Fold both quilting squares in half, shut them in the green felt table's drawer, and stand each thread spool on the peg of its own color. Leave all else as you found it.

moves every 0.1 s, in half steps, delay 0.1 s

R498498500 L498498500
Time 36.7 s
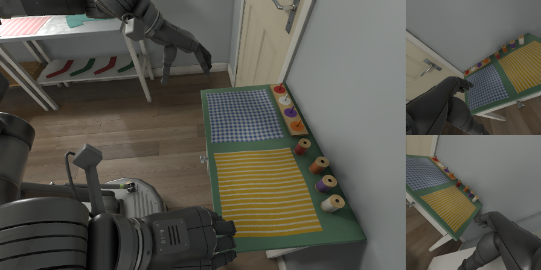C553 R494588269500600500597500526096t515488623i521606624m504606625r487607622l472604602e429602249 L490577363500600500403500474096t515512623i521394624m504394625r487393622l472396602e426551422

B501503496
B504512487
B508525474
B513537461
B517547451
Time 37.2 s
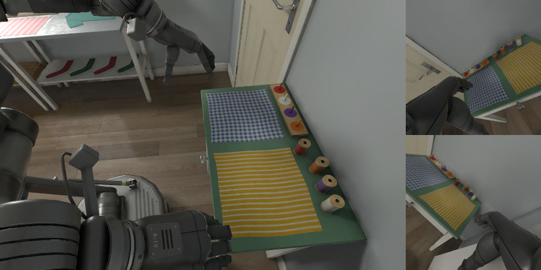C553 R492588269500600501598500521096t515488623i521606624m504606625r487607622l472604602e427602252 L493577363500600501402500479096t515512623i521394624m504394625r487393622l472396602e430551425

B519554444
B521559438
B522560435
B522558437
B521555440
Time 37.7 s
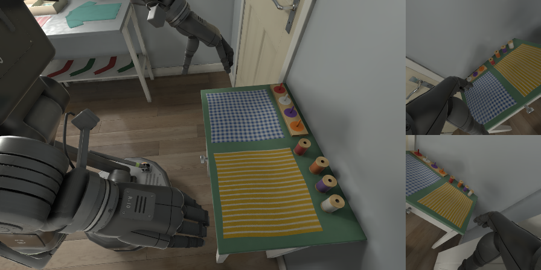C553 R484588278500600500600500499096t515488623i521606624m504606625r487607622l472604602e417602273 L505577370500600500400500501096t515512623i521394624m504394625r487393622l472396602e457551442

B518549447
B515541456
B511531467
B506520479
hold
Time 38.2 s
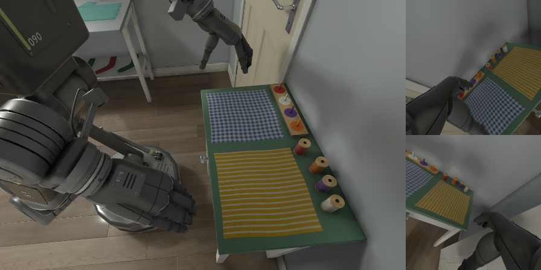C553 R480588285500600500598500482096t515488623i521606624m504606625r487607622l472604602e412602292 L516577372500600500402500518096t515512623i521394624m504394625r487393622l472396602e482551450

hold
hold
hold
hold
hold
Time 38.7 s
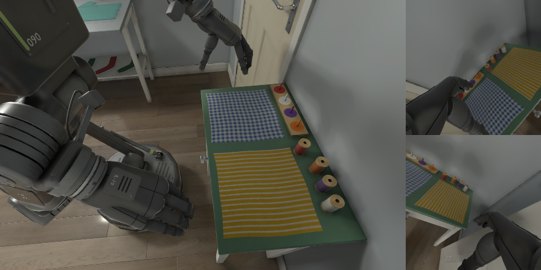C553 R479588284500600500598500481096t515488623i521606624m504606625r487607622l472604602e411602294 L515577370500600500402500518096t515512623i521394624m504394625r487393622l472396602e484551451

hold
hold
hold
R498500500 L498500500e498510498
R498510502e489508480 L498510500e493552484
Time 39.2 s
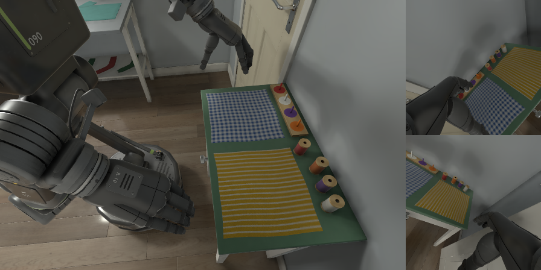C553 R479588284500600500598500481096t515488623i521606624m504606625r487607622l472604602e411602294 L516577371500600500402500518096t515512623i521394624m504394625r487393622l472396602e484551451

R498524502e481516459 L498524500e485598469
R498532500e478522449 L498534500e481618459
R500524500e482514449 L500524502e477604457
Re483498457 Le479574461
R498498502 L498498502
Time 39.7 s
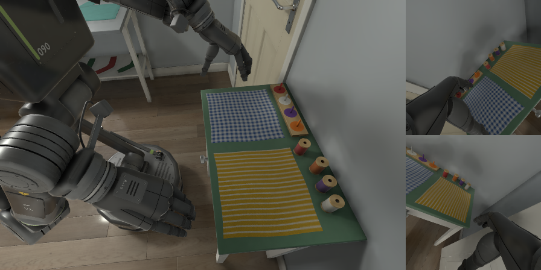C553 R479594284500600500598500481096t515488623i521606624m504606625r487607622l472604602e407605285 L516583371500600500402500518096t515512623i521394624m504394625r487393622l472396602e480572444

hold
hold
hold
hold
hold
Li501500500r500513502l500503502
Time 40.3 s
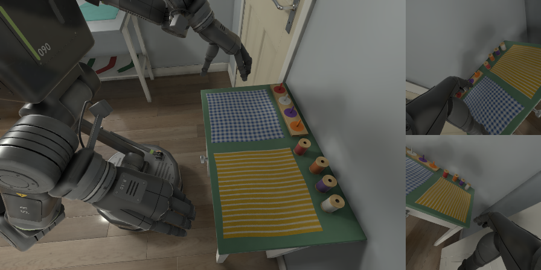C553 R479594284500600500598500481096t515488623i521606624m504606625r487607622l472604602e406605282 L516583371500600500402500518096t515512623i521394624m504394625r487393622l472396602e479576441

Li502500500m501500500r500540494l502524507
Li502500500m502500500r502560468l506556494
Lr503549450l507559464
Lr502522455l504535454
Lr501504477l501507469
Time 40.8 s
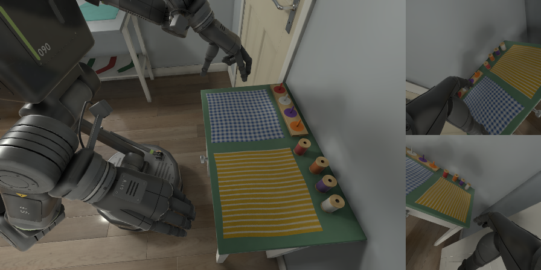C553 R479594284500600500598500481096t515488623i521606624m504606625r487607622l472604602e406605282 L516583371500600500402500518096t515512623i523394624m506394625r490460581l479461582e479576441

Ll500499487
Lr500500498l500499496
Ll501500498
Ri501500500r500487501l500497502 Lr500499499l501500499
Ri502500500m501500500r500460494l502476507
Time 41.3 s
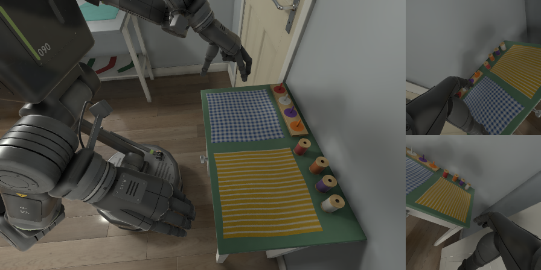C553 R479594284500600500598500481096t515488623i521606624m504606625r487606622l472604602e406605282 L516583371500600500402500518096t515512623i523394624m506394625r490460567l479461561e479576441

Ri502500500m502500500r502440468l506444494 Ll500500499
Rm502500500r503452451l507441464
Rr502478455l504465454
Rr501496477l501494469
Rl500501487
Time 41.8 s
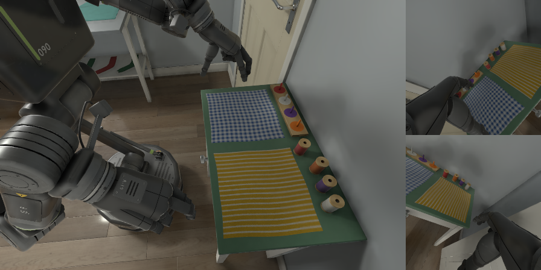C553 R479594284500600500598500481096t515488623i523606624m506606625r490540571l478538568e406605282 L516583371500600500402500518096t515512623i523394624m506394625r490460566l479461560e479576441

Rt500501500i500497501m500499500r500500497
R505524516500498494500t500506501i500490501m500493500
R513560536498496486500t500511501i500486501m500488500
R514578547497492474500t500515501i501488500m500488500
R511570542497490464500t500513500i501490500m500488500
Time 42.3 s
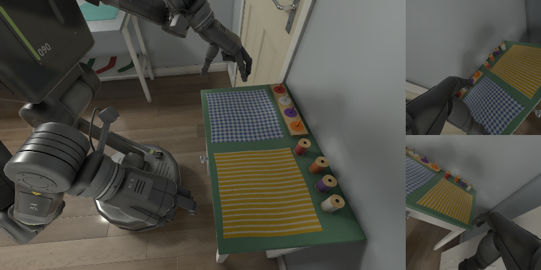C553 R481601288506600500598494483083t515497624i523593626m506597625r490540566l479539560e401607286 L516583371500600500402500518096t515512623i523394624m506394625r490460566l479461560e479576441

R507554532497490460500t500512500i500490500m500488500
R503544526497490458500t500506500i500496500m500490500 L498498502
R503540524497490458500t500505500i500496500m500495500
R503540522497490458500t500505500r500501500l500501499
R503538522497488458500t500499500i500499500
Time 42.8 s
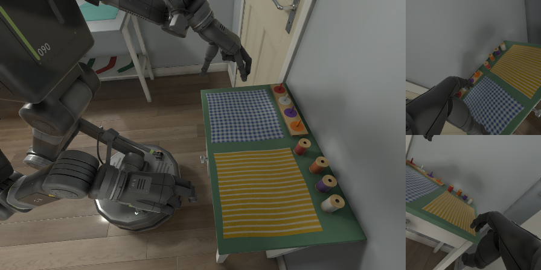C553 R484614296539592500592461492056t515511624i524582626m506582625r490540566l479539560e375613299 L516583371500600500402500518096t515512623i523394624m506394625r490460566l479461560e479576441

R503538522497488458500t500502500i500498500m500498500
R505540524497490458500t499500500i500500499m500499500
R505544528497492458500t500501500
R505546534499492458500i500501500
R503548540499492458500
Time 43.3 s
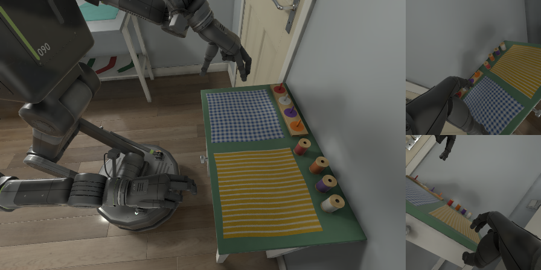C553 R486624302568573503573432501054t515512624i524581625m506581625r490540566l478539559e359609301 L516583371500600500402500518096t515512623i523394624m506394625r490460566l479461560e479576441

R500554546499494458500
R500560556499496456500
R500564566501498456500
R500566574501500458500
R501568580503500458500
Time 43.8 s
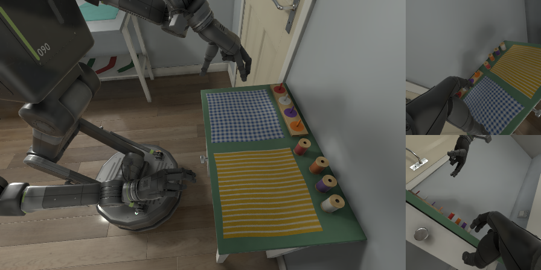C553 R486640317591541506541409503054t515513624i524581625m506581625r490540566l478539559e365610299 L516583371500600500402500518096t515512623i523394624m506394625r490460566l479461560e479576441

R503566582503500458500
R511558588501500460500
R523542591501500466500
R525526577501498474500
R515512543
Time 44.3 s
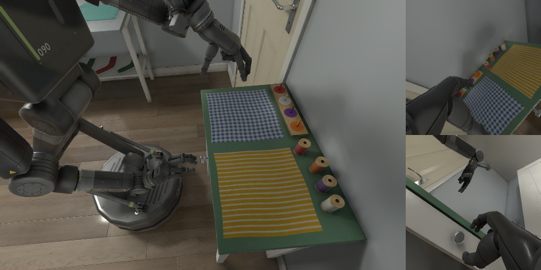C553 R490651337599512506512401501054t515513624i524581625m506581625r490540566l478539559e385616314 L516583371500600500402500518096t515512623i523394624m506394625r490460566l479461560e479576441

R504504512
hold
hold
hold
hold
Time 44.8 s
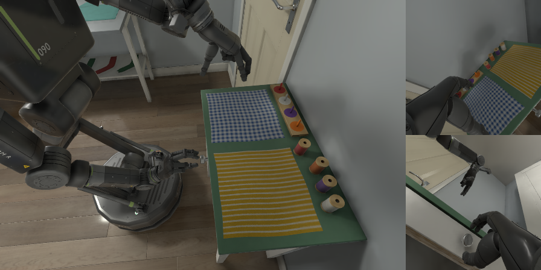C553 R491652341599509507509400501054t515513624i524581625m506581625r490540566l478539559e392616319 L516583371500600500402500518096t515512623i523394624m506394625r490460566l479461560e479576441

R518500501t500505500i500495500m500495500
R534498501
R546498502500502498500t500505500i500495500m500495500
R544500501t500507499i500496500m500496499
R530498501t500501500i500499500m500499500
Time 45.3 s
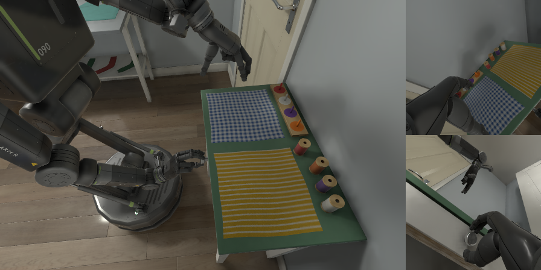C553 R497652341599508506508400501043t515518624i524576625m506576625r490540566l478539559e398616320 L516583371500600500402500518096t515512623i523394624m506394625r490460566l479461560e479576441

hold
hold
hold
hold
Rt500505500i500496500m500495500
hold
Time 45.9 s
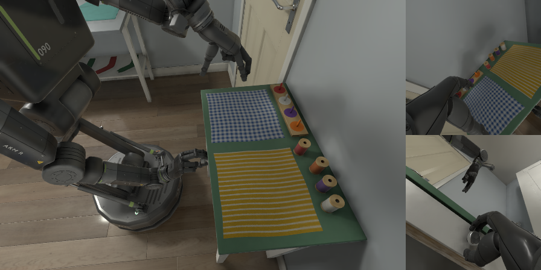C553 R500652341599508506508400501041t515519624i524574625m506575625r490540566l478539559e403615321 L516583371500600500402500518096t515512623i523394624m506394625r490460566l479461560e479576441

Ri500495500m500495500
Rt500504500i500495500m500495500
Rt500504500m500495500
Rt500504500i500495500m500495500
Rt500505500i500495500m500495500
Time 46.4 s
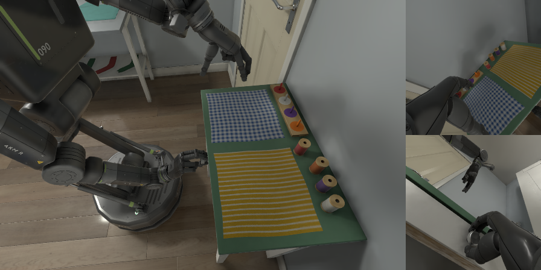C553 R500652341599508506508400501027t515526624i524568625m506566625r490540566l478539559e403615321 L516583371500600500402500518096t515512623i523394624m506394625r490460566l479461560e479576441

Rt500505500i500495500m500495500
Rt500505500i500495500m500495500
Rt500499500i500495500m500495500
Rt500499500i500495500m500495500
Rt500503500i500499500m500499500
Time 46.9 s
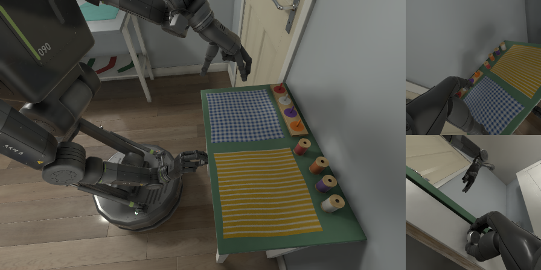C553 R500652341599508506508400501016t515529625i524561626m506559626r490540566l478539559e403615321 L516583371500600500402500518096t515512623i523394624m506394625r490460566l479461560e479576441

Rt501517495i499495498m500496497r500500499l501500499
Rt503530489i498489495m500490494r500500497l501500497
Rt504535484i497483493m499485491
Rt503530487i497486495m499486493r500500497l501500497
Rt502524490i497488496m500490495r500500497
Rt503526489i497487495m501496498l500500498
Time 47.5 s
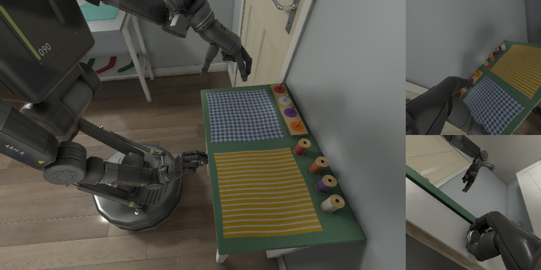C553 R500652341599508506508400501007t515534624i525560625m505552622r490540563l479540556e403615322 L516583371500600500402500518096t515512623i523394624m506394625r490460566l479461560e479576441

R490496502t503528488i497485494m500495498r500500497l500500498
R476496501t503531486i496484494m500494497l500500498
R448496500t503532485i496483493m500493496r500501497l500501498
R416496497l500501498
R396496497
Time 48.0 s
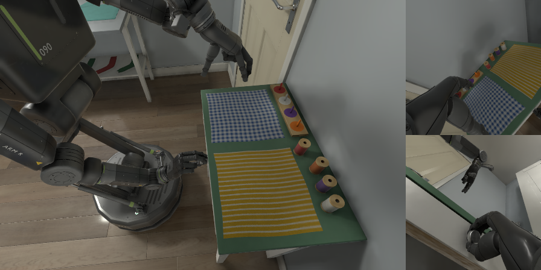C553 R497652340599508506508400501008t516534624i525560625m506553623r490540558l479540553e399616321 L517583371500600500402500518096t515512623i523394624m506394625r490460566l479461560e479576441

R390496496r500501499l500501499
R388496496
R390496498
R388496498i495482493m500493497r499501499
R388496498
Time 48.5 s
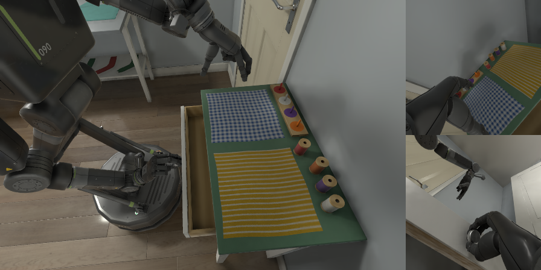C553 R474652339599508506508400501008t516534624i525560625m506553623r490542557l478541551e377616317 L516583371500600500402500518096t515512623i523394624m506394625r490460566l479461560e479576442

R390496498
R392496498
R402496499
R416496499502498502500
R440496500
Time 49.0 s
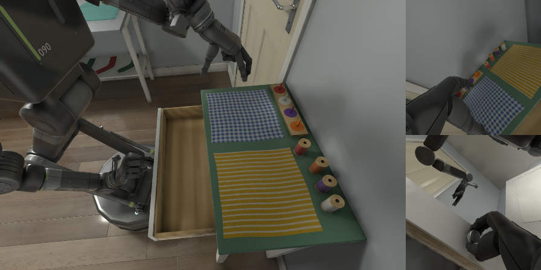C553 R451652337600508505508400501009t516534624i524561625m506553623r490542556l478542551e361612314 L516583371500600500402500518096t515512623i523394624m506394625r490460566l479461560e479576441

R464496503
hold
R488496504
hold
Rt502525490i497485494m500496498 L500500500t500497501i500506501m500503500
R490496504t500509497i499495498m500498499 L504506490t500492501i500511501m500508500
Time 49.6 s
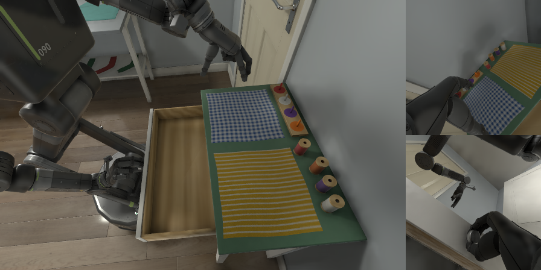C553 R444652337600508505508400501009t516534624i524561625m506553623r490542556l478542551e357610313 L516583371500600500402500518096t515512623i523394624m506394625r490460566l479461560e479576441

Rt500499500i500501500m500501500 L511514480t500488501i501514500m500512500
R492496502t500499500i500501500m500502500 L515520474498498500500t500488500i501512500m500512500
R494498502t500499500i500502500m500503500 L517522473t500489500i500505500m500512500
R498500502t500499500i500502500m500503500 L517522473498498500500t500495500i500504500m500505500
Rt500496499i500505500m500508500r500499501l500499501 L517522473t500495500m500505500
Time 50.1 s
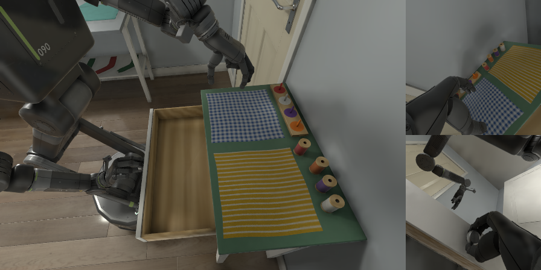C553 R444652337599508506508400500015t515530624i524564625m506555624r490542556l478542551e356610313 L519587366500600499402500518071t515497624i524412625m506410625r490460566l479461560e478577438

R502500500t500490500i500511500m501517501r501497503l500499504 L517522473t500492500i500504500m500502500r500500499
Rt500486500i500515500m501521501r500499506l500499503 L519522473498498500500t500498500i500501500r500501500
R504500498t500484500i500516500m500519501r500499505l501499505 L519520473m500501500r500501500
R500498498t500488500i500511500m500513501l501499504 L519522473r500500501
R474488495500500502500r500500502l501499504e476488485 L519522473498498498500r500499500
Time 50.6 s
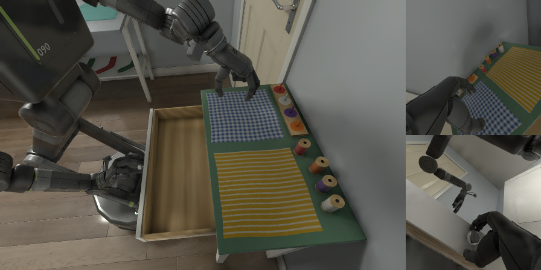C553 R444652337599509506509400500049t515516624i524580625m506578625r490540562l478540555e356610313 L523592359499600498401500516061t515491624i524415625m506414625r490460566l479461559e478578433

R452476488498500506500r500500502l500500502e447472472 L519522473
R459450477498498514500r500500502e419450453 L515520474
R487422466499496522500r500500502l500500501e412434437 L515518476
R519408459499494530500i500499500 L517518477498498500500
R546408453497492536500 L519522475
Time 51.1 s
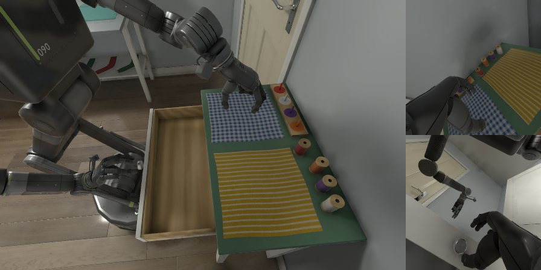C553 R437644332598518507518402501062t515508624i524586626m506585625r490540565l478539559e343601304 L527598352500600498401501516062t515492624i524415625m506414625r490460566l479461559e478578427

R572418452495490536500 L519522473
R592432453495490538500 L519522475
R604446455495492538500 L519522475498498500500
R608450454495494536500 L519522475
R608454454495494536500 L519522475498498500500
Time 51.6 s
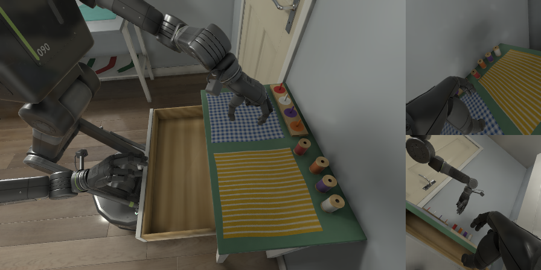C553 R454626321587548514547412508062t515508624i524585626m506585625r490540566l478539560e337590289 L532603346500600497401500514062t515492624i524415625m506414625r490460566l479461559e477578421

R610460452495494536500 L519522475
R610468450495494536500 L517522475
R612474446495496536500 L517522477498498498500
R610482444495498534500 L515522478
R610488444495498534500 L515522478e501490480
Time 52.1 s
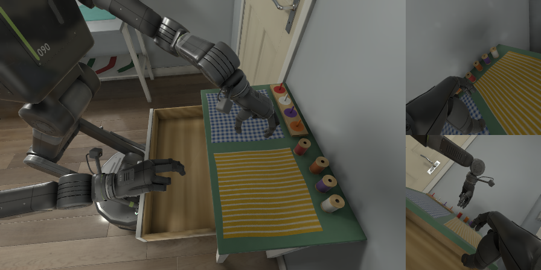C553 R480619310567573515571431515062t515508624i524585626m506585625r490540566l478539560e355601285 L536609339500600496401501513062t515492624i524415625m506414625r490460566l479461559e477577414

R610492444495498534500 L513520480498500500500e507482484
R610490444495498534500e646494455 L511520482e508478488
R608490444495498534500 L507522484e506482488
R606490443495498534500 L504522486e504486486
R606492445495498534500 L502522490e500492486
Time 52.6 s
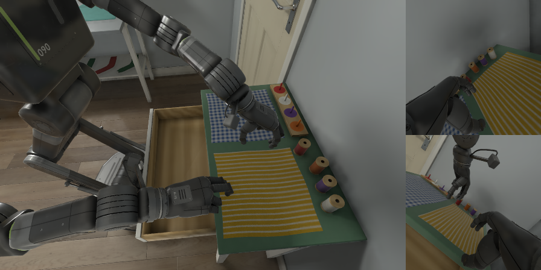C553 R507618295543589513587455519062t515508624i524585626m506585625r490540566l478539560e391602274 L539615334500600495401501513062t515492624i524415625m506414625r490460566l479461559e478573410

R606494449495498532500 L502522490498498500500e498494486
R599502461493498532500 L502522492e498494486
R593516475493500532500 L500522492e500494488
R582528491493500530500 L498520494e500494488
R574538502493500528500 L498520496e498494488
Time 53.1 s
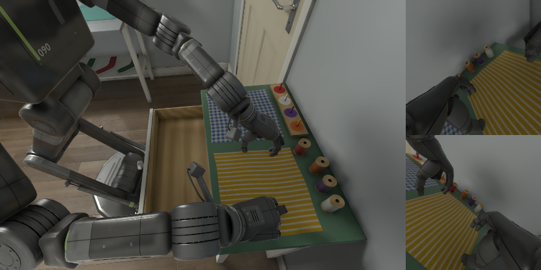C553 R532619284514598510596484522062t515508624i524585626m506585625r490540566l478539560e426590274 L540622331500600495401501512062t515492624i524415625m506414625r490460566l479461559e478572407

R552528506493500522500 L498514496e498496490
R524514507
R504502502
hold
hold
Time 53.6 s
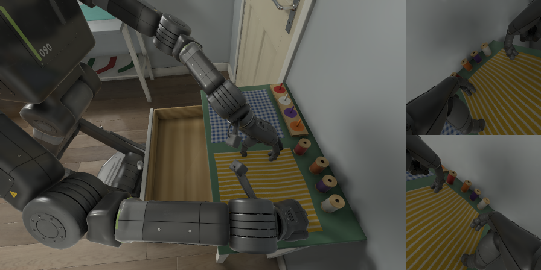C553 R542626284499600506597500523062t515508624i524585626m506585625r490540566l478539560e442581281 L540625329500600494401501512062t515492624i524415625m506414625r490460566l479461559e478571405

L500498504
hold
R498498506 L500498506
R498496506
hold
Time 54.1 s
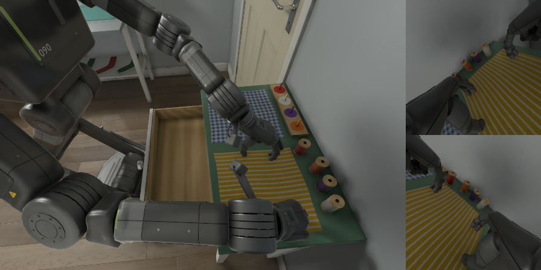C553 R542625284500600506597499522062t515508624i524585626m506585625r490540566l478539560e442581281 L540625330500600494401501512062t515492624i524415625m506414625r490460566l479461559e478571406

hold
R498496502
hold
R498500502 L498500504
R500514504498500500500 L498514504e500496496
R500528506 L498530504e500494494
R500530506 L498530502e500494492
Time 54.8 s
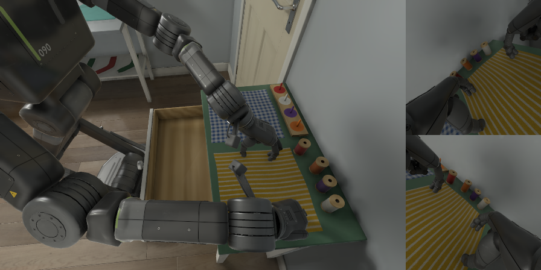C553 R543627285500600505597499522062t515508624i524585626m506585625r490540566l478539560e442581281 L540627330500600494401501512062t515492624i524415625m506414625r490460566l479461559e478571406

R498524504 L498524502e498498492
R498512502 L498510502
hold
L498502502502500500500m501500500
hold
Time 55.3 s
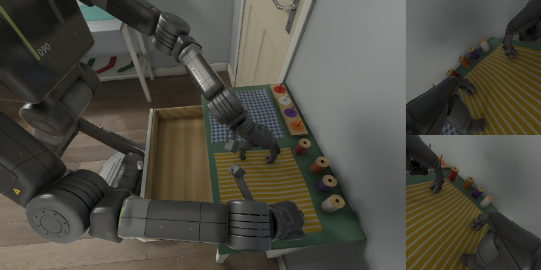C553 R543631285500600505597499522061t515509624i524585626m506585625r490540566l478539560e442582283 L540631330501600494401501512062t515492624i524415625m506414625r490460566l479461559e478570405

Lt499500500
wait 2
R494500502t500505500i500495500m500495500 L496500502t500495500i500506500m500505500
R492498502 L492500502e504496506
R490498502t500505500i500495500 L490498502t500495500i500505500m500505500e508492506
R490498502t500504500i500495500m500495500 L490498502t500495500i500505500m500505500e506492506
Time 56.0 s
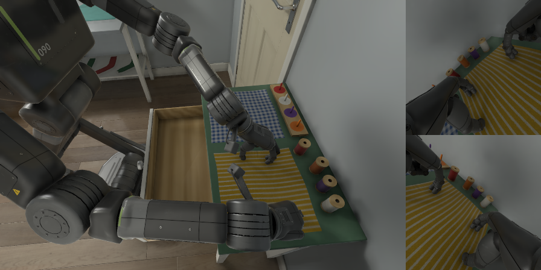C553 R542631285500600505597499522055t515512624i524581626m506582625r490540566l478539560e442583283 L540631330500600495401501512056t515490624i524419625m507418625r490460566l479461559e478570405

R490498504t500504500i500495500m500495500 L492500502t500495500i500505500m500505500e502496502
R490498504t500504500i500494500m500495500 L492500502i500505500m500505500
R490498502t500504500i500494500m500495500 L490500502t501496500i500505500m500505500
R492498502t500504500i500494500m500495500 L490500502t501496500i500505500m500505500
R492498502t500504500i500494500m500495500 L492500500t501496500i500505500m500505500
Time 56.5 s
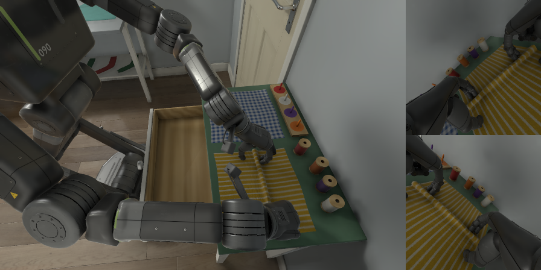C553 R540631285500600505597499522042t515518624i524573626m506576625r490540566l478539560e440584281 L538631330500600495401501512043t514484624i524427625m507425625r490460566l479461559e479569406

R492498502t500504500i500494500m500495500 L492500500t501496500i500505500m500505500
R490498502t500504500i500494500m500495500 L490500500t501496500i500505500m500505500
R490498502t500504500i500494500m500495500 L490500502t501496500i500505500m500505500
R492498504t500504500i500494500m500495500 L490500502t501496500i500505500m500505500
R492498504t500504500i500494499m500495500 L490500502t501496500i500505500m500505500
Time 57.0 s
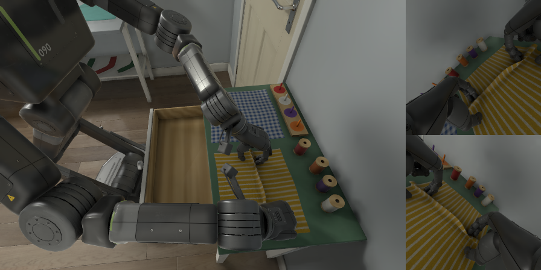C553 R538631285500600505597499522028t515524624i524563626m507569625r490540566l478539560e438585280 L536631329500600495401501512029t514477624i524435625m507432625r490460566l479461559e479569406

R492498504t500504500i500494499m500495500 L490500502t501496500i500505500m500505500
R490498502t500504500i500494500m500495500 L492500500t501497500i500505500m500505500
R492498502t500504500m500495500 L492500500t500497500i500505500m500505500
R492500502t500504500i499495500m500495500 L490500500t500496500i500506500m500505500
R492500502t500504500i499494500m500495500 L490500502i500506500m500505500
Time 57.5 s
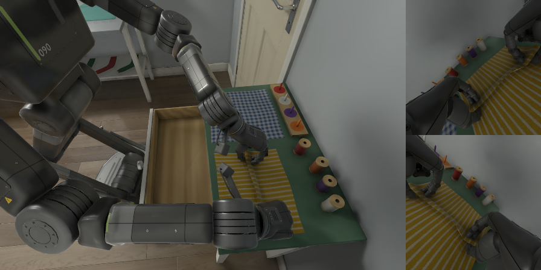C553 R537631285500600505597499522014t515530624i524555626m507562625r490540566l478539560e436586280 L535631329501600495401501512016t515472624i524442626m507439625r490460566l479461559e479570407

R490500502t500505500i500494499m500495500 L490500502t500496500i500506499m500505500
R490500502t500505500i500495499m500495500 L490500502t500496500i499507499m499505500
R490500502t500505500m500495500 L490500502t500496500m499505500
Rt500505500m500494500 Lt500496500i499504499m500505500
Rt500506500m499494500 L496500502t500495500m500505500
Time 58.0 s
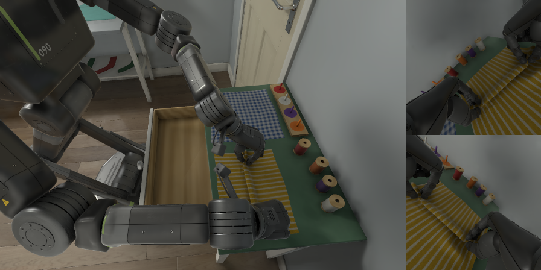C553 R535631285500600505597499522001t515536625i524548625m507555626r490540566l478539560e435587279 L533631329501600495401501512002t515466624i524450626m506447625r490460566l479461559e479570408

Rt500507499m499493499 Lt500495500m500505500
Rt500508499m500493499 Lt500494500m500505500
Rt501507498i499497499m500496498 Lt500493499
R496500502t502515495i497493497m499493496r500501498l501500498 L498500502i500502499m500504498
R496492504t503523491i496489496m498489494r500500497 L496490502t501484495i498507497m499508496r500500498l500499498e506490502
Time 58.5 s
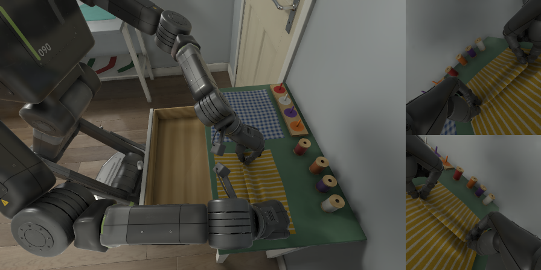C553 R535630285500600505597499522000t514538625i524549625m507552626r490540566l478539560e435587279 L533631329501600495401501512000t515464625i524452625m507451627r490460566l479461559e479570407

R498478504t503526490i496488495m498488493r500500497l501500497 L498478502t502477491i497510496m498512494r500500497l501500497e510482504
R500468502t503525490r500500497 L500468500t503474490i496510496m498513493r500500497l501500497e512474504
R500464502i495491496r500500497l501500497 L498466502r500500497l501499497e512474504
R498466504r500500497 L498466502r500500497l500500498e510478504
R498470504r500500497l500500498 L498468502i497511495r500500497l500500498
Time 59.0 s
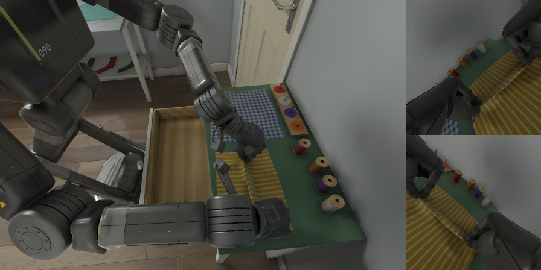C553 R535626286500600505597499522000t512540625i525545624m502551626r490540561l479539556e435586278 L532626328501600495401501512000t514463625i523453625m505452626r490460562l479460556e481566408

R500480502i497491496r500501497l500500498 L500478502r500500497l500500498
Rl500500498 Lt503475490l500499498
R498496502l500501498 Li495509496r500499497l500499498
Ri496492496r500501499
Rl500501499 Ll500499499
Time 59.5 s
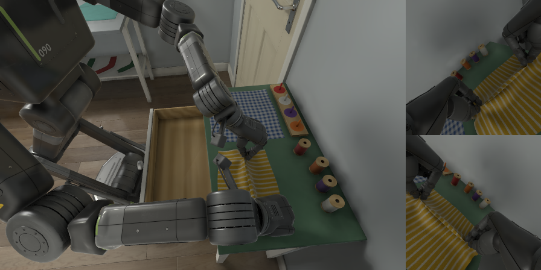C553 R535622286500600505597499522000t512540625i525545624m502551626r490541557l479540552e435585277 L533622328500600495401501512000t515462625i525453625m504453626r491459558l479459552e482564409

Rr499501499l500501499 Lr499499499l500499499
Ri496494497r499501499
R498498500l500501499 L496498500r499499499
Rr500501499 Lr500499499
Ri496492496
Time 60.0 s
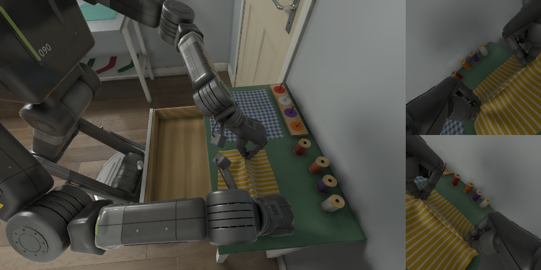C553 R535622286500600505597499522000t512541625i524545624m502551626r490542556l478541551e435585277 L532622328500600495401501512000t515462625i525453625m504453626r490458556l478458551e482564409

hold
Ri497491496 Lr500499500
hold
hold
hold
Ri496494497
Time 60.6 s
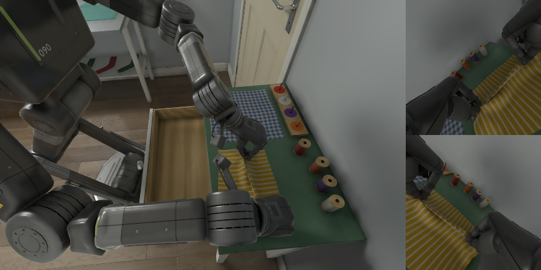C553 R535622286500600505597499522000t514545624i524543623m502551625r490543555l478542551e435585277 L532622328500600495401501512000t515462625i525453625m504453626r490457556l478458551e482564409

hold
R498492504 L498492502
R498466510500498496500i498491496 L498466508498500498500
R497436516500498494500 L495436516498500494500
R491416522502498492500i497492496 L489418522498500492500
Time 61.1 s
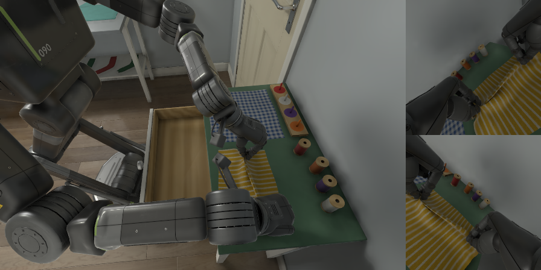C553 R535620286500600505597499523000t513546623i523545624m502551625r490543555l478542551e435585276 L532620328501600495401501512000t515462625i525453625m504453626r490457556l478458551e482564410

R481422523502500492500i496494497 L481422523498500492500e517468533
R461464519 L461464521e509488526
R444512512 L442512514e499512518
R432548508500498502500 L430550510502498502500
R432554506500498502500i497493497 L432554508
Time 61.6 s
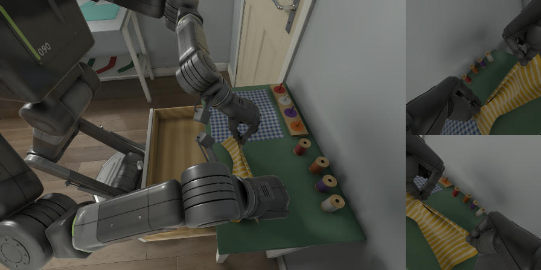C553 R528609290505600506597493523000t514546623i523544623m502551625r490543555l478542551e429586273 L525609333506600494401506512000t515462625i525453625m504453626r490457556l478458551e485560418

R434556508 L434556508500500504500
R436554510500500504500 L434556508500500504500
R434554508t504517492 L434554508
R432552508500500504500 L432552506502500502500e484532497
R428542504498500504500 L428540504502500504500e486526496
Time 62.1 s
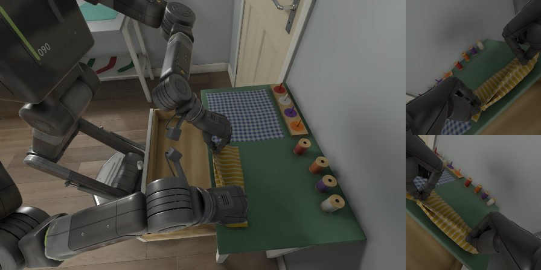C553 R511623292503600506597495524000t514547623i524543623m502551625r490543555l478542551e412594269 L508623334504600494401504511000t515462625i525453625m504453626r490457556l478458551e481570419

R426528502498500506500 L422530501500500506500e486524494
R426524504 L426526506500500506500
R432528510500500504500 L432530510
R441540516 L443538516502500504500
R453548522 L451548522
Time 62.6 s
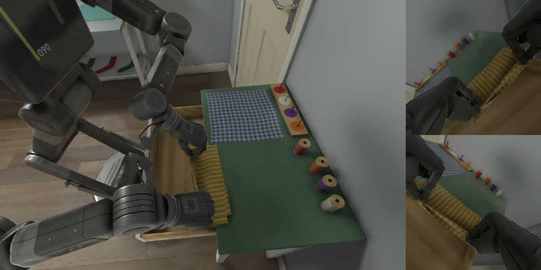C553 R493632292500600505597499524000t514547623i524543623m502551625r490543555l478542551e395595266 L491632335500600495401501511000t515462625i525453625m504453626r490457556l478458551e478577418

R463554529 L463554529e485528518
R467554533 L467554533e485524522
R459548527 L461548529e483524517
R449536518 L451536518e480526507
R442526508 L442526508e480526495
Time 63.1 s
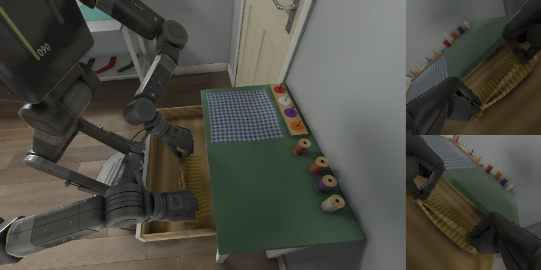C553 R483645298499600505597499524000t514547623i524543623m502551625r490543555l478542551e385598270 L480645341499600495401499511000t515462625i525453625m504453626r490457556l478458551e473584422

R440518502 L438518502e478524487
R452522498 L450522498e480522487
R468528499 L468528499e482518491
R486522500 L486522502
R496508502 L496508502498500500500
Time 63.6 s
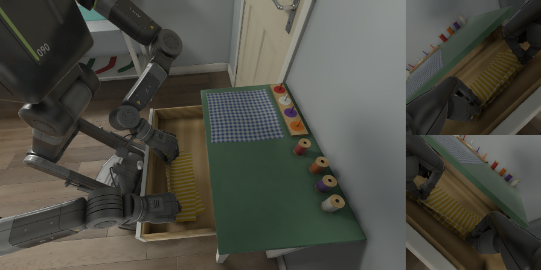C553 R471652299500600505597499524000t514547623i524543623m502551625r490543555l478542551e373597269 L467652341499600496401500511000t515462625i525453625m504453626r490457556l478458551e468590420

hold
hold
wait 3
R502500500 L504500502
hold
R502500500
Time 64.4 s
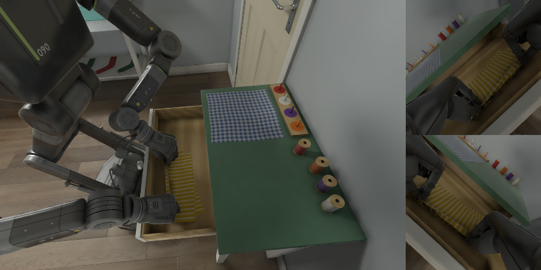C553 R470653299499600505597499524000t514547623i524543623m502551625r490543555l478542551e372597270 L467653341499600495401500511000t515462625i525453625m504453626r490457556l478458551e468590421

hold
hold
R506462502500500498500 L504462502500500498500
R510424502500500496500 L508424502500500494500
R512400500500500494500 L512402500498500494500e528466495
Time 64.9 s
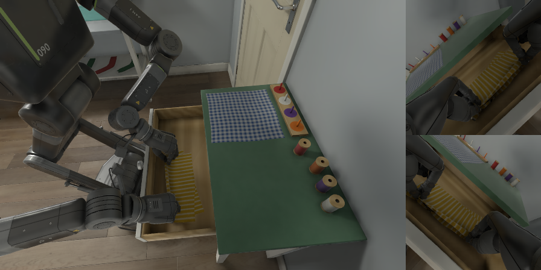C553 R471649299500600505597498524000t514547623i524543623m502551625r490543555l478542551e373596269 L468649341500600495401501511000t515462625i525453625m504453626r490457556l478458551e468590421

R510402502502500494500 L512404502500500494500e530462493
R514402502 L514402500500500494500e528462491
R518402501502500496500 L516402501500500494500e526462491
R532406497500500496500 L532408497e526460493
R548412494 L548414494500500498500e528456495
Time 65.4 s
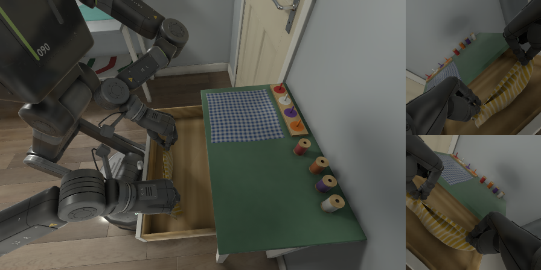C553 R474625298505600506597494523000t514547623i524543623m502551625r490543555l478542551e376591263 L471624341506600494401506511000t515462625i525453625m504453626r490457556l478458551e475581419

R564418490 L564418490e528452499
R572422488 L572422488e528450501
R576424489 L576426487e526450501
R578428487 L578428487e522452499
R584440487 L584440487e518456501
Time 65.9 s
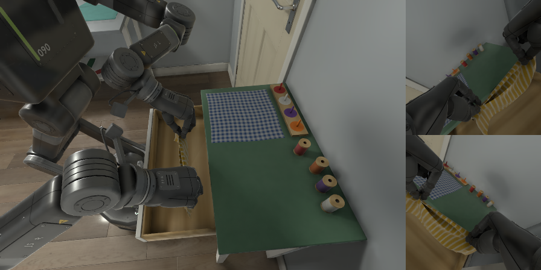C553 R491605296505600506597494524000t514547623i524543623m502551625r490543555l478542551e396589260 L488605338506600495401507511000t515462625i525453625m504453626r490457556l478458551e482569419

R592458489 L592458487e516462503
R600476489500500498500 L600478487e512472502
R602490489 L602490489e508478500
R602498487 L602498489e504482496
R602500489 L602500489e502484488
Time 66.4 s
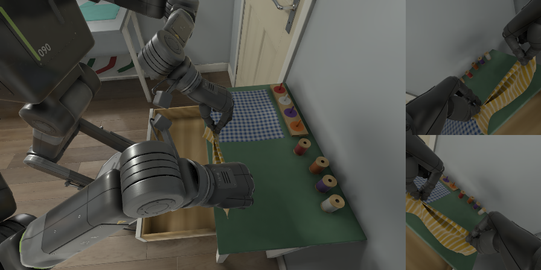C553 R515598293505600507597494524000t514547623i524543623m502551625r490543555l478542551e420585264 L512598335506600495401506511000t515462625i525453625m504453626r490457556l478458551e486561420

R602500489 L602500489e503484480
R602500489 L602502489e501484474
R594508489 L592508489e497488468
R574516488 L574516488e493494466
R524534491498500500500 L524534493
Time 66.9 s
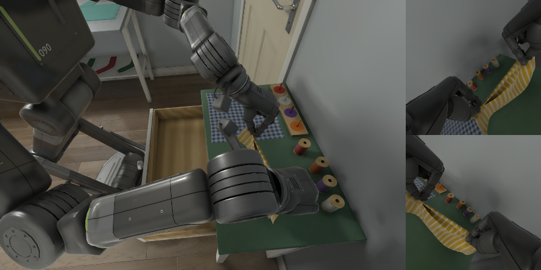C553 R540599290505600507597494524000t514547623i524543623m502551625r490543555l478542551e440578274 L537599332505600495401506511000t515462625i525453625m504453626r490457556l478458551e486556414

R474548495 L474548495
R444558496498500500500 L444558498500500500500
R438558496 L440558500500500502500
R442558498500500502500 L442558500
R444558500 L442560500500500502500
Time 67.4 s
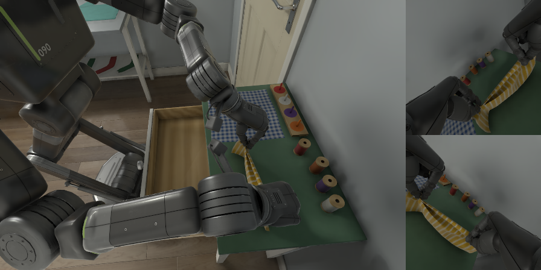C553 R533612288505600506597494524000t514547623i524543623m502551625r490543555l478542551e435583274 L531612331505600495401505511000t515462625i525453625m504453626r490457556l478458551e484563413

R444558500 L442558498500500502500e486532502
R442556498500500502500 L442556498500500504500e486528500
R440548498498500504500 L440546498
R440536498498500504500 L440538500500500504500
R440528498498500504500 L440530500500500504500
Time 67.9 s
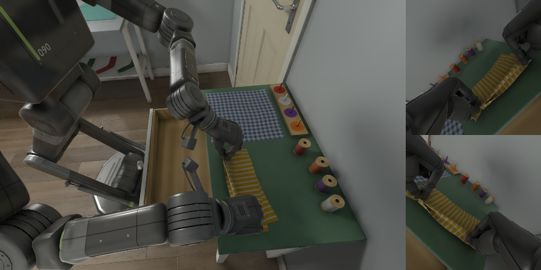C553 R519626287502600505597497524000t514547623i524543623m502551625r490543555l478542551e420590270 L516626330503600495401503511000t515462625i525453625m504453626r490457556l478458551e480571414

R444522498500500504500 L444522500500500504500
R464512501 L464512499
R486502502500500502500 L484502499500500502500
L498500502
R500498502
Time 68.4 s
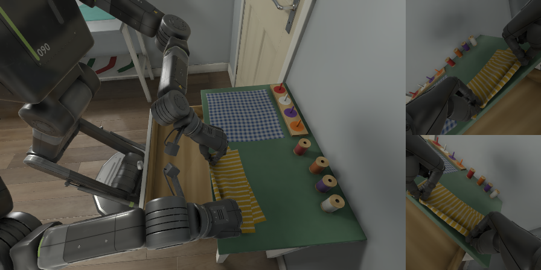C553 R510630286500600505597499524000t514547623i524543623m502551625r490543555l478542551e411592267 L507630329500600495401501511000t515462625i525453625m504453626r490457556l478458551e477576414

hold
hold
hold
R496496502 L496496504
hold
hold
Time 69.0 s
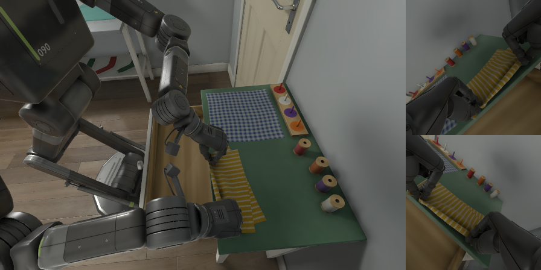C553 R510630286500600505597499524000t514547623i524543623m502551625r490543555l478542551e411592267 L507630329500600495401501511000t515462625i525453625m504453626r490457556l478458551e477576414

hold
R472498511 L472498509500500498500
R445498518 L445498518e500508514
R427498524 L425500524500500500500
R425502524 L425502524500500502500
R433518524500500502500 L433518524
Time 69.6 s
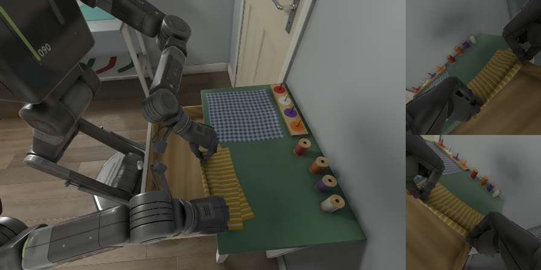C553 R501630289500600505597499524000t514547623i524543623m502551625r490543555l478542551e403593265 L498630332501600495401501511000t515462625i525453625m504453626r490457556l478458551e477578417

R443534524 L443534526
R455546527 L455546527e485524518
R461550529 L461552529
R467552535 L467552533
R467550537 L467550537
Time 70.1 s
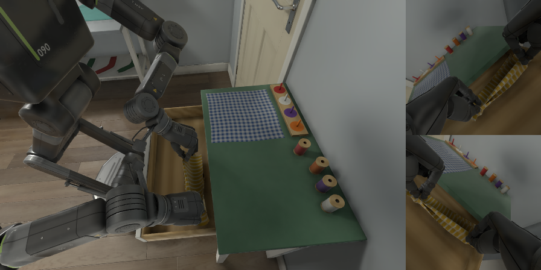C553 R487639295499600505597500524000t514547623i524543623m502551625r490543555l478542551e390595265 L485639338500600495401501511000t515462625i525453625m504453626r490457556l478458551e473584421

R459540533 L459540533500500502500
R449530526 L449530526
R441520518 L443520518e484518505
R442516514 L442518514e484518499
R456520507 L456520509e484516495
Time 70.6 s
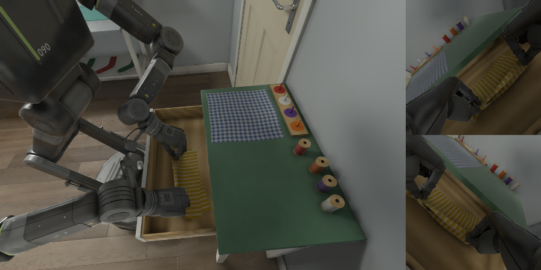C553 R476648302499600505597500524000t514547623i524543623m502551625r490543555l478542551e379597268 L473648344499600495401500511000t515462625i525453625m504453626r490457556l478458551e468590426

R472528505 L470526505
R488520502 L490520504
hold
hold
hold
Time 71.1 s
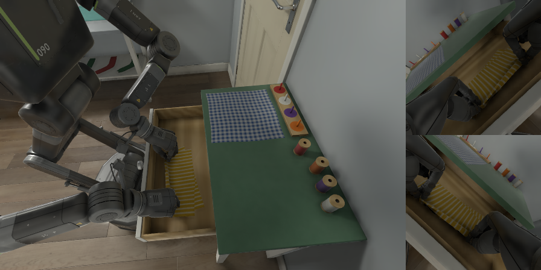C553 R470653303499600505597499524000t514547623i524543623m502551625r490543555l478542551e373596269 L467653345499600495401500511000t515462625i525453625m504453626r490457556l478458551e465593426

hold
hold
R502500500 L502500500
R504500500
L502500500
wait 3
R500496502t503512494i498497498m504491495r500500501l500500501
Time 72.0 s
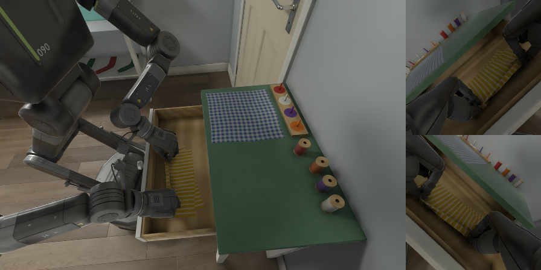C553 R470653302499600505597500524000t514547623i524543623m502551625r490543555l478542551e374597269 L467653345499600495401500511000t515462625i525453625m504453626r490457556l478458551e465593426

R500492502t502493500i501513503m504506499r500498503l500500503
R500490502t501472503i503533504m502526501r500498506l500499505
R502490500t500464503i501535502m501529500r500498509l501498504
R506482500494498500500t500467501i499528499m501522500l501499503
R510474500490498500500t500484499i498514498m501512499
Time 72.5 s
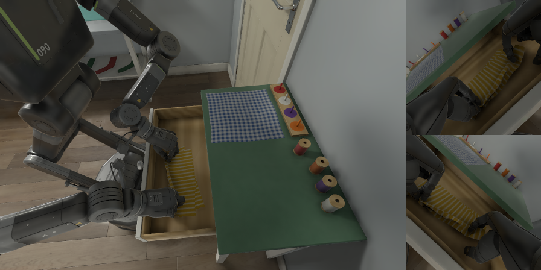C553 R470652302499600505597500524043t515518626i526576627m506577626r490540564l478540556e374596269 L467653345499600495401500511000t515462625i525453625m504453626r490457556l478458551e465593426

R512470498486496500500l500500502
R514472496486496500500m500503500
R516476491488494500500l500500502
R519484485490496500500
R519490477490496500500
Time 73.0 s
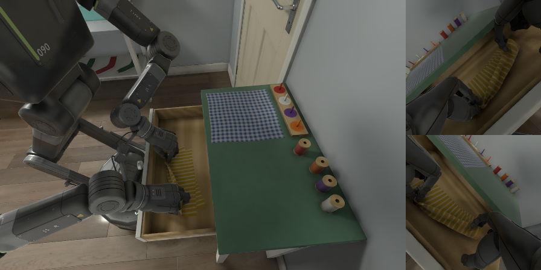C553 R473645300500600494596502528063t515508625i524585626m507585625r490540566l478540558e377596268 L467653345499600495401500511000t515462625i525453625m504453626r490457556l478458551e465593426

R519496477492496500500l501499501
R519498475494496500500
R519498477494498498500
R519502479494498498500
R517508483494498500500
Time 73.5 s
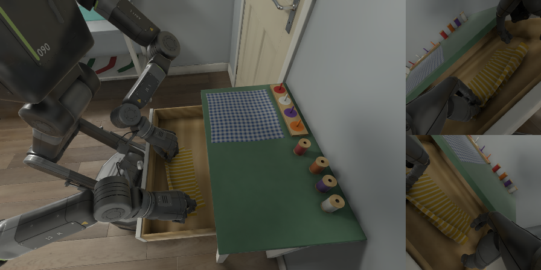C553 R478645294501599488595503530063t515508625i524585626m507585626r490540566l479539560e382595265 L467653345499600495401500511000t515462625i525453625m504453626r490457556l478458551e465593426

R512516488
R508522494
R506524498
R504522502
R502514502
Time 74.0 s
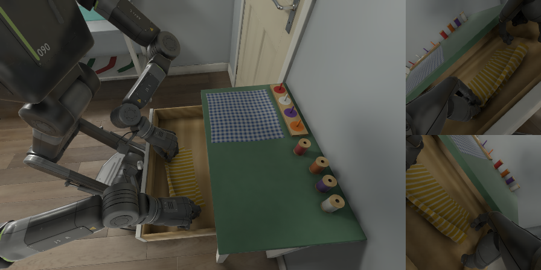C553 R481650291501599486595504531063t515508625i524585626m507585626r490540566l479539560e384595266 L467653345499600495401500511000t515462625i525453625m504453626r490457556l478458551e465593426

hold
hold
hold
R502506500
R504514498
R504516500
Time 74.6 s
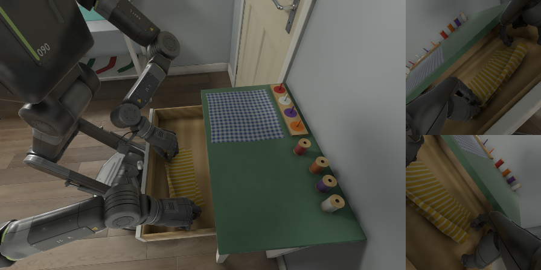C553 R481652291501599486595504531063t515508625i524585626m507585626r490540566l479539560e384596267 L467653345499600495401500511000t515462625i525453625m504453626r490457556l478458551e465593426

R502512500
hold
R500504500
R508504504
R516504509
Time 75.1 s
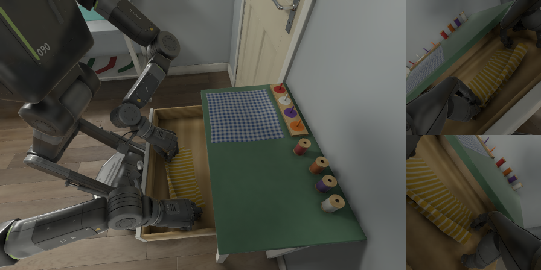C553 R481654291502599486595503531063t515508625i524585626m507585626r490540566l479539559e384597268 L467653345499600495401500511000t515462625i525453625m504453626r490457556l478458551e465593426

R522504511i500503500
R522504513
R522504515i500506499
R521504517
R522502515i501506500
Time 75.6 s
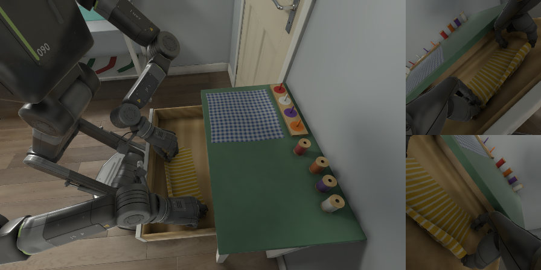C553 R486654293502599486595503531061t515508625i523582625m507585626r490540566l479539559e388599270 L467653345499600495401500511000t515462625i525453625m504453626r490457556l478458551e465593425

R520502513i501505500
R512502510498500500500
hold
R500502502
hold
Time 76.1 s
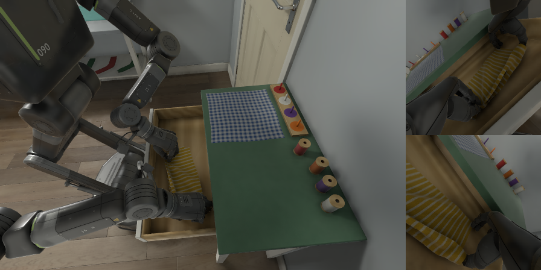C553 R489654296502599485595503531063t515508625i523586625m507585626r490540566l479539559e392600272 L467653345499600495401500511000t515462625i525453625m504453626r490457556l478458551e465593426

hold
R500498502i501502501 L500496502t502480492i497506497m501507495
R500494502 L500492502500500498500t501499498i501489502m502489500r500500503l501502502
R500490502 L502490502t500522500i502470503m502468502r500502505l500501505
R498486502t500501500i500501500m500499500 L502488502t499531500i500465501m501467501r500503508l500501505
R488472504506502500500t500507500i499497500m500497500r500500499l500500499 L500476502t499527500i498475499m500479499r500502506l500501503
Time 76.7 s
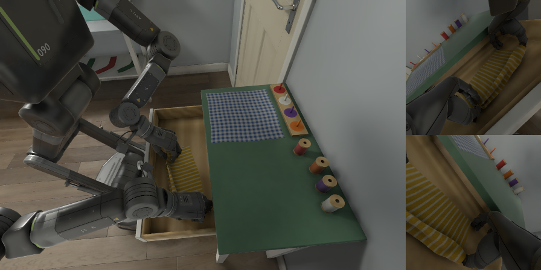C553 R489653296501599485595503531064t515508625i524588626m507585626r490540566l479539559e392600272 L467652345500600495401501511025t516473625i527433628m506432627r490458560l478460554e466593425

R478458505512504500500t500513499i499493500m500494499r500500497l500500497 L500462502i497489498m500489498r500501505l500500502
R470448507516504499500t500499500i500497500m500501500r500500501l500500501 L502452500t500504500r500500502l500500502
R468444509518506499500l500500501e467486483 L506448500500500498500e518482497
R468438511522508497500r500500502 L514446502498500494500l501500502e522476497
R474438513522508495500 L520448503498500492500
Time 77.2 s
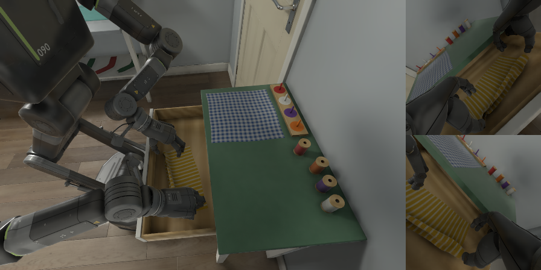C553 R483642298502600497596499527060t515510625i524585626m507585625r490540566l479539559e386597268 L468642345501600495401502511062t515492625i523415626m506415625r490460566l478460558e468591425

R484458511516504497500 L516464505500500494500
R494482506t500499500 Ll500501501
hold
hold
hold
R513472520500500498500 L528470513498500496500
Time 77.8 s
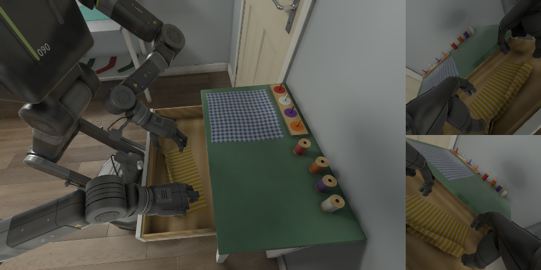C553 R480635299504600506597495524062t515508625i524585626m507585626r490540566l479539559e382595266 L471636346504600495401505511062t515492625i523415626m506415625r490460566l479461560e471588425

R529446541500500494500 L555442526498500494500
R542434559500500492500 L575428540498500492500
R546444568502500494500 L576438553e534450561
R553460578 L576456571e525452581
R561476584500502500500 L571474584e513456598
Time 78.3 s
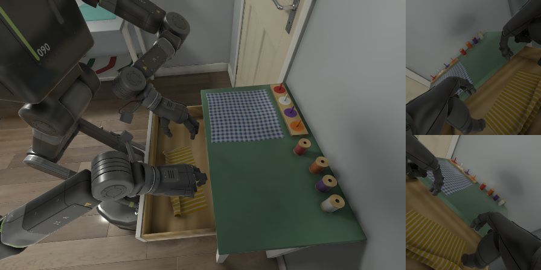C553 R487624309508599507597490524062t515508625i524585626m507585626r490540566l479539559e391599270 L483624353509599494401509511062t515492625i523415626m506415625r490460566l478461560e477580435

R565486592 L569486596e500460610
R565488596 L567490598e492460610
R565490594500500502500 L567492598500502502500e484458608
R565490594 L567492598e477456603
R565490594 L567490600e471454595
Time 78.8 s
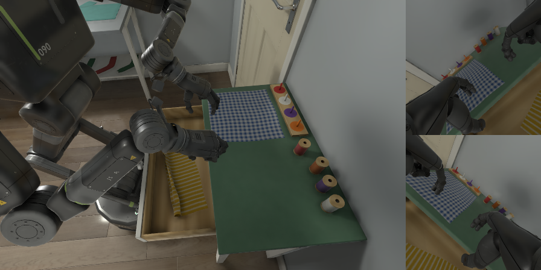C553 R503621332507599507597491523062t515508625i524585626m507585626r490540566l479539559e413605286 L500620375508599494401509511062t515492625i523415626m506415625r490460566l478461560e476570460

R565492592498502500500e582484563 L567490596500500502500
R567496582498502502500e589462537 L569496586
R574500568500500504500e587452527 L576500575500500504500
R577510545500500504500e573456532 L576510549502500506500
R577518523500500506500 L577516527502500506500
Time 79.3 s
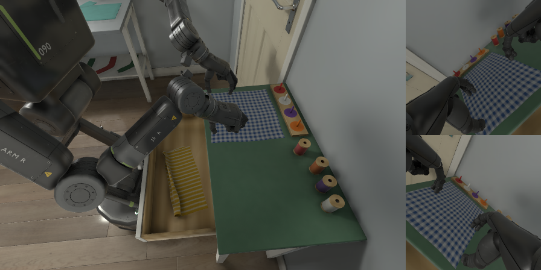C553 R520620354505600506597494523062t515508625i524585626m507585626r490540566l479539559e435598300 L518620398506600494401506512062t515492625i523415626m506415625r490460566l478461560e469559480

R576522509500500506500 L576520509502500506500
R570520502500500504500 L570520504502500506500
R542514499500500502500 L544512499
R516504497
hold
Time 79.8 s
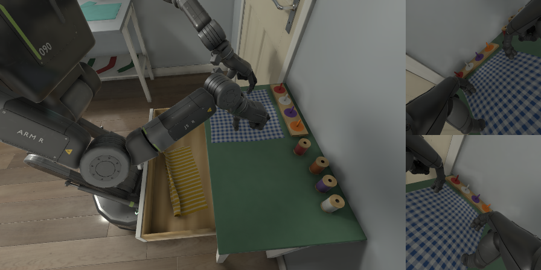C553 R538625358500600504597499523062t515508625i524585626m507585626r490540566l479539559e447590309 L535625403500600495401500512062t515492625i523415626m506415625r490460566l478461560e473559476

hold
hold
hold
hold
R496500496 L496498498
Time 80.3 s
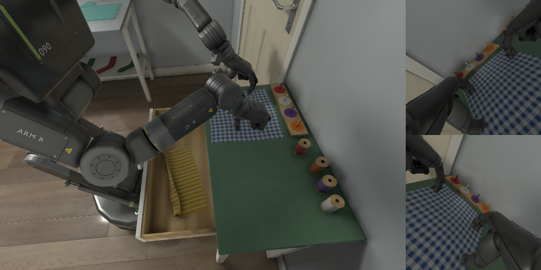C553 R538625357500600505597499523062t515508625i524585626m507585626r490540566l479539559e447590309 L535624402500600495401501512062t515492625i523415626m506415625r490460566l478461560e473559476

L494498496
hold
L498498498
hold
hold
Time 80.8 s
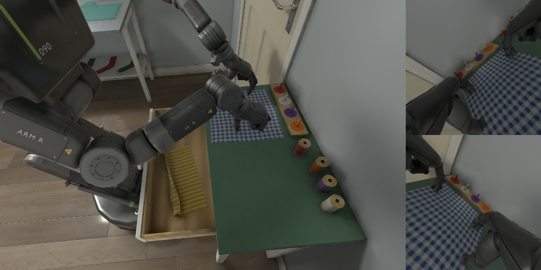C553 R538625357500600505597499523062t515508625i524585626m507585626r490540566l479539559e447590309 L535625402500600495401501512062t515492625i523415626m506415625r490460566l478461560e473559475

R498514500500502500500 L498516500
R500530502 L500534500
R498534500 L498538500
R500522500502500500500 L500524500498500500500
R498510498 L498510500
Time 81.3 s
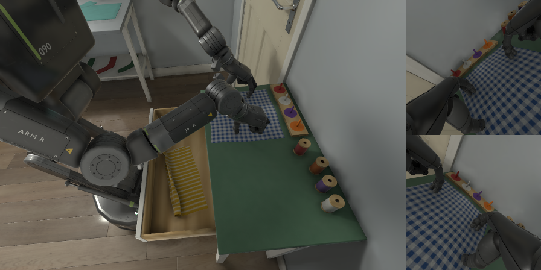C553 R538630357500600505598499522062t515508625i524585626m507585626r490540566l479539559e446591310 L535630402500600495401501512062t515492625i523415626m506415625r490460566l478461560e472562474

hold
R496504498
L498502498
Rm500501500
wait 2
R494502500498500498500t500505500i500495500m500495501 L494500498t500495499i500504499m500505500
R490500500496500496500t500511500i500490500m500489501 L492500498t500490500i500510500m500511500
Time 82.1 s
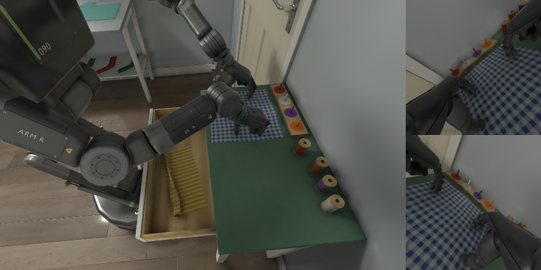C553 R538631357500600506598499522062t515509625i524585626m506585625r490540566l479539559e446591310 L535631402500600494401501512062t515492625i523415626m506415625r490460566l478461560e472562474

R488500500t500505500i499499500m500497500r500501499 L490500498t500499500i501500500m500501500
R490500500t501515498i499495499m500494498r500500498l500500498 L488500498t501491500i500504500m500505500r500500499l500500498
R490500500t502523496i499490498m500491497r500500497 L488500498t501483498i499508499m500508499r500500497l501500497
R490500500t502522496m500490498r500500497l501500497 L490500498t502478496i499512498m500512497
R490498498t500495501i501500500m500501501r500500502l500500502 L492500498t502481495i499511498m500512497r500500497l501499497
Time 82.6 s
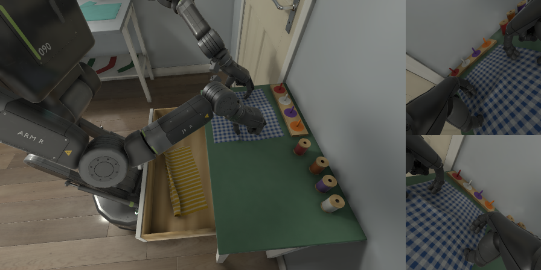C553 R536631358501600504598498522035t515525623i523574625m506574624r490540564l478539558e445593310 L534631402500600494401501512041t515479624i523424625m506423625r490460565l479461558e472562475

R492498498i501504501m500504502r500500502l500500502 L492498498t501491498i500507499m500508499r500500497
R494498500 L492496498t499502501i500502500m500503501r500500497l501500498
Rt499493501r500500501l500500501 Lt499507503i501500501m500500502r500500497l500500498
Rt499494501 Lt499517504i501491502m500491503r500500503l500500502
R498498498 Lm500492501
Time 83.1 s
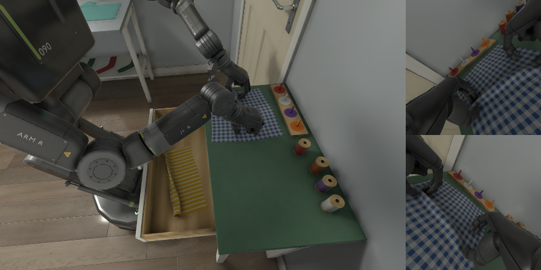C553 R535631358502600504597497522037t515522624i524574625m506574625r490540566l478539559e444593309 L533631402500600494401501512017t516466622i523434624m506434624r490460560l479461554e471563475

R498498498t500495501 Lm500491501r500501503
Lt499506500m500494501r500500502l500500502
Lt499506500m500498501r500500502
Ll500500502
Lr500499501
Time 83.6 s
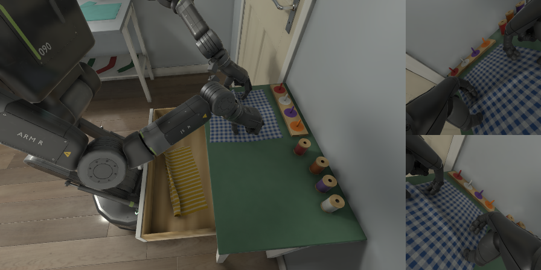C553 R535631358501600504598498522041t515518625i524574625m506574625r490540566l478539560e444593309 L533631402500600494401501512040t515480624i524426626m506426625r490460565l479461558e471563475

Rt500499500 Lt500499500
R498498500t500495500i500504500m500503500 L498498498t500502500i500497500m500495500
R498490500t500488499i500509500m500509500 L498492498t500506500i500492500m500489500
R498484498t500484499i500511500m500511500 L498486498t500507500m500488500
R502482498500500500500t500490499i500508500 L502482500m500494500
R504486498t500498500 L504486500500502498500t500502500m500501500
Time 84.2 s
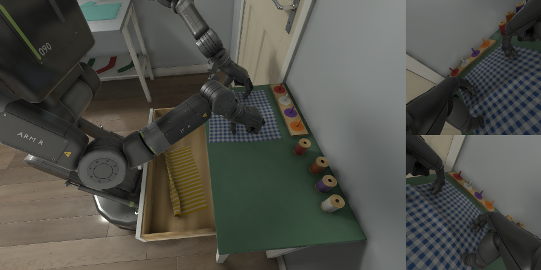C553 R535630358501600504597498522060t515508624i524582625m506582625r490540566l478539560e444593309 L533630402500600494401501512054t515487624i524419626m506416625r491460566l479461559e471562475

R504492498t500503500 L508492502
R504496498 L508496502
R502502498 L504500500m500501500
R500504498 L500504498
R498508498 L496508498
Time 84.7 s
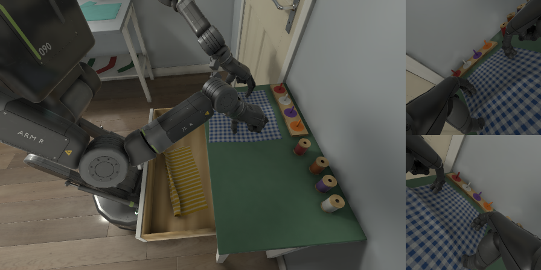C553 R536628358501600504598498522064t515507624i524586625m506586625r490540566l478539560e445592310 L535629402501600494401501513057t515489624i524418626m506417625r491460566l479461559e472561475

R496510498 L496510498
R496512500 L498510498
R498512498 L498508500
hold
Rt500501501m500501500 L498502500
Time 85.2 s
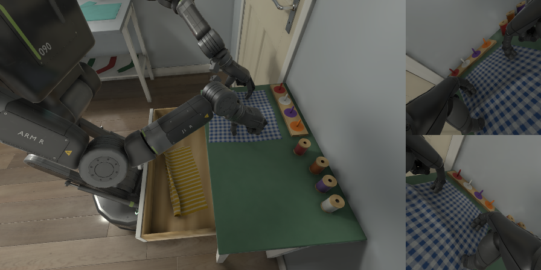C553 R536631358501600504597498522064t515507624i524586625m506586625r490540566l478539560e445592310 L534631402501600494401502513057t515490624i524418626m506417625r491460566l479461559e471563475

hold
Lt500499500
hold
R496504498500500500500
Ri500499500m500499500 Li500501500m500501500
Rt500504500i500494500m500495500 L496502498t500495500i500505500m500505500
R492502498502500496500 L494500498
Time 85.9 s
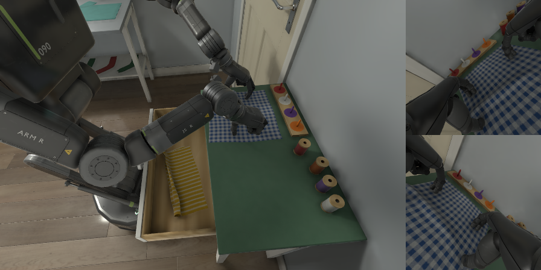C553 R536631358501600504597499522064t515507625i524586625m506586625r490540566l478539560e445592310 L534631402501600494401501513056t515489624i524418626m506418625r491460566l479461559e471563475

R490502498i500495500m500495500 L490500498i500505500m500505500
R490502498t501504500i500495500m500495500 L490500498t501495500i500505500m500505500
R490504500t501504500i500495500m500495500 L490500498t501495500i500505500m500505500
R490504500t501505500i500495500m500495500 L490500498t501496500i500506500m500505500
R490504500t501505500i500495500m500495500 L490500498t501496500i500506500m500505500
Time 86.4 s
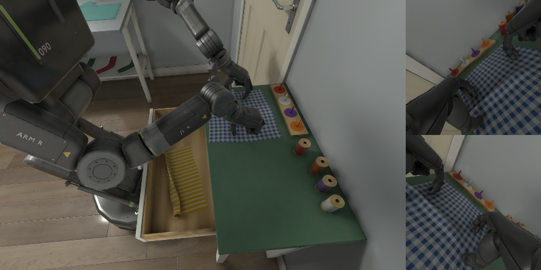C553 R535631358502600504597497522052t514511624i524577625m506578625r490540566l478539560e444593309 L533631402501600494401501513043t514484624i524426626m506426625r491460566l479461559e471563475

R488504500500500498500t501505500i500496500m500495500 L490500496t501496500i500506500m500505500
R488504500t502505500i500496500m500495500 L490500496t501496500i500506500m500505500
R488504500t502505500i500496500m500495500 L490500498t501496500i500506500m500505500
R490504500t502504500i500496500m500495500 L490500498t501496500i500506500m500505500
R490502500t502504500i500496500m500495500 L490500498t501496500i500506500m500505500
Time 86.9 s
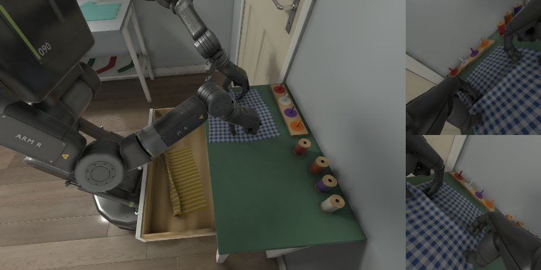C553 R533631357503600504597497522038t513517624i524570625m506570625r490540566l478539560e442595308 L531631402501600494401502513028t514478624i524436626m506433625r491460566l479461559e471563476

R490502502t502504500i500496500m500495500 L490500496t501496500i500506500m500505500
R490502502t502504500i500496500m500495500 L490500498t501496500i500506500m500505500
R490502500t502504501i500496500m500495500 L490500498t501496500i500506499m500505500
R488502500t502504501i500496500m500495500 L490500498t500496500i500507499m500505500
R488502500t502504500i500495500m500495500 L490500496t500496500i500506500m500505500
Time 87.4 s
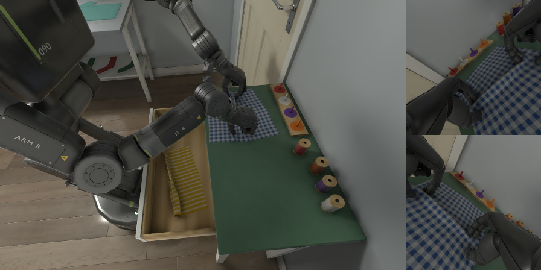C553 R532631358503600504597496522024t513523624i524563625m506562625r490540566l478539560e441595308 L530631401501600494401502513014t515472624i524446626m506440625r491460566l479461559e470563476

R488504502t502505500i500495500m500495500 L488500498t500495500i500504500m500505500
R490504502500500498500t502504500i500495500m500495500 L488500498500500498500t500495500i499504499m500505500
R490502502t502504501i500495500m500495500 L490500498t500495500m500505500
R488502502t503504501i500495500m500495500 L492500498t500495500m500505500
R488504502t503505500i500495500m500495500 Lt501495500i500501500m500505500
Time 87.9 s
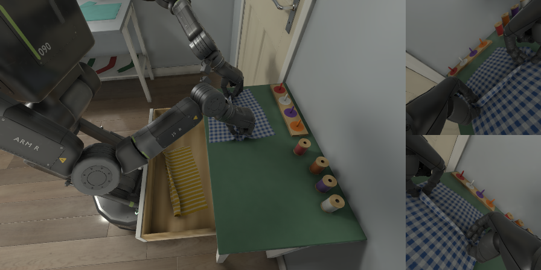C553 R530631358504600504597496522010t512530624i524556625m506554626r490540566l478539560e440597307 L528631401502600494401503513000t514465624i524453625m506448625r491460566l479461559e470564477

R490504500t502506500i500495500m500494500 Lt501494500m500504500
R492504500t502505500i500494499m500495499 Lt501493500
Rt501505500 Lt500496499
R494504498t501506500 Lt501487496i498506498m499507497r500500499l500500499
Rt501506500 Lt502479492i497509496m498511494r500500497l500500497
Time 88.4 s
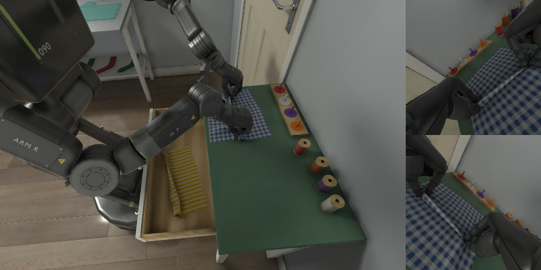C553 R528631358504600504597495522000t514537625i524548625m507549626r490540566l478539560e439597307 L528631401502600494401503513000t515464626i524452625m507450626r491460566l479461559e470564477

Lt503474489i496511495m498513493
R498498498t502511496i498495498m499493497r500501499l501500499 L498494498r499500497l501499497
R498486500502500502500t503519493i497492497m498489495r500500497l501500497 L498482498502500502500t503476490r499500497
R498474500502500504500t503523490i496490496m498486493 L498472498r500500497l501499498
R498466500502500504500r500500497l501500497 L498466498r500500497l500500498e506480504
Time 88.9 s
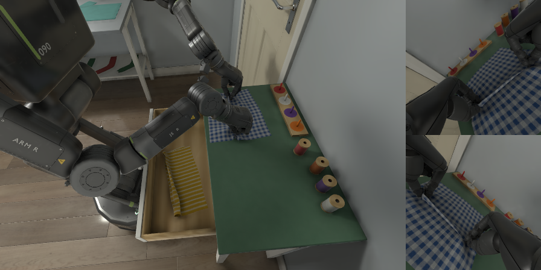C553 R528630358503600504597496522000t514541625i524546624m506548626r490540565l479539558e439597306 L527630401501600495401502513000t516462625i526453625m506453626r490460561l479460555e470564477

R498466498m500492495r500500497 L498464498l500500498
R498466498502500502500r500500497l500500498 L498466498500500502500r500499497l500500498
R498474498502500504500r500500497l500500498 L498474500l500499498
R498486500t500496501i499502501m501506501r500500497l500500498
Ri499503501r499502500l500501500 Lr500499499l500499499
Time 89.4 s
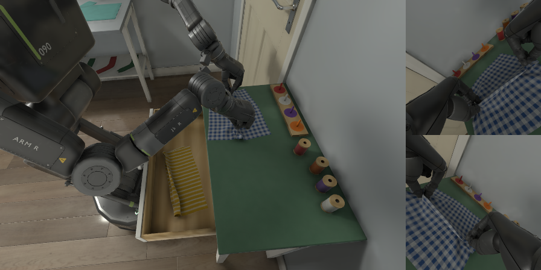C553 R528623358500600506597499522000t515545623i524547625m505545625r491540560l479539554e441595306 L527623401500600495401501513000t516462625i526453625m506453626r490459557l478459552e471560478

Rt500499500i499501500m501503500r499501503l500500503
Rt501511496i498495498m500496498r500502500l500501500 Lr499499499
Rt500506498i499497499m500499499r500501497l500501498 Lr499499499
Rt500501499i500501500m500502500r500501497
R498496498r499500500l501500500 L498496496
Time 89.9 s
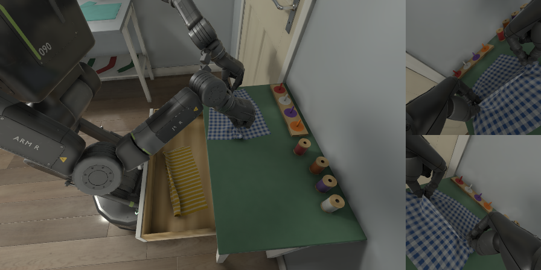C553 R528622358499600506597499522000t515543624i523549625m506548625r490542559l478541554e442595306 L527622401500600495401501513000t516462625i526453625m506453626r490458556l478458551e471559478

Rm499501500r500500502l501499502
hold
Ri501501500r500500501l500500501
hold
hold
R500502500t500501499i501503500m500502501
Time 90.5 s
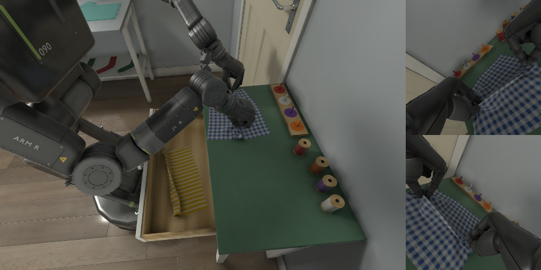C553 R528622358499600506597499522000t515542623i524548625m505549624r490541560l478540555e442594306 L527622400500600495401501513000t516462625i526453625m506453626r490457556l478458551e471559478

R502506502500498498500t500494500i502509502m500508502r500499502l501499501
R502508502500496498500t500483501i502520503m500515502r500498503l500500502
R502508502500496500500t500478501i502523502m500523501r500499505l500500503
R504508502500496500500i501520500
R504506502i499511498l500500502
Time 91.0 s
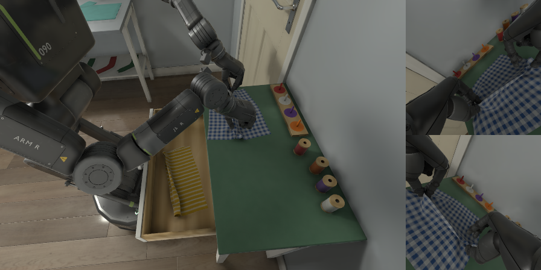C553 R529624359500600505597499525029t514524624i526567628m505569626r490540565l478540558e442595307 L527622400500600495401501513000t516462625i526453625m506453626r490457556l478458551e471559478

R504508502500496500500i499505498m501502499
R502508500t501500500
R502510500i499500499l501499501
R500512500500498500500
R500514500i499499500
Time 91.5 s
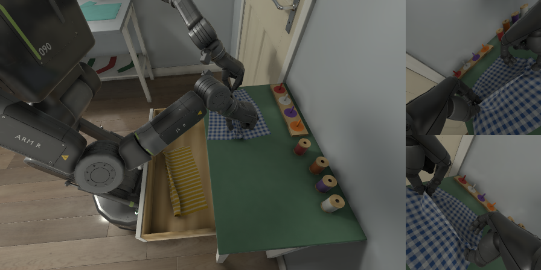C553 R530627359499600505596499527039t515519624i524574626m506574625r490540566l479539559e443594308 L527622400500600495401501513000t516462625i526453625m506453626r490457556l478458551e471559478

R498514498t500501500
R498514498
R498514498
hold
R498502500
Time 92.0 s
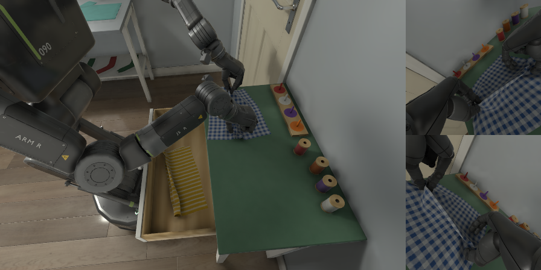C553 R530631359499600505596499528038t515520624i523573626m506573625r490540566l479539560e442595308 L527622400500600495401501513000t516462625i526453625m506453626r490457556l478458551e471559478

hold
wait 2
R496500498500500498500t500502500i500496499m500498500
R494500498502500496500t500504500i500494499m500496500
Ri500495500m500496500
R496500498t500504500i500496500m500496500
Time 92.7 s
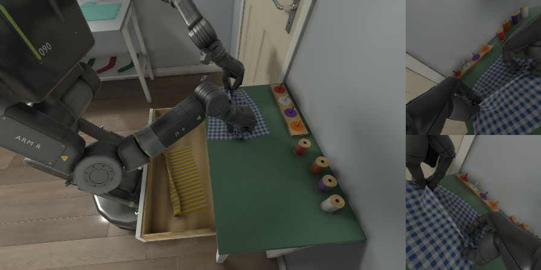C553 R530631359501600506596498528033t515522624i523569625m506571625r490540566l479539560e441596308 L527622401500600495401501513000t516462625i526453625m506453626r490457556l478458551e471559478

R496500500t500504500i500496500m500496500
Ri500496500m500496500
R496500500t500505500i500496500m500496500
Ri500496500m500496500
R496500498t501505500i500496500m500496500
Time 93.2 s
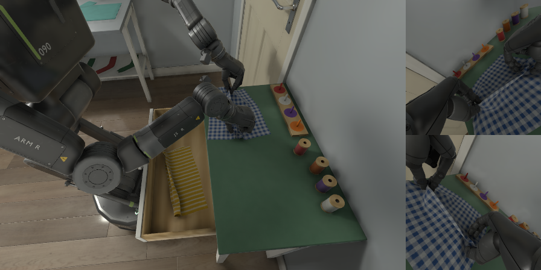C553 R529631360501600506596498528023t514525624i523562625m506564625r490540566l479539560e441596308 L527622401500600495401501513000t516462625i526453625m506453626r490457556l478458551e471559478

R496500498t501506500i500496500m500496500
R496500500500500498500t501506500i500496500m500496500
R496500500t501506500i500495500m500496500
R496502500t500506500i500495500m500495500
R496502498t500507499i500495500m500495500
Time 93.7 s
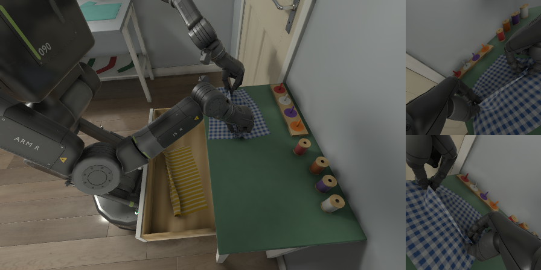C553 R529631360501600506596497528011t515531625i524556625m506558625r490540566l479539560e440596307 L527622400500600495401501513000t516462625i526453625m506453626r490457556l478458551e471559478

R496502498t501508499i500495500m500495500
Rt501507499i500495499m500495500
Rt500506500i500494499m500495500
Rt500505500m500495500
Rt500506500m500495500
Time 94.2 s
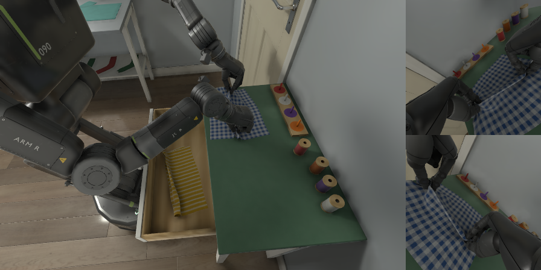C553 R529631360502600506596497528000t515537625i524549625m506550626r490540566l479539560e440596307 L527622401500600495401501513000t516462625i526453625m506453626r490457556l478458551e471559478

R498500498t501508497i498497499m500496498
R498492498500502500500t501517494i497493497m499492496r500500498l500500498
R498480496500504502500t502525490i496489495m499488493r500500497
R500468496t503526490i496489495r500500497l501500497
R502464496500502502500r500500497
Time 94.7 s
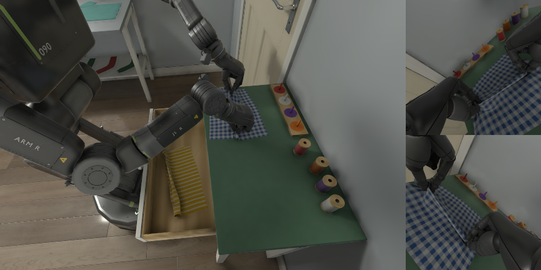C553 R529629359501600506597498526000t514539625i524548625m502548625r490540564l479539558e440596307 L527622400500600495401501513000t516462625i526453625m506453626r490457556l478458551e471559478

R502466496500504502500r500500497l501501497 L498496500
R500468496i498488495r500500497
R500478496r500500497l500500498
Rr500501497l500500498
R498498498l500500498
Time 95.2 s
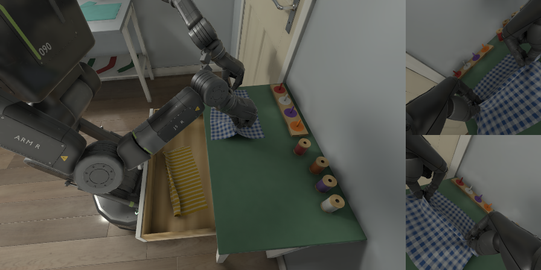C553 R529622359500600506597499524000t516541625i526547625m503546624r490540559l479540554e442594307 L527622401500600495401501513000t516462625i526453625m506453626r490457556l478458551e471559478

Ri494490496r500501498l500501498
hold
Rr500501499l500501499
Rl500501499
R498490496r499501499 L498492496
R499464482500502498500r499501499 L499464484500498496500
R499436470500502494500r499501499 L497436470498498494500
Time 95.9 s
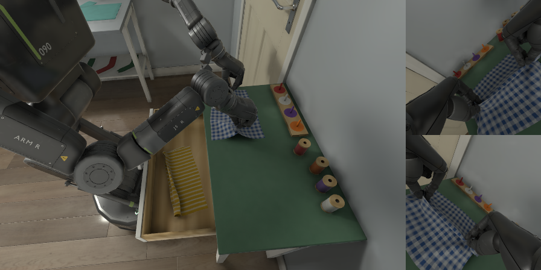C553 R529621358500600505597499524000t515541625i526547625m503546624r490542556l478542551e443594307 L527621400500600495401501513000t516462625i526453625m506453626r490457556l478458551e471559478

R497422462502502492500e511474456 L495422462498500492500
R491430460502500494500r500501500e510468442 L489430462500500494500
R473462459502500496500e488492448 L469462461500500496500
R451504462e461522463 L449502464500498498500
R437536468 L437534470
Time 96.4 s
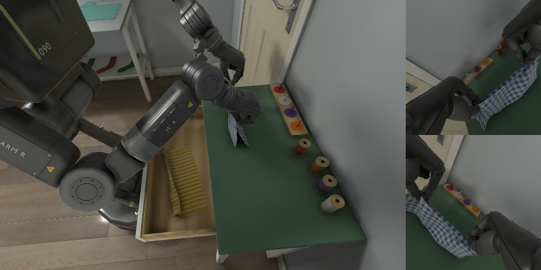C553 R526608349505600507597494523000t515541625i526547625m503546624r490543556l478542551e443590297 L524608391505600494401506512000t516462625i526453625m506453626r490457556l478458551e475556474

R437546474 L437546476e499528484
R439554478500498502500 L437554478500500502500
R439554478498498504500 L437554478500500504500
R439554478 L437556478
R437552478500500502500 L435552478502500502500
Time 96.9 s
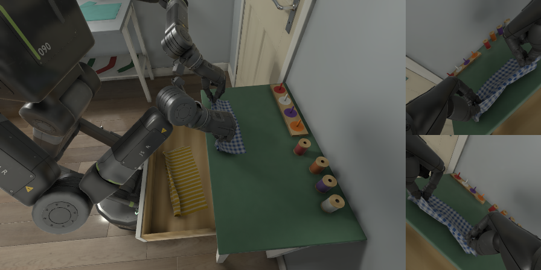C553 R511620343504600506597495524000t515541625i526547625m503546624r490543556l478542551e429598289 L509620385504600494401504511000t516462625i526453625m506453626r490457556l478458551e474564470

R435546480500500504500 L433546480502500502500
R430538484 L429538484500500504500e493532482
R426528490498500506500 L426528490500500506500e492526486
R426524494498500506500 L426522494500500506500e490524488
R436530496 L434532496e486530490
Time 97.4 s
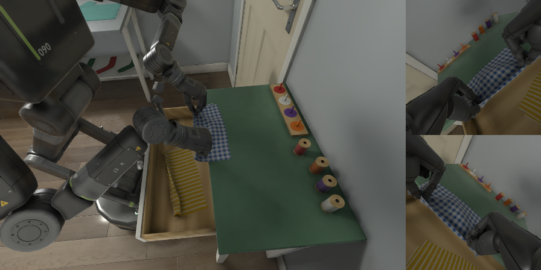C553 R494630339501600505597498524000t515541625i526547625m503546624r490543556l478542551e413602282 L492630381501600495401501511000t516462625i526453625m506453626r490457556l478458551e472573465

R446546498 L448544498502500502500e484532489
R458556499 L458556499e480534491
R462558497 L462558499e480534491
R460556497500500502500 L460556499e478534491
R454546498 L454546498e480532491
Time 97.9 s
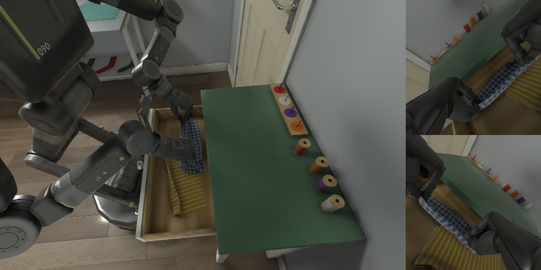C553 R482643338499600505597500524000t515541625i526548625m503546624r490543556l478542551e400604279 L479643380499600495401500511000t516462625i526453625m506453626r490457556l478458551e468581463

R446530498 L446530496e480530489
R440520496 L440520498e480528489
R448518496 L448518498e480524489
R460520497 L460520499e484520491
R480514499 L480514499
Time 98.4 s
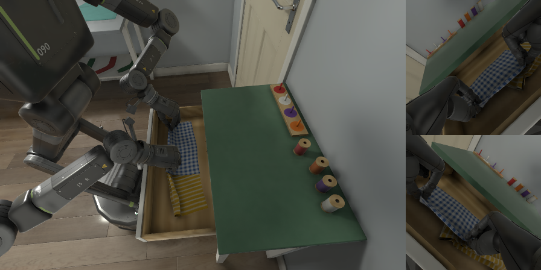C553 R469650337499600505597500524000t515541625i526548625m503546624r490543556l478542551e388604277 L466650379500600495401500511000t516462625i526453625m506453626r490457556l478458551e463588460

hold
hold
hold
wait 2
R502500500 L502500502
hold
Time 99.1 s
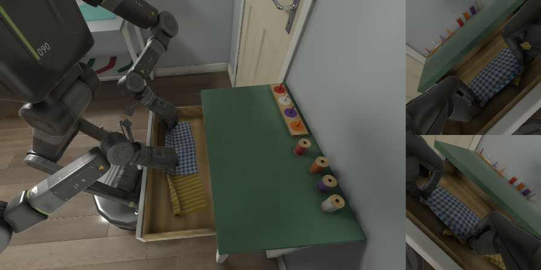C553 R468651337499600505597500524000t515541625i526548625m503546624r490543556l478542551e385604277 L465651379499600495401500511000t516462625i526453625m506453626r490457556l478458551e462590459

hold
R502500500 L502500502
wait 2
R500496500 L500496500
R500494500t502518492i496494497m502495496r500500501l500500501 L500494500t501481492i495506497m499507495r500500501l500501501
R500492500500500498500t501503497i498504500m503507500r500498504l501498503 L500492500498500498500t500495497i498496500m500494498r500500503l500500503
R500490500t500489500i499514501m502517501r500497508l501498504 L502490500t499509499i498484501m500485499r500502508l501502507
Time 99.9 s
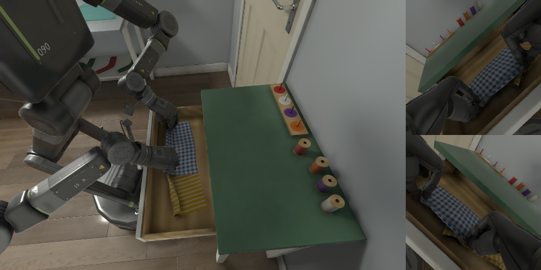C553 R468651337499600505597500524000t515542624i525549625m503547624r490543557l478541552e385604277 L465651379499600495401500511000t516461625i525451625m506452625r490458557l478459552e462590460

R500482500t499484500i500517500m501517501r500499505l501498507 L502482500t499514500i499483500m500483500r500501505l501501504
R502470500t499484501i499515499m502516501r500500502 L502470500t499514501i499485500m500485501l500501502
R504454500502500498500t500493500i499507499m502507500r500500502 L502454500500500498500t500506501i499494500m500493501r500500502l500500502
R502440500502500494500i499502500m501502500 L502440500500500496500i500499500m500498500e514486496
R498424500502500488500r500500502l500500501 L498424500498500488500r500500502e518486491
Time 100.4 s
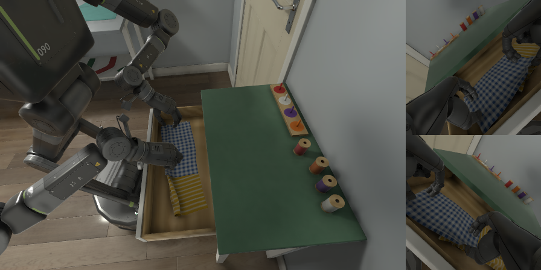C553 R468644337501600506597498524027t515526624i524568625m507568625r490540564l479539559e386603276 L465644379501600495401502511027t515474624i523432626m506432625r490459563l478460558e463589460

R496420500503500484500r500500502 L496420500499500484500r500500502
R496444500502500488500 L496444500498500488500l501501501
Lr500501501
hold
hold
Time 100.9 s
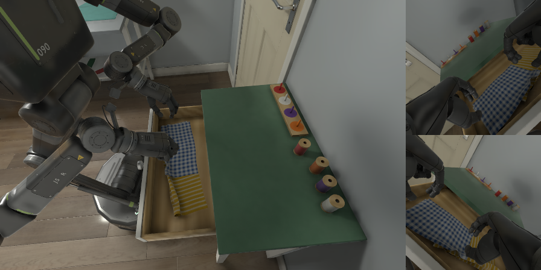C553 R468631337509599507597489524027t515526624i523568625m506567625r490540566l479539560e385601273 L465631379510599493401510511026t515474625i524433626m506432625r490460566l479461560e465587459

L500500502
R515500480500498502500
R538506443498498504500
R557512412496498506500
R561518404496498506500
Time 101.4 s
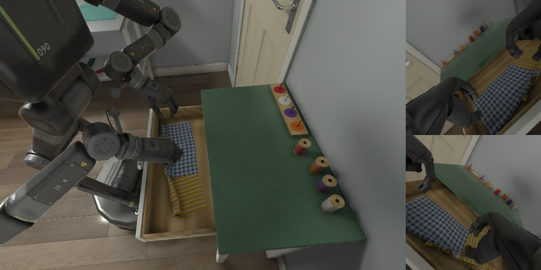C553 R472632330507600506597491525027t515526624i523568625m506567625r490540566l479539560e387599270 L465631380509599494401510511026t515474625i524433626m506432625r490460566l479461560e465587459

R559528408496498508500
R555546420496496508500
R546560431496496506500
R536570443496498506500
R521564461
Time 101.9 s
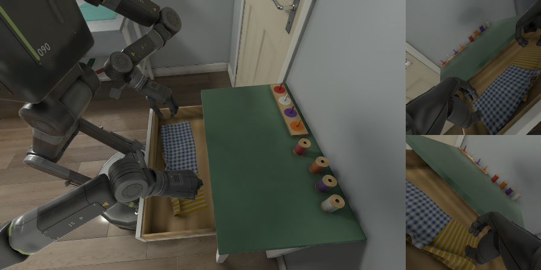C553 R486643309501600503596498527027t515526624i523568625m506567625r490540566l479539560e394591262 L465631379509599494401510511026t515474625i524433626m506432625r490460566l479461560e465587459

R503554478498500502500
R486534490
R472516493
R464504491
R464498491
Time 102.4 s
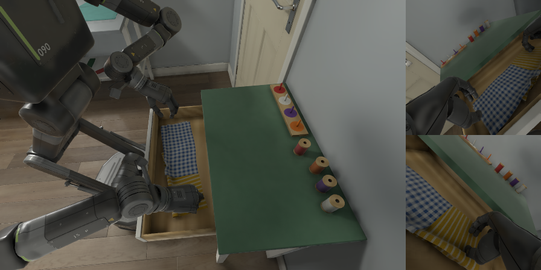C553 R484653304499600502596500528027t515526624i523568625m506567625r490540566l479539560e393592262 L465631379509599494401510511026t515474625i524433626m506432625r490460566l479461560e465587459

R466484497
R470462507502502498500
R471442521504502496500
R469434531504504494500
R464434547504504492500
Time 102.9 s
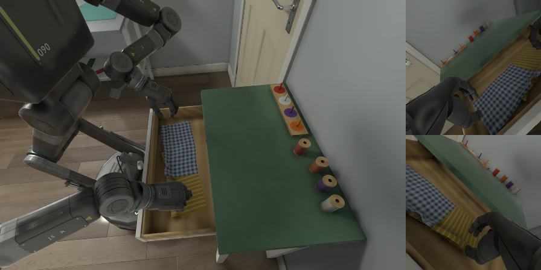C553 R476645305502600504596497527027t515526624i523568625m506567625r490540566l479539560e385588258 L465631379509599494401510511026t515474625i524433626m506432625r490460566l479461560e465587459

R460440567504506490500
R455446581502506490500
R455450585502506490500
R464460567502506492500
R481480535
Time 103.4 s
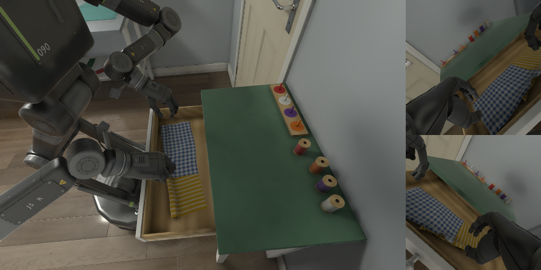C553 R464630324511599506597488521027t515526624i523568625m506567625r490540566l479539560e376593264 L465631380509599494401510511026t515474625i524433626m506432625r490460566l479461560e465587459

R496494510
hold
hold
R502500500
hold
R502500502
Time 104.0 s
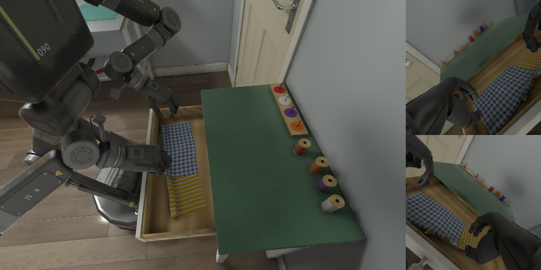C553 R464630325511599506597487520027t515526624i523568625m506567625r490540566l479539560e376593265 L465631380509599494401510511026t515474625i524433626m506432625r490460566l479461560e465587459

hold
R500500502
R500500502
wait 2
R458498497498494492500t500504500i500496500m500496500 L524482515502498498500
R418496493497490484500e411434465 L547466528504496496500
R400504495499490476500i500495500m500496500e387414466 L557458536504496494500
R410514497503494474500t500503500i500495500m500496500 L551462534504496496500
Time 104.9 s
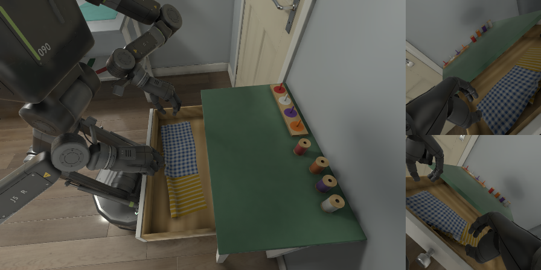C553 R456630324516599506596483524021t515529624i523565625m506564625r490540566l479539560e367588262 L469628382511599495401511510026t515474625i524433626m506432625r490460566l479461560e467584461

R430538498505496476500i500495500m500496500 L553464536504496496500
R454564498505498478500t500503500i500495500m500496500 L559466540504496496500
R476586499505500484500t500503500i500495500m500496500 L565470544502494496500e504450546
R492596500502500488500t500503500i500495500m500496500 L567476546502494496500
R514584500502500492500t499503500i500495500m500495500 L566482548502492496500
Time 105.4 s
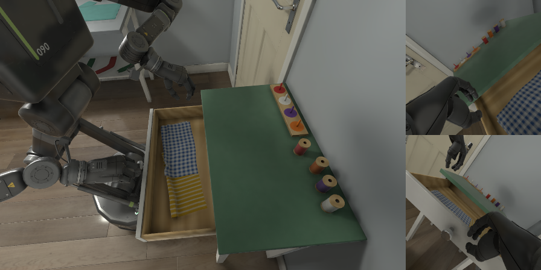C553 R441643324536593510589463525009t516533624i524556626m506558625r490540566l479539560e340582274 L484619393515599499401515506026t515474625i524433626m506432625r490460566l479461560e468570474

R532560503502500492500t499503500i500495500m500495500 L566486550500492496500
R558536502502502492500t500504501m500498502 L566488552500492496500
R582522503502504494500t500504500m500501501 L568490552500492496500
R600508503502506494500t500505500 L568488550500492496500
R606504503500508494500t500503499i500499500m500503501 L568488550500492496500e483464535
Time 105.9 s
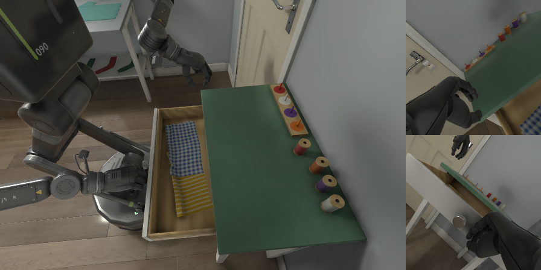C553 R449655324543590512586455524000t515537625i524551626m506547624r490540566l479539560e343592283 L499615405518598501402518500026t515474625i524433626m506432625r490460566l479461560e464564483

R608502504500508494500t501511496i499495498m500499499r500500499l500500499 L566488550500492496500
R608502504502508494500t500505498i499497499m500501500r500500497l501500497 L566490550500492496500
R610502504502508494500 L551492538
R608502504502508494500r500500497l501500497 L525496519500498498500
R608502502502510494500r500501497l500501498 L508498502
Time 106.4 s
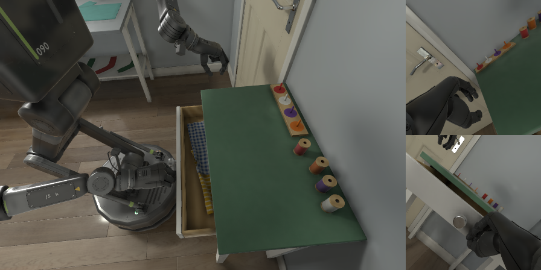C553 R474655326551586510584448518000t515539624i523549625m506546624r490540564l479539557e360605288 L514613417521598502402521494026t515474625i524433626m506432625r490460566l479461560e460557490

R608502502502510494500e585534531
R600502501502508494500l500501499e581526525
R584500499e572516514
R566500498500502500500e558508504
R554500498e550504496
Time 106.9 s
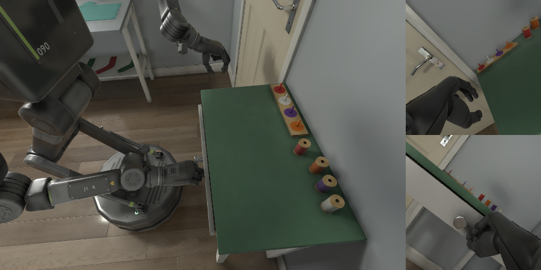C553 R496656328557582508581442512000t515539624i523549625m506546624r490541561l479540555e377612297 L515613418521598502403521494026t515474625i524433626m506432625r490460566l479461560e460557490

R538500495500502502500e538500489
R524500495e526498489
Re525496485
R522500495m500505502
Rm500506502
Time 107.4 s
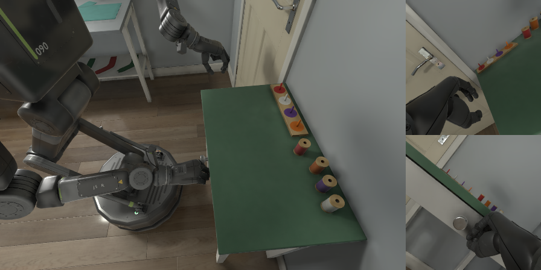C553 R501656329559581508580441512000t516538624i523549625m506543623r490541561l479540555e382613299 L514612417521598502403522494026t515474625i524433626m506432625r490460566l479461560e460557490

Rt500505499
Rt500505498
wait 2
L504502498
Rt500505499 L506502496
Rm500507502
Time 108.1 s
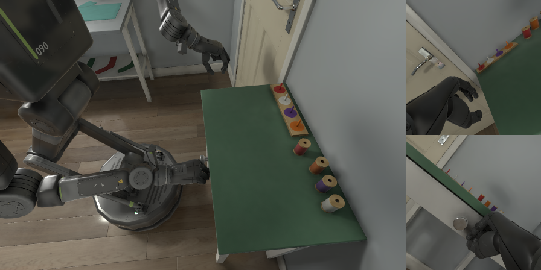C553 R501656329559580508580440512000t516538624i523549625m505543623r490541561l479540555e382614300 L515613418521598502403521494026t515474625i524433626m506432625r490460566l479461560e460557490

hold
Rt501505498
hold
R518498493t500504499i500500499m500508503
R498494494500500506500t500495500i502509502m500515504r500500501l500500501
R478482495500500504500t500482501i503525503m500526504r500500502l500500502
R468458497500502506500t500474500i502528501m500535503
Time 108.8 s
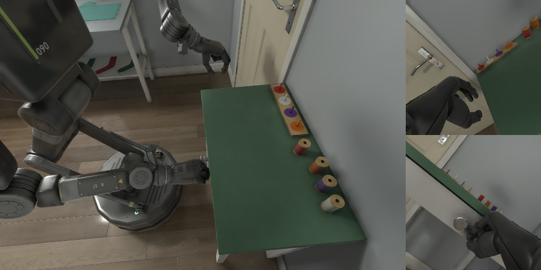C553 R500656329559581507580441512000t516537624i523551625m505545623r490541561l479540555e381613300 L515613417521598502402521494026t515474625i524433626m506432625r490460566l479461560e460557490

R470434501500504510500t499480500i499518499m500528501r500500502l500500502
R486404502499504516500i498511498m500522500r500500502
R500388500499506524500m501522499r500500502l500500502
R512382498497504528500m501523500r500500502
R520384501497496528500m502523500
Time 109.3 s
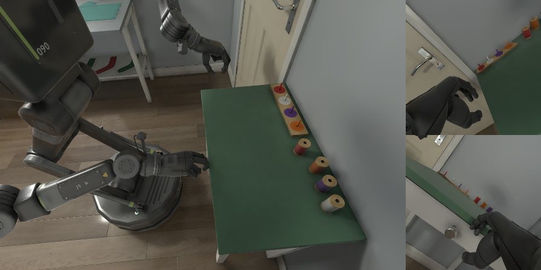C553 R494641328550586505586449509049t515512624i524580626m506571623r490541564l478540558e380608285 L515613417521598502403521494026t515474625i524433626m506432625r490460566l479461560e460557490

R526398501495484530500t500501500m501503501r500499501l501499500
R532408501495474528500m500492501l501499500
R536416499495468526500m499490501
R532426501497468522500l500500501
R520454501498480514500
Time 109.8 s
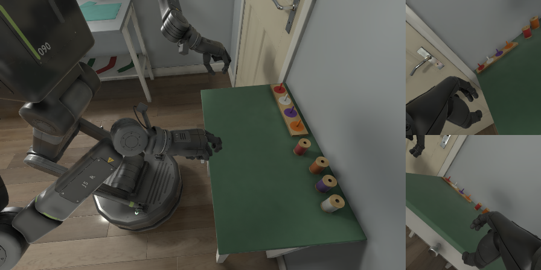C553 R500616329529595506593470523055t515512624i524581625m507584625r490540566l479539559e406596270 L516613417521598502402521494026t515474625i524433626m506432625r490460566l479461560e460557490

R506480500500492506500
hold
L498498500
hold
R500500500
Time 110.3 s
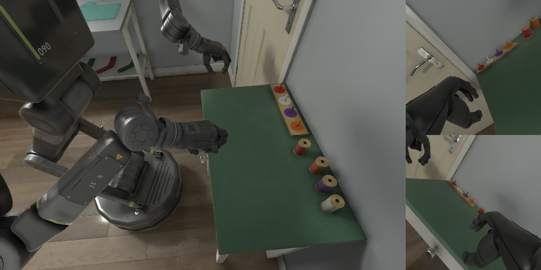C553 R502611329522597507592476532054t515512624i524581625m506582625r490540566l479539560e413591267 L516613417521598502402521494026t515474625i524433626m506432625r490460566l479461560e460557490

B501500501
B510503509
B525509522
B539514535
B546517541
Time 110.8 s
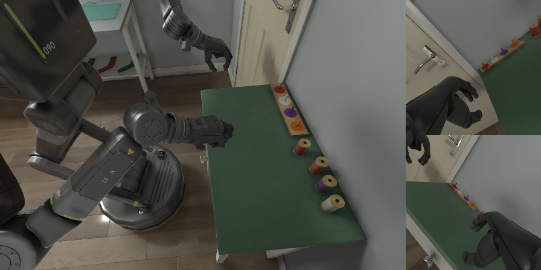C553 R510610334523597509590475535054t515512624i524581625m506582625r490540566l479539560e421591268 L519612423522598503403522490026t515474625i524433626m506432625r490460566l479461560e462557493

B546517541
B540515536
B527510525
hold
hold
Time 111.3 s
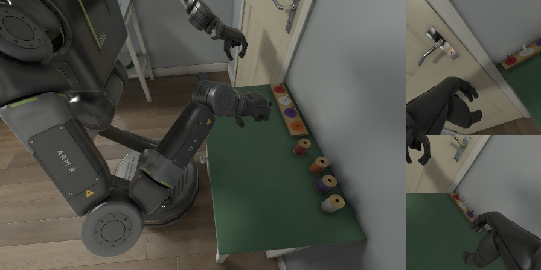C553 R538611355520597511585477546054t515512624i524581625m506582625r490540566l479539560e457591277 L536614444520598505405521477026t515474625i524433626m506432625r490460566l479461560e468557506

hold
hold
hold
hold
hold
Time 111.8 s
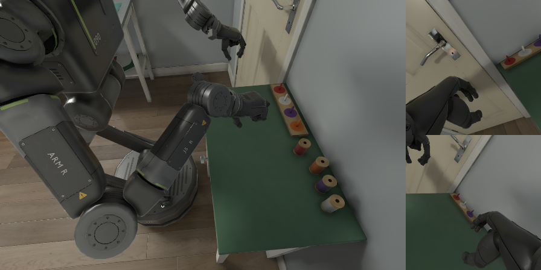C553 R536611353521597511586476546054t515512624i524581625m506582625r490540566l479539560e457591277 L534613442521598505405521478026t515474625i524433626m506432625r490460566l479461560e467557505

hold
hold
R522496489488490496500
R551496480478480493500
R569496472470474491500
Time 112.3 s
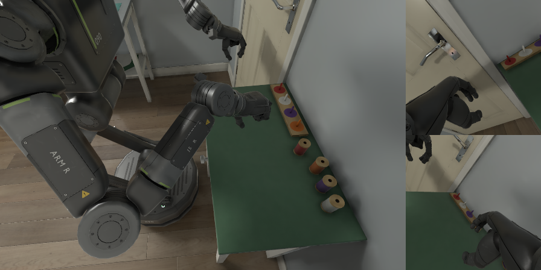C553 R539611352522597507583477551054t515512624i524581625m506582625r490540566l479539560e459590277 L534613442521598505405521478026t515474625i524433626m506432625r490460566l479461560e468557505

R567496472470474491500
R565494472470474491500
R563494472472474491500
R563494472472474491500
R563496472470474489500
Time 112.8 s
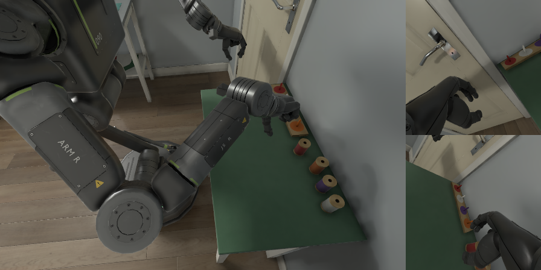C553 R556610345530595489568487573054t515512624i524581625m506582625r490540566l479539560e471581278 L534613443520598505405521478026t515474625i524433626m506432625r490460566l479461560e468557505

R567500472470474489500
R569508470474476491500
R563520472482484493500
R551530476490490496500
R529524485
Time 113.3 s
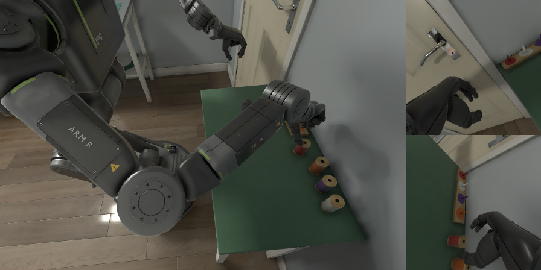C553 R573613338540589476552500585054t515512624i524581625m506582625r490540566l479539560e480575282 L534613443520598505405521478026t515474625i524433626m506432625r490460566l479461560e468557505

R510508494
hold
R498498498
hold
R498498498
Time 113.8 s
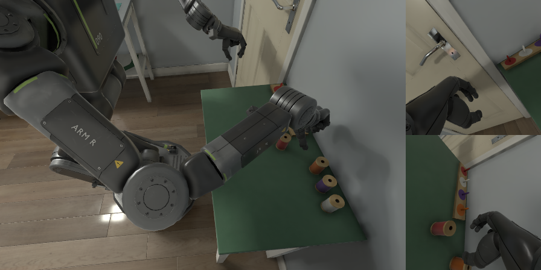C553 R576615337540588476551500586054t515512624i524581625m506582625r490540566l479539560e481575284 L534613443520598505405521478026t515474625i524433626m506432625r490460566l479461560e468557505

R476486509
R447472522
R433482530
R437510526
R459522517
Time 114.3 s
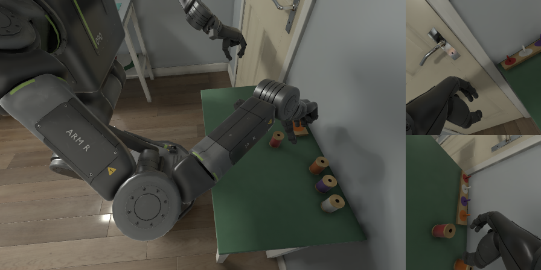C553 R566612341541588476551500586054t515512624i524581625m506582625r490540566l479539560e478576281 L534613443521598505405521478026t515474625i524433626m506432625r490460566l479461560e468557505

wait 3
R498498500
hold
hold
R496496498
R494496498
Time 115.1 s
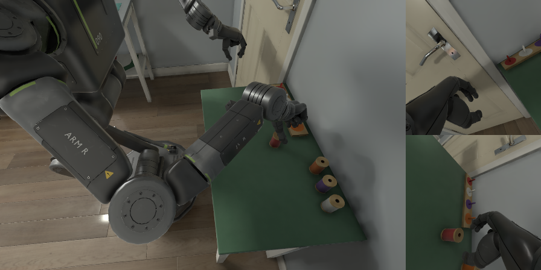C553 R563615342540588476551500586054t515512624i524581625m506582625r490540566l479539560e476578280 L534613443520598505405521478026t515474625i524433626m506432625r490460566l479461560e468557505

hold
hold
hold
R486484504
R476474509
R474488511
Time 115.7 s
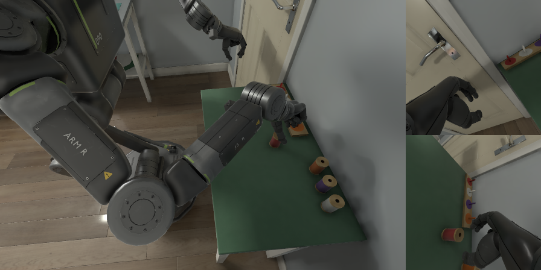C553 R562614342540588476552500586054t515512624i524581625m506582625r490540566l479539560e475578280 L534613443520598505405521478026t515474625i524433626m506432625r490460566l479461560e468557505

R480512509
R486518506
R494508504
hold
hold
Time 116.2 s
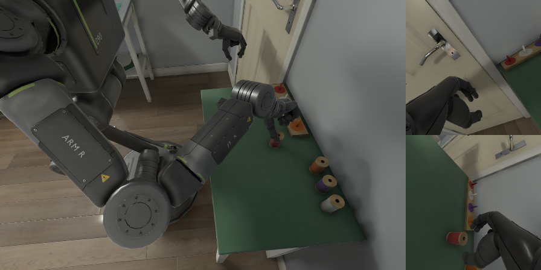C553 R558615344541588476551500586054t515512624i524581625m506582625r490540566l479539560e474579279 L534613443520598505405521478026t515474625i524433626m506432625r490460566l479461560e468557505

hold
R498512498t500504500i500495500m500495500
R498526498
R498538498t500504500i500495500m500495500
R498536500t500504500i500495500m500495500
R498532498t500504500i500495500m500495500
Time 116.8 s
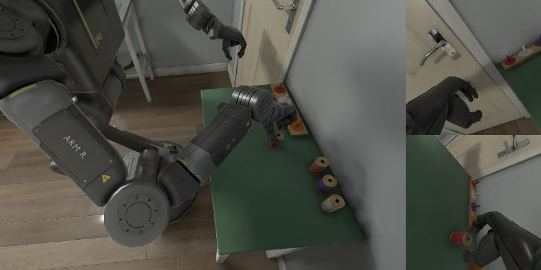C553 R558619344540588476551500586046t515516624i524576625m506577625r490540566l479539560e473580280 L534613443520598505405521478026t515474625i524433626m506432625r490460566l479461560e468557505

R498522500t500504500i500495500m500495500
R498512498t500504500i500495500m500496500
Rt500504500i500495500m500496500
Rt499504500i500494500m500496500
Rt499505500i500494500m500496500
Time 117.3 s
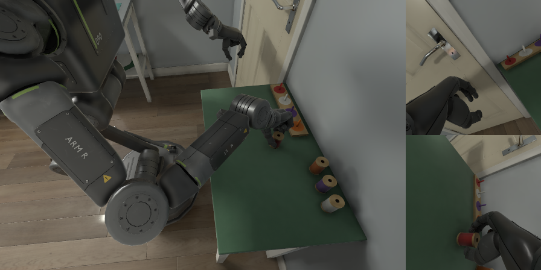C553 R558625344540588476551500586031t516523624i524568626m506569625r490540566l479539560e472582280 L534613443520598505405521478026t515474625i524433626m506432625r490460566l479461560e468557505

Rt500502500i500494500m500495500
Ri500498500m501500500
Rt501510498i499496499m500498499r500500499l500500499
Rt502519495i499493497m500494497r500500497l500500497
Rt502524493i498489496m499491496l501500497
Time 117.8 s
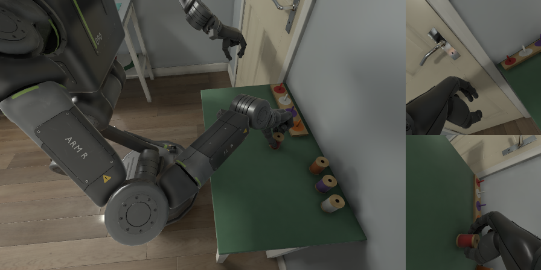C553 R558625344540588476551500586027t515524625i524565626m507566625r490540565l478539559e472582280 L534613443520598505405521478026t515474625i524433626m506432625r490460566l479461560e468557505

R500482500r500500497
R500450500i498488496m499490496r500500497l501501498
R500422500r500500497l501500498
R498414500r500500497l500500498
R503424518m500490497r500500497l500500498
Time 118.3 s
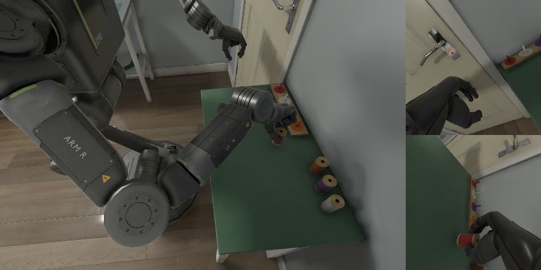C553 R558617344541588476551500586025t515525624i523564625m506566625r490540561l479540555e473580279 L534613443520598505405521478026t515474625i524433626m506432625r490460566l479461560e468557505

R514438551502500502500
R523460583r500501498l500501498e558490562
R531480603e561494580
R532494611500500502500
R532498613r499501499l500501499
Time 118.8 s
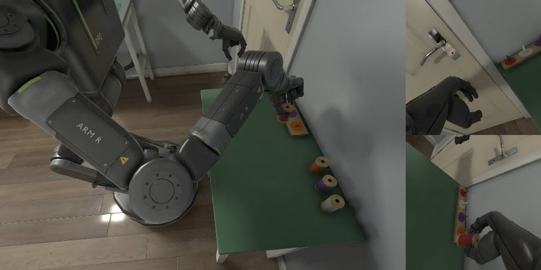C553 R562604358539589477551500586025t515525624i524564625m506566625r491541558l479541552e484576289 L534613443520598505405521478026t515474625i524433626m506432625r490460566l479461560e468557505

R532498609502500502500
R532496611
R532496611502500500500r500501499l500500499
R532496611502500500500
R533500605502500500500
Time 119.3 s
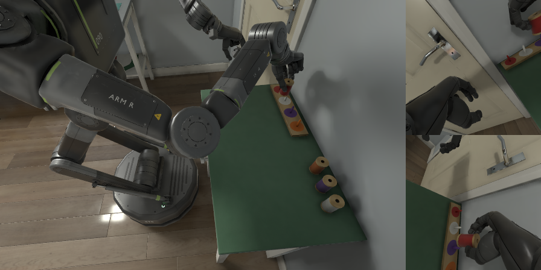C553 R570604387537590477551501586025t515525624i524564625m506566625r490542556l478542551e495574315 L534613443520598505405521478026t515474625i524433626m506432625r490460566l479461560e468557505

R529506601502500502500e523452599
R521520577e518450573
R513532540e511468538
R504536510e502492512
R500520496502500498500
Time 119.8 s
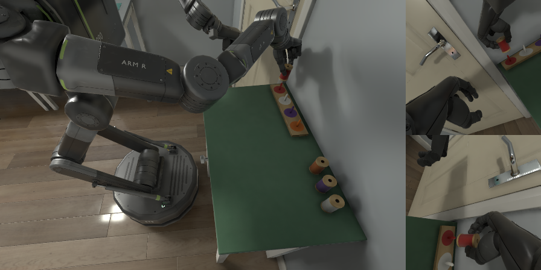C553 R576608409536591477552501586025t515525624i524564625m506566625r490542556l478542551e500564337 L534613443520598505405521478026t515474625i524433626m506432625r490460566l479461560e468557505

hold
hold
hold
R496502502500500494500
R496506504500500490500e500500494
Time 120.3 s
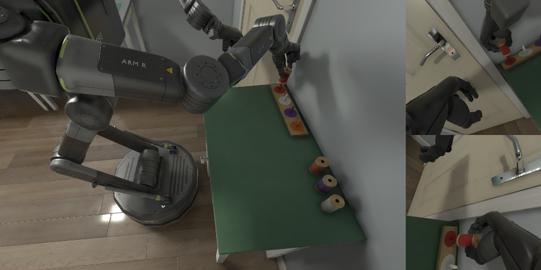C553 R577611408536590478552500586025t515525624i524564625m506566625r490542556l478542551e500565336 L534613443520598505405521478026t515474625i524433626m506432625r490460566l479461560e468557505

R494514502e500498496
R498516498e502494500
R498524498e502496504
R498528498e502494504
R498530498e502496506
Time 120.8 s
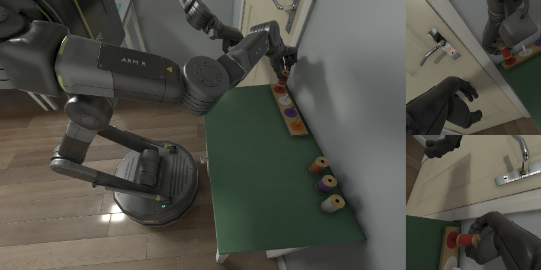C553 R577615409540589478552498586025t515525624i524564625m506566625r490542556l478542551e500565335 L534613443520598505405521478026t515474625i524433626m506432625r490460566l479461560e468557505

R498526500e500498508
R496522498e500500508
R496514498e500496506
R498508498
hold
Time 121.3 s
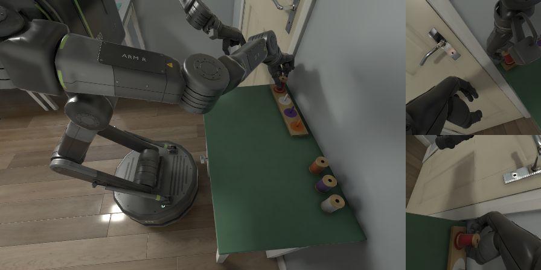C553 R576622409540589478552498586025t515525624i524564625m506566625r490542556l478542551e500564336 L534613443521598505405521478026t515474625i524433626m506432625r490460566l479461560e468557505

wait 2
Rt502511498i499494499m500495498
R498498498t501500500i500500501m500499500
R498494498t500499500i500501500m500501500
R498486498t500499500i500502499m500502500
R498460498t500499500i500502499m500502500
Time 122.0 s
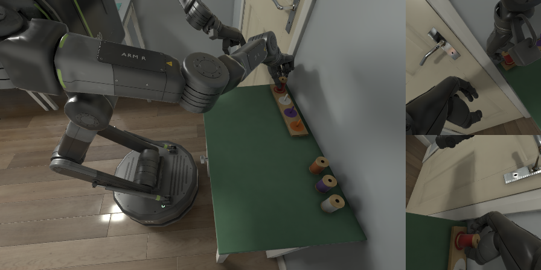C553 R576622409540589478552498586028t514523625i524565626m506566625r490542556l478542551e500563337 L534613443520598505405521478026t515474625i524433626m506432625r490460566l479461560e468557505

R498436492t500498500i500503500m500503500
R501428472t500493500i500510500m500508500r500500503l500499503
R502440446500502500500t501489500i500514500m500513500r500499504
R505464416t501492500m500510500r500498507l501498506
R503488398500502500500e499492412
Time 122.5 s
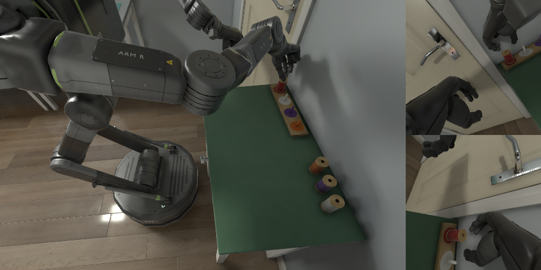C553 R577609404540589478552498585045t514516625i524576625m506576625r490542559l478541553e502558329 L534613443521598505405521478026t515474625i524433626m506432625r490460566l479461560e468557505

R506500386498504500500r500499504l500500503
R506500386r500500502l500500502
R506500388500504502500r500500502
R506502388500504502500
R506502390l501500501
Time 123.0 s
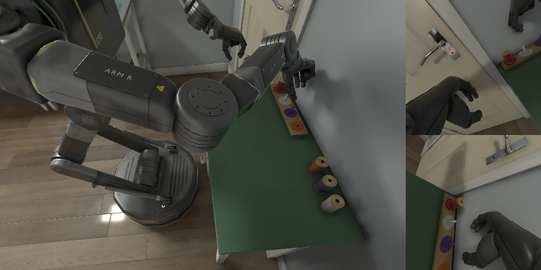C553 R579608377540589476554498584054t515512625i524581625m506581625r490540565l478539558e500558306 L534613443520598505405521478026t515474625i524433626m506432625r490460566l479461560e468557505

R506502388498504500500e474490429
R506502388e474488433
R506500388500504500500e472488437
R506502388e470490441
R506502390500504500500
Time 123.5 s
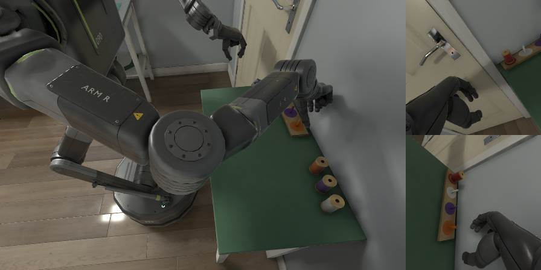C553 R581609350539589474557499582054t515512625i524581625m506581625r490540566l479539559e493556289 L534613443520598505405521478026t515474625i524433626m506432625r490460566l479461560e468557506

R506506392
R503512400498502500500
R503524418498502500500
R502534436
R501524466
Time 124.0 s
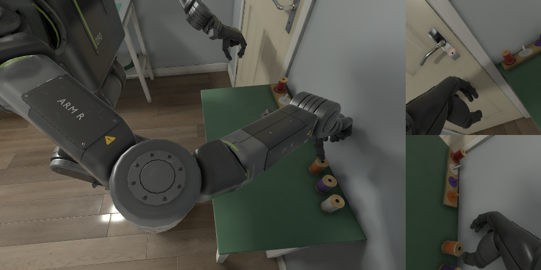C553 R583612325538588473559500581054t515512625i524581625m506581625r490540566l479539559e486555278 L534613442520598505405521478026t515474625i524433626m506432625r490460566l479461560e468557505

hold
R498498500
hold
hold
R498512500t500505500i500495500m500495500
R500528500
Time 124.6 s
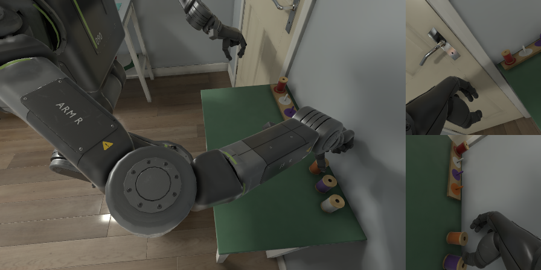C553 R583616320538588473559500581054t515512625i524581625m506581625r490540566l479539559e485556277 L534613442520598505405521478026t515474625i524433626m506432625r490460566l479461560e468557505

R498538502t500505500i500495500m500495500
R498536502t500504500i500495500m500495500
R498530500t500504500i500495500m500495500
R498520500t500504500i500495500m500495500
R498510500t500504500i500495500m500495500
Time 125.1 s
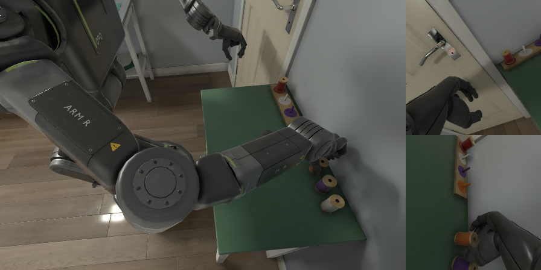C553 R583624320538588473559500581039t515519625i524573625m506573625r490540566l479539559e485560279 L534613442520598505405521478026t515474625i524433626m506432625r490460566l479461560e468557505

R498504500t500505500i500495500m500495500
Rt500505500i500495500m500495500
R498498500t500505500i500495500m500495500
Rt500500499i500501500m500495500
Rt500503499i500499499m500499499
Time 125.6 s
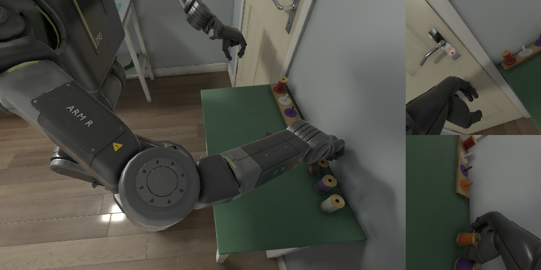C553 R583625320538588473559500581027t515524625i524567626m506565626r490540566l479539559e485561280 L534613442520598505405521478026t515474625i524433626m506432625r490460566l479461560e468557505

Rt501512497i499495498m500497498r500500499l500500499
Rt501520495i499491498m500493497r500500497l500500497
Rt502524493i499489497m500490496
R498480500t502522494i499488497r500500497l501500497
R498452500i498488497r500500497
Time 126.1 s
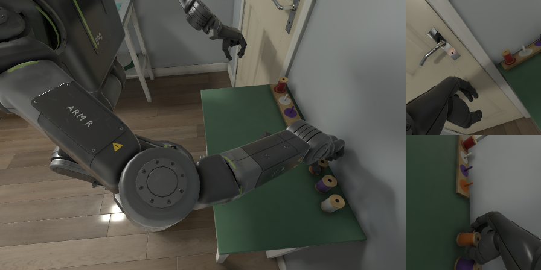C553 R583626320538588473559500581025t515526624i524566625m506565625r490540563l479539557e485561279 L534613442520598505405521478026t515474625i524433626m506432625r490460566l479461560e468557505

R500426500l501501498e501460482
R500416500r500500497l500500498
R498422514
R495438544502496502500r500501497l500500498
R493458576502494504500
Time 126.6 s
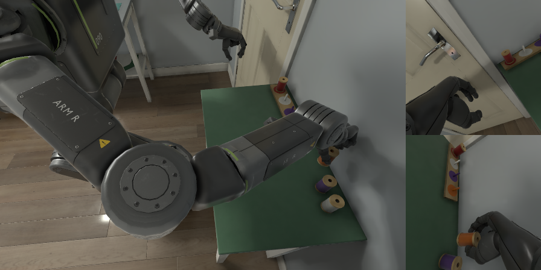C553 R583610321538588473559500581024t515526624i524566625m507564625r490540559l479540554e486554276 L534613442520598505405521478026t515474625i524433626m506432625r490460566l479461560e468557505

R495478600502494504500
R492492610502494504500m499490496r499501499l500501499
R492496612502494502500
R492500608502492502500e534502557
R493506602504494502500r500502499l500501499e532502559
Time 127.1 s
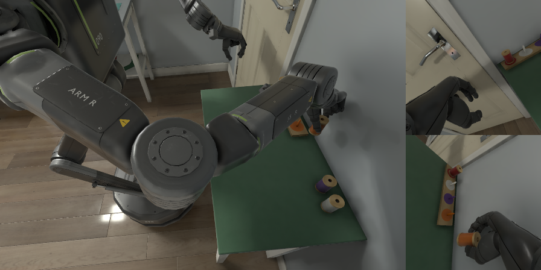C553 R582605345537590476555500584024t515526624i524566625m506564625r490541557l478541552e493553286 L534613443520598505405521478026t515474625i524433626m506432625r490460566l479461560e468557505

R494520574502496502500
R495536540
R496538510500498500500
R498520500
hold
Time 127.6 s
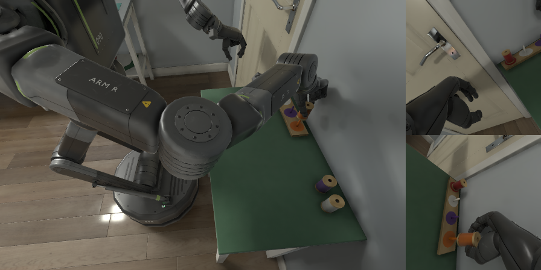C553 R581611361536591478552500586024t515526624i524566625m506564625r490543556l478542551e497556296 L534613443520598505405521478026t515474625i524433626m506432625r490460566l479461560e468557505

hold
hold
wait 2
R498496496
hold
hold
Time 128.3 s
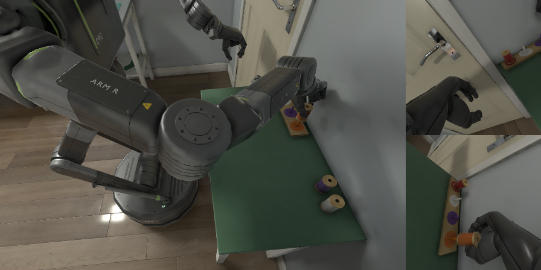C553 R581612360536591478551500586024t515526624i524566625m506564625r490543556l478542551e497556296 L534613443520598505405521478026t515474625i524433626m506432625r490460566l479461560e468557506

hold
R500502498502500498500
R500506496504502498500
R498512496504502498500
R498516498
R498524498
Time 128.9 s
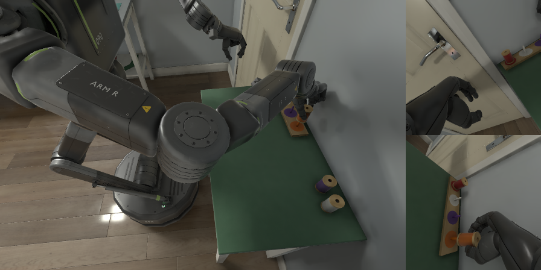C553 R581613360537591480552498585024t515526624i524566625m506564625r490543556l478542551e496557295 L534613443520598505405521478026t515474625i524433626m506432625r490460566l479461560e468557506

R498530500
R498530500
R496528500
R498522498
R498516498
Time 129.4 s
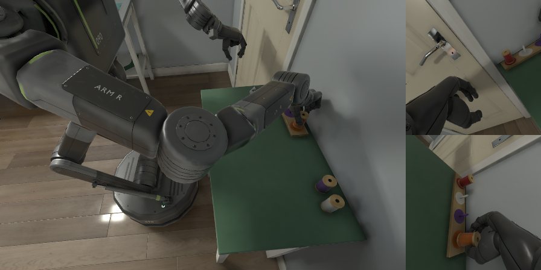C553 R581621360537591480552498585024t515526624i524566625m506564625r490543556l478542551e495561297 L534613443520598505405521478026t515474625i524433626m506432625r490460566l479461560e468557506

hold
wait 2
Rt502511497i499494498m500495498
R498496500t499500500i500499500m500499500
R498494500t500499500i500501500m500501500
R498486498t500499500i500502500m500502500
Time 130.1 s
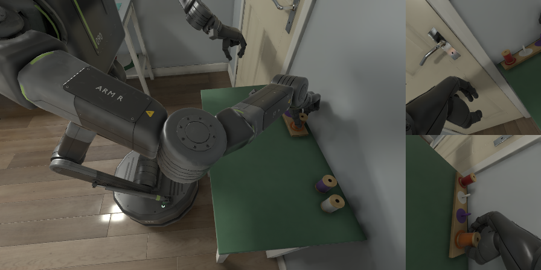C553 R581622360537591480552498585027t515524624i524567626m506565625r490543556l478542551e495562297 L534613443520598505405521478026t515474625i524433626m506432625r490460566l479461560e468557506

R498460498t500499500i500502500m500502500
R498436494t500498500i500503500m500503500
R499426478500502500500t500493500i500508500m500509500r500498503l500499503
R500436452498504500500t500489500i500512500m500514500r500497504e493464464
R501462424498508498500r500498506l501498506e484472451
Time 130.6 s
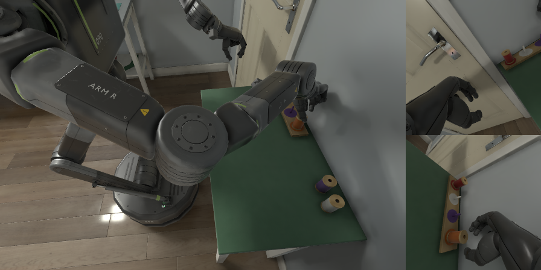C553 R581611358537591479553498585039t515519624i524574626m506573625r490541558l478541552e495558294 L534613443520598505405521478026t515474625i524433626m506432625r490460566l479461560e468557506

R501488400498510498500
R502504390498512500500l500500503
R502502388498512498500r500500502l500500502
R502502390496512498500r500500502
R500504390496510498500r500500502
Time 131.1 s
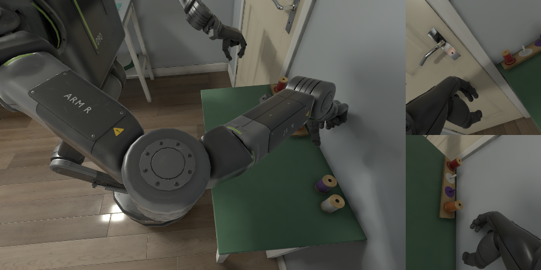C553 R582609333536590474560498580054t515512624i524581626m506581625r490540564l478539558e489554281 L534613442520598505405521478026t515474625i524433626m506432625r490460566l479461560e468557506

R501508396496510498500r500500502l501500501
R501514402496510498500e475496469
R501526420e483500481
R500532438
R499526466
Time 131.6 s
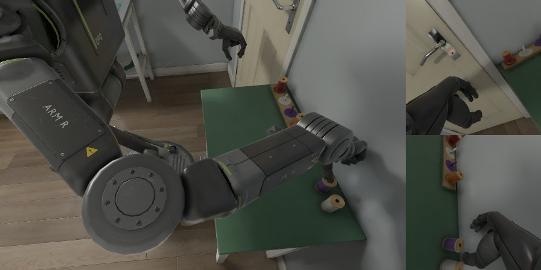C553 R583613309535588469566500575055t515512624i524581626m506581625r490540566l479539559e483554273 L534613442521598505405521478026t515474625i524433626m506432625r490460566l479461560e468557506

hold
hold
hold
hold
hold
R498498502
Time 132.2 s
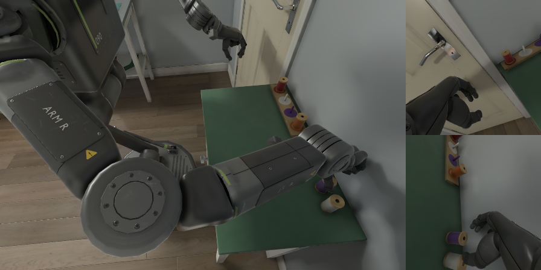C553 R583615306535588469566500575055t515512624i524581626m506581625r490540566l479539559e482555272 L534613442520598505405521478026t515474625i524433626m506432625r490460566l479461560e468557505

hold
hold
R498498502
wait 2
R498512500t500505500i500495500m500495500
R498526500
R498536500t500505500i500495500m500495500
R498536500t500504500i500495500m500495500
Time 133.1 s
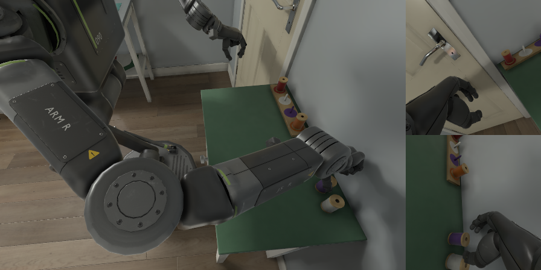C553 R583618306535588469566500575047t515515624i524578626m506578625r490540566l479539559e482556273 L534613442520598505405521478026t515474625i524433626m506432625r490460566l479461560e468557505

R498530502t500504500i500494500m500495500
R498520500t500504500i500494500m500495500
R498510500t500504500i500494500m500495500
Rt500504500i500494500m500495500
R498500500t500505500i500494500m500495500
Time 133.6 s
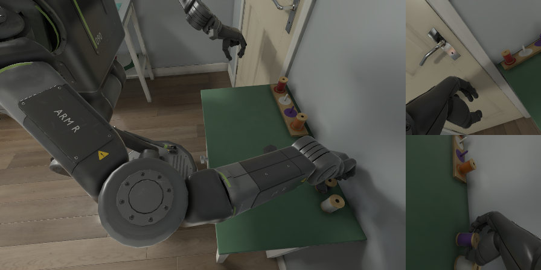C553 R583625306535588469566500575033t515521624i524569626m506570625r490540566l479539559e482559275 L534613442520598505405521478026t515474625i524433626m506432625r490460566l479461560e468557505

Rt500505500i500499500m500495500
Rt501500500m500495500
Rt501499500m500495500
Rt501510498i499493498m500497498r500500499
Rt501518496i499490498m500496497r500500497l500500497
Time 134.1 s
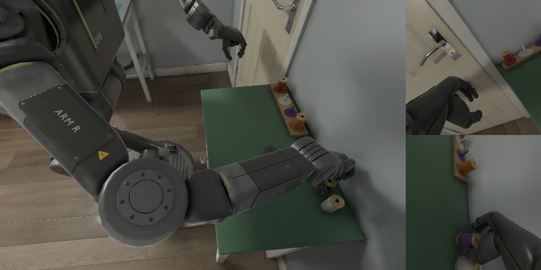C553 R583625306535588469566500575028t515522625i524567626m506563626r490540566l479539559e482560275 L534613442520598505405521478026t515474625i524433626m506432625r490460566l479461560e468557505

Ri499492498
R498482500t501517496i499491498m500494498r500500497
R498454500r500500497l501501498
R500428498l501501498
R498418500t503516496r500500497l500501498
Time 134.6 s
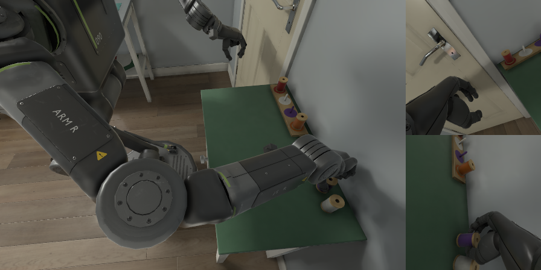C553 R583622307535588469566500576025t514525624i524565626m507564625r490540562l479540556e482558274 L534613442520598505405521478026t515474625i524433626m506432625r490460566l479461560e468557505

R498422514e502462488
R497434538502498502500r500501497l500500498
R496454568502496502500
R497476592502494502500r500501498l500501498
R495492606500492502500
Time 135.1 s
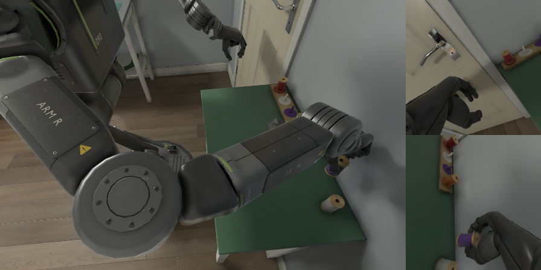C553 R582605313535589471565500576025t514525624i524565626m507564625r490541558l479541553e483551272 L534613442520598505405521478026t515474625i524433626m506432625r490460566l479461560e468557505

R494496610500492502500
R494496608502492500500i498490497r499501499l500500499
R495496606502492500500e534502549
R492498608502492502500
R494496610502492502500
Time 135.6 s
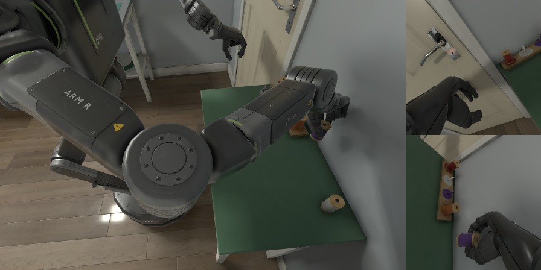C553 R581605340536590474559500580025t515525624i524565626m507564625r490542556l478542551e491552283 L534613443520598505405521478026t515474625i524433626m506432625r490460566l479461560e468557505

R494498608502492502500
R494496608502492502500
R493500602502492500500
R495508594502492500500e524502567
R496522570
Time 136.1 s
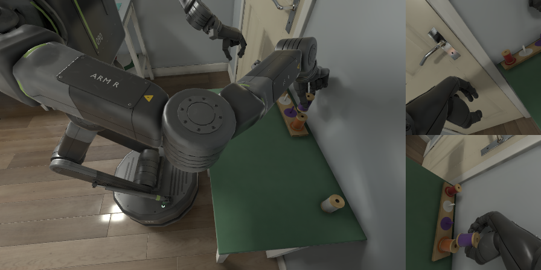C553 R580604367536590477554500584025t515525624i524565626m507564625r490542556l478541551e499554299 L534613443520598505405521478026t515474625i524433626m506432625r490460566l479461560e468557506

R497534538
R496536508t503517496r500501500
hold
R498502498
hold
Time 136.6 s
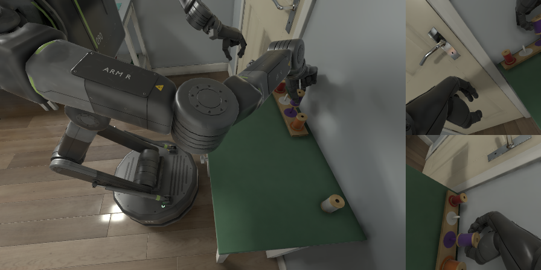C553 R580611377536591478552500585025t515525624i524565626m507564625r490542556l478541551e500557307 L534613443520598505405521478026t515474625i524433626m506432625r490460566l479461560e468557505

hold
R498500498502498498500
R498504496504498498500
R498512494
R498516496
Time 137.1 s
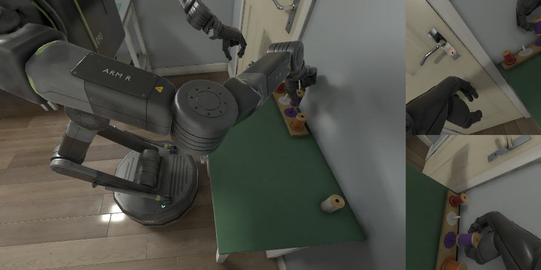C553 R580612377537591480551498586025t515525624i524565626m507564625r490543556l478541551e500557307 L534613443520598505405521478026t515474625i524433626m506432625r490460566l479461560e468557505

R498524498
R498530500
R498532500
R498528498
R498522498
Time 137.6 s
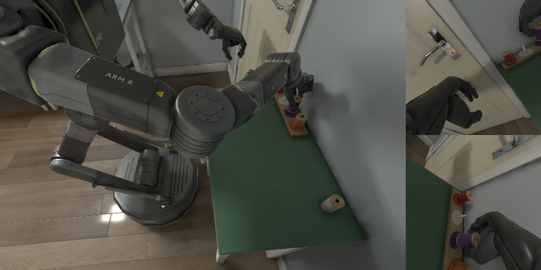C553 R580619377537591480551498586025t515525624i524565626m507564625r490543556l478541551e499561308 L534613443520598505405521478026t515474625i524433626m506432625r490460566l479461560e468557505

R498516498
R498506498
hold
hold
hold
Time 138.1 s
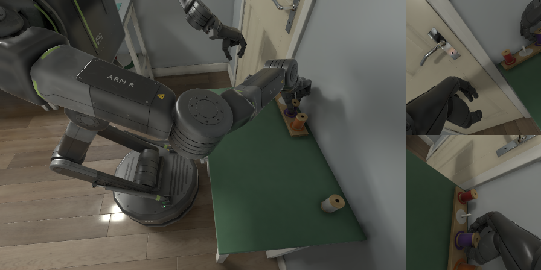C553 R580622377537591480551498586025t515525624i524565626m507563625r490543556l478541551e499563309 L534613443520598505405521478026t515474625i524433626m506432625r490460566l479461560e468557505

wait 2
R498500496
hold
R498500496
Rt502519495i498488496m499493497
Rt502522494i498487496m499492497
hold
Rt502511497i499493498m500496498
R498498496t501500500i500500501m501500500
R498494496t500499500i500501500m500501500
R498492498t500498500i500501500m500501500
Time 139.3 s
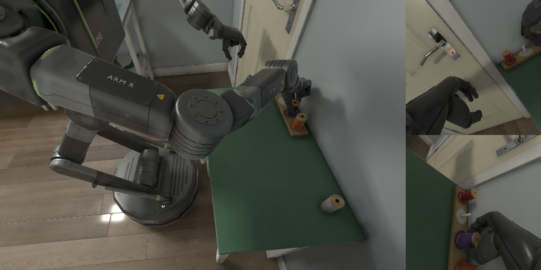C553 R580622376537591480551498586026t514524624i524566626m506564625r490543556l478541551e499563308 L534613443520598505405521478026t515474625i524433626m506432625r490460566l479461560e468557505

R500472498t500498500i500501499m500502500
R500442498t500497500i500502500m500502500
R499424482t500493500i499509499m500510500r500499502l500499503
R497432456t500488500i499513499m500514500r500498506e497462456
R499454422500500498500t501492500m500512500r500500505l501498506e488470438
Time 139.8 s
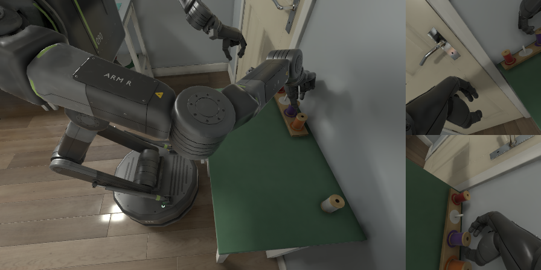C553 R580614375537591480551498586036t514520624i524571626m506570625r490542557l478541552e499559305 L534613443520598505405521478026t515474625i524433626m506432625r490460566l479461560e468557505

R499478398498500498500i500505500r500500503
R500498386r500500502l500500503
R502502382498500500500r500500502l500500502
R500502380r500500502
R500500380498500498500r500500502
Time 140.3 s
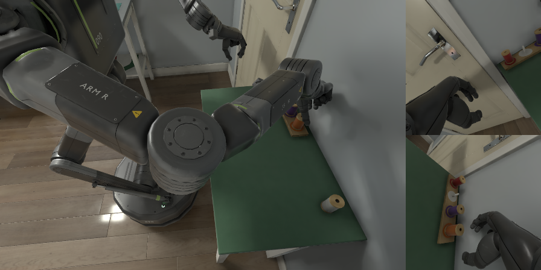C553 R580608351538590479551498586055t515512624i523582625m506581625r490541563l478539558e494554288 L534613442520598505405521478026t515474625i524433626m506432625r490460566l479461560e468557505

R500500382l501500501e462490443
R500502380498500498500r500499501e466488449
R502500380r500499501
R502502382496500498500
R500504384
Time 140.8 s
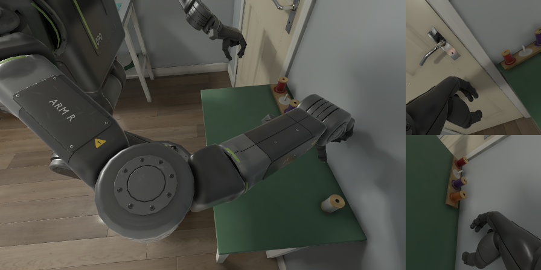C553 R581609321539589478551499586055t515512624i523582625m506581625r490541565l479539559e484553274 L534613442520598505405521478026t515474625i524433626m506432625r490460566l479461560e468557506

R500508388
R499518402498500500500
R501530420
R500532448
R499516476
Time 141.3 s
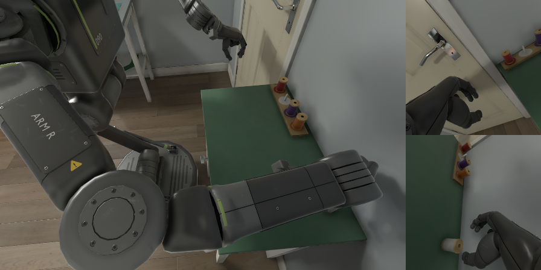C553 R582613295540589476551500586055t515512624i523582625m506581625r490540566l479539559e478555269 L534613442520598505405521478026t515474625i524433626m506432625r490460566l479461560e468557506

R498502496
hold
hold
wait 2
R500496504
hold
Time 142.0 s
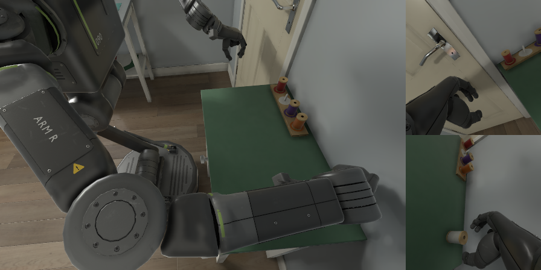C553 R582615292540588476551500586055t515512624i523582625m506581625r490540566l479539559e478557269 L534613442520598505405521478026t515474625i524433626m506432625r490460566l479461560e468557505

hold
hold
R496512500t500503500i500497500m500497500
R496526500t500505500i500495500m500495500
R496538502t500505500i500495500m500495500
R498534502t500504500i500495500m500495500e506512510
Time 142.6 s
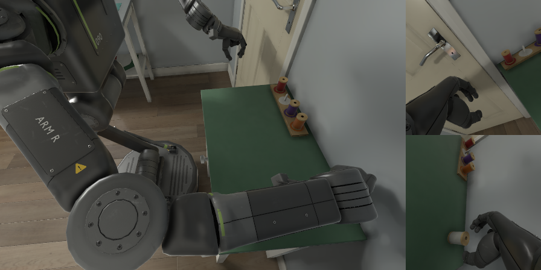C553 R582618293540588476551500586050t515514624i523579625m506579625r490540566l479539559e478558270 L534613442520598505405521478026t515474625i524433626m506432625r490460566l479461560e468557505

R498530500t500504500i500495500m500495500
R500520500t500504500i500495500m500495500
R498512502t499504500i500495500m500495500
R498504500t499504500i500495500m500495500
Rt500504500i500495500m500495500
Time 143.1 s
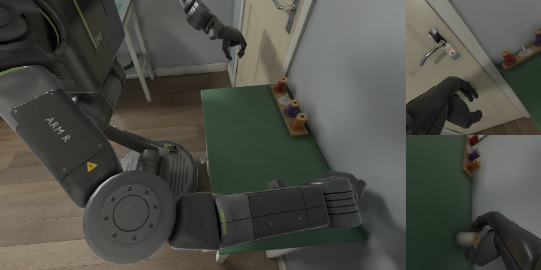C553 R582625293540589476551500586035t515521624i523571625m506571625r490540566l479539559e479561272 L534613442520598505405521478026t515474625i524433626m506432625r490460566l479461560e468557505

Rt500505500i500495500m500495500
Rt500505500i500495500m500495500
Rt500500499i500500499m500495500
Rt500503499i500498499m500499499
Rt501512498i499495499m500497498r500500499l500500499
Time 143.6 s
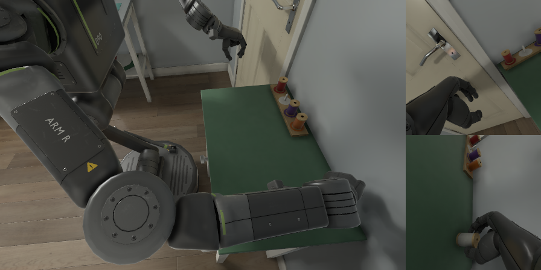C553 R582625293540588476551500586027t515523625i524566626m506564626r490540566l479539559e479561272 L534613442520598505405521478026t515474625i524433626m506432625r490460566l479461560e468557505

Rt502520495i499491498m500493497r500500497l500500497
R498480500t502524493i499488497m500490496l501500497
R498450500r500500497
R500424500t502521494r500500497l501501498
R500414502t503521494l500500498
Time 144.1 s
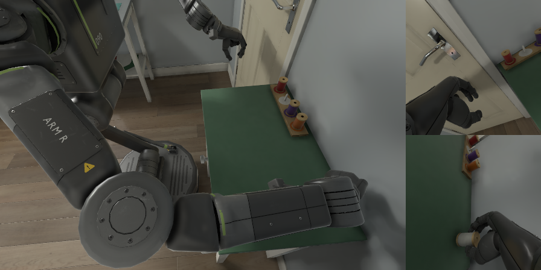C553 R582621292540588476551500586024t514526624i525566625m507564625r490540562l479539557e478559271 L534613442520598505405521478026t515474625i524433626m506432625r490460566l479461560e468557505

R497422520r500500497l500500498
R496438552m499490496l500500498e506466494
R495460582r500501497l500501498e514472504
R497478602502500502500
R496492614
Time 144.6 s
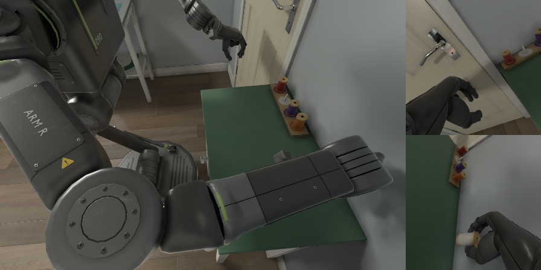C553 R582605301540588476551500586024t515526624i525566625m507564625r490540558l479540553e479551268 L534613442520598505405521478026t515474625i524433626m506432625r490460566l479461560e468557505

R496498618r500501499l500501499
R494498616
R494496614502500502500
R496496614i497488496r500501499l500501499e540498551
R496498616t503515496i497490497m500495498e542498557
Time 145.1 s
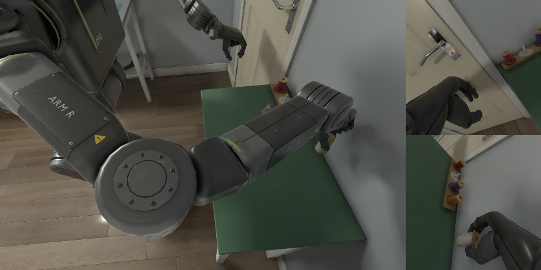C553 R581604332538589477551500586023t515526624i525566626m506562625r490542557l478541552e489551280 L534613442520598505405521478026t515474625i524433626m506432625r490460566l479461560e468557505

R496496614r499501499
R494498614
R494496614502500502500
R494498614
R494498616e533502583
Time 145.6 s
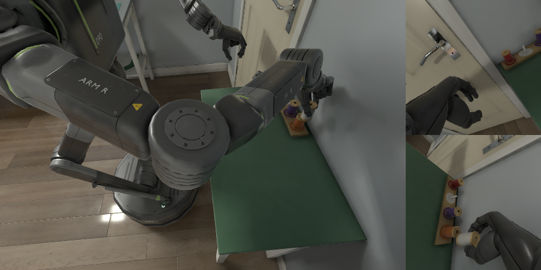C553 R580604359538590478551500586024t516526624i524566625m506562625r489543556l478542551e496552293 L534613443520598505405521478026t515474625i524433626m506432625r490460566l479461560e468557505

R494498614e529498585
R494500608502500500500
R495506604
R495520578
R497534542500500500500
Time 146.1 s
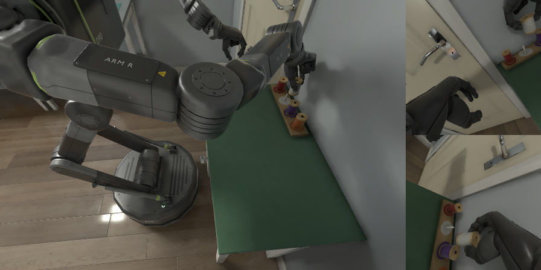C553 R579605387536591478551500586024t516526624i524566625m506562625r489543556l478542551e503553314 L534613443520598505405521478026t515474625i524433626m506432625r490460566l479461560e468557505

R498536510
R498520498t501516496
hold
hold
hold
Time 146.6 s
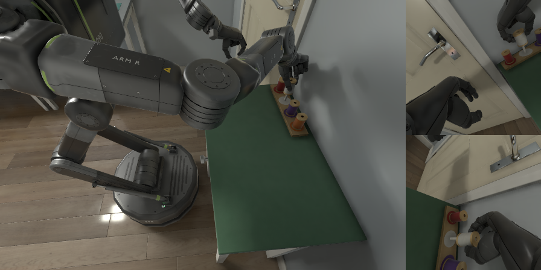C553 R578611392536591478551500586024t515526624i524566625m506563625r489543556l478542551e503556320 L534613442520598505405521478026t515474625i524433626m506432625r490460566l479461560e468557505

R498498500
hold
R500498498502500502500
R502498496506500506500
R502500494510502508500
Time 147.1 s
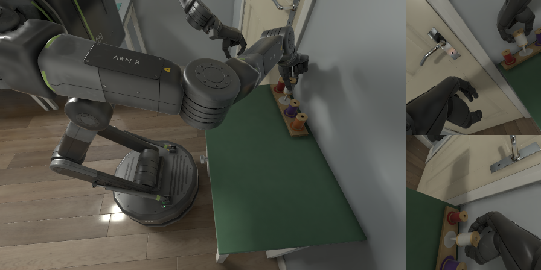C553 R578612393536591478551500586024t515526624i524566625m506563625r489543556l478542551e503556320 L534613443520598505405521478026t515474625i524433626m506432625r490460566l479461560e468557505

R502500494510502510500
R502504494508500508500
R500512496
R498522498
R498526498
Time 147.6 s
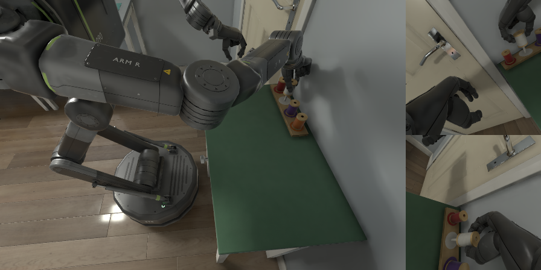C553 R579613392529594484552498586024t515526624i524566625m506563625r489543556l478542551e502558320 L534613443520598505405521478026t515474625i524433626m506432625r490460566l479461560e468557505

R498528498
R498530498
R498526498
R498518500
R498510498
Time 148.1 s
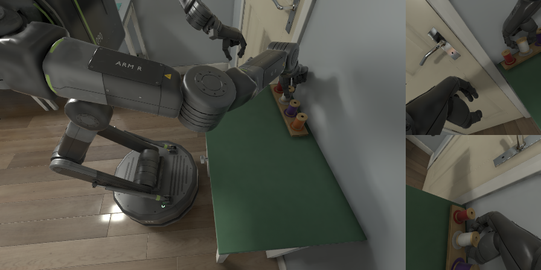C553 R579621392529594484551498586024t515526624i524566625m506563625r489543556l478542551e501561322 L534613443520598505405521478026t515474625i524433626m506432625r490460566l479461560e468557505

R496504500
Rt500515496
hold
hold
hold
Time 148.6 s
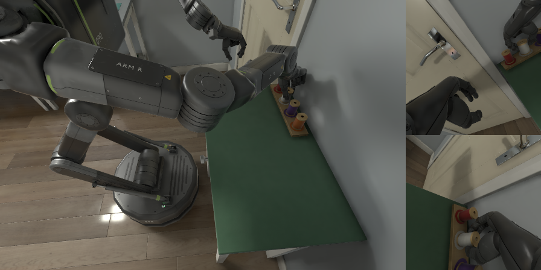C553 R579622392530594484551498586024t514526624i524566625m506563625r489543556l478542551e501562323 L534613443520598505405521478026t515474625i524433626m506432625r490460566l479461560e468557505

hold
R498498496
R498500494
Rt503515496
hold
Rt503517496i499489497m500494498
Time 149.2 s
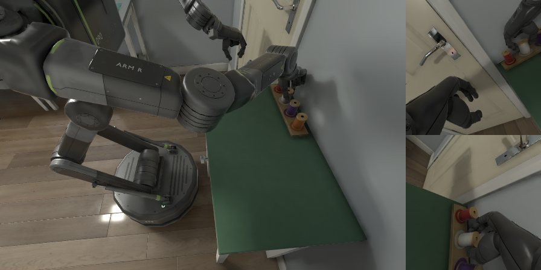C553 R579622392530594484551498586024t514526624i524566625m506563625r489543556l478542551e501562322 L534613443520598505405521478026t515474625i524433626m506432625r490460566l479461560e468557505

Rt503519495i498488497m500493498
Rt502516496i498491497m500494498
R498498498t501505499i499497499m500498499
R498496498t500499500i500501500m500501500
R498492498t500498500i500501500m500501500e504490500
R498486498t500498500i500501500m500502500
R498462498t500497500i500502500m500502500
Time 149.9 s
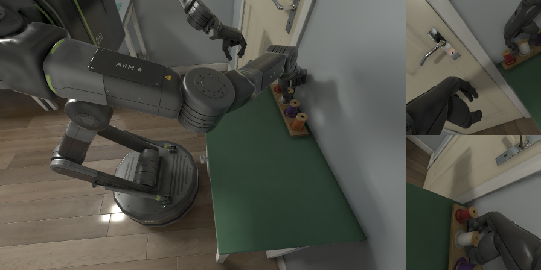C553 R579622392529594484551498586027t514524624i524568626m506564625r489543556l478542551e501562322 L534613443520598505405521478026t515474625i524433626m506432625r490460566l479461560e468557505

R496440498t500495500i500505500m500507500r500499501l500499501
R484426493500504500500t500490500i500510500m500513500r500499502l501498504
R466432487500508502500t501486500i500514500m500517500r500498506l500499503
R441450478500514502500t501484500i500515500m500517500r500499504l501498505
R419472469502520502500t501490500l500500503
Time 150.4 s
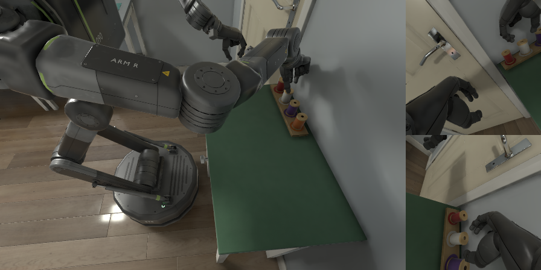C553 R576609391529594483554498584050t514514624i524579626m506578625r490541559l478541554e502556316 L534613443520598505405521478026t515474625i524433626m506432625r490460566l479461560e468557505

R407486467502522502500r501499503l500500503e484500433
R403488465500524502500l501500502e484500441
R405490467500524504500r500499503e484502451
R405490467500524504500l501499502
R403490465500522504500r500500502
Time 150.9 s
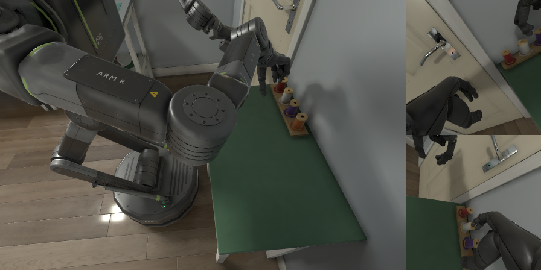C553 R555605383524595479568498573070t515504624i524589626m506589625r490540564l479540558e499555301 L534613443520598505405521478026t515474625i524433626m506432625r490460566l479461560e468557505

R409490467500520502500r500501501
R439492478500514502500r500501501
hold
R494500498
hold
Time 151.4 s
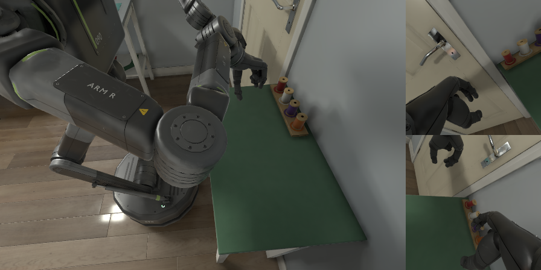C553 R538603376520595477578499563070t515504624i524589626m506589625r490540566l479539560e495557294 L534613443520598505405521478026t515474625i524433626m506432625r490460566l479461560e468557505

hold
hold
hold
hold
hold
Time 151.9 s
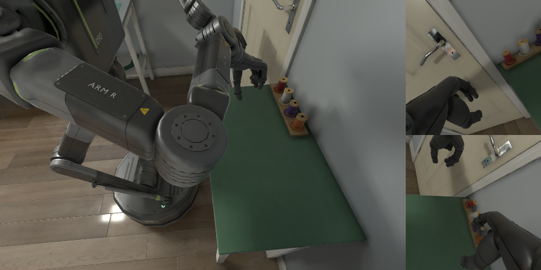C553 R538603376519595476578500563070t515504624i524589626m506589625r490540566l479539560e496557294 L534613443520598505405521478026t515474625i524433626m506432625r490460566l479461560e468557505

hold
hold
hold
hold
hold
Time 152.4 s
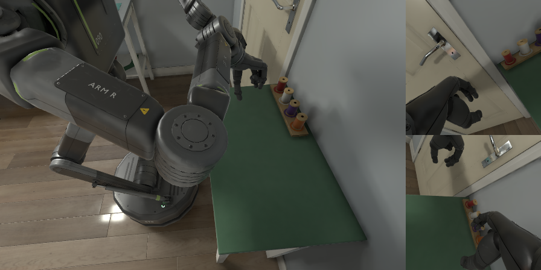C553 R538603376519595476578500563070t515504624i524589626m506589625r490540566l479539560e496557294 L534613443520598505405521478026t515474625i524433626m506432625r490460566l479461560e468557505

done
